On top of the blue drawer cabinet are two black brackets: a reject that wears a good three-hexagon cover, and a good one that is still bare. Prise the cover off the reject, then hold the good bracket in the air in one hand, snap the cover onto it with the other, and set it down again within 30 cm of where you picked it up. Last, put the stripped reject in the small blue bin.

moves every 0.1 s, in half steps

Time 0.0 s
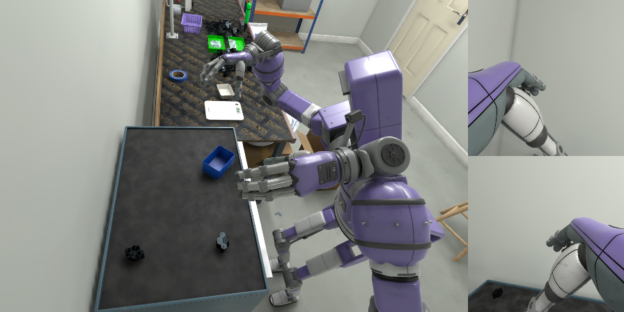C548 R507615419477566428410458490096t515488623i521606624m504606625r487607622e566659486 L522592325422555530556542571096t515512623i521394624m504394625r487393622e586619268

hold
R502494501 L502494501e491502504
R502480501e502482499 L504480501e476502512
R504462501499500502500e502466499 L504462501499500502500e468494518
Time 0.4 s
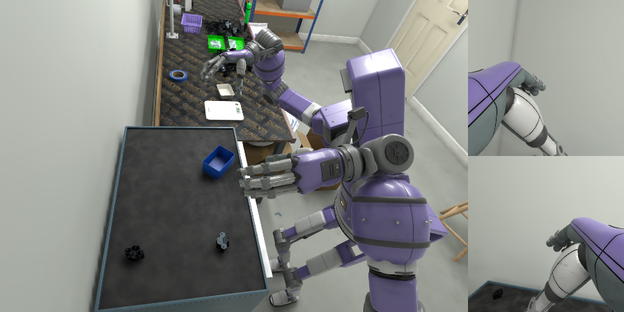C548 R507612419477566428410457490096t515488623i521606624m504606625r487607622e566657486 L522589325422555530556542571096t515512623i521394624m504394625r487393622e584619269

R504448501e501454496 L504448501e466486524
R504442501499500502500e500448494 L504442499499500502500e472478525
R504444501e504448495 L504446501e482472520
R502450499e507450496 L504452501e489470518
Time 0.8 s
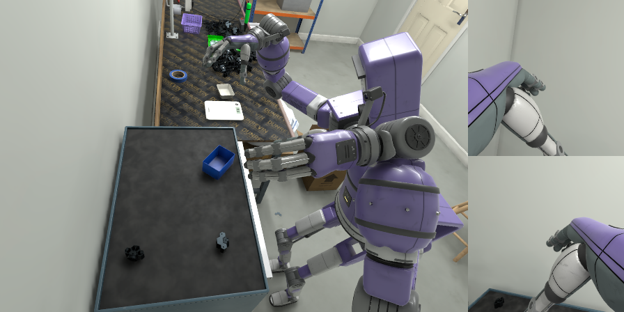C548 R508600420476565428411456490096t515488623i521606624m504606625r487607622e566647485 L523577325421554530556543571096t515512623i521394624m504394625r487393622e579615274

R502454499e511452497 L504454501e494470515
R502454501e513452498 L502454501e498470514
R500456500e514452496 L500456500e500472515
R500456500e516452496 L500456500e501474517
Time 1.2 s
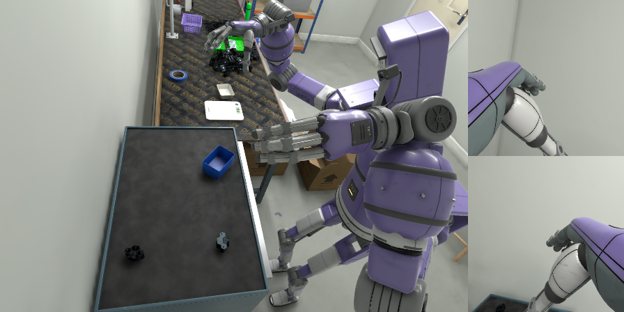C548 R509590420476565428411456490096t515488623i521606624m504606625r487607622e569637484 L524567326421554530556543571096t515512623i521394624m504394625r487393622e578608277

R496464499e514458494 L496464499e500482521
R494474500e517464492 L492474500e500492523
R490490499501500498500e517476492 L488490499501500498500e499506525
R490506499501500496500 L486506498501500496500e494516521
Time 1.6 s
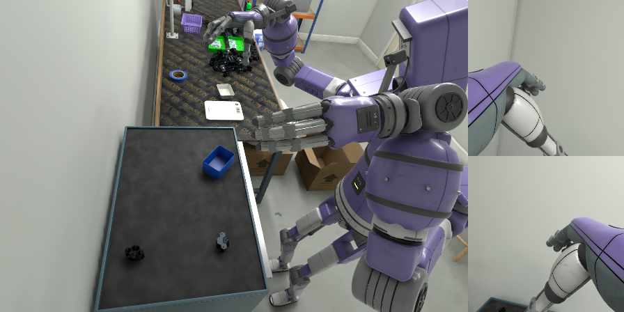C548 R507586420477565428410457490096t515488623i521606624m504606625r487607622e572629482 L523562325421554530556542571096t515512623i521394624m504394625r487393622e578606282

Le492514512
hold
R502494501
hold
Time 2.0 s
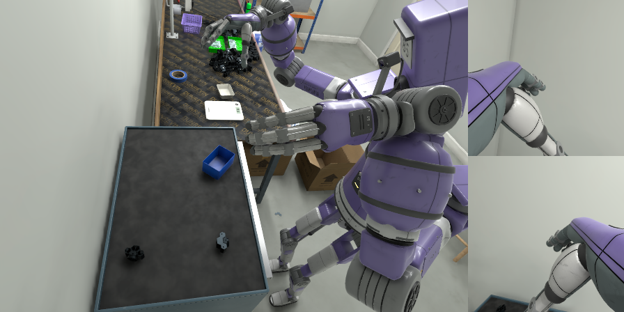C548 R507587419477566428410458490096t515488623i521606624m504606625r487607622e572629482 L522564325422555530557541571096t515512623i521394624m504394625r487393622e577608283

hold
Li501500500r500505501
Lm501500500r500528499
Li502500500m502500500r501560478
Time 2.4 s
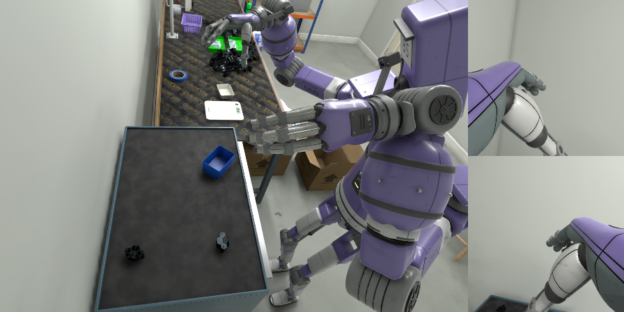C548 R506587419477566428410458490096t515488623i521606624m504606625r487607622e572629482 L522564325422555530557541571096t515512623i522395624m505394625r487414622e577608283

Lr502557452
Lr505530452
Lr501506469
Lr500501489
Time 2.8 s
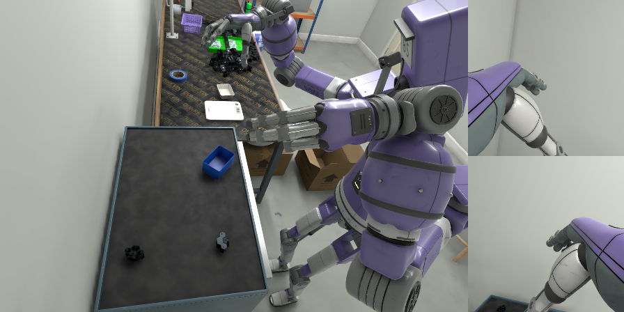C548 R507587419477566428410458490096t515488623i521606624m504606625r487607622e572629482 L522564325422555530557541571096t515512623i523394624m506394625r490459569e577608283

Lr500501495
Lr500500498
Ri498500500m500487500r500495501
Ri496500500m500461491r500472499
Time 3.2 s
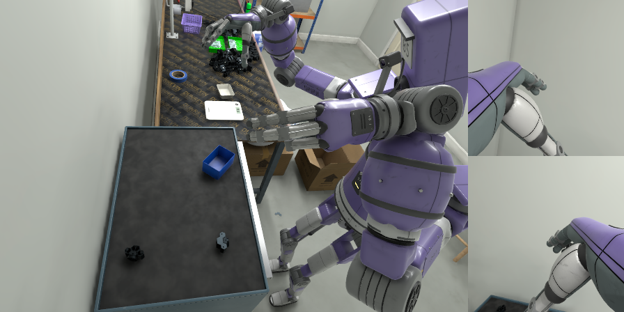C548 R507587419477566428410458490096t515488623i520606624m504597625r487603622e572629482 L522564325422555530557541571096t515512623i523394624m506394625r490460566e577608283

Ri495500500m501444468r501440477
Rm502456454r502443452
Ri498500500m502479461r506470453
Rm501495481r502494470
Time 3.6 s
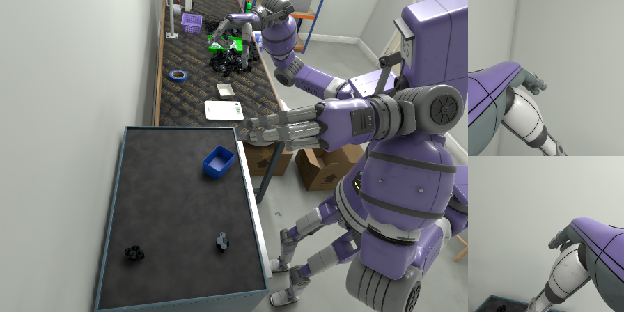C548 R507587419477566428410458490071t515488623i516605624m506544577r490540574e572629482 L522564325422555530557541571096t515512623i523394624m506394625r490460566e577608283

hold
Rm500500498r500500495
Rm500500499 L500502500
L496510501499502498500
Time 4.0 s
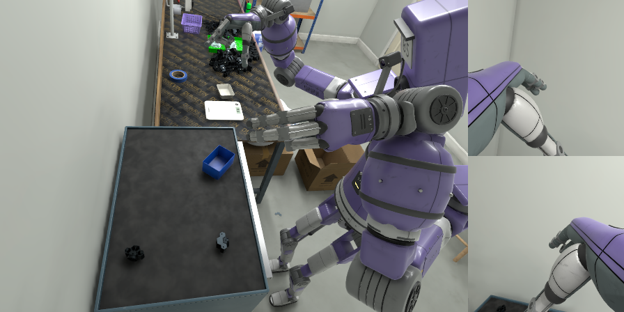C548 R507587419477566428410458490072t515488623i515606624m506544574r490540567e572629482 L522564325422555530557541571096t515512623i523394624m506394625r490460566e577608283

L485526500496506491500
L473548501494514484500
L463574500491520479500
L458596501491528474500
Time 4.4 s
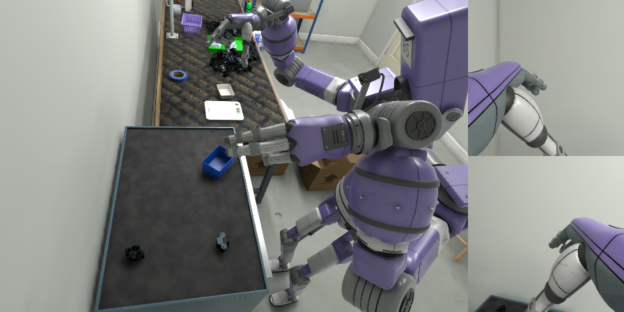C548 R507587419477566428410458490072t515488623i515606624m506544574r490540567e572629482 L516576326433565535569537563096t515512623i523394624m506394625r490460566e578614282

L458616502494534471500
L460634503497540468500
L468646503499544468500
L477656502504546470500
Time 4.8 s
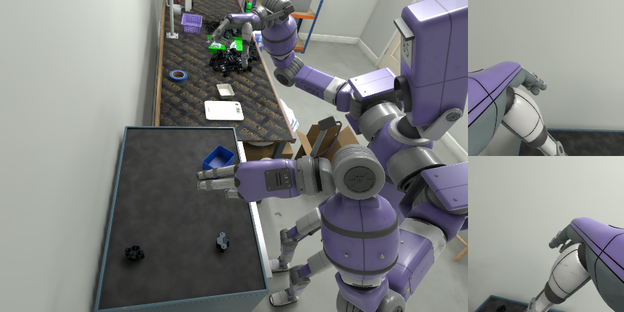C548 R507587419477566428410458490072t515488623i515606624m506544574r490540567e572629482 L510604327461578549590521538096t515512623i523394624m506394625r490460566e582629279

L487660501510546474500
L499656498517544478500
L508650494522540481500
L516636488524530488500e566572486
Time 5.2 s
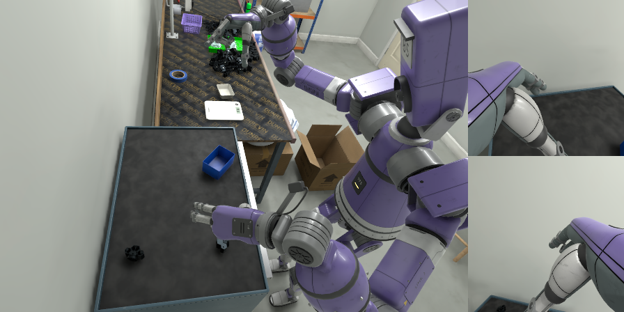C548 R507587419477566428410458490072t515488623i515606624m506544574r490540567e572629482 L511635327490575566599503511096t515512623i523394624m506394625r490460566e592648276

L521630483527524491500e573564484
L525616478528516496500e573556485
L524602474526510497500e569548491
L523590471523504500500e564538493
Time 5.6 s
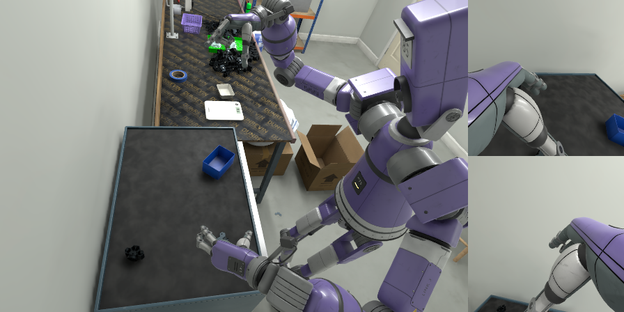C548 R507587419477566428410458490072t515488623i515606624m506544574r490540567e572629482 L516658323499561579600500501096t515512623i523394624m506394625r490460566e606660274

L521576471520500502500e556528493
L518564474515498500500e547522495
L515548477511496499500e535514495
L511532484506496500500e526508497
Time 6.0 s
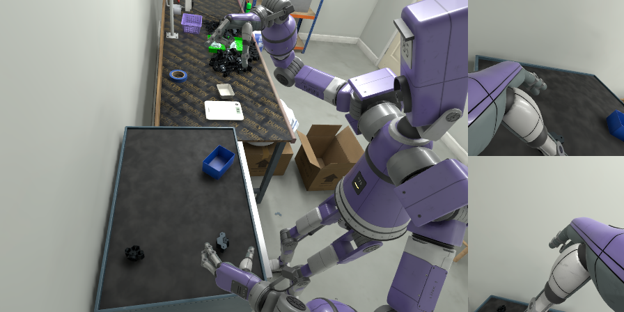C548 R507587419477566428410458490072t515488623i515606624m506544574r490540567e572629482 L520669318498552585600500503096t515512623i523394624m506394625r490460566e617665273

L507518491504498499500e515504498
hold
L500502500500500500500
hold
L500500500
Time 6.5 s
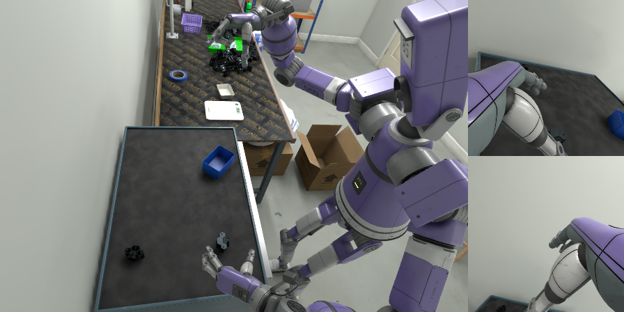C548 R507587419477566428410458490072t515488623i515606624m506544574r490540567e572629482 L520671317497551586600500504096t515512623i523394624m506394625r490460566e618665272

R502504499502500501500t500504501i500497501 L498504501500502500500t500496501i500507501m500504500
R506522493509498498500t500509502i500491502 L494520507499506496500t500491501i500513501m500509500
R510544488516494496500t500511501i500489501 L490536514500510494500t500489501i500514500m500512500
R514566481525490493500t500513500i500488500 L491550523500510494500t500487500i501511500m500512500
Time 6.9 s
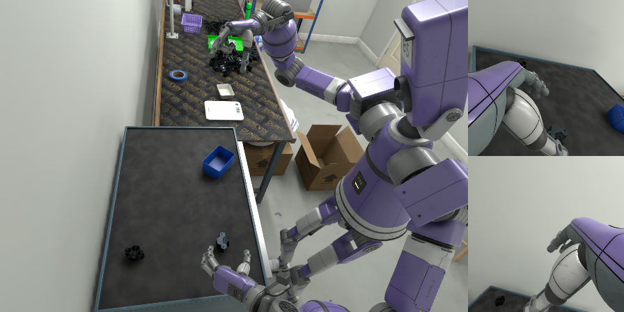C548 R508593418480571433410460484056t515498625i515594626m506544574r490540567e573630483 L519676319503551586600497499080t515502624i523409625m506405625r490460566e616666274

R519580478531488492500t500510500i500489500 L495554526501506496500t500488500i501510500m500512500
R524590476534486491500t500511500i500488500 L499546525t500489500i500506500m500511500
R524590476534486491500t500504500i500498500 L499530516t500494500i500504500m500505500
R522592475534486491500t501520498i501482498m500500498r500500498 L502516509t500498500m500501500
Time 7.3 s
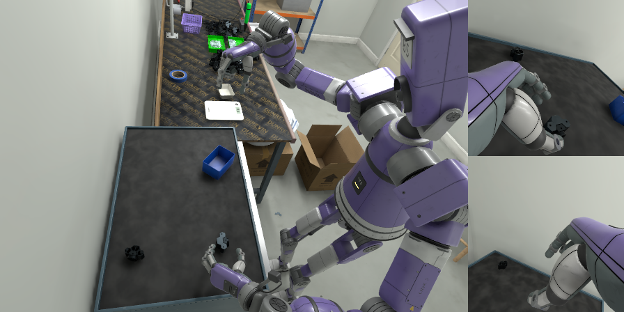C548 R513612414490586450410471468039t515510625i515584625m506544574r490540566e575632483 L519684323505551586600496497059t515490624i524417625m506416625r490460566e615669278

R522592475534486491500t500501500i500497500m500500501r500500499 Lt500489499i499507500m500505499r500500498
R520588474534488491500t499502500i499498500m500500501 Lt499500500i500501500m500501500r501500500
R519580476531488492500t499497500m500500501r500500501 Lt500501500i500499500m500501500r500500501
R516562482524490495500 Lr500500501
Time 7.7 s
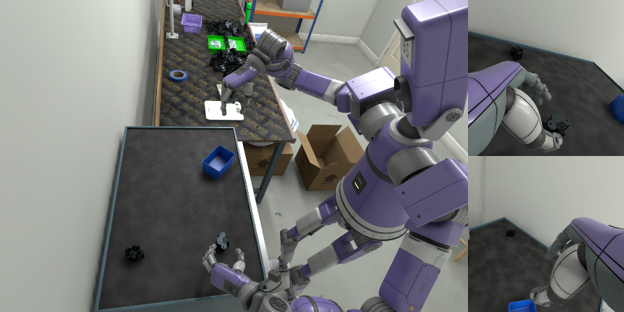C548 R517629410499595470412485455031t515515624i515578625m506543575r490540566e574635482 L519684323505551586600496497055t515488624i524419625m506418625r490460566e615670278

R512544489516494496500
R505522495507498498500 Li500499500
hold
hold
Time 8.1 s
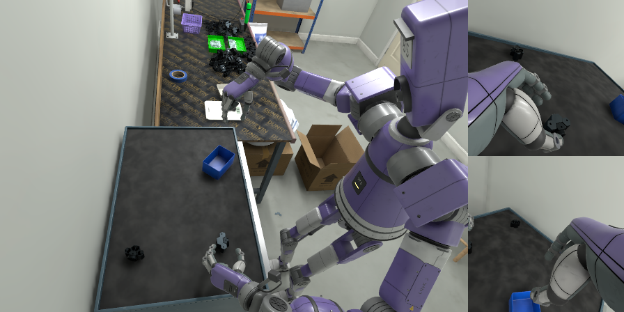C548 R519634409500597475413488453031t515515624i515578625m506543575r490541566e574636482 L519684323505551586600496497056t515488624i524418625m506418625r490460566e615670278

L499518512500492500500
L497534524500486500500
L501542534500486500500
L498538535500488500500
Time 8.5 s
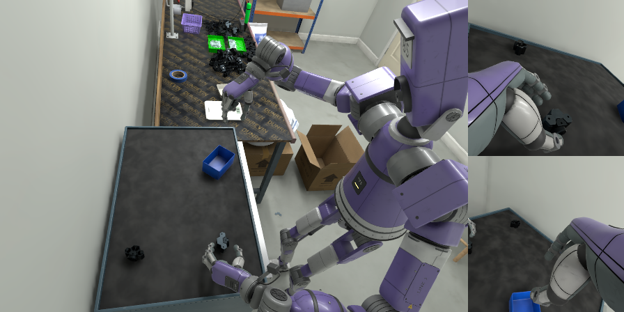C548 R519634409500597475413488453031t515515624i515578625m506543575r490541566e574636482 L519691328498551586600496505056t515488624i524418625m506418625r490460566e618673280

L499532533500492500500
L498522529
L499512516
hold
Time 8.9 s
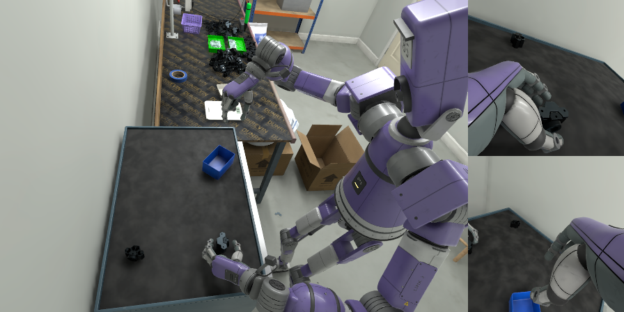C548 R519634409500597475413488453031t515515624i515578625m506543575r490541566e574636482 L518695333496551586600496508056t515488624i524418625m506418625r490460566e618676283

hold
L500500500
hold
L502502501500498500500
Lt500497500i500503500m500503500
L502502501t500495500i500505500m500505500
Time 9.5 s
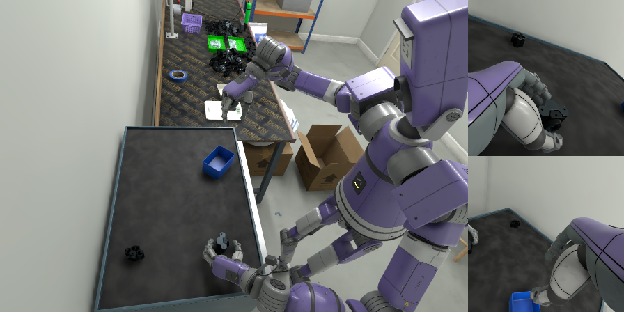C548 R519634409500597475413488453031t515515624i515578625m506543575r490541566e574636482 L518695333495551586600496508055t515488624i524418625m506418625r490460566e619676283

Lt500495500i500505500
Lt500496500i500505500m500505500
Lt500496500i500505500m500505500
Lt500496500i500505500m501505500
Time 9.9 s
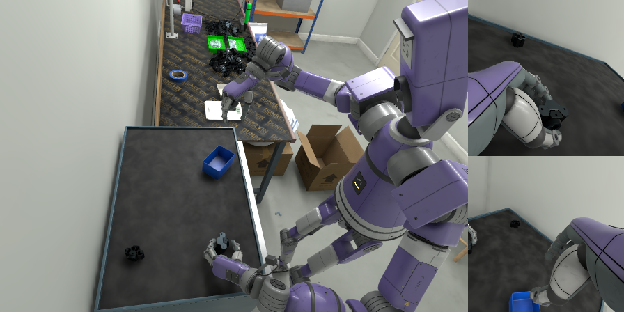C548 R519634409500597475413488453031t515515624i515578625m506543575r490541566e574636482 L518695333495551586600496508042t515482624i524425625m506425625r490460566e619676283

Lt500496500i500505500m501505500
Lt500496500i500505500m500505500
Lt500496500i500505500m500505500
Lt500499500i500501500m500501500
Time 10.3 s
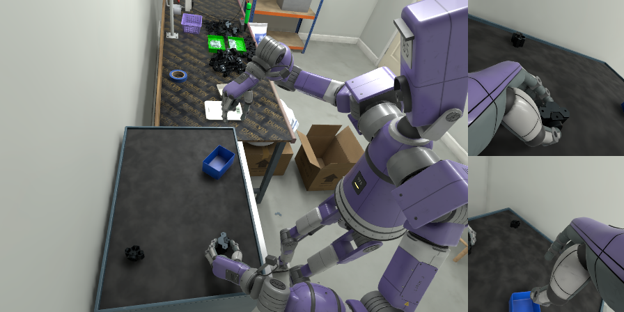C548 R519634409500597475413488453031t515515624i515578625m506543575r490541566e574636482 L518695333495551586600496508035t515480625i524431626m507430626r490460566e619676283

Lt500492499i500503499m500502499r500500499
Lt501485497i499506498m499505498r500500497
L500498500t501482496i499508498m499507497
L500480500m500508497r500500497
L500460500t501483496i499510498m500509497r500500497
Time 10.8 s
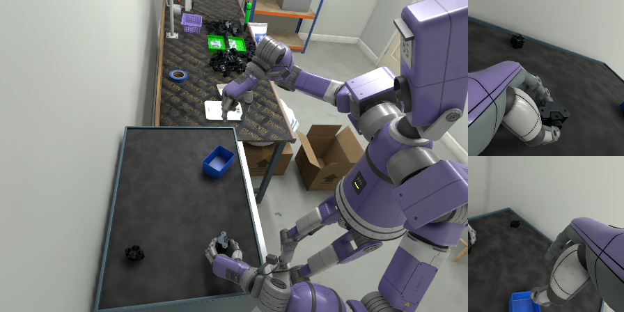C548 R519634409500597475413488453031t515515624i515578625m506543575r490541566e574636482 L518693333495551586600496509032t515478624i524431625m506430625r490460562e619676283

L500444508498502499500r500500497
L500438521496506499500i499509498r500500497
L496444549494514498500
L496450574493522496500r500499497
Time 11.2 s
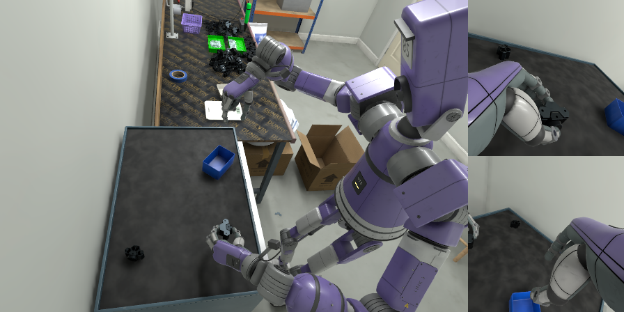C548 R519634409500597475413488453031t515515624i515578625m506543575r490541566e574636482 L518681340501554584600495502032t515478624i524431625m506431625r490460559e615672281

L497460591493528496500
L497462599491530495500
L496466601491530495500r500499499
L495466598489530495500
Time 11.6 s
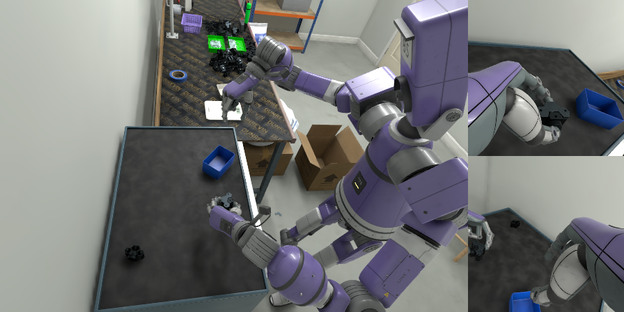C548 R519634409500597475413488453031t515515624i515578625m506543575r490541566e574636482 L518674359520559579598491482032t515478624i524431625m506431625r490458557e600669287

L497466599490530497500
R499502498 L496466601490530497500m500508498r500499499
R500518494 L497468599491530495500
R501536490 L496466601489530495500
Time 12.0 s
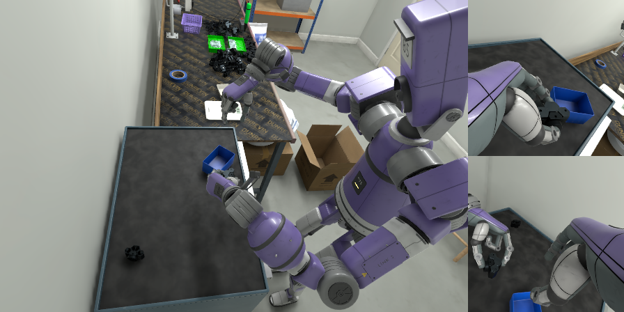C548 R519636408500597475413488453031t515515624i515578625m506543575r490541566e574636481 L518667379538563568591486462032t515478624i524431625m507431625r490457556e584663299

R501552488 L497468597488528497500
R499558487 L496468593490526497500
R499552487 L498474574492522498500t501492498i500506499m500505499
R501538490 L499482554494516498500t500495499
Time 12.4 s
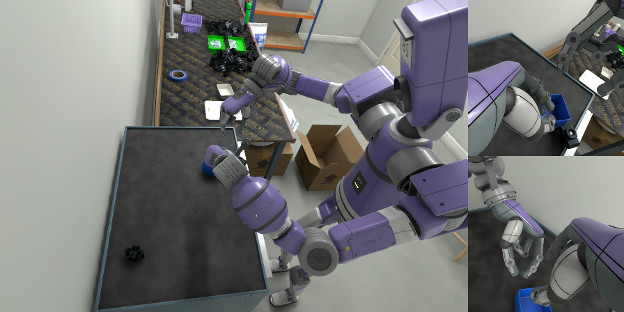C548 R518647405500597475413488453031t515515624i515578625m506543575r490541566e577641482 L518662396550566556583481447005t516460620i523441623m506440623r490457556e572654315

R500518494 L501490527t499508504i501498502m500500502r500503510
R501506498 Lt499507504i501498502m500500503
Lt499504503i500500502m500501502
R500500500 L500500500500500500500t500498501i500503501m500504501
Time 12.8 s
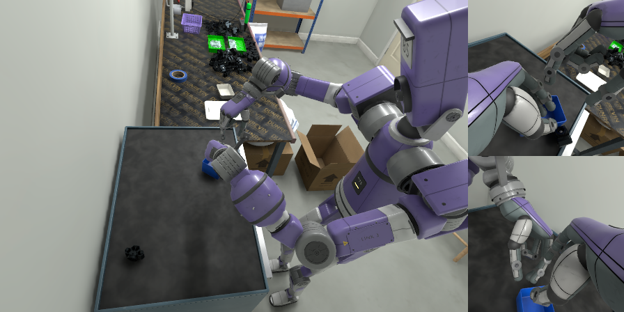C548 R519648405500597475413488453031t515515624i515578625m506543575r490541566e577642482 L518661398551566554582481446010t515466624i524440626m506441625r490460565e570652318

Lt500496500i500505500m500505500r500500501
Lt500495500i500506500m500505500
Lt500495500i500506500m500506500
Rt500501500i500499500 L496494493t500506500i500494500m500493500
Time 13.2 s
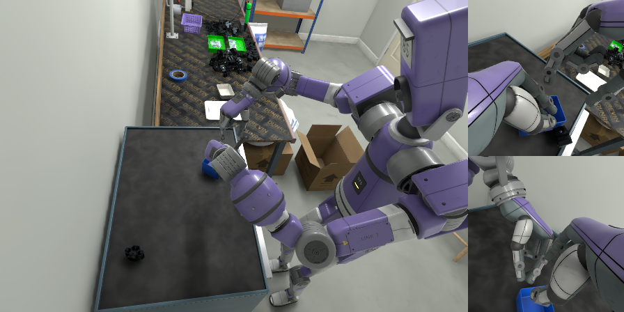C548 R519648405500597475413488453031t515515624i515578625m506543575r490541566e577642482 L518661398551566554582481446000t515460624i524447626m506447626r490460566e570652318

L485480481t500513500i500487499m500486499
R502502499504498501500 L470474460502498499500t500518500i500481500m500481500
R507510498510492501500 L461482433505494497500t500518500i500481500m500482500
R514518494516486502500 L461500412509488496500t500516500i500484500m500484500
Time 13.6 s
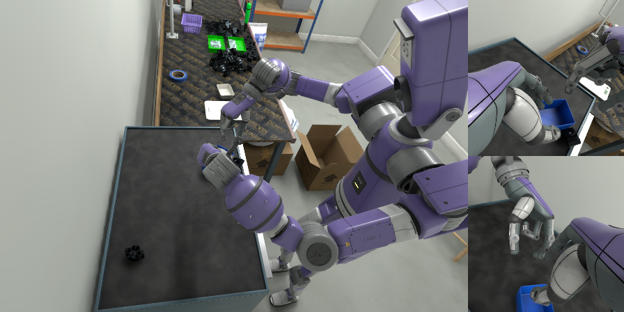C548 R519649405501598479414490449030t515516624i515578625m506543574r490541566e577642482 L512657388551565557583481448041t515481625i524424626m507425625r490460566e569648316

R521526491524482505500 L465520403511486497500
R525530493529478506500 L468532399512484495500
R525532493532476505500 L468536399512482495500
R525532493532476505500 L468536399512482495500
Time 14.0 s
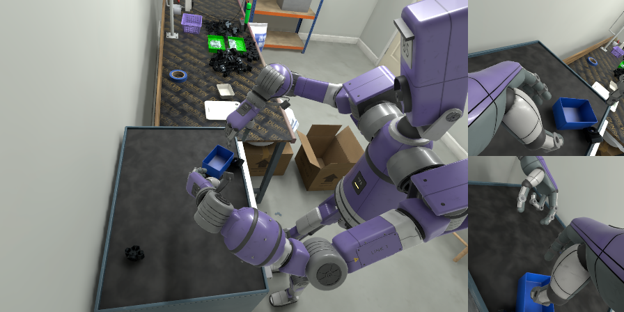C548 R524656404498600499424498436030t515516624i515578625m506543574r490541566e575642480 L505663368545558568588483456056t515488624i524418626m507418625r490460566e573652307

R525534493532478505500 L468538399512484495500
R527534491532476505500 L470536400514484496500
R526534491532476505500 L471534404514484496500
R525534493530476504500 L475530420510486495500
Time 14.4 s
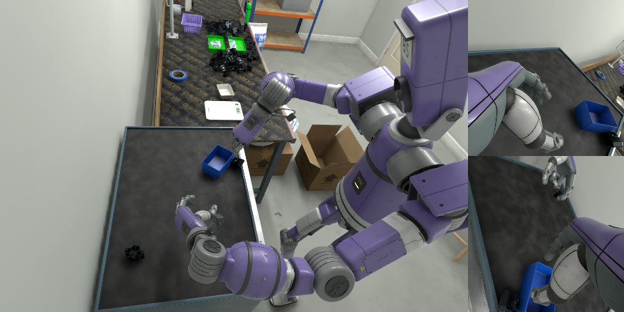C548 R529663403493598521435511425030t515516624i515578625m506543574r490541566e572642477 L499669349539549578592483465056t515489624i524418626m507418625r490460566e576653301

R527534493530476504500 L480524438507490496500
R529536494531476507500 L488516461504494499500
R527536493531476507500 L495506482502496501500
R523544498530478504500
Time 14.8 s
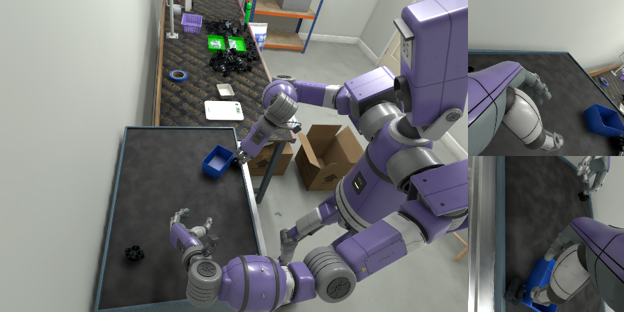C548 R534670403483590539448526419030t515516624i515578625m506543574r490541566e569644473 L497672342536546581593483468056t515489624i524418626m507418625r490460566e575651300

R516556509526480503500
R507564521518486503500
R497558524
R494542521504498501500
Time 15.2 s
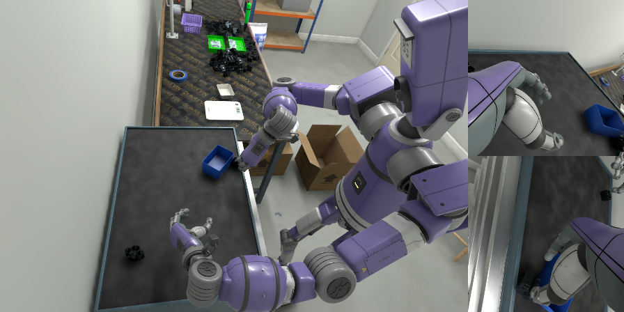C548 R535681407478585547454534418030t515516624i515578625m506543574r490541566e571647474 L497672342536547581593483469056t515489624i524418626m507418625r490460566e576651300

R495520511
R497504503500500500500
hold
hold
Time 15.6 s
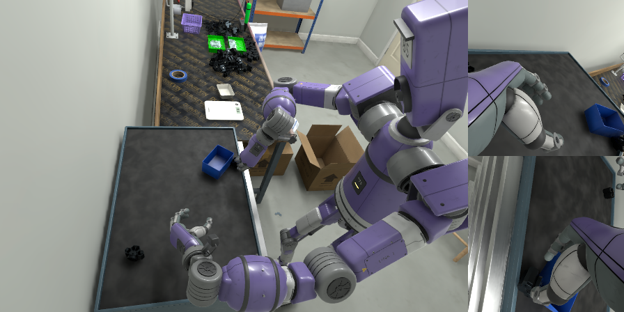C548 R535683408478585548454534418030t515516624i515578625m506543574r490541566e573647475 L497672342536547581593483469056t515489624i524418626m507418625r490460566e576651300

R498516508
R493532517498502501500
R492538521
R493532519
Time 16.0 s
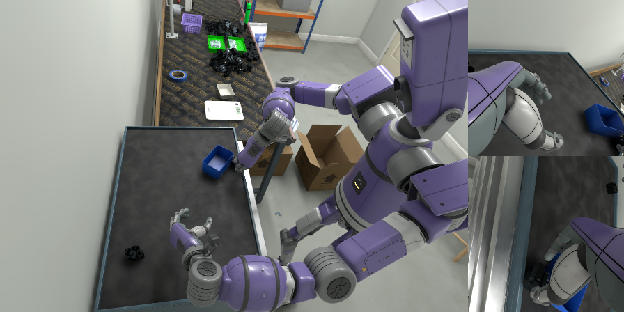C548 R533688411478586547453533418030t515516624i515578625m506543574r490541566e576648478 L497672342536547581593483469056t515489624i524418626m507418625r490460566e576651300

R494528515500502500500
R494524513
R498516508
hold
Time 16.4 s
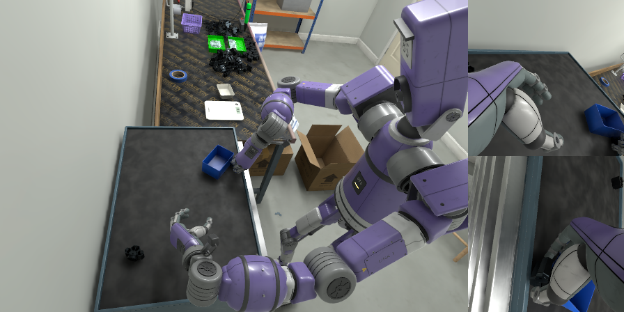C548 R533693413479586547452533419030t515516624i515578625m506543574r490541566e578649480 L497672342536547581593483469056t515489624i524418626m507418625r490460566e576651300

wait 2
R499500498
R497500497t500502500i500497500
Rt500505500i500495500
Ri500495500
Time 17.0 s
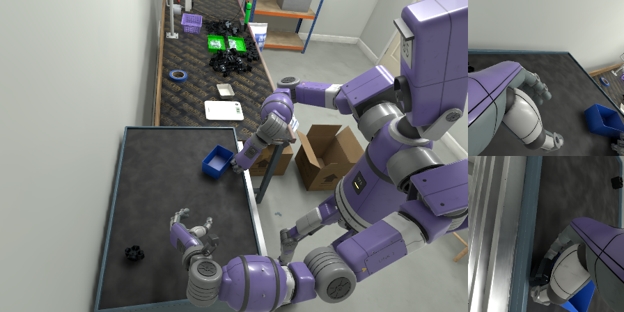C548 R532693413479586547452533419026t515518624i515575625m506543574r490541566e578649479 L497672342536547581593483469056t515489624i524418626m507418625r490460566e576651300

Rt500504500i500495500
Rt500503500i500495500
Rt500503500i500495500
Rt500503500i500495500
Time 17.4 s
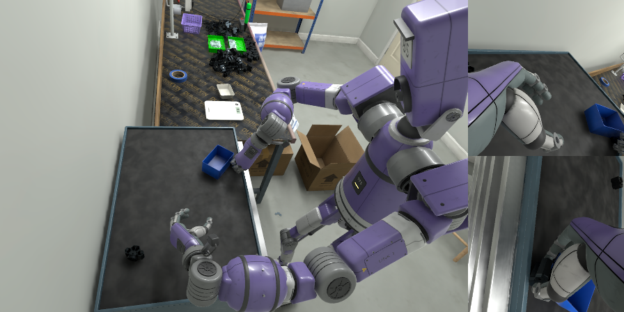C548 R532692413479586547452533419019t515522624i515569625m506543574r490541566e578649479 L497672342536547581593483469056t515489624i524418626m507418625r490460566e576651300

Rt500504500i500495500
Rt500501500i500498500
Rt501506499i501493498m500500499r500500499
Rt501513497i502487496m500500497r500500497
Rt501517496i502483495
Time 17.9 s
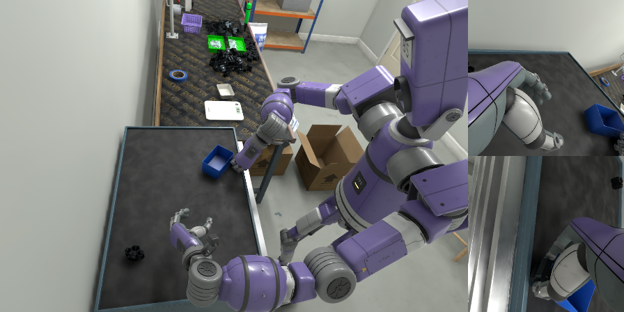C548 R532692413479586547452533419017t515524624i515567625m506543573r490541565e578649479 L497672342536547581593483469056t515489624i524418626m507418625r490460566e576651300

Ri502485496m500500497r500500497
Rt501518495i502484495m500500497r500500497
Rm500500497r500500497
Rt502517496m500500497r500500497
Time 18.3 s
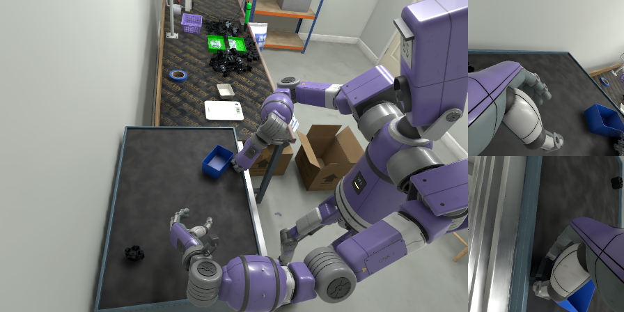C548 R532693413479586547452533419016t515525624i515567625m506544569r490541561e578649479 L497672342536547581593483469056t515489624i524418626m507418625r490460566e576651300

hold
Ri503483495m500500497r500501497
R499492496
R501480490500498500500m500500497r500501498
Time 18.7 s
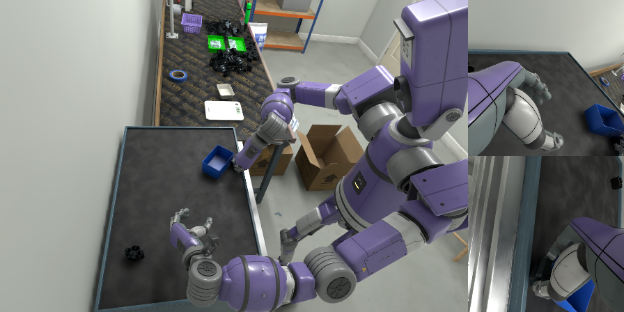C548 R532691412479586547452533419016t515524624i515566625m506544565r490542557e578649479 L497672342536547581593483469056t515489624i524418626m507418625r490460566e576651300

R498470477501494502500
R495464465505490504500m500501498r499501499
R489458451507486506500
R485458444510482507500
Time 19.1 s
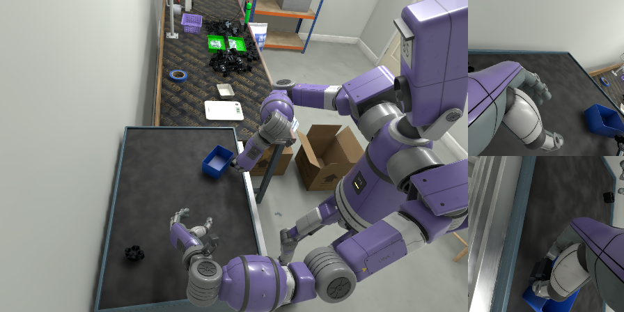C548 R531684404472583548458534416016t515524624i515566625m506545563r489543556e572649473 L497672342536547581593483469056t515489624i524418626m507418625r490460566e576651300

R479468444512476510500
R472476444513472512500
R466488451515470513500
R463496454515468515500
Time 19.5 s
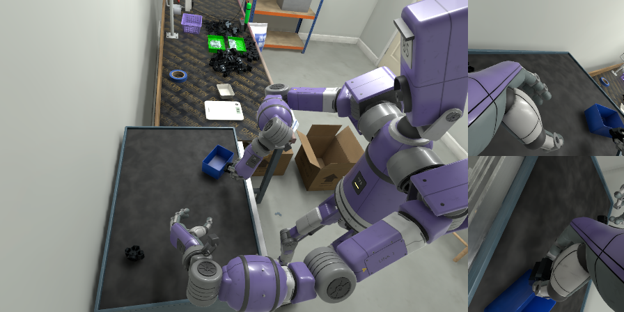C548 R524679394456575549471540413016t515524624i515566625m506545563r489543556e564648462 L497672342536547581593483469056t515489624i524418626m507418625r490460566e576651300

R461500455515466515500e476488468
R463500456516466515500
R463498456516468515500
R465500457515466515500
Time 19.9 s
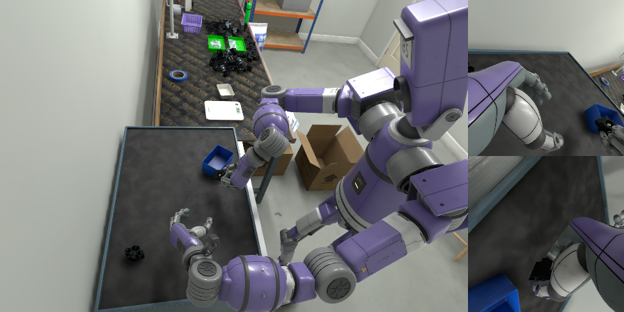C548 R516679384438564544488548413016t515524624i515566625m506545563r489543556e559646455 L497672342536547581593483469056t515489624i524418626m507418625r490460566e576651300

R471500465515466513500
R479502473515468513500
R489502480515468515500
R494504484515468515500
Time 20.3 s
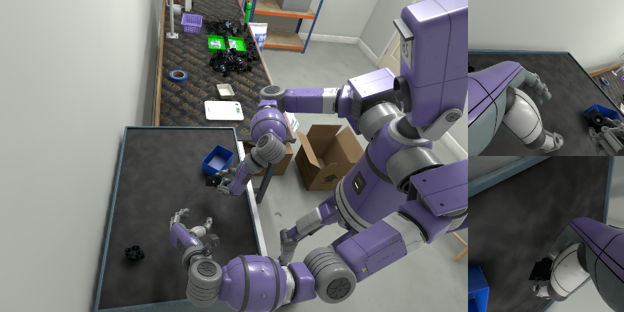C548 R511679378423553534503557418016t515524624i515566625m506545563r489543556e557644452 L497672342536547581593483469056t515489624i524418626m507418625r490460566e576651300

R497504489515468513500
R497504489515468513500
R497504489513468512500
R497504489515468515500
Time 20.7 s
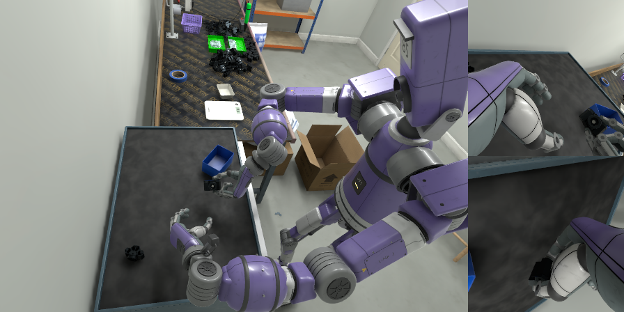C548 R510679375412543520515566426016t515524624i515566625m506545563r489543556e557643453 L497672342536547581593483469056t515489624i524418626m507418625r490460566e576651300

R497504489515470515500
R497502489515470513500
R497504489515468513500
R497504489515468513500
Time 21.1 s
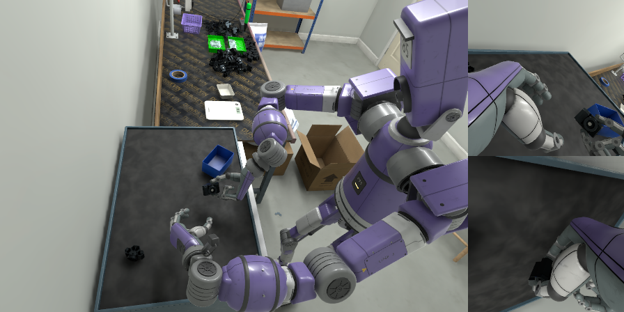C548 R509680372405532504523575438016t515524624i515566625m506545563r489543556e557642455 L497672342536547581593483469056t515489624i524418626m507418625r490460566e576651300

R496504491515470513500
R495502490515470513500
R495504490515468513500
R495504490515468513500
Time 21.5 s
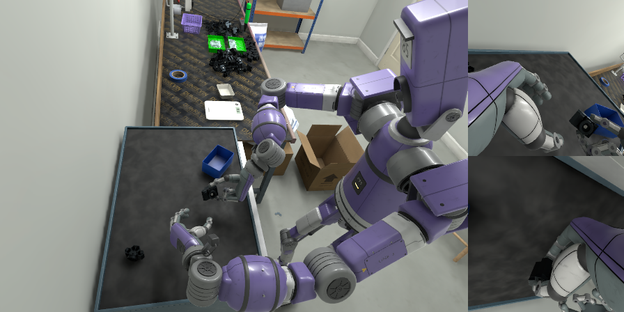C548 R508680369404524486528583452016t515524624i515566625m506545563r489543556e557640457 L497672342536547581593483469056t515489624i524418626m507418625r490460566e576651300

R495502490515468513500
R495502490515468513500
R495504490515468515500
R493504490513470514500
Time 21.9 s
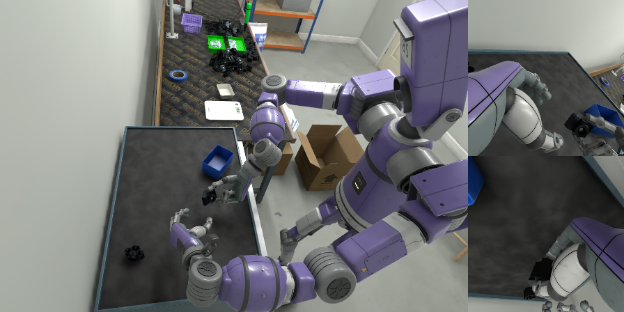C548 R507680367407517467528590468016t515524624i515566625m506545563r489543556e557637458 L497672342536547581593483469056t515489624i524418626m507418625r490460566e576651300

R493502490515468513500
R493502490515468513500e494472500
R493502488515468513500e494472500
R493502488515468513500
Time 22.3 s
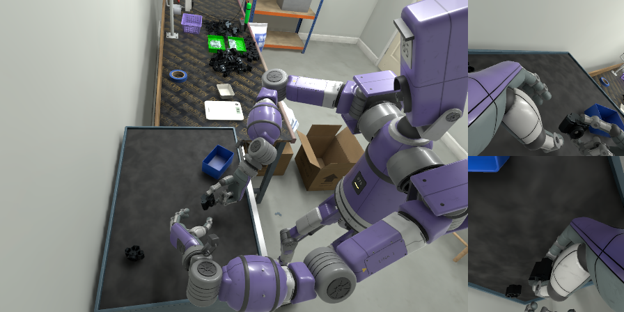C548 R506681363415513448525595484016t515524624i515566625m506545563r489543556e556633459 L497672342536547581593483469056t515489624i524418626m507418625r490460566e576651300

R493502490515470513500
R493500490515472513500
R494500492512478510500
R497500495509482507500
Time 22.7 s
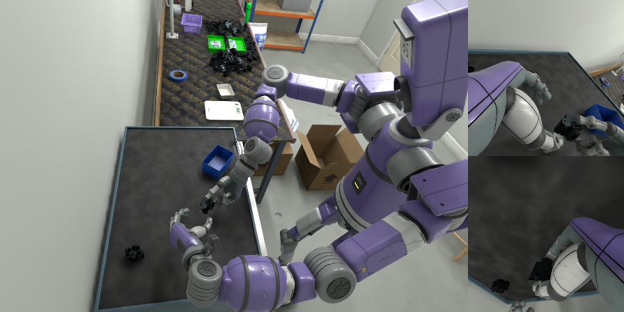C548 R505681361425512435519598497016t515524624i515566625m506545563r489543556e555629458 L497672342536547581593483469056t515489624i524418626m507418625r490460566e576651300

R499502498
hold
R500500500500500500500
hold
L501500502
L508508517501500498500
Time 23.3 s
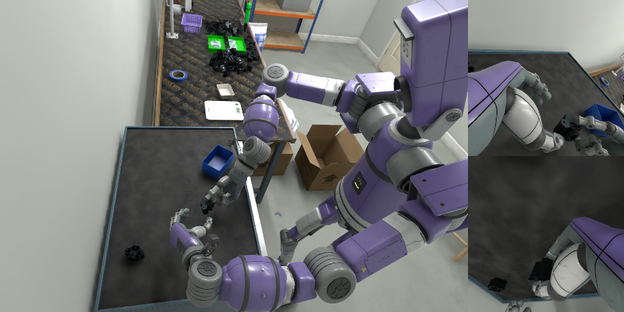C548 R505681361427512433518598498016t515524624i515566625m506545563r489543556e555627458 L497672342536547581593483469056t515489624i524418626m507418625r490460566e576651300

L514518531499498496500
L519526543
L520526547501498498500
L518522540501498498500e518528501
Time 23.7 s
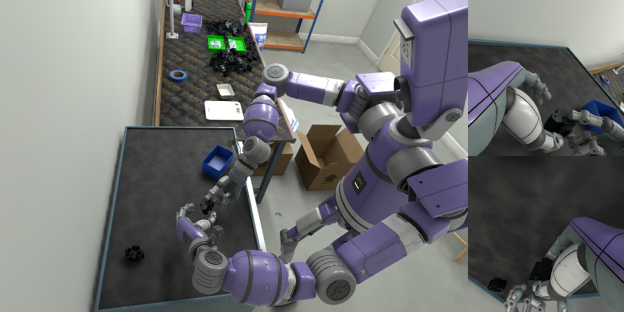C548 R505681361427512433518598498016t515524624i515566625m506545563r489543556e555627458 L500676350536546581593481470056t515489624i524418626m507418625r490460566e579658301

L515518534e515520500
L513516527e512516501
L510514522e509514505
L506508514e505508504
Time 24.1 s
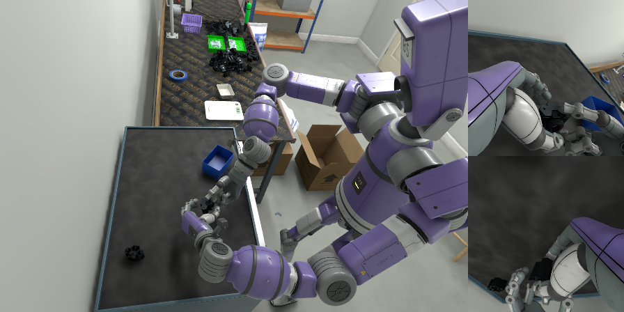C548 R505681361427512433518598498016t515524624i515566625m506545563r489543556e555627458 L503680356536546581593481470056t515489624i524418626m507418625r490460566e582661301

Le502502501
hold
hold
Lt500496500i500503500m500503500
L498500499t500494500i500505500m500505500
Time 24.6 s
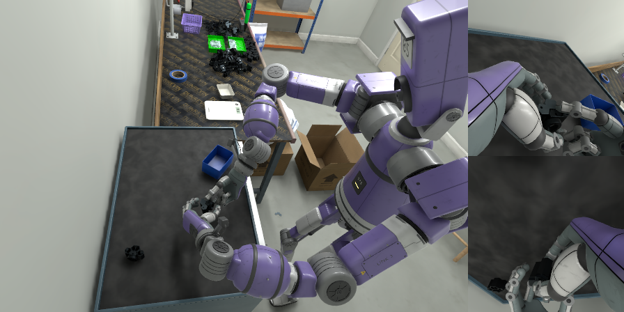C548 R505681361427512433518598498016t515524624i515566625m506545563r489543556e555627458 L503680356536546581593481470055t515488624i524418626m507418625r490460566e582662301

Lt500494500i500505500m500505500
Lt500496500i500505500m500505500
Lt500496500i500505500m500505500
Lt500496500i500506500m500505500
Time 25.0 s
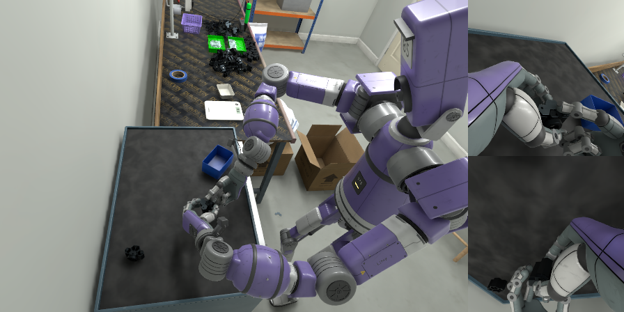C548 R505681361427512433518598498016t515524624i515566625m506545563r489543556e555627458 L503680356536546581593481470041t516481625i524425626m506425625r490460566e582662301

Lt499496500i500506500m500505500
Lt499496500i500506500m500505500
Lt500496500i500501500m500505500
Lt501494499i499503499m500502499r500500499
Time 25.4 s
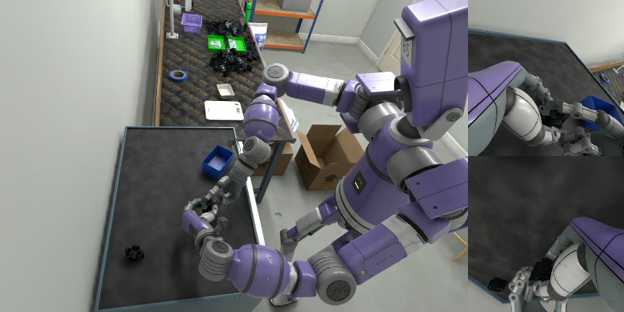C548 R505681361427512433518598498016t515524624i515567625m506545563r489543556e555627458 L503680356536546582593481470034t515479625i524430626m507430626r490460566e582662301

Lt501488497i499506498m500504498r500500497
Lt501482495i499509497m499507497
Li499509498r500500497
Li499510498m500509498r500500497
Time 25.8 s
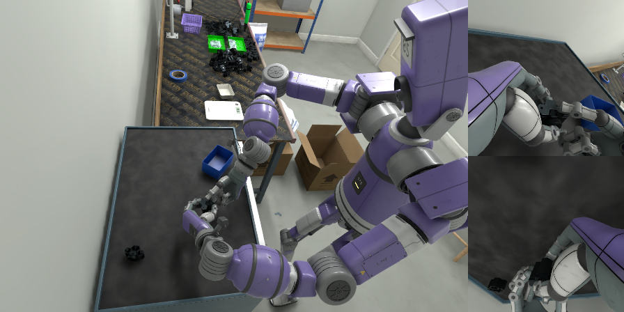C548 R505681361427512433518598498016t515524624i515566625m506545563r489543556e555627458 L503680356536546581593481470032t515477624i524430625m506429625r490460562e582662301

Lr500500497
Lr500500497
hold
Rt502513497i502488497 Lm499508497r500499497
Rt500504499i500496499
Rt500499500i500501500
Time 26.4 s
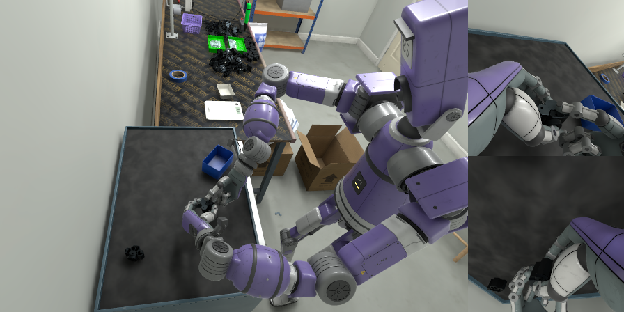C548 R505681361427512433518598498017t515524624i515567625m506545563r489543556e555627458 L503680356536546581593481470032t515477624i524430625m506430625r490459557e582662301

Rt500499500i500501500 Lt502483496r500499499
Rt500498500i500501500
Rt500498500i500502500
Rt500495500i500506500m500500502r500499501 Lr500498499
Rt500493500i500509500m500499506r500499505
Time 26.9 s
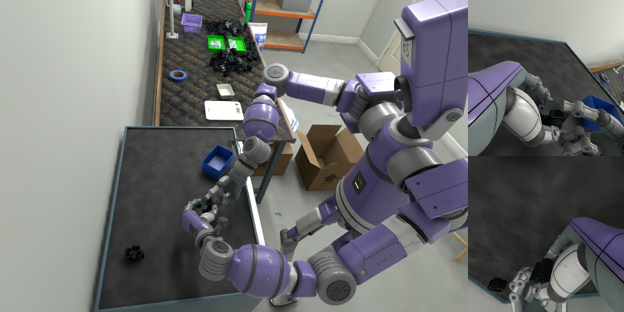C548 R505681361427512433518598498023t515520624i515571625m506545564r489542556e555627458 L503680356536546581593481470032t515477624i524430625m506430625r490458556e582662301

Rm500498507r501498506
Ri500504500m500499507r501498506
Rm500500505r500499505
hold
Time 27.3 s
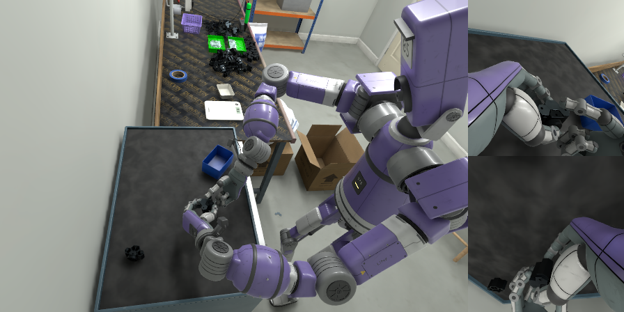C548 R505681361427512433518598498031t515515624i515578625m506543572r490540564e555627458 L503680356536546581593481470032t515477624i524430625m506430625r490456556e582662301

R502500501
R515498513m500500501r500500501
R532496528
R548490543499502498500 L499500502
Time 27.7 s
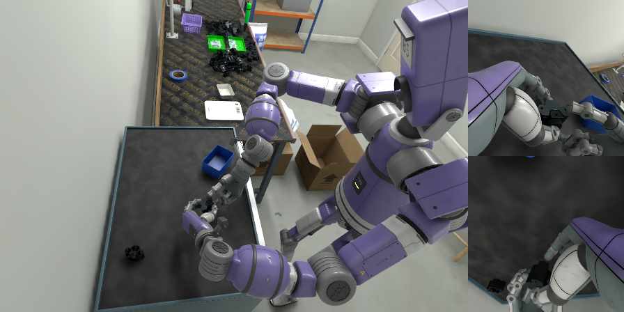C548 R508680363427512433518598498031t515515624i515578625m506543574r490540566e557627461 L503680356536546582593481470032t515477624i524430625m506430625r490456556e582662301

R555486547498506491500
R541484530497512482500
R515484504495516474500 L501500498500498500500
R501482488495518467500 L504502495499492502500
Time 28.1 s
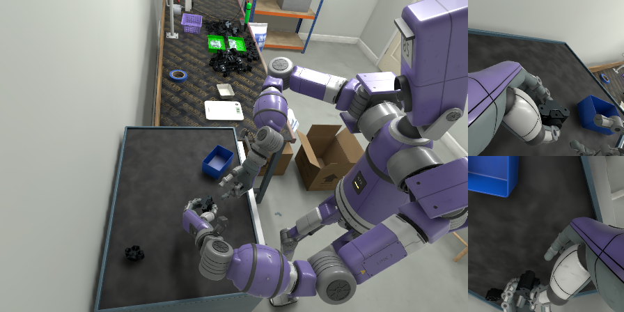C548 R516678370424519438529596494031t515515624i515578625m506543574r490540566e560625467 L503680357535546582594481470032t515477624i524430625m506430625r490456556e582662301

R498482485495520467500 L507504491497484503500
R498482487497520468500 L513504491493476504500
R498484487497520468500 L515502490492470506500
R496484486495520467500 L515504490491466508500
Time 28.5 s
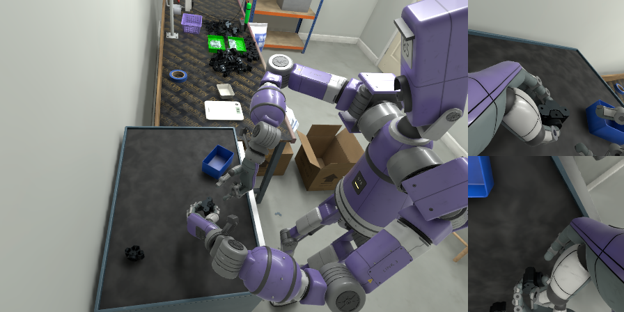C548 R515675367422536448549586486031t515515624i515578625m506543574r490540566e557620463 L504681355521550584598483486032t515477624i524430625m506430625r490456556e590667296

R498484487495520467500 L515504490491466508500
R497482489495520467500 L517504490491466508500
R498482487494520469500 L517504490491466508500
R496484486495520467500 L517504492491466508500
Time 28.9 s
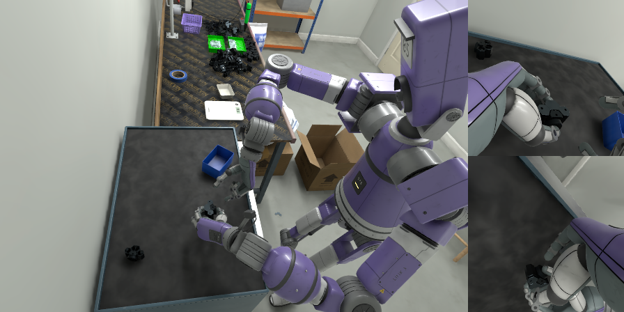C548 R515672365426552458565572475031t515515624i515578625m506543574r490540566e554618458 L507682353497556583599488512032t515477624i524430625m506430625r490456556e601672290

R496484486495520467500 L515502492491466508500
R495484488495520467500 L515504492491466508500
R495482488495520467500 L517506492491466508500
R495484488496520470500e491492479 L515504492491466508500
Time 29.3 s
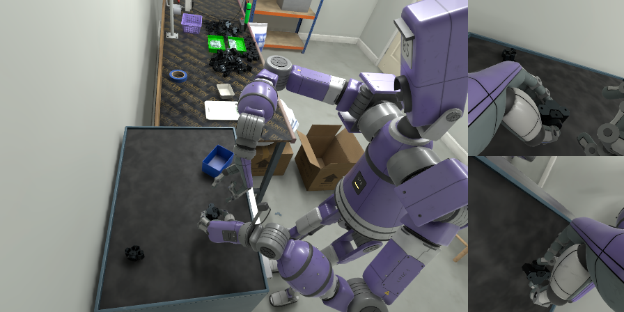C548 R514669363434567466575554463031t515515624i515578625m506543574r490540566e552617454 L509683351474560576593495535032t515477624i524430625m506430625r490456556e609678292

R495484488496520470500e492492477 L515504492491466508500
R495484488494520469500e492496477 L514506494491466510500
R495484488495520467500 L514506494491466510500
R493486490495520467500 L514508494490464507500
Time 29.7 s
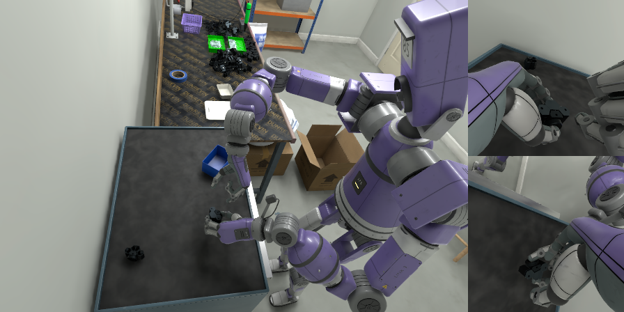C548 R514666361446580472579535450031t515515624i515578625m506543574r490540566e551616449 L512684349454562563582504557032t515477624i524430625m506430625r490456556e616685300

R493484488495520467500 L514504494490464507500
R493484488495520467500 L514506494490464507500
R495486488495520467500 L514508494491466508500e522522554
R493486490494520469500 L514506496491466508500e514514539
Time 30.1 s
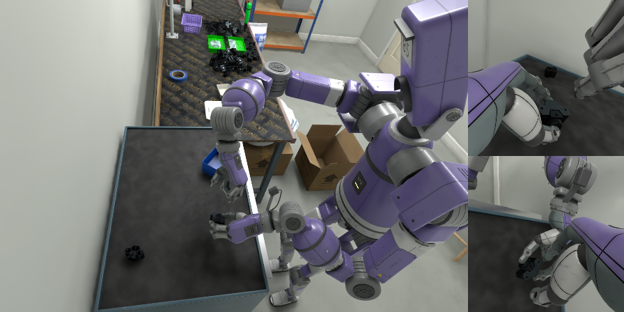C548 R513663358462589475577515438031t515515624i515578625m506543574r490540566e549618444 L514685347437563546566512575032t515477624i524430625m506430625r490456556e622691312

R493486490495520467500 L512504495491468508500e507508527
R493484490495520467500 L509504496492474506500e501504517
R495488488495520467500 L507504498495480505500e497502510
R493488490496520470500
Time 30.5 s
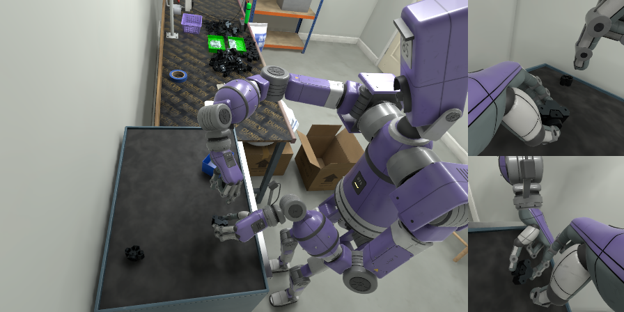C548 R513661356481595476569495427031t515515624i515578625m506543574r490540566e548619439 L516686345427561529549519585032t515477624i524430625m506430625r490456556e622692316

R493486490496520470500 L501500498
R493490490494520469500 L501500498498500499500
R496502486494520469500
R497532482496514478500e500520479 L499500502500500500500
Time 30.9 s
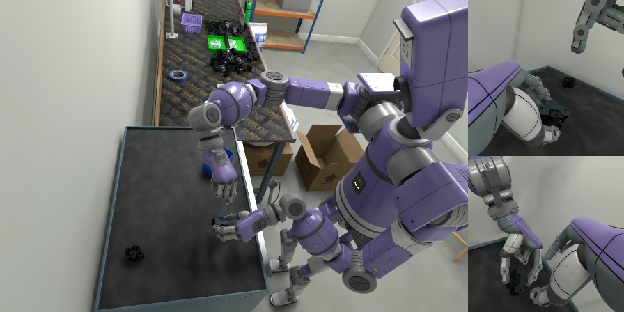C548 R512659354499597474555479419031t515515624i515578625m506543574r490540566e548621435 L516685345426561527548520585032t515477624i524430625m506430625r490456556e622692316

R500560477499508487500
R502566480 Lt500483496
R502554486 L501502498
R500528494
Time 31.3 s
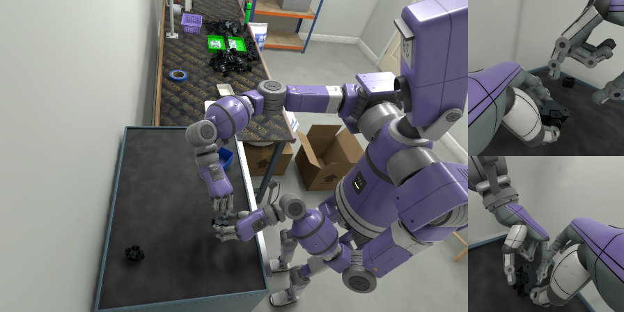C548 R512671350503597474551476417031t515515624i515578625m506543574r490540566e548627430 L516686345426561528548519586032t514477624i524431625m506430625r490456556e622692316

L500500500
hold
hold
R501514496498500501500 Lt502479495i499511498m500510497r500501501
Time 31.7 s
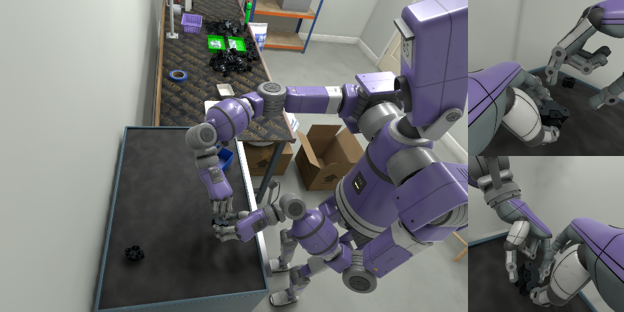C548 R512672349503597474551476417031t515515624i515578625m506543574r490540566e548628430 L516686345426561528548519586032t514477624i524431625m506430625r490456556e622692316

R503530490497502503500 Lt504467489i498517495m499516494
R503536488 Lt505462486i498520494m499518493
R501532490 Lt505461485i497521493m499519492
R500528492499500502500 Lr500500499
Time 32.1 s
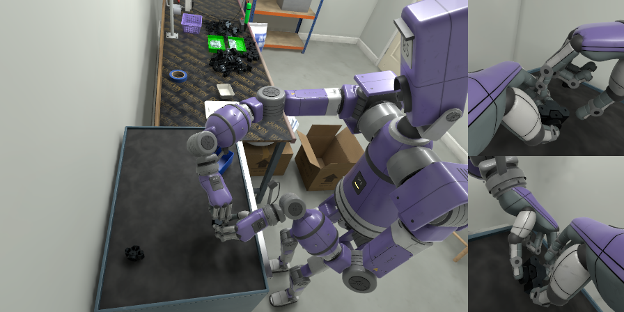C548 R513679347501596473551476417031t515515624i515578625m506543574r490540566e549631429 L516686345426561528548519586031t514477624i523431625m506431625r490457556e622692316

R500524494 Lt505461484
R499514496
hold
hold
hold
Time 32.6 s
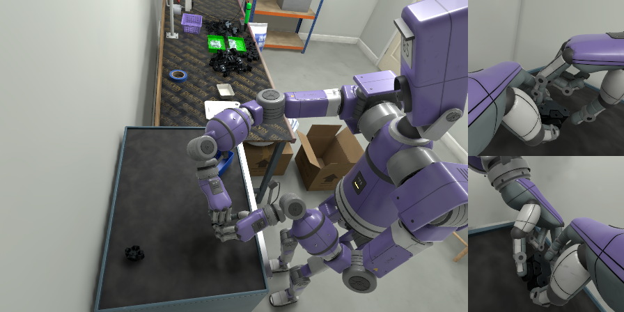C548 R513681347501596473551476417031t515515624i515578625m506543574r490540566e549633428 L516686345426561528548519586031t514476624i523431625m506431625r490457555e622692316

R500500500501498498500
R498500499501496496500
hold
R500500500
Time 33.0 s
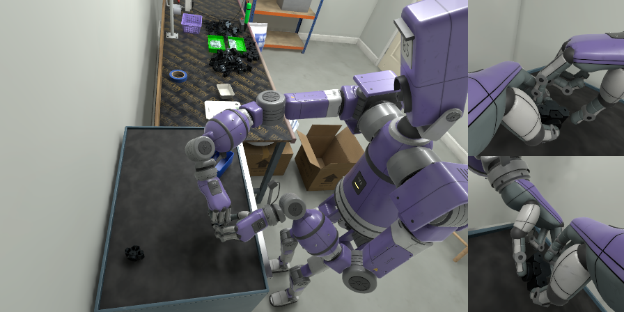C548 R513681346503596473552475418031t515515624i515578625m506543574r490540566e549633426 L516686345426561528548519586031t514476624i523431625m506431625r490457555e622692316

hold
Rt501505500i500495500
hold
Rt500505500i500495500
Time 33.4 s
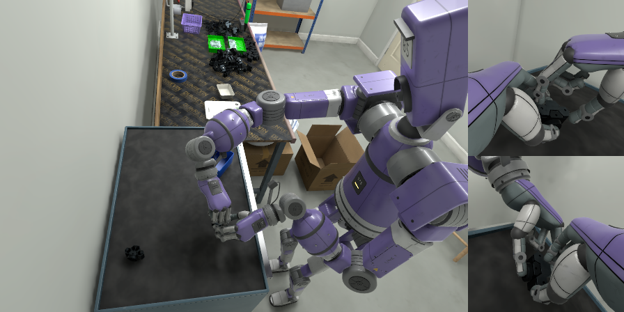C548 R513681346503596473552475418025t515518624i515574625m506543574r490540566e549633426 L516686345426561528548519586031t514476624i523431625m506431625r490457555e622692316

Rt500504500i500495500
Rt499500500i500495500
Ri500498500
Rt501514498i502487497m500500499r500500499
Rt502528493i503475492m500500497r500500497
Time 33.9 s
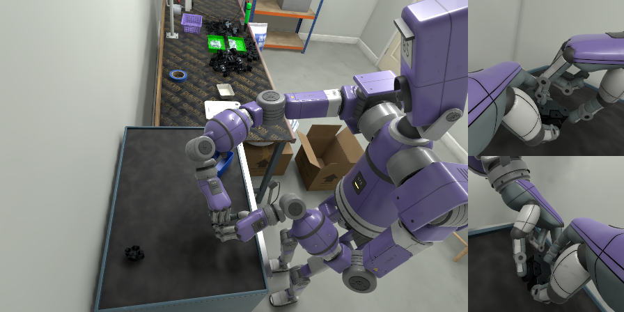C548 R513681346503596473552475418022t515520624i515571626m506543574r490540566e549633426 L516686345426561528548519586031t515476624i523431625m506431625r490457555e622692316

Rt504535488i505467487
Rm500500497r500500497
Rt503535487i506466486m500500497r500500497
R500496500m500500497
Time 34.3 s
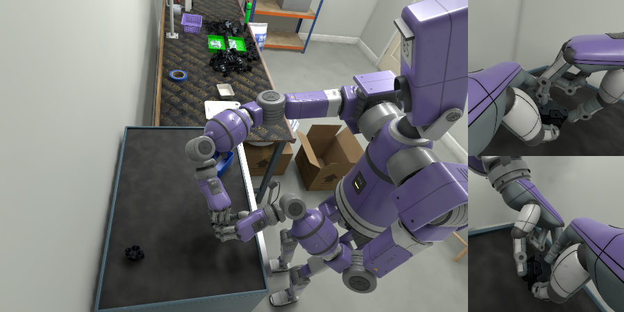C548 R513682347503596473552476418020t515522624i514570625m507543570r490540562e549633426 L516686345426561528548519586031t515476624i523431625m506430625r490457555e622692316

R499494502t503535488i506465486m500500497r500501497
R499490502
R499490504m500500497r500501497e497486503
R499488504e497486503
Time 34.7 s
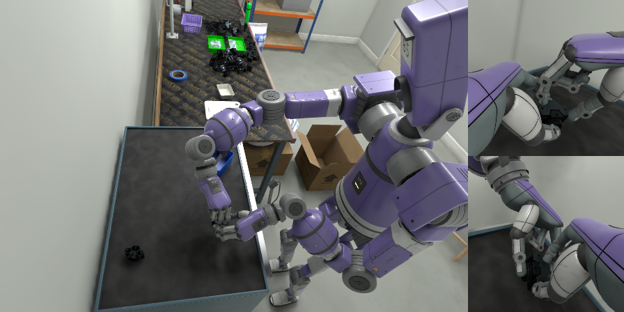C548 R512681347503596473552476418020t515522624i517571625m507543566r490541558e549632426 L516685345426561528548520586031t516477624i523431625m506431625r490457555e622692316

R499486504t504535488m500500497r500501498e497490503
R499484504
R499486504
R501490502t505535488m500502499r500501499
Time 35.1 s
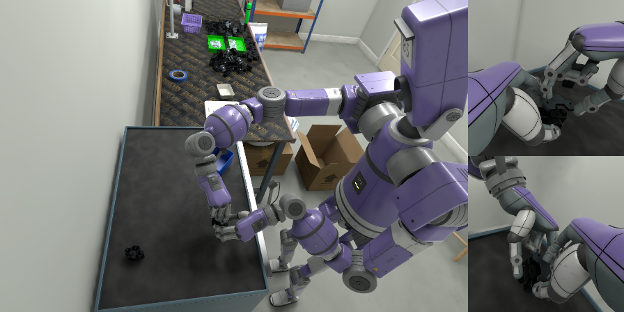C548 R512678348503596473552476418020t514522624i517570625m507543564r490542556e549630427 L516686345426561528548519586031t516477624i523431625m506431625r490457555e622692316

R501490502
R499488502
R499486504
R501482504
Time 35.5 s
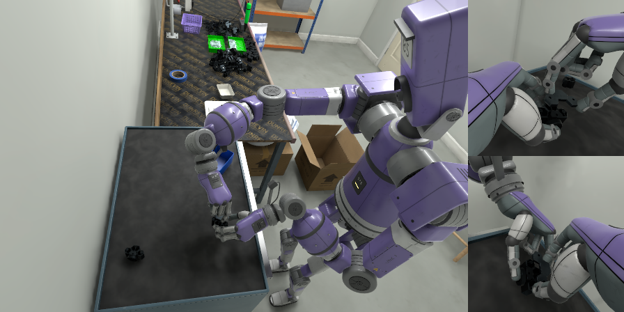C548 R512675348503596473552476418021t515522624i517570625m507545563r490543556e548629428 L516686345426561528548519586031t516477624i523431625m506431625r490457555e622692316

R500480506 Lt502461484m500518493
R500480506
R499484504t506535488
R499488502
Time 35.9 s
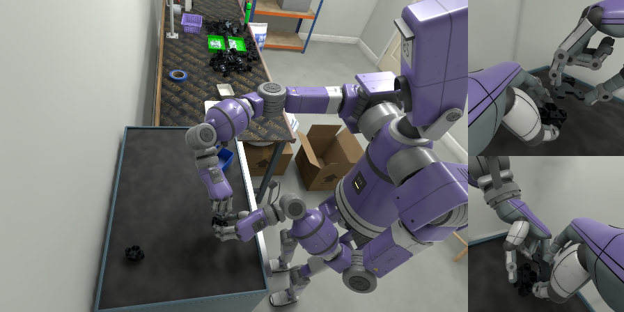C548 R512672349503596473552476418021t515522624i517570625m507545563r490543556e548628430 L516686345426561528548519586031t514476624i523431625m507431625r490457555e622692316

R499494502
hold
R500500500
hold
hold
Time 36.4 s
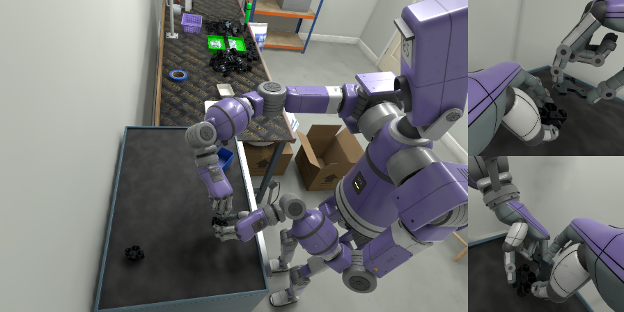C548 R512671349503596473552476418021t516522624i517570625m507545563r490543556e548627430 L516686345426561528548519586031t514476624i523431625m507430625r490457555e622692316

R500496506501508496500t504531490i503470489 Lt504467488i499518495m499516494
R502492513502516494500t504527492i502473491 Lt504471491i499515496m499514495
R504486522500526492500t503524493i499475492 Lt504474492i499514496m499513495
R505484526501532490500t504522494i498477493 L498500499t503476493i498513497m499512496
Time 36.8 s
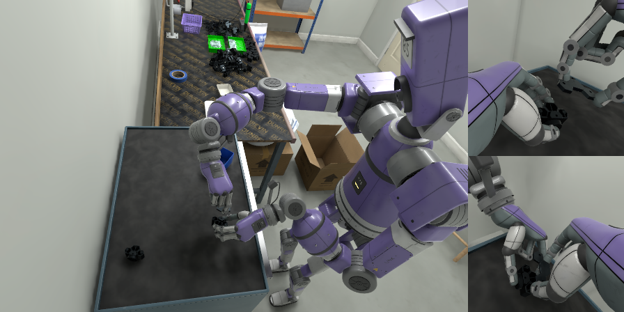C548 R513669352504596473539474412021t518522624i514571625m507545563r490543556e549627436 L516686345426561528548519586031t515477624i525431625m507430625r490457555e622692316

R506482531501538490500t502521495i501479494e511484572 L488500490506504500500t503478494i498512497m499511496
R506482529501538490500t500520495i503480495e514478568 L476502481513508499500t503479494i498511497
R506482531501538488500e517478565 L461504468521512500500m499510497
R506482529499536487500t499519495i503481495e517480557 L454508464525514499500t502480495m499509497
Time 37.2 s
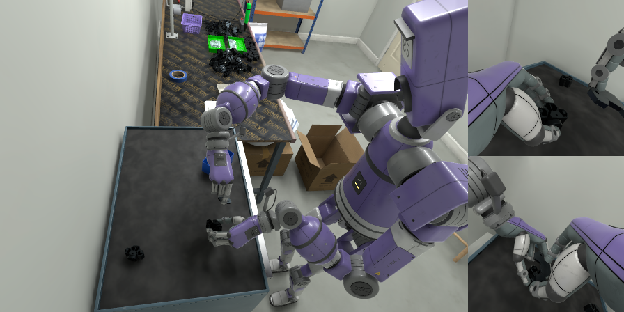C548 R514665359504596474513473404022t519522624i514571625m507545563r490543556e551623450 L510686341428558538553510584032t515477624i524431625m506431625r490457555e620691312

R506482529499536487500t499518496 L447510460527516499500i499510497
R506482529499536489500t499518496 L451516461527516499500t502481495m500509497
R504482528501536490500 L465528471518510501500i499510498
R505484526501534490500 L478542481512506501500
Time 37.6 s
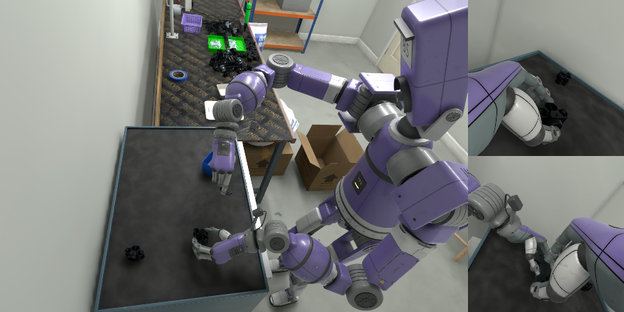C548 R515661364504596472486473405022t517521624i514571625m507545563r490543556e555618460 L501690335432551553561498579032t515477624i524431625m506431625r490457555e617687304

R504486522500526492500 L491538493
R504490516502518494500 L497528497
R502494509501510496500 L500514500
Rt499518496i503482495 L500506500
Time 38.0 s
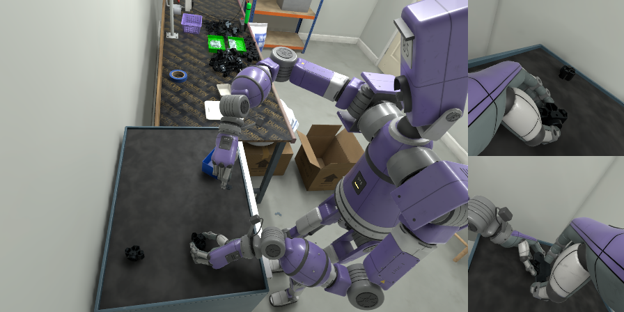C548 R516660367505596472474475407022t517521624i514571625m507545563r490543556e558614465 L501695334433550555561496579032t515477624i524431626m506431625r490457555e618688304

hold
hold
Lt501491498i499505499m500504499
Lt499500500i500501500m500501500
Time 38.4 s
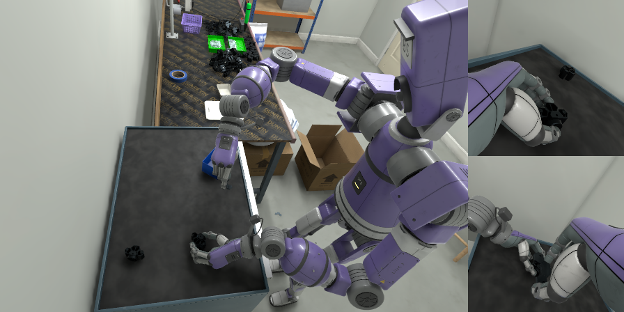C548 R516660367505596472474475407022t515521624i515570625m507545563r490543556e558615465 L501695334433550555561496579033t515478624i524431626m506430625r490457555e618688305

Lt500501500i500499500m500499500
Lt500501500i500498500m500498500
Lt500501500i500497500m500497500
Lt500502500i500497500m500497500
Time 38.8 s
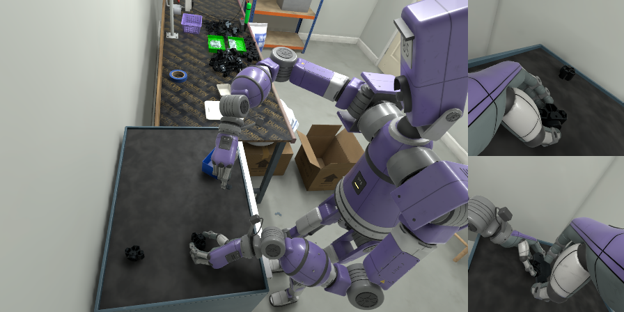C548 R516660367505596472474475407022t515521624i515570625m507545563r490543556e558615465 L501695334433550555561496579038t515480624i524428626m506428625r490457555e618688305

Lt500507500i500491500m500492500r500501504
Rt500518496 Lt500508500i500490500m500491500r500503506
Lm500493500r500503507
Lr500501506
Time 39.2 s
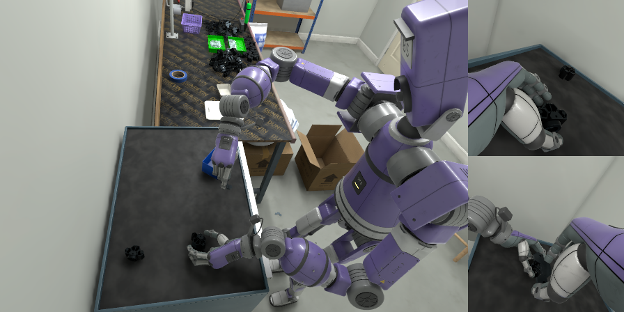C548 R516660367505596472474475407022t515521624i515570625m507545563r490543556e558615465 L501695334433550555561496579055t515488624i524418626m506418625r490460562e618688305

hold
Lr500499502
Lr500500501
Lr500500501
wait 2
R499500502501508498500 L511482491
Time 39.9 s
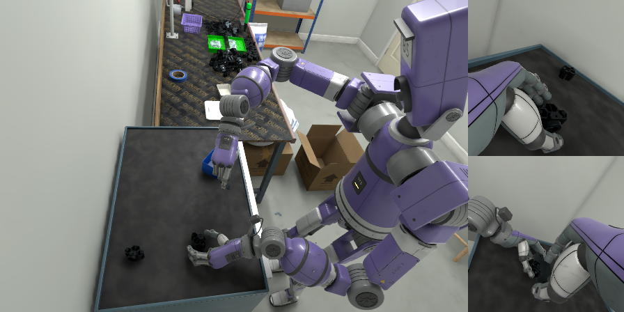C548 R516660367505596472474475407022t515521624i515570625m507545563r490543556e558615465 L501695334433550555561496579056t515489624i524418626m506418625r490460566e618688305

R499498504501516496500 L524458480e510490465
R498494506502524494500e508466509 L532432468500498500500e509484455
R498492508501530490500 L525420463500494500500e498482464
R495490509501534490500 L484426468498482499500e462488502
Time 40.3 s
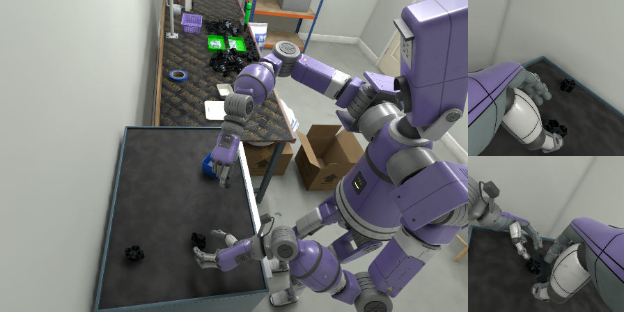C548 R515659368505596472459477412022t515521624i515570625m507545563r490543556e559609466 L506683329432549554560496580056t515489624i524418626m506418625r490460566e620685298

R495494511501536490500 L441446479496470499500e428492542
R495494511501536490500 L412472487498464499500e409492570
R495492511501536490500 L408490488498462499500e411484570
R497492510501536488500 L406500488496460499500e406466552
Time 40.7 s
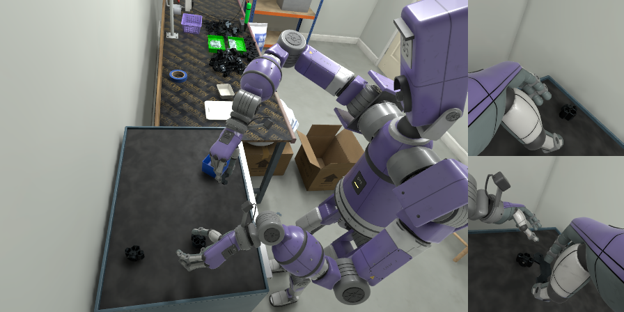C548 R514658370505596472436481425022t515521624i515570625m507545563r490543556e561600467 L491676324422551536540497592056t515489624i524418626m506418625r490460566e604683308

R497492510501536488500 L407502490496462499500e404446529
R495492509501536488500 L407512492496466501500e407436521
R495492509501536488500 L415526492496472501500e422442534
R495492509501538488500 L438538497498482499500e448462537
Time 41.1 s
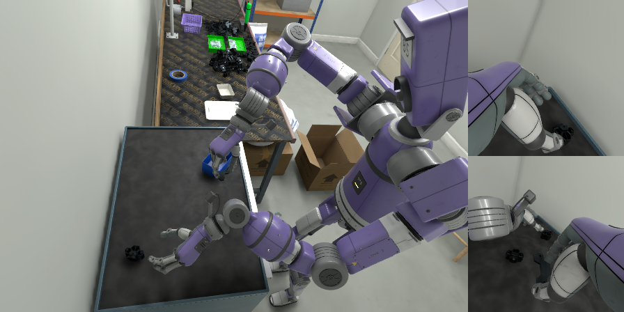C548 R513656372506596471419488443022t515521624i515570625m507545563r490543556e562594466 L472679321416551515517500598056t515489624i524418626m506418625r490460566e586672314

R497492510501536490500 L464538502500492500500e473480528
R498492508501536490500 L485530502
R498492508501536490500
R495492509503536490500
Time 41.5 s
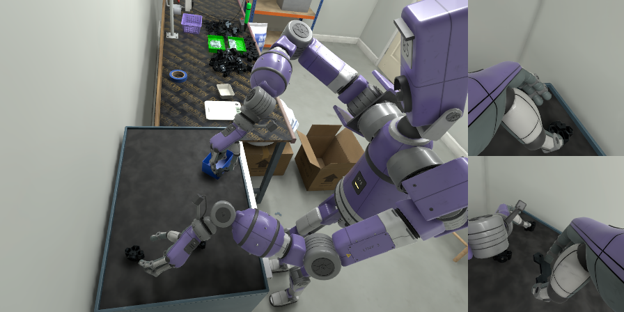C548 R513654374505595471406495466022t515521624i515570625m507545563r490543556e562592465 L467684321415551512514500599056t515489624i524418626m506418625r490460566e582669318

R495492509503536490500
R497492510501534490500 L500500500
R498492508501532490500e499480483
R498494508500526492500
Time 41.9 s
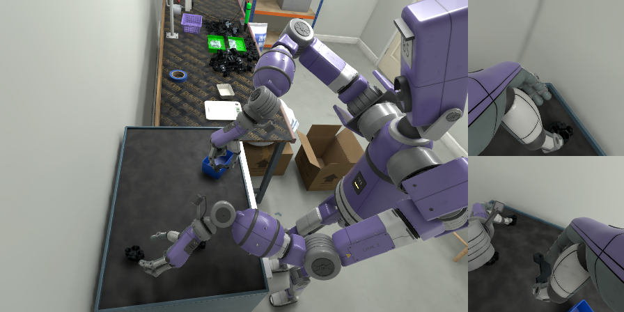C548 R512653376505595470401502490022t515521624i515570625m507545563r490543556e562589462 L467684321415551512514500599056t515489624i524418626m506418625r490460566e582669318

R497496503502518494500
R499500502
hold
R500500500500500500500
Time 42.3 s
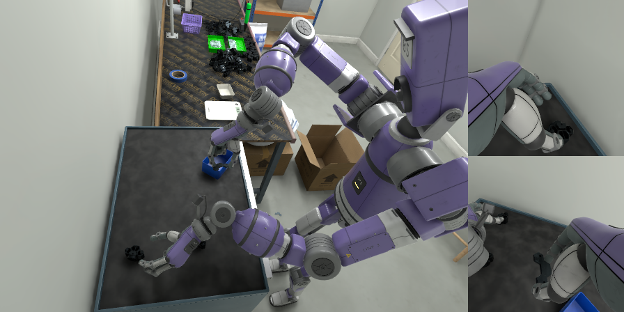C548 R512652377505595470400504498022t515521624i515570625m507545563r490543556e562588460 L467684321415551512514500599056t515489624i524418626m506418625r490460566e582669318

R500500500
R500500500 L498504501
L484518504
L469534508500498500500
L459544511
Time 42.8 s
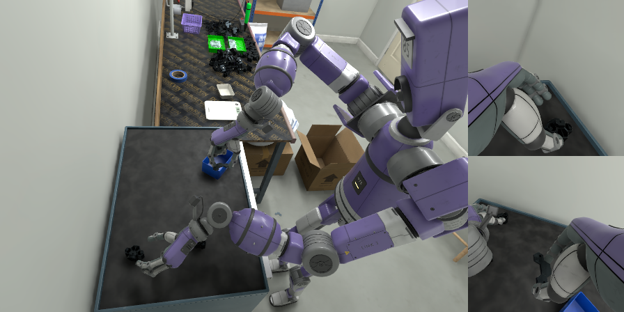C548 R512652377505595470400504498022t515521624i515570625m507545563r490543556e562588460 L464687322415551512513500599056t515489624i524418626m506418625r490460566e580667320

L461542512
L466534509
L471526506
L483514501
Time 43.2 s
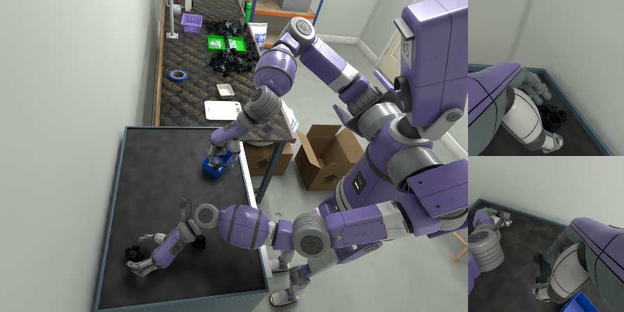C548 R512652377505595470400504498022t515521624i515570625m507545563r490543556e562588460 L457695324415551511513500599056t515489624i524418626m506418625r490460566e573659329

hold
hold
hold
L500502500498502499500
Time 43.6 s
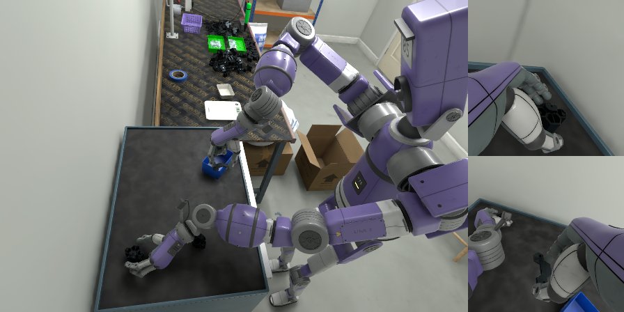C548 R512652377505595470400504498022t515521624i515570625m507545563r490543556e562588460 L456695323415551511513500599056t515489624i524418626m506418625r490460566e572657330

Lt500497500i500502500m500503500e499500487
L501502498500502500500t500495500i500504500m500505500
Lt500495500i500504500m500505500
Lt500496500i500505500m500505500
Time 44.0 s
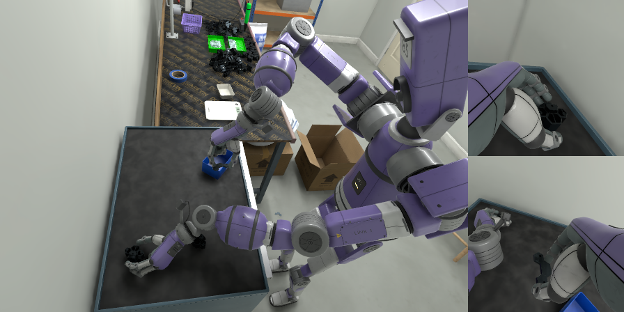C548 R512652377505595470400504498022t515521624i515570625m507545563r490543556e561588460 L456696323415551512514500599048t515485624i524421626m506422625r490460566e572658328

Lt500496500i500506500m500505500
Lt500496500i500506500m500505500
Lt500496500i500507500m500505500
Lt500496500i500507500m500505500
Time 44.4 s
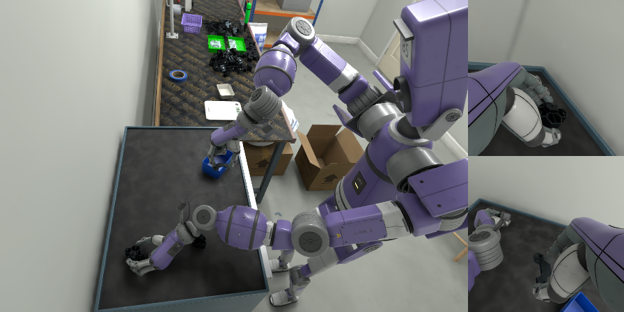C548 R512652377505595470400504498022t515521624i515570625m507545563r490543556e561588460 L456696323415552512514500599037t515480625i524428626m506429625r490460566e572658328

Lt500496500i500507500m500505500
Lt500499500i500503500m500501500
Lt500492498i499504498m500503498r500500499
Lt501484497i499507498m500505498r500500497
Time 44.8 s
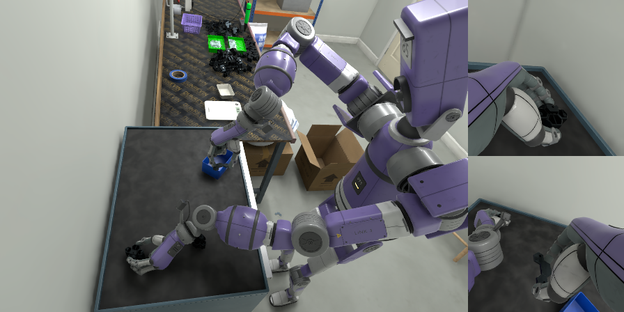C548 R512652377505595470400504498022t515521624i515570625m507545563r490543556e561588460 L456696323415552512514500599033t515480624i524432626m506431625r490460565e572658328

L500498500t502480495i499509497m500507497
L500480500t502482496r500500497
L502460501t502482496i498511498m499509498r500500497
L510444503498500499500
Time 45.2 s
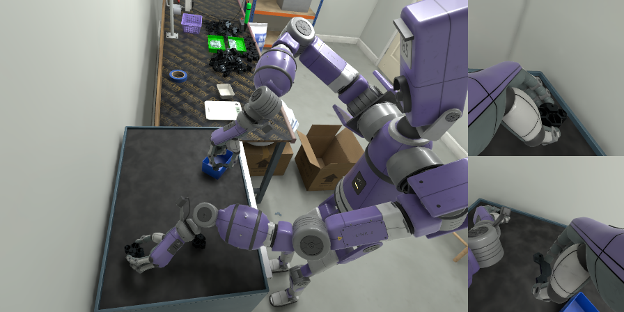C548 R512652377505595470400504498022t515521624i515570625m507545563r490543556e561588460 L457690323415552512514500599032t515478624i524432626m506431625r490460561e573659326

L522440504496500499500r500500497
L547446509492498500500
L573458515487496501500i499510497m500508497r500499497
L590470519484496499500e549550466
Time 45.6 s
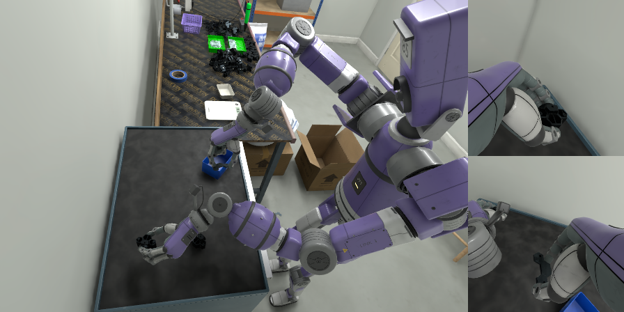C548 R512652377505595470400504498022t515521624i515570625m507545563r490543556e561588460 L468680326415553507513507599032t515479624i524432626m506432626r490459558e579666320

L596472521484496499500e549544468
L596474521484494499500r500499499e545538475
L596478519484494498500e543536481
L596476521484494499500e540530484
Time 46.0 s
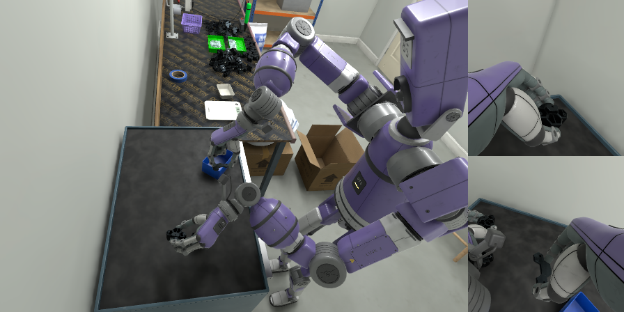C548 R512652377505595470400504498022t515521624i515570625m507545563r490543556e561588460 L488675329416554498509518598032t515479624i524432626m506432625r490458557e588674314

R501498498500502500500 L596474519484494499500t501482496r500499499e537526486
R501496484501508498500 L594476521484496499500e532522488
R499494466501516496500 L588478519484496498500
R497488445500526492500 L572482516488496499500e527522506
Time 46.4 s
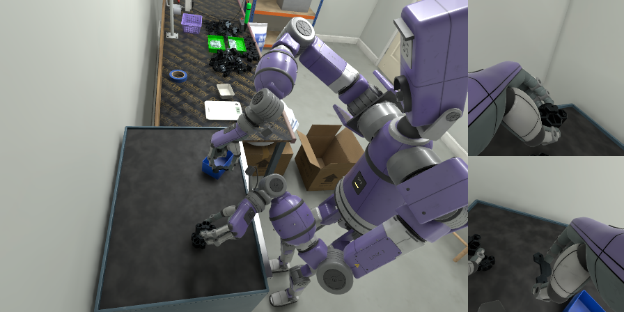C548 R512651372505595470400506505022t515521624i515570625m507545563r490543556e560587456 L506670333416554490507528596032t515479624i524432626m506432625r490457556e595679311

R498488435501532490500 L551488510492496500500e527522516
R496486426501536490500 L527494506e518516516
R497484424503538490500 L510496503498498501500
R497486424501538490500
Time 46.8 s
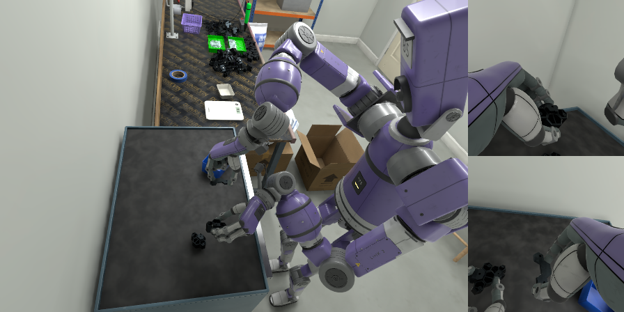C548 R511648357504595470406514531022t515521624i515570625m507545563r490543556e556583438 L512668334417554487505531595032t515479624i524432626m506432625r490457556e599682314

R499488423501536490500e495494395
R501504425501532490500e499502396
R501522430500528492500
R500540448501518496500 L500502500
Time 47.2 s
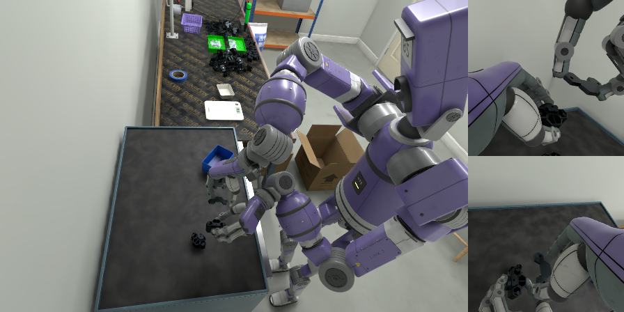C548 R511651343504595470416520550022t515521624i515570625m507545563r490543556e555584417 L512669334417554487505531595032t515479624i524432626m506432625r490457556e599682314

R501540469501508498500
R501528490500502500500
hold
hold
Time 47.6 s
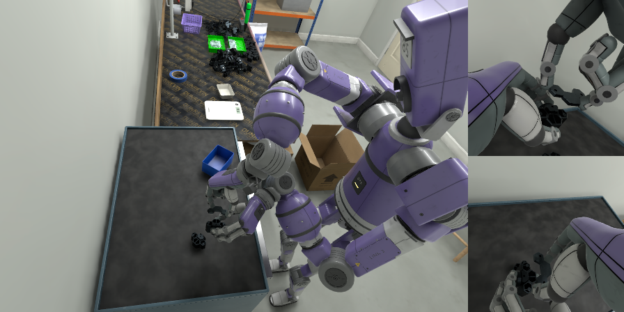C548 R512655340504595470417520552022t515521624i515570625m507545563r490543556e554588411 L511668334416553487505531595032t515479624i524432626m506432625r490457556e599682314

hold
R497514495500498500500t501522494i503479494 Lt502478494i499512497m500510496
R499526489502498501500t502533489i505468489r500500501 L500500500t503467489i498517495m499515494
R499532487502498501500t503536488i506466487 Lt504464487i498518494m499516493
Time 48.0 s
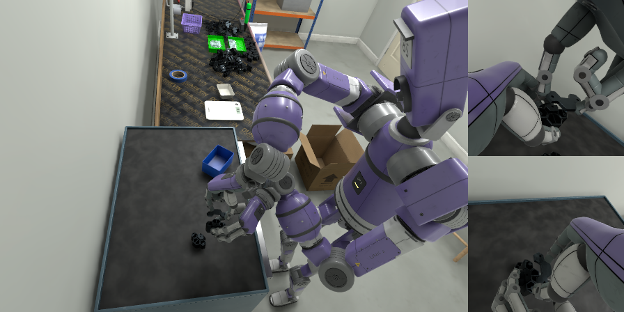C548 R511658339504595471416519551021t514522624i514570625m507545563r490543556e554589410 L511669334416553487505531595031t515478624i524432626m506432625r490457556e599682314

R499528489502498501500t503536487i506465486 Lt504463487i497520494m499517493
R500526492t504536487r500500499
R500520494
hold
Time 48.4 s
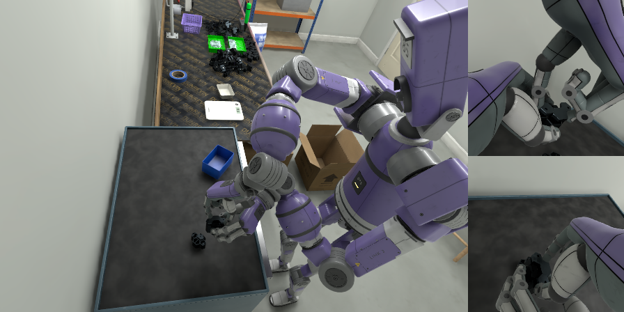C548 R511663337504596471416519551021t512522624i518570626m507545563r490543556e553592408 L511668334416553487505531595031t515478624i523432626m506432625r490457556e599682314

R501504498
Rt508535487
hold
Rt508533489i502467488
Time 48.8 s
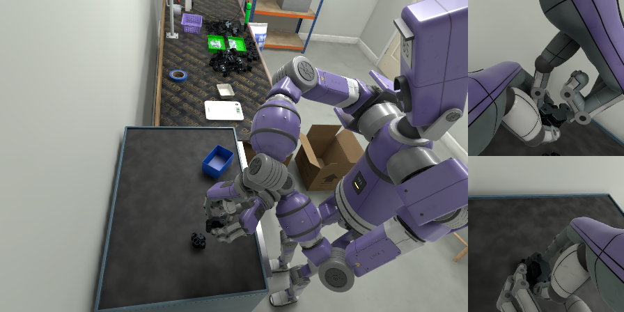C548 R511663337504596471416519551021t513522624i518570626m507545563r490543555e553593408 L511668334416553487505531595031t515478624i523432626m506432625r490457556e599682314

Rt506529491i501471490
R500502500t506526493i501474492
Rt504524494i503476493
Rt502523494i504478494
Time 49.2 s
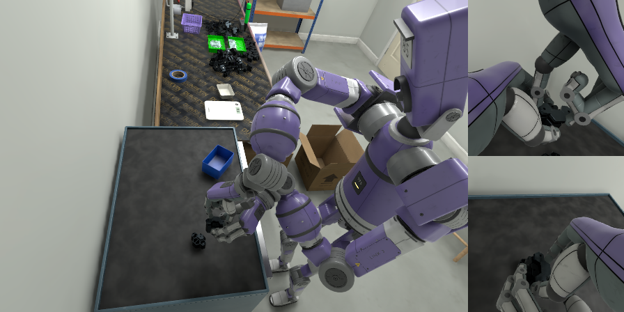C548 R511664337504596471416519551021t517522624i514571626m507545563r490543555e553593408 L511669334416553487505531595031t515478624i523432626m506432625r490457556e599682314

Rt501521494i504479494
hold
Rt500520495i502480494
Rt500519496i502480495
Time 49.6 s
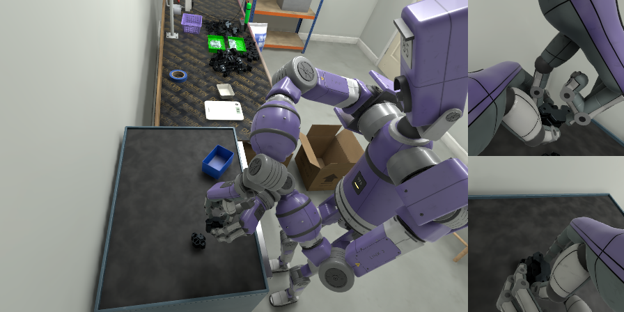C548 R511664337504596471416519551022t517522624i515571626m507545563r490543555e553593408 L511668334416553487505531595031t515478624i523432626m506432625r490457556e599682314

R500500500502498501500i502481495
R500500500504494499500
R500502500507490498500
R501504498505492497500e496512501
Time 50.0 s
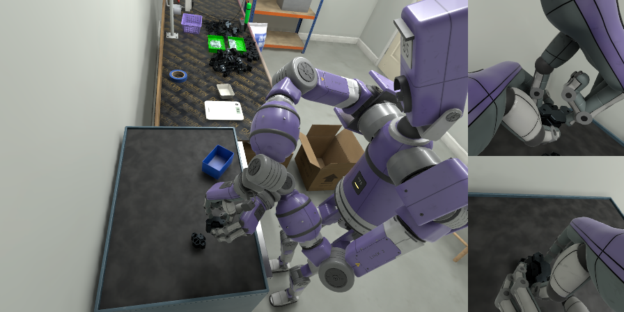C548 R511664337506596475414518547022t516521624i515571626m507545563r490543555e553593407 L511668334416553487505531595031t515478624i523432626m506432625r490457556e599682314

R501504498
R501504498
R499502498t500514497i502486497
R501504498t500505499i501495499
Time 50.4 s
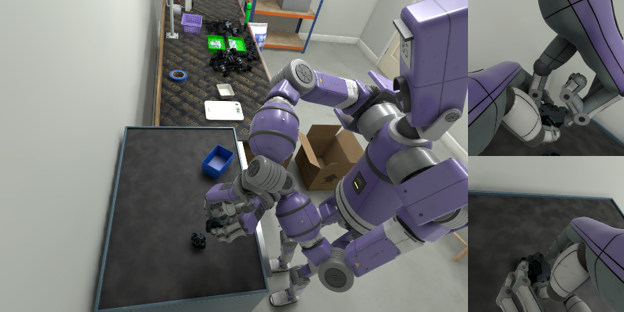C548 R511665337507597475414518547022t516521624i515571626m507545563r490543555e553595407 L511668334416553487505531595031t515478624i523433626m506432625r490457556e599682314

R500504500t500499500i500501500
Rt500499500i500501500
Rt500498500i500501500
Rt500498500i500502500
Rt500495500i500506500m500499502r500499502
Rt500496500i500505500m500499505r500499505
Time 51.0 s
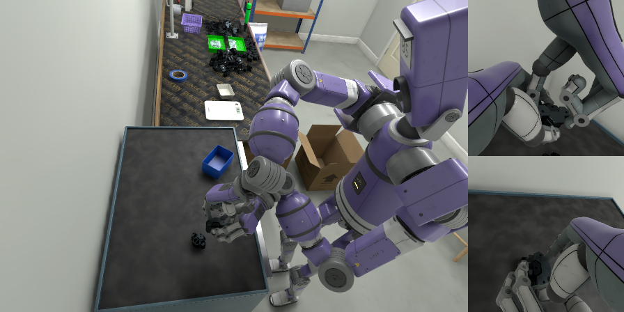C548 R511665337507597475414518547028t516517625i515575626m507545563r490543556e553595407 L511668334416553487505531595031t515478624i523433626m506432625r490457556e599682314

Rt499499500m500498507r500497506
Rm500499507r500498506
R499496502m500500506r500499505
R498484506498500499500r500500504
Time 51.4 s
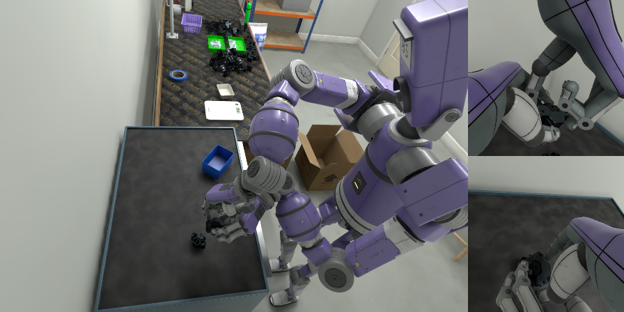C548 R511665337507597475414518547030t515516625i515578626m507543572r490540564e553595407 L511668334416553487505531595031t515478624i523433626m506432625r490457556e599682314

R496470513494502500500
R496472515490504499500
R496480513490504499500
R498492508494504500500
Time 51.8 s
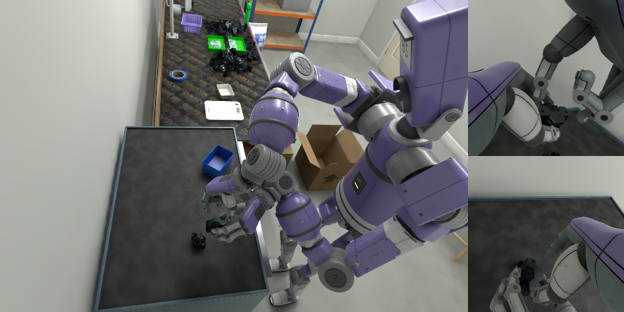C548 R511660339507595469415521548030t515516625i515578626m507544574r490540566e552593412 L511668334416553487505531595031t515478624i523433626m506432625r490457556e599682314

hold
hold
R500500500m500500501
Rt516506500i501510500m499500507r500500501
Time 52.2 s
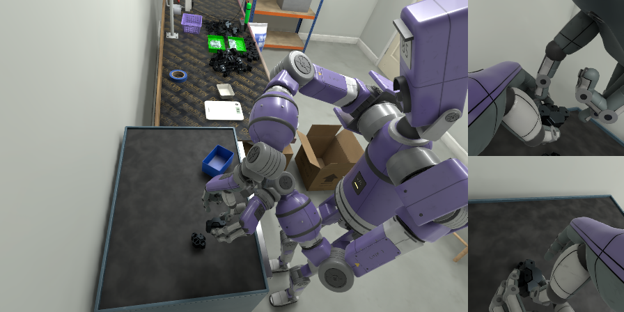C548 R511659340506595468415521548030t516516625i515579626m507543574r490540566e552592413 L511669334416553487505531595031t515478624i523433626m506432625r490457556e599682314

Rt542528493i503532494m498510531r500499516
Rt551550477i507547484m497553550r497525547
Rt534564461i508545479m498597527r494576547
Rt502561456i509532479m500595492r493597515
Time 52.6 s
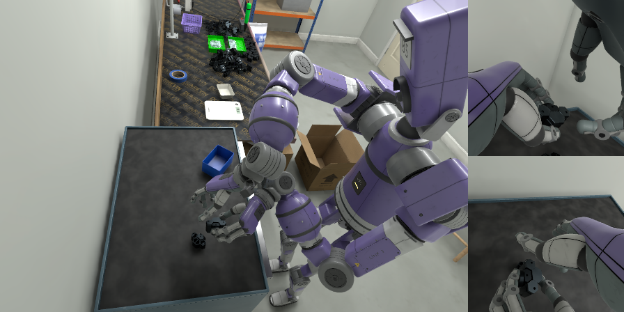C548 R511659340506595468415521548036t573574595i522632608m503619624r485590622e552592413 L511668334416553487505531595031t515478624i523433626m506432625r490457556e599682314

Rt486540470i505515488r496577482
Rt491516487i502505496m501511492r499526486
Rt496501501i497490510m500492507r500505496
Rt498486510i491461525m499451521r501476514
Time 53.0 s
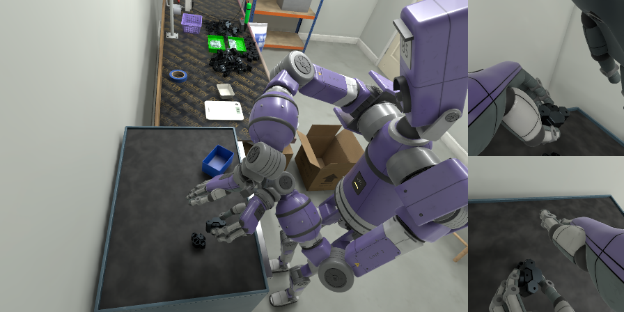C548 R511659340506595468415521548023t560599577i524634607m504641613r483637605e552592413 L511668334416553487505531595031t515478624i523433626m506432625r490457556e599682314

Rt488472514i491430526m500411499r504433512
Rt476461508i495425512m502413465r506409478
Rt468458496i500451501m503450450r506432452
Rt476471493i501480497r503472457
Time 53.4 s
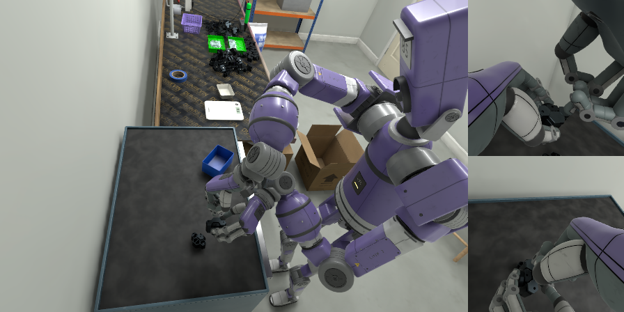C548 R511659340506595468415521548000t531555585i517555627m506545581r489541580e552592413 L511668334416553487505531595031t515478624i523433626m506432625r490457556e599682314

Rt487486493
Rt495496497i500496499m500499497r500499493
R500502500498500499500t498499499i500496499r500501495 Lt504461485i498520493m499517493
R501514496496500501500t498498499m500500499 Lt504460484i498521492m499518492
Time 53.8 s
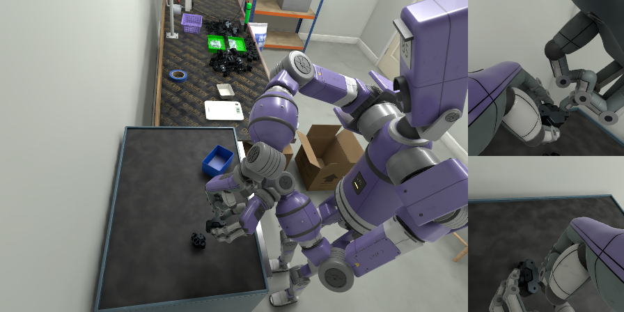C548 R511660339506594467415522548000t523545581i517550625m506543575r490540567e552592413 L511668334416553487505531595031t514478624i524433626m506432625r490457556e599682314

R502524494494498500500
R502524494
R501516496i500499500
R503512497
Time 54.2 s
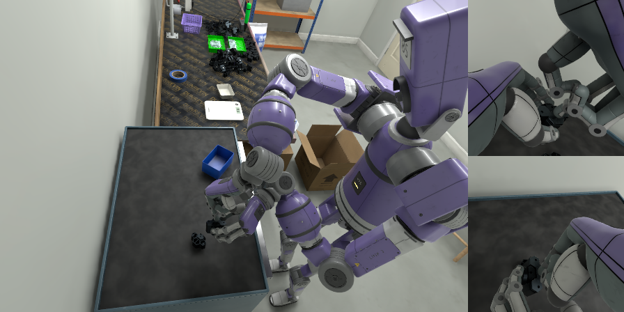C548 R511663338506594465415523547000t521544580i517548625m506544574r490540566e551595414 L511669334417554487505531595031t512478624i524433626m506432625r490457556e599682314

R505512495
R505512495500500500500 Lt508460484m500519492
R505514495
R506514493
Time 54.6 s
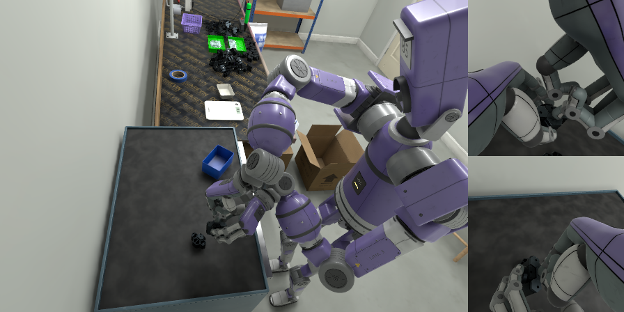C548 R511665338505594465415522547000t521544580i517547624m506544574r490540566e551595413 L512669334417554487505531595030t510478624i524434625m507431625r490457556e599683314

R506516493 Lt511460484i497520493m498520492
R506516493
R506518493 Lt513460484
hold
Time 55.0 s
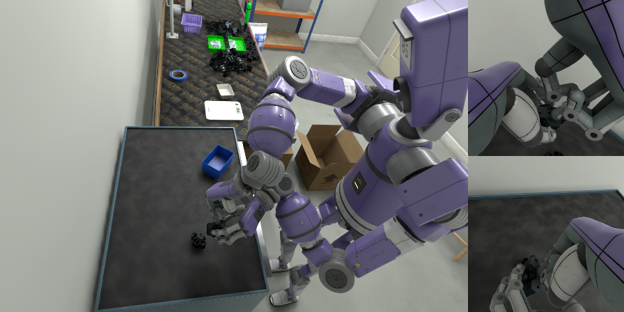C548 R511666338505594465415522547000t521544580i517547624m506544574r490540566e551596413 L512670333417554486505531595030t509478624i524434625m505431625r490457556e599683314

hold
R508512494 Lt515460484
hold
R505510495
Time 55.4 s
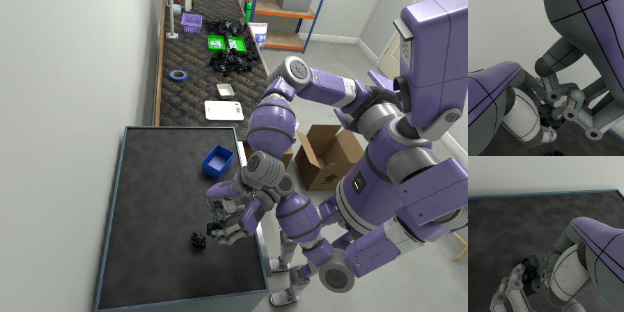C548 R511666338505594465415522548000t521544580i517547624m506544574r490540566e551596413 L512670333417554486505531595030t510478624i524434625m505431625r490457556e600683313

R502500499
R499488502i500501500 Lt515459483i497521493
R498474506
R497466510i500501500
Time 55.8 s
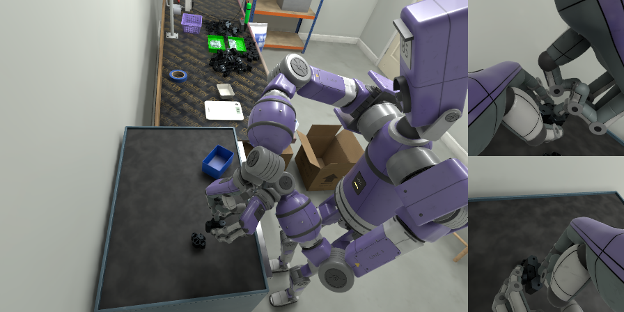C548 R511662339506594465415523547000t521544580i517548624m506544574r490540566e551595414 L511669334416553487505531595030t521478625i524432626m505435625r490457556e599683314

R496460513i499503501 L500498500500500500500t504459483i497523492m500516493
R496462513i500500501 L500500500
R497476510i500499500 Lt499459484m501514494
hold
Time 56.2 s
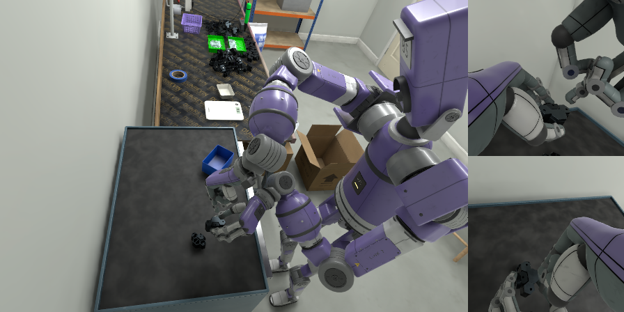C548 R510656341506594465415523547000t521544580i517548625m506544574r490540566e552592417 L511668334416553487505531595030t522478625i525432626m506435625r490457556e599682314

Lt499460484
hold
R498498501 Lt499462486i496521493m499514494
R486486513 Lt499467489i496519494m499512495
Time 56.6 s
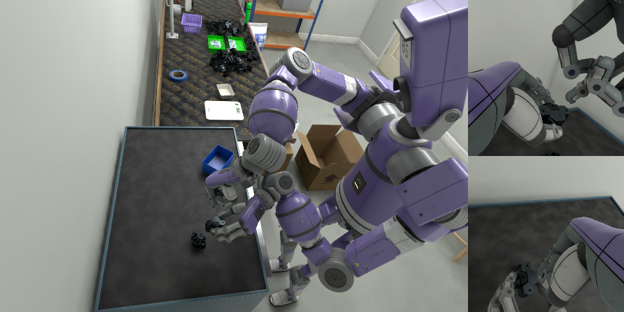C548 R510656341506594465415523547000t521544580i517548625m506544574r490540566e552592417 L511668334417553487505531595031t518478625i524432626m506433626r490457556e599682314

R470472525e502488513 Lt499471491i497517494m499511495
R450456538e504484522 Lt500474492i498516495m500510496
R437444546 L498502499t500476493i499514496m500510496
R431440551 L484506499502508499500t500477494m500509497
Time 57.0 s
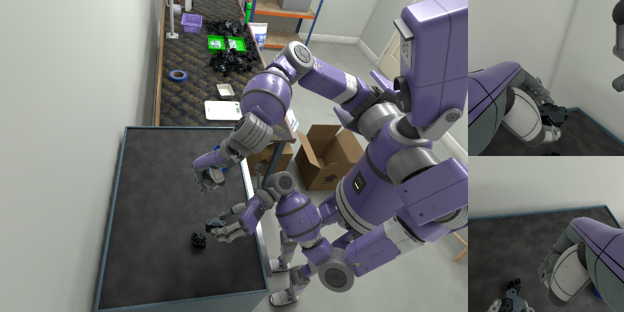C548 R499646349506594465415523547000t521544580i517548625m506544574r490540566e552589421 L511669334417554487506531595031t516479624i524432626m506432625r490457556e599682314

R431438553 L467508499507516498500t501478495i498513497
R433442552 L449514498511524497500t501479495i498512497m500509497
R436444548 L438518497516530496500m500508497
R450456538 L432520497516532496500e493482467
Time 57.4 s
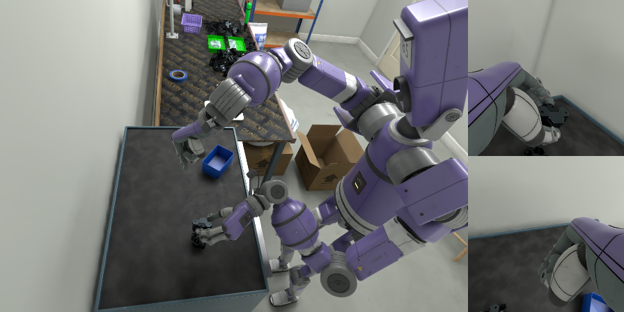C548 R486634359506594465415523547000t521544580i517548625m506544574r490540566e553589423 L500672334417556507523523595032t515479624i524433626m506432626r490457556e599681311

R466468526 L430520497515534498500t502479495i498511497e490478464
R484484512 L430520497515534498500t502480495e487476467
R493496504 L430522499516534496500e484478470
L430520499516534496500e478474475
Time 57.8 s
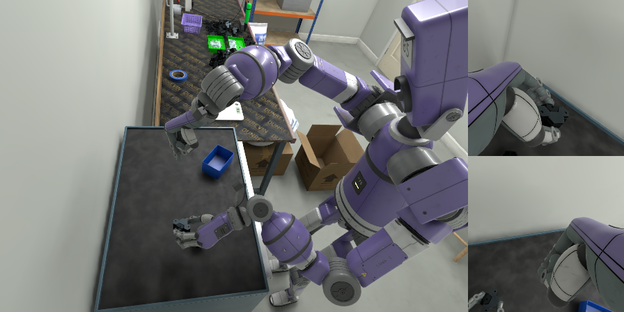C548 R482631362506594465415523547000t521544580i517548625m506544574r490540566e553588422 L486676335423556531545512588032t515479624i524432626m506432626r490457556e596676304

L428524498516534496500e475470478
L428522496516534496500e470464481
L428524496516534496500e463458485
L432528499516534496500e457454490
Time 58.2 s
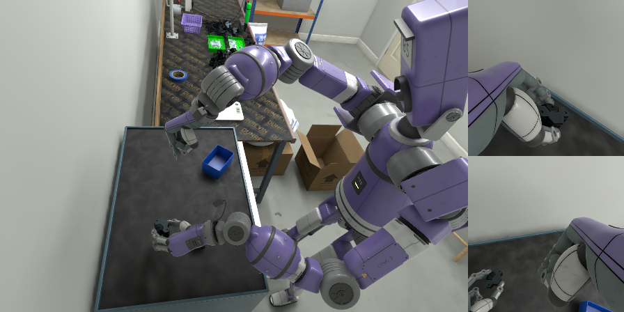C548 R482631362506594465415523547000t521544580i517548625m506544574r490540566e553588422 L472681336435553555565502576032t515479624i524432626m506432626r490457556e589669301

L434532498513530498500e455450498
L454538495511520499500
L478540496
L494530500
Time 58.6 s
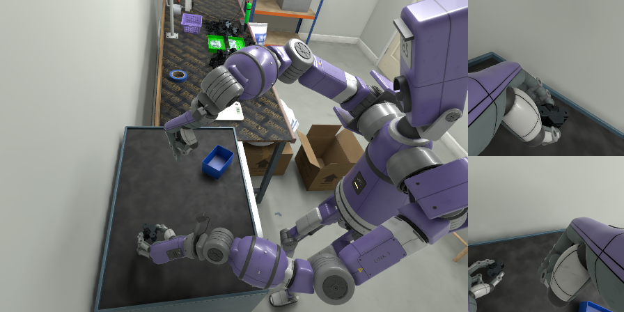C548 R482631362506594465415523547000t521544580i517548625m506544574r490540566e553588422 L464689335443550565574496567032t515479624i524432626m506432626r490457556e582663301

L499512502500502500500
hold
hold
L500514500496500501500
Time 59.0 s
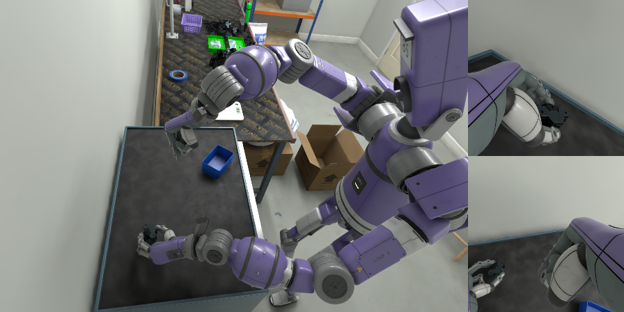C548 R482631362506594465415523547000t521544580i517548625m506544574r490540566e553588422 L464690336443550566574497567032t515479624i524432626m506432626r490457556e582663302

L499528502491500502500
L499532502
L500520500
L500510500
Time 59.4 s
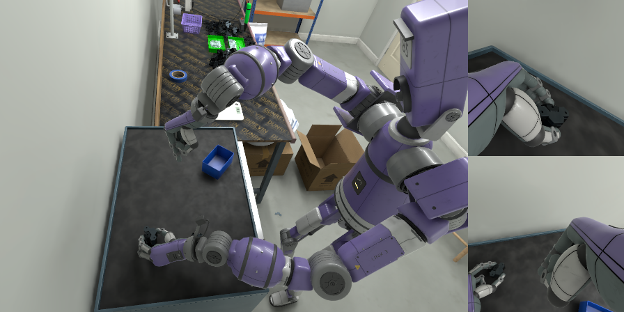C548 R482631362506594465415523547000t521544580i517548625m506544574r490540566e553588422 L464695336443552564574500567032t515479624i524433626m506432626r490457556e582664304

hold
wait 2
Lt501490499i499506499m500504499
Lt499500500i500501500m500501500
Lt500501500i500499500m500499500
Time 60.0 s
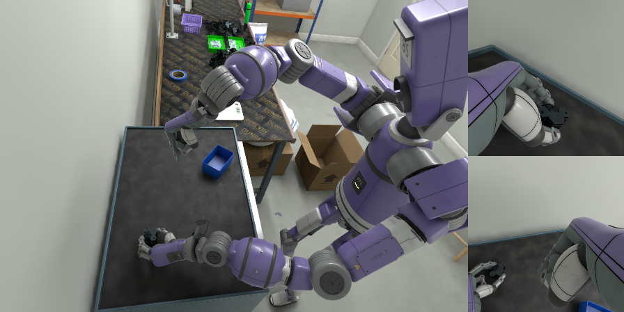C548 R482631362506594465415523547000t521544580i517548625m506544574r490540566e553588422 L464695336443552564574500567033t514480625i524432626m506432626r490457556e582664304

Lt500501500i500498500m500498500
Lt501501500i500497500m500497500
Lt500502500i500497500m500497500
Lt500507499i500490499m500492499r500501504
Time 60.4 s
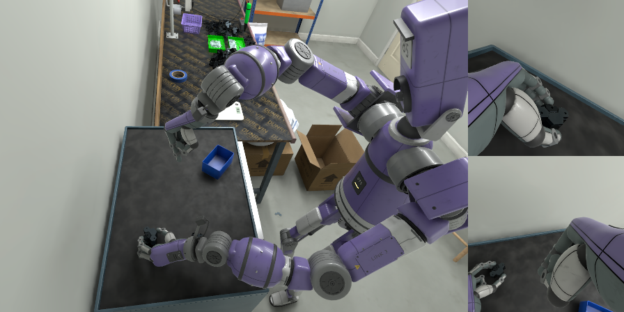C548 R482631362506594465415523547000t521544580i517548625m506544574r490540566e553588422 L464695336443552564574500567038t515482625i524429626m506429626r490457556e582664304

Lt500509499i500488499m500489499r500503506
Lt501505500r500503507
Li500496500r500501505
Lr500500504
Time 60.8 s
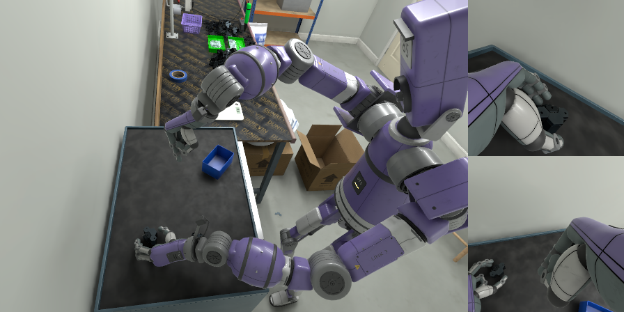C548 R482631362506594465415523547000t521544580i517548625m506544574r490540566e553588422 L464695336443552564574500567057t515489624i524417625m506418625r490460563e582664304

hold
hold
hold
L509482490
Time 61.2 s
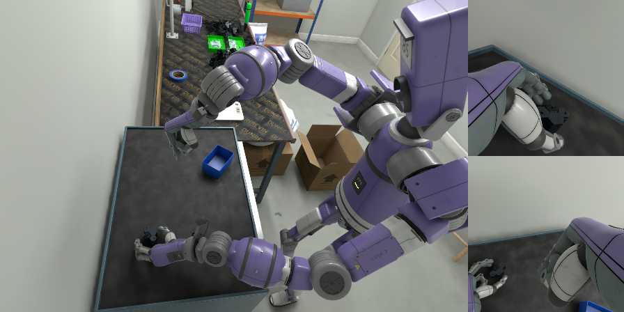C548 R482631362506594465415523547000t521544580i517548625m506544574r490540566e553588422 L464695336443552564574500567057t515489625i524417625m506418625r490460566e582664304

L521462479
L533440466501500498500
L542428462499500496500e530482430
L554424470495498488500e527472429
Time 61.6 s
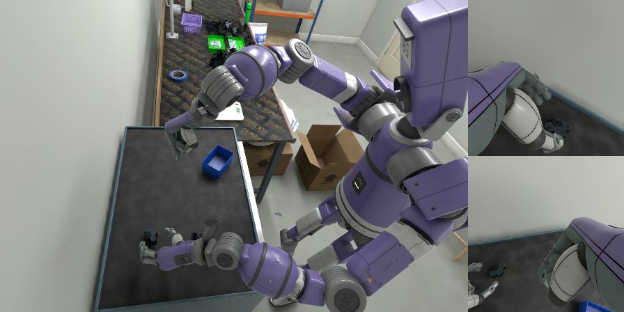C548 R482631362506594465415523547000t521544580i517548625m506544574r490540566e553588422 L471683329444553563574499567057t515489625i524417625m506418625r490460566e587663294

L563434485490498478500
L568458496485498471500
L568476503482498470500
L567482505478498469500
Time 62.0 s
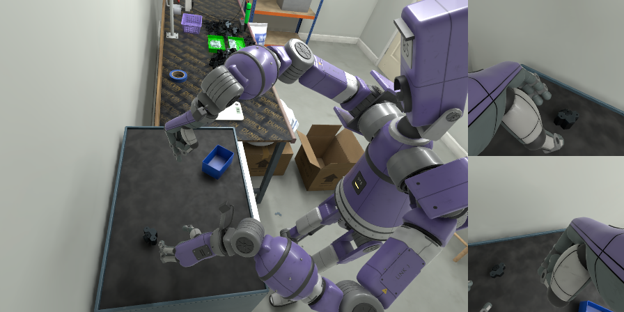C548 R482631362506594465415523547000t521544580i517548625m506544574r490540566e553588422 L485675328454570555571492570057t515489625i524417625m506418625r490460566e591658284

L567476505478498469500
L565472504478498469500
L563474505478498469500
L554494509480500474500e484474498
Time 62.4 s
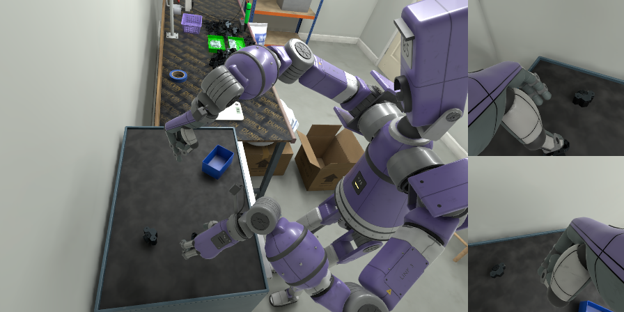C548 R483631362506594465415523547000t521544580i517548625m506544574r490540566e553588422 L499671328469585542568489573057t515489625i524417625m506418625r490460566e589652282

L542518512483500479500
L522534510490500485500
L504536509
L498528506
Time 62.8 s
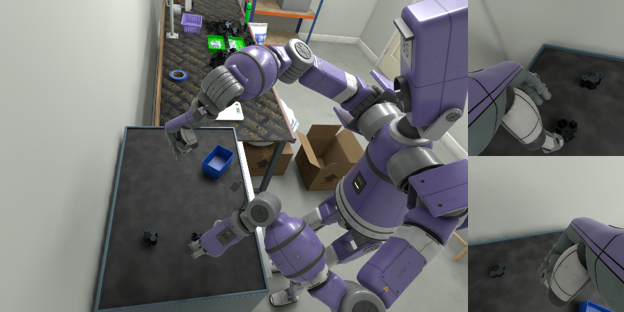C548 R482631362506594465415523547000t521544580i517548625m506544574r490540566e553588422 L503677330476590537567487573057t515489625i524417625m506418625r490460566e587652283

hold
hold
hold
L496516505
L491534510
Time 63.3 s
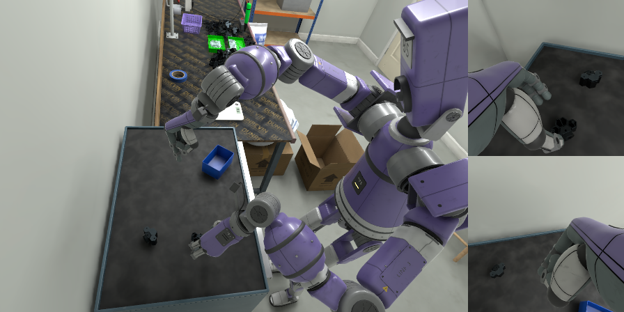C548 R482631362506594465415523547000t521544580i517548625m506544574r490540566e553588422 L503679330476590537567487573057t515489625i524417625m506418625r490460566e587653284

L490548514
L490548514
L492548514
L492538514
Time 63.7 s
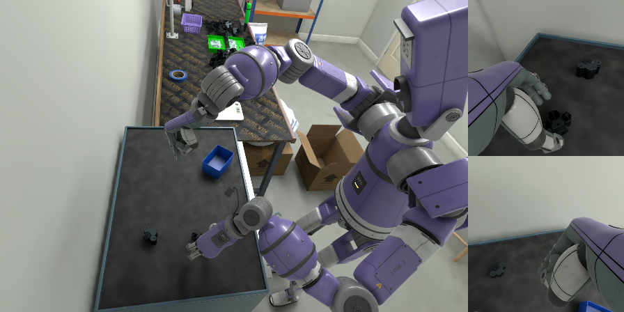C548 R482631362506594465415523547000t521544580i517548625m506544574r490540566e553588422 L501688333476590537567487573057t515489625i524417625m506418625r490460566e588657287

L493534510
L493526509e498504508
L496516505
hold
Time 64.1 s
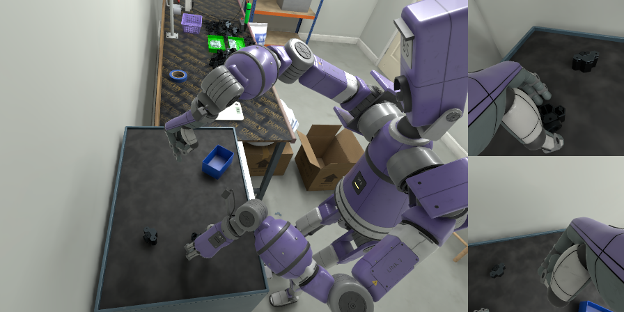C548 R482631362506594465415523547000t521544580i517548625m506544574r490540566e553588422 L500694335476590537567487573057t515489625i524417625m506418625r490460566e587658289

L500502500500498500500
L500500500
hold
hold
L501502498
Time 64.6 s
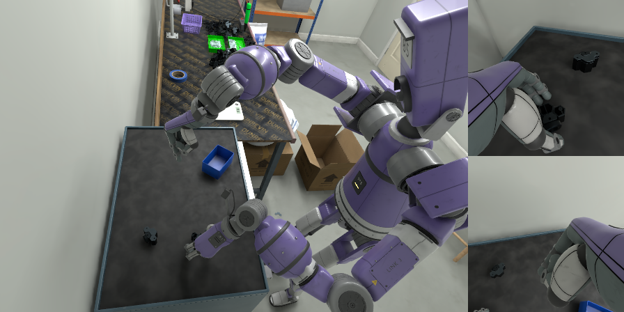C548 R482631362506594465415523547000t521544580i517548625m506544574r490540566e553588422 L500694335476590537566487574057t515489625i524417625m506418625r490460566e587658289

L501504498t500497500i500503500m500502500
Lt500495500i500505500m500505500
Li500505500
Lt500496500i500505500m500505500
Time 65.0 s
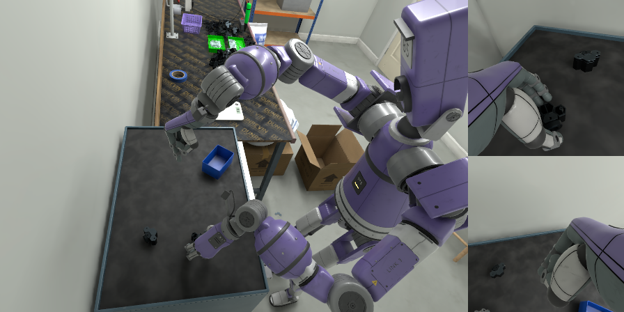C548 R482631362506594465415523547000t521544580i517548625m506544574r490540566e553588422 L500694335476590537566487574049t515485625i524422625m506422625r490460566e587659289

Lt500496500i500505500m500505500
Lt499496500i500505500m500504500
Lt499496500i500505500m500504500
Lt500496500i500505500m500504500
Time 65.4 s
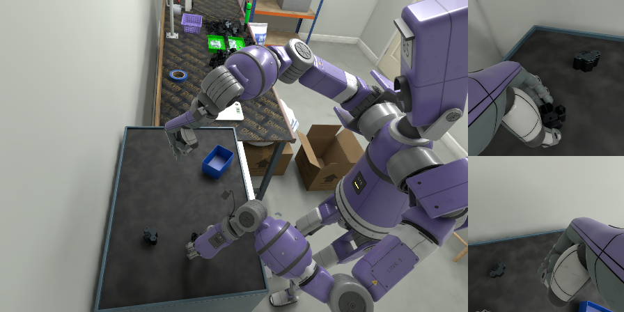C548 R482631362506594465415523547000t521544580i517548625m506544574r490540566e553588422 L500694335476590537566487574038t515481625i524428626m506427625r490460566e587659289

Lt500495500i500506500m500504500
Lt500500499i500503500m500504500
Lt500496499m500501500
Lt501489498i499504499m500503499r500500499
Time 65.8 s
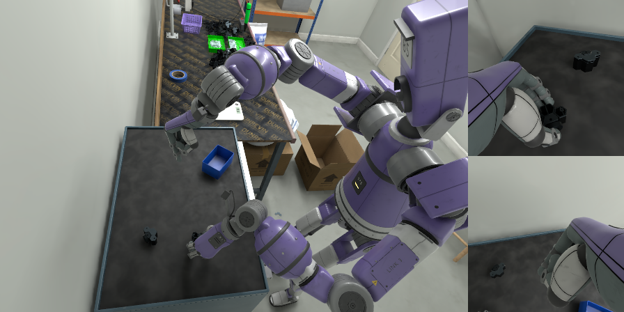C548 R482631362506594465415523547000t521544580i517548625m506544574r490540566e553588422 L500694335476590537566487574035t515481624i524431626m506430625r490460566e587659289

Lt502482497i499507498m500505498r500500497
Lt502482496i499509497m500507497
L500496500t501482496i499510497m500508497r500500497
L500478500r500500497
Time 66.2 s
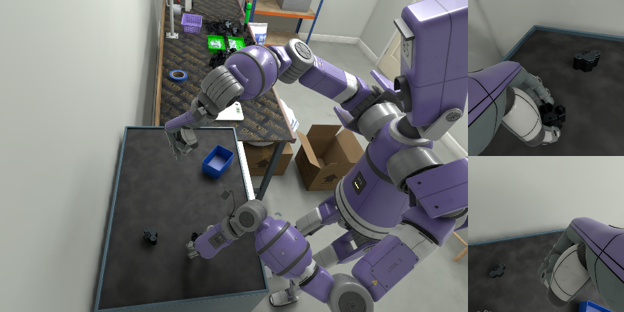C548 R482631362506594465415523547000t521544580i517548625m506544574r490540566e553588422 L500694335476590537566487574032t515478624i524431625m506430625r490460562e587658289

L501458502
L502440509498502499500r500500497
L504436522498504499500
L508442552497506497500t502482496r500499497
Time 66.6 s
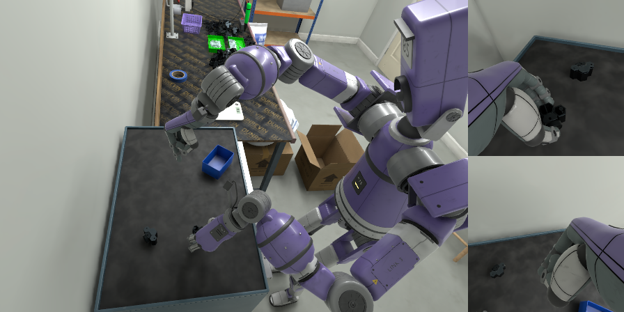C548 R482631362506594465415523547000t521544580i517548625m506544574r490540566e553588422 L500683337476590537567488573032t515478624i524431625m507430625r490460559e585655289

L513460579495510496500e462482539
L517470601493512496500e455484554
R499500502 L517478601493512496500i498510498r500499499e458486561
L518480603493512494500
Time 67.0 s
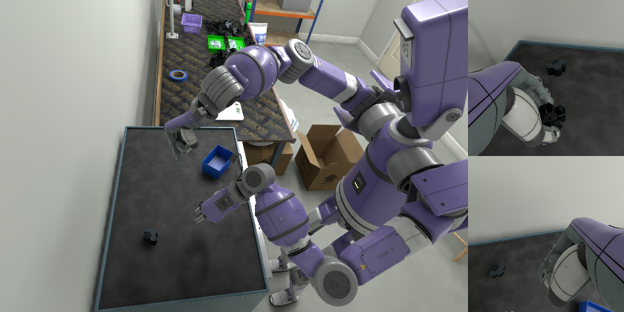C548 R482632362506594465415523547000t521544580i517548625m506544574r490540566e553589422 L503677355482592534572489569032t515478624i524431625m507430625r490459557e576652299

L518482603493512494500
L518486603491512495500r500499499
L518490605491512495500e466472574
L518496605493512496500e470462570
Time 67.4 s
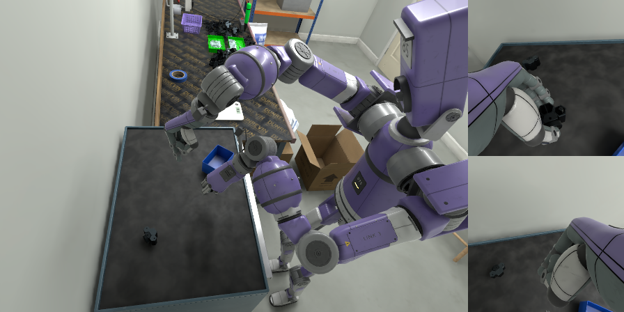C548 R482631362506594465415523547000t521544580i517548625m506544574r490540566e553589422 L507674376488595530577490563032t515478624i524431626m507430625r490457556e569649315

L518502603493512496500e476470576
L518506603493512494500e485478583
L520508605493512494500e485466583
L517506601495512496500e485446575
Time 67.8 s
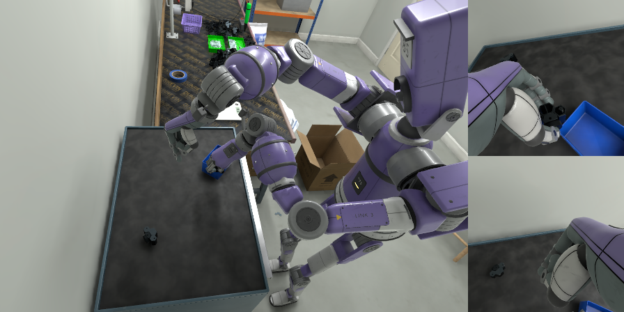C548 R482631362506594465415523547000t521544580i517548625m506544574r490540566e553588422 L511675397494596526582490557032t515478624i524431626m507430625r490457555e565642331

L517506594495512496500e487438573
L513504572495508496500e493446560
L509502550497506497500e498462545
L503500526e500480523
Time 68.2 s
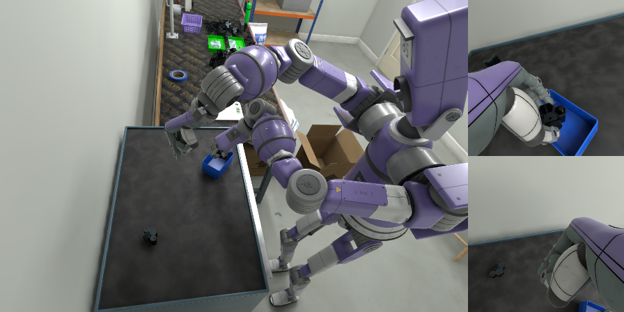C548 R482632362506594465415523547000t521544580i517548625m506544574r490540566e553589422 L514676413498597522585490552032t515478624i524431626m507430625r490457555e563631344

hold
hold
hold
L496506499500504508500
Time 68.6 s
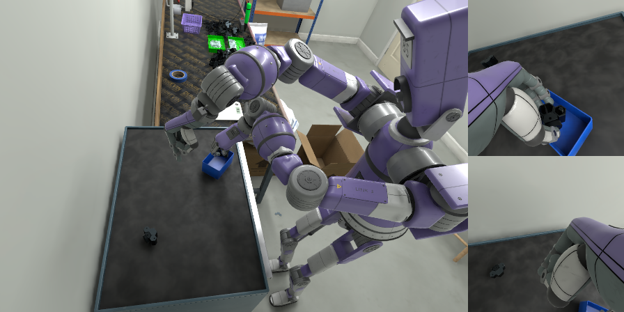C548 R482631362506594465415523547000t521544580i517548625m506544574r490540566e553588422 L514676414498597522585490551032t515478624i524431626m507430625r490457555e563630345

L494516500500508515500
L494534500500508515500
L496546501499506510500
L496554499
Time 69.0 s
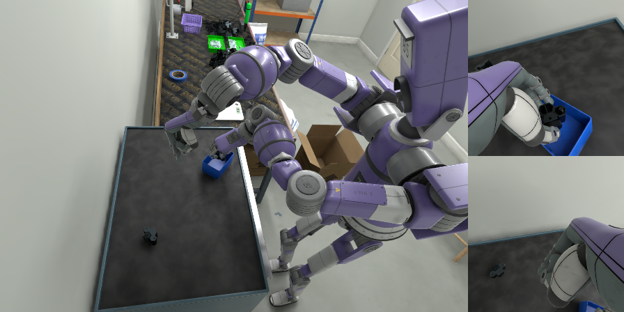C548 R482631362506594465415523547000t521544580i517548625m506544574r490540566e553589422 L513682414490597522588498547032t515478624i524431626m507430625r490457555e564634343

L498552499
L500540500
L500530500
L500516500
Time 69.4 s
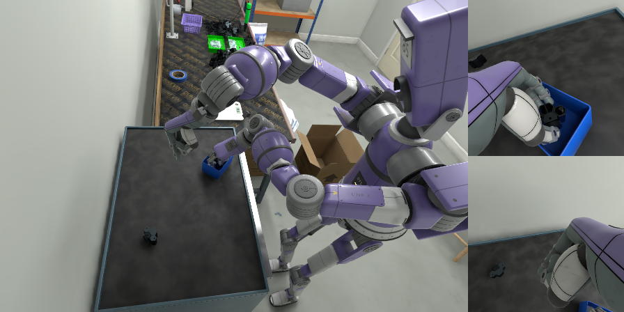C548 R482631362506594465415523547000t521544580i517548625m506544574r490540566e553588422 L512691414490597522588499547032t515478624i524431626m507430625r490457555e565639344

hold
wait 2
Lt501491498i499505499m500504499
Lt500501500i500501500m500501500
Li500499500m500499500
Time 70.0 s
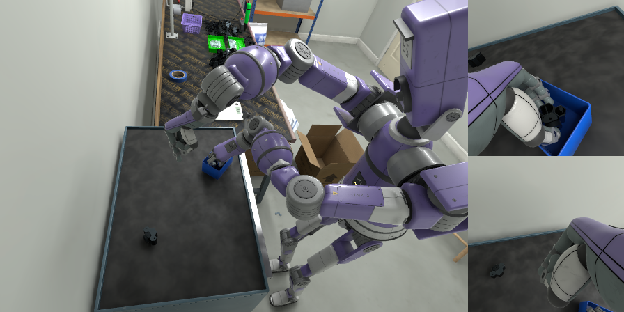C548 R482631362506594465415523547000t521544580i517548625m506544574r490540566e553588422 L512691414490597522588498547035t515480624i524431626m507430625r490457555e565639344

Lt500501500i500498500m500498500
Lt500501500i500497500m500497500
Lt500502500i500497500m500497500
Li500496500r500501502
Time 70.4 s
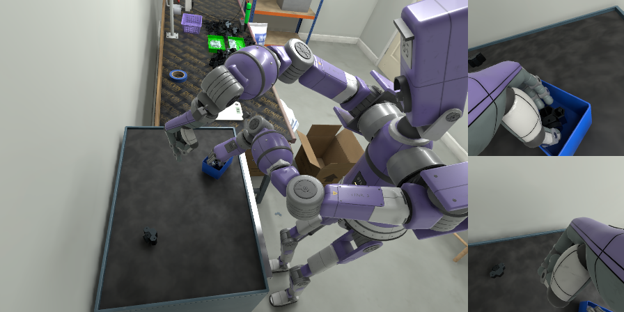C548 R482631362506594465415523547000t521544580i517548625m506544574r490540566e553588422 L512691414490597522588498547040t515481624i524427626m507427625r490457555e565639344

Lr500501505
L500490500t500499500i500499500m500499500r500501506e496488499
L500470500t500499500r500501506
L498446499r500501505
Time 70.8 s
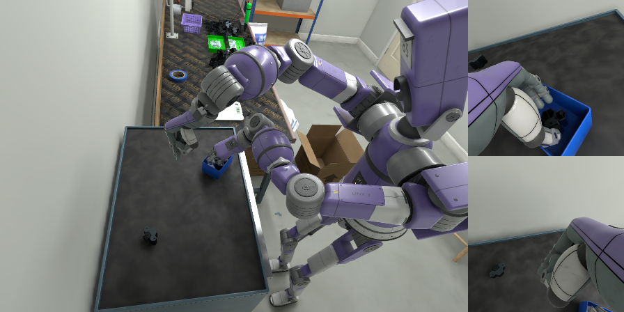C548 R482631362506594465415523547000t521544580i517548625m506544574r490540566e553588422 L512687414490597522588499547041t515481624i524425626m507425625r490459563e564637343

L500426500
L502420486t500505500i500495500m500495500r500500502
L504422464t500511500i500489500m500489500r500500501e486454461
L507442440e485448435
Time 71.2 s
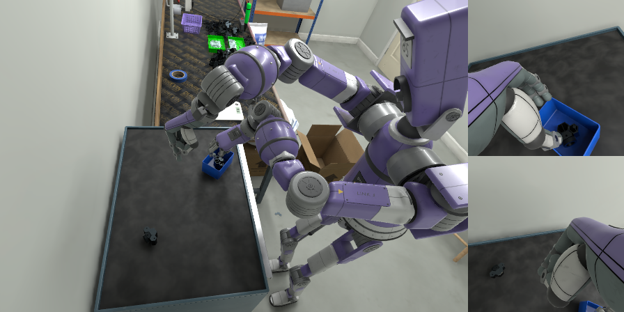C548 R482631362506594465415523547000t521544580i517548625m506544574r490540566e553588422 L513672409490597522588499547056t515488624i524417626m507418625r490459565e562630339

L510462422e490460418
L511482424r500500501e498482420
L507488438e502494436
L505494462e503496461
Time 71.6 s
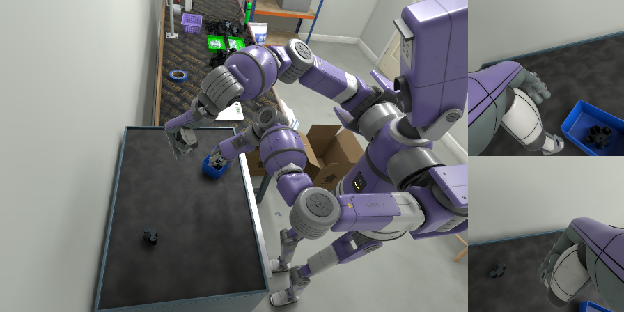C548 R482631362506594465415523547000t521544580i517548625m506544574r490540566e553588422 L515668395490597523588499547063t515492624i524414626m507415625r490459566e561624324

L502498484
L501500496
hold
hold
Rt500500502i500503501m500500501
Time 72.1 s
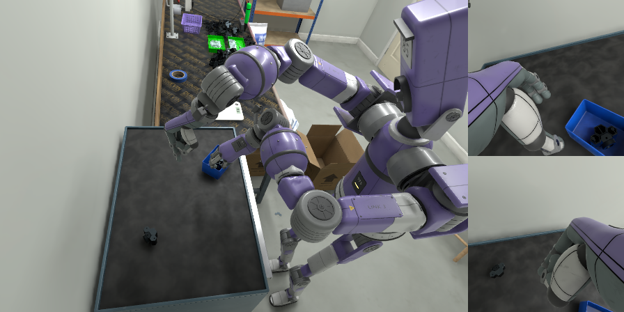C548 R482631362506594465415523547000t521544580i517548625m506544574r490540566e553588422 L515668394490597522588498547063t515492624i524414626m507415625r490459566e562624322

Rt499498518i499517504m500501512r500499505
Rt497481538i500538504m498514534r499501525
Rt495458539i502545500m498537545r498528550
Rt495449523i505539496m498557535r498556548
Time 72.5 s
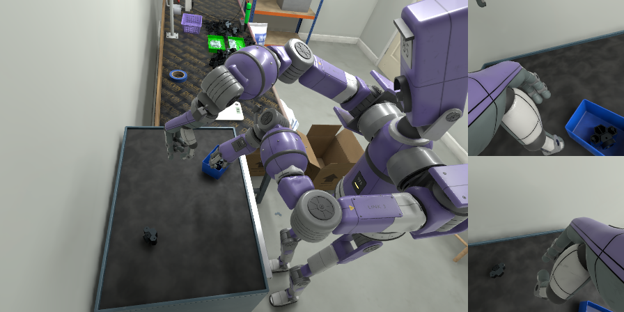C548 R482631362506594465415523547030t518526618i517583629m504558610r489543597e553588422 L515668394490597522588498547063t515492624i524414626m507415625r490459566e562624322

Rm500541516r499558526
Rt499482498m500525502r500534505
Rm500511499r500517498
Rr499509498
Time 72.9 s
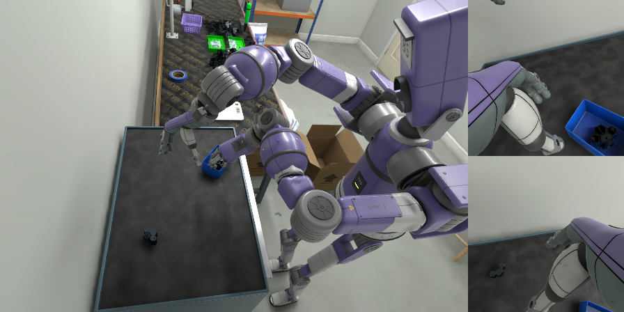C548 R482631362506594465415523547096t515489623i521603625m504604626r488601623e553588422 L515668394490597522588498547063t515492624i524414626m507415625r490459566e562624322

hold
hold
hold
hold
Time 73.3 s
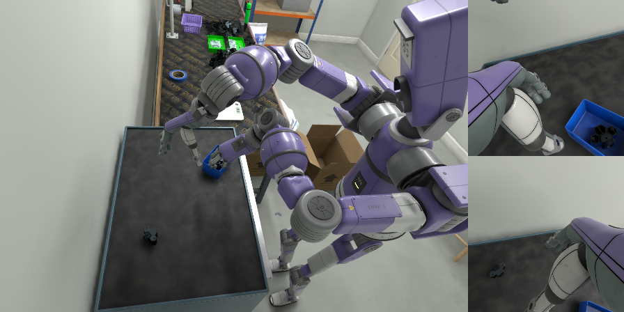C548 R482631362506594465415523547096t515488623i521604625m504606625r487607621e553588422 L515668394490597522588498547063t515492624i524414626m507415625r490459566e562624322

hold
hold
hold
hold
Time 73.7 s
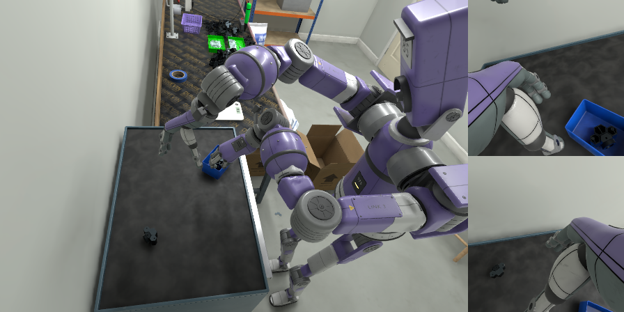C548 R482631362506594465415523547096t515488623i521604625m504606625r487607621e553588422 L515668394490597522588498547063t515492624i524414626m507415625r490459566e562624322

done
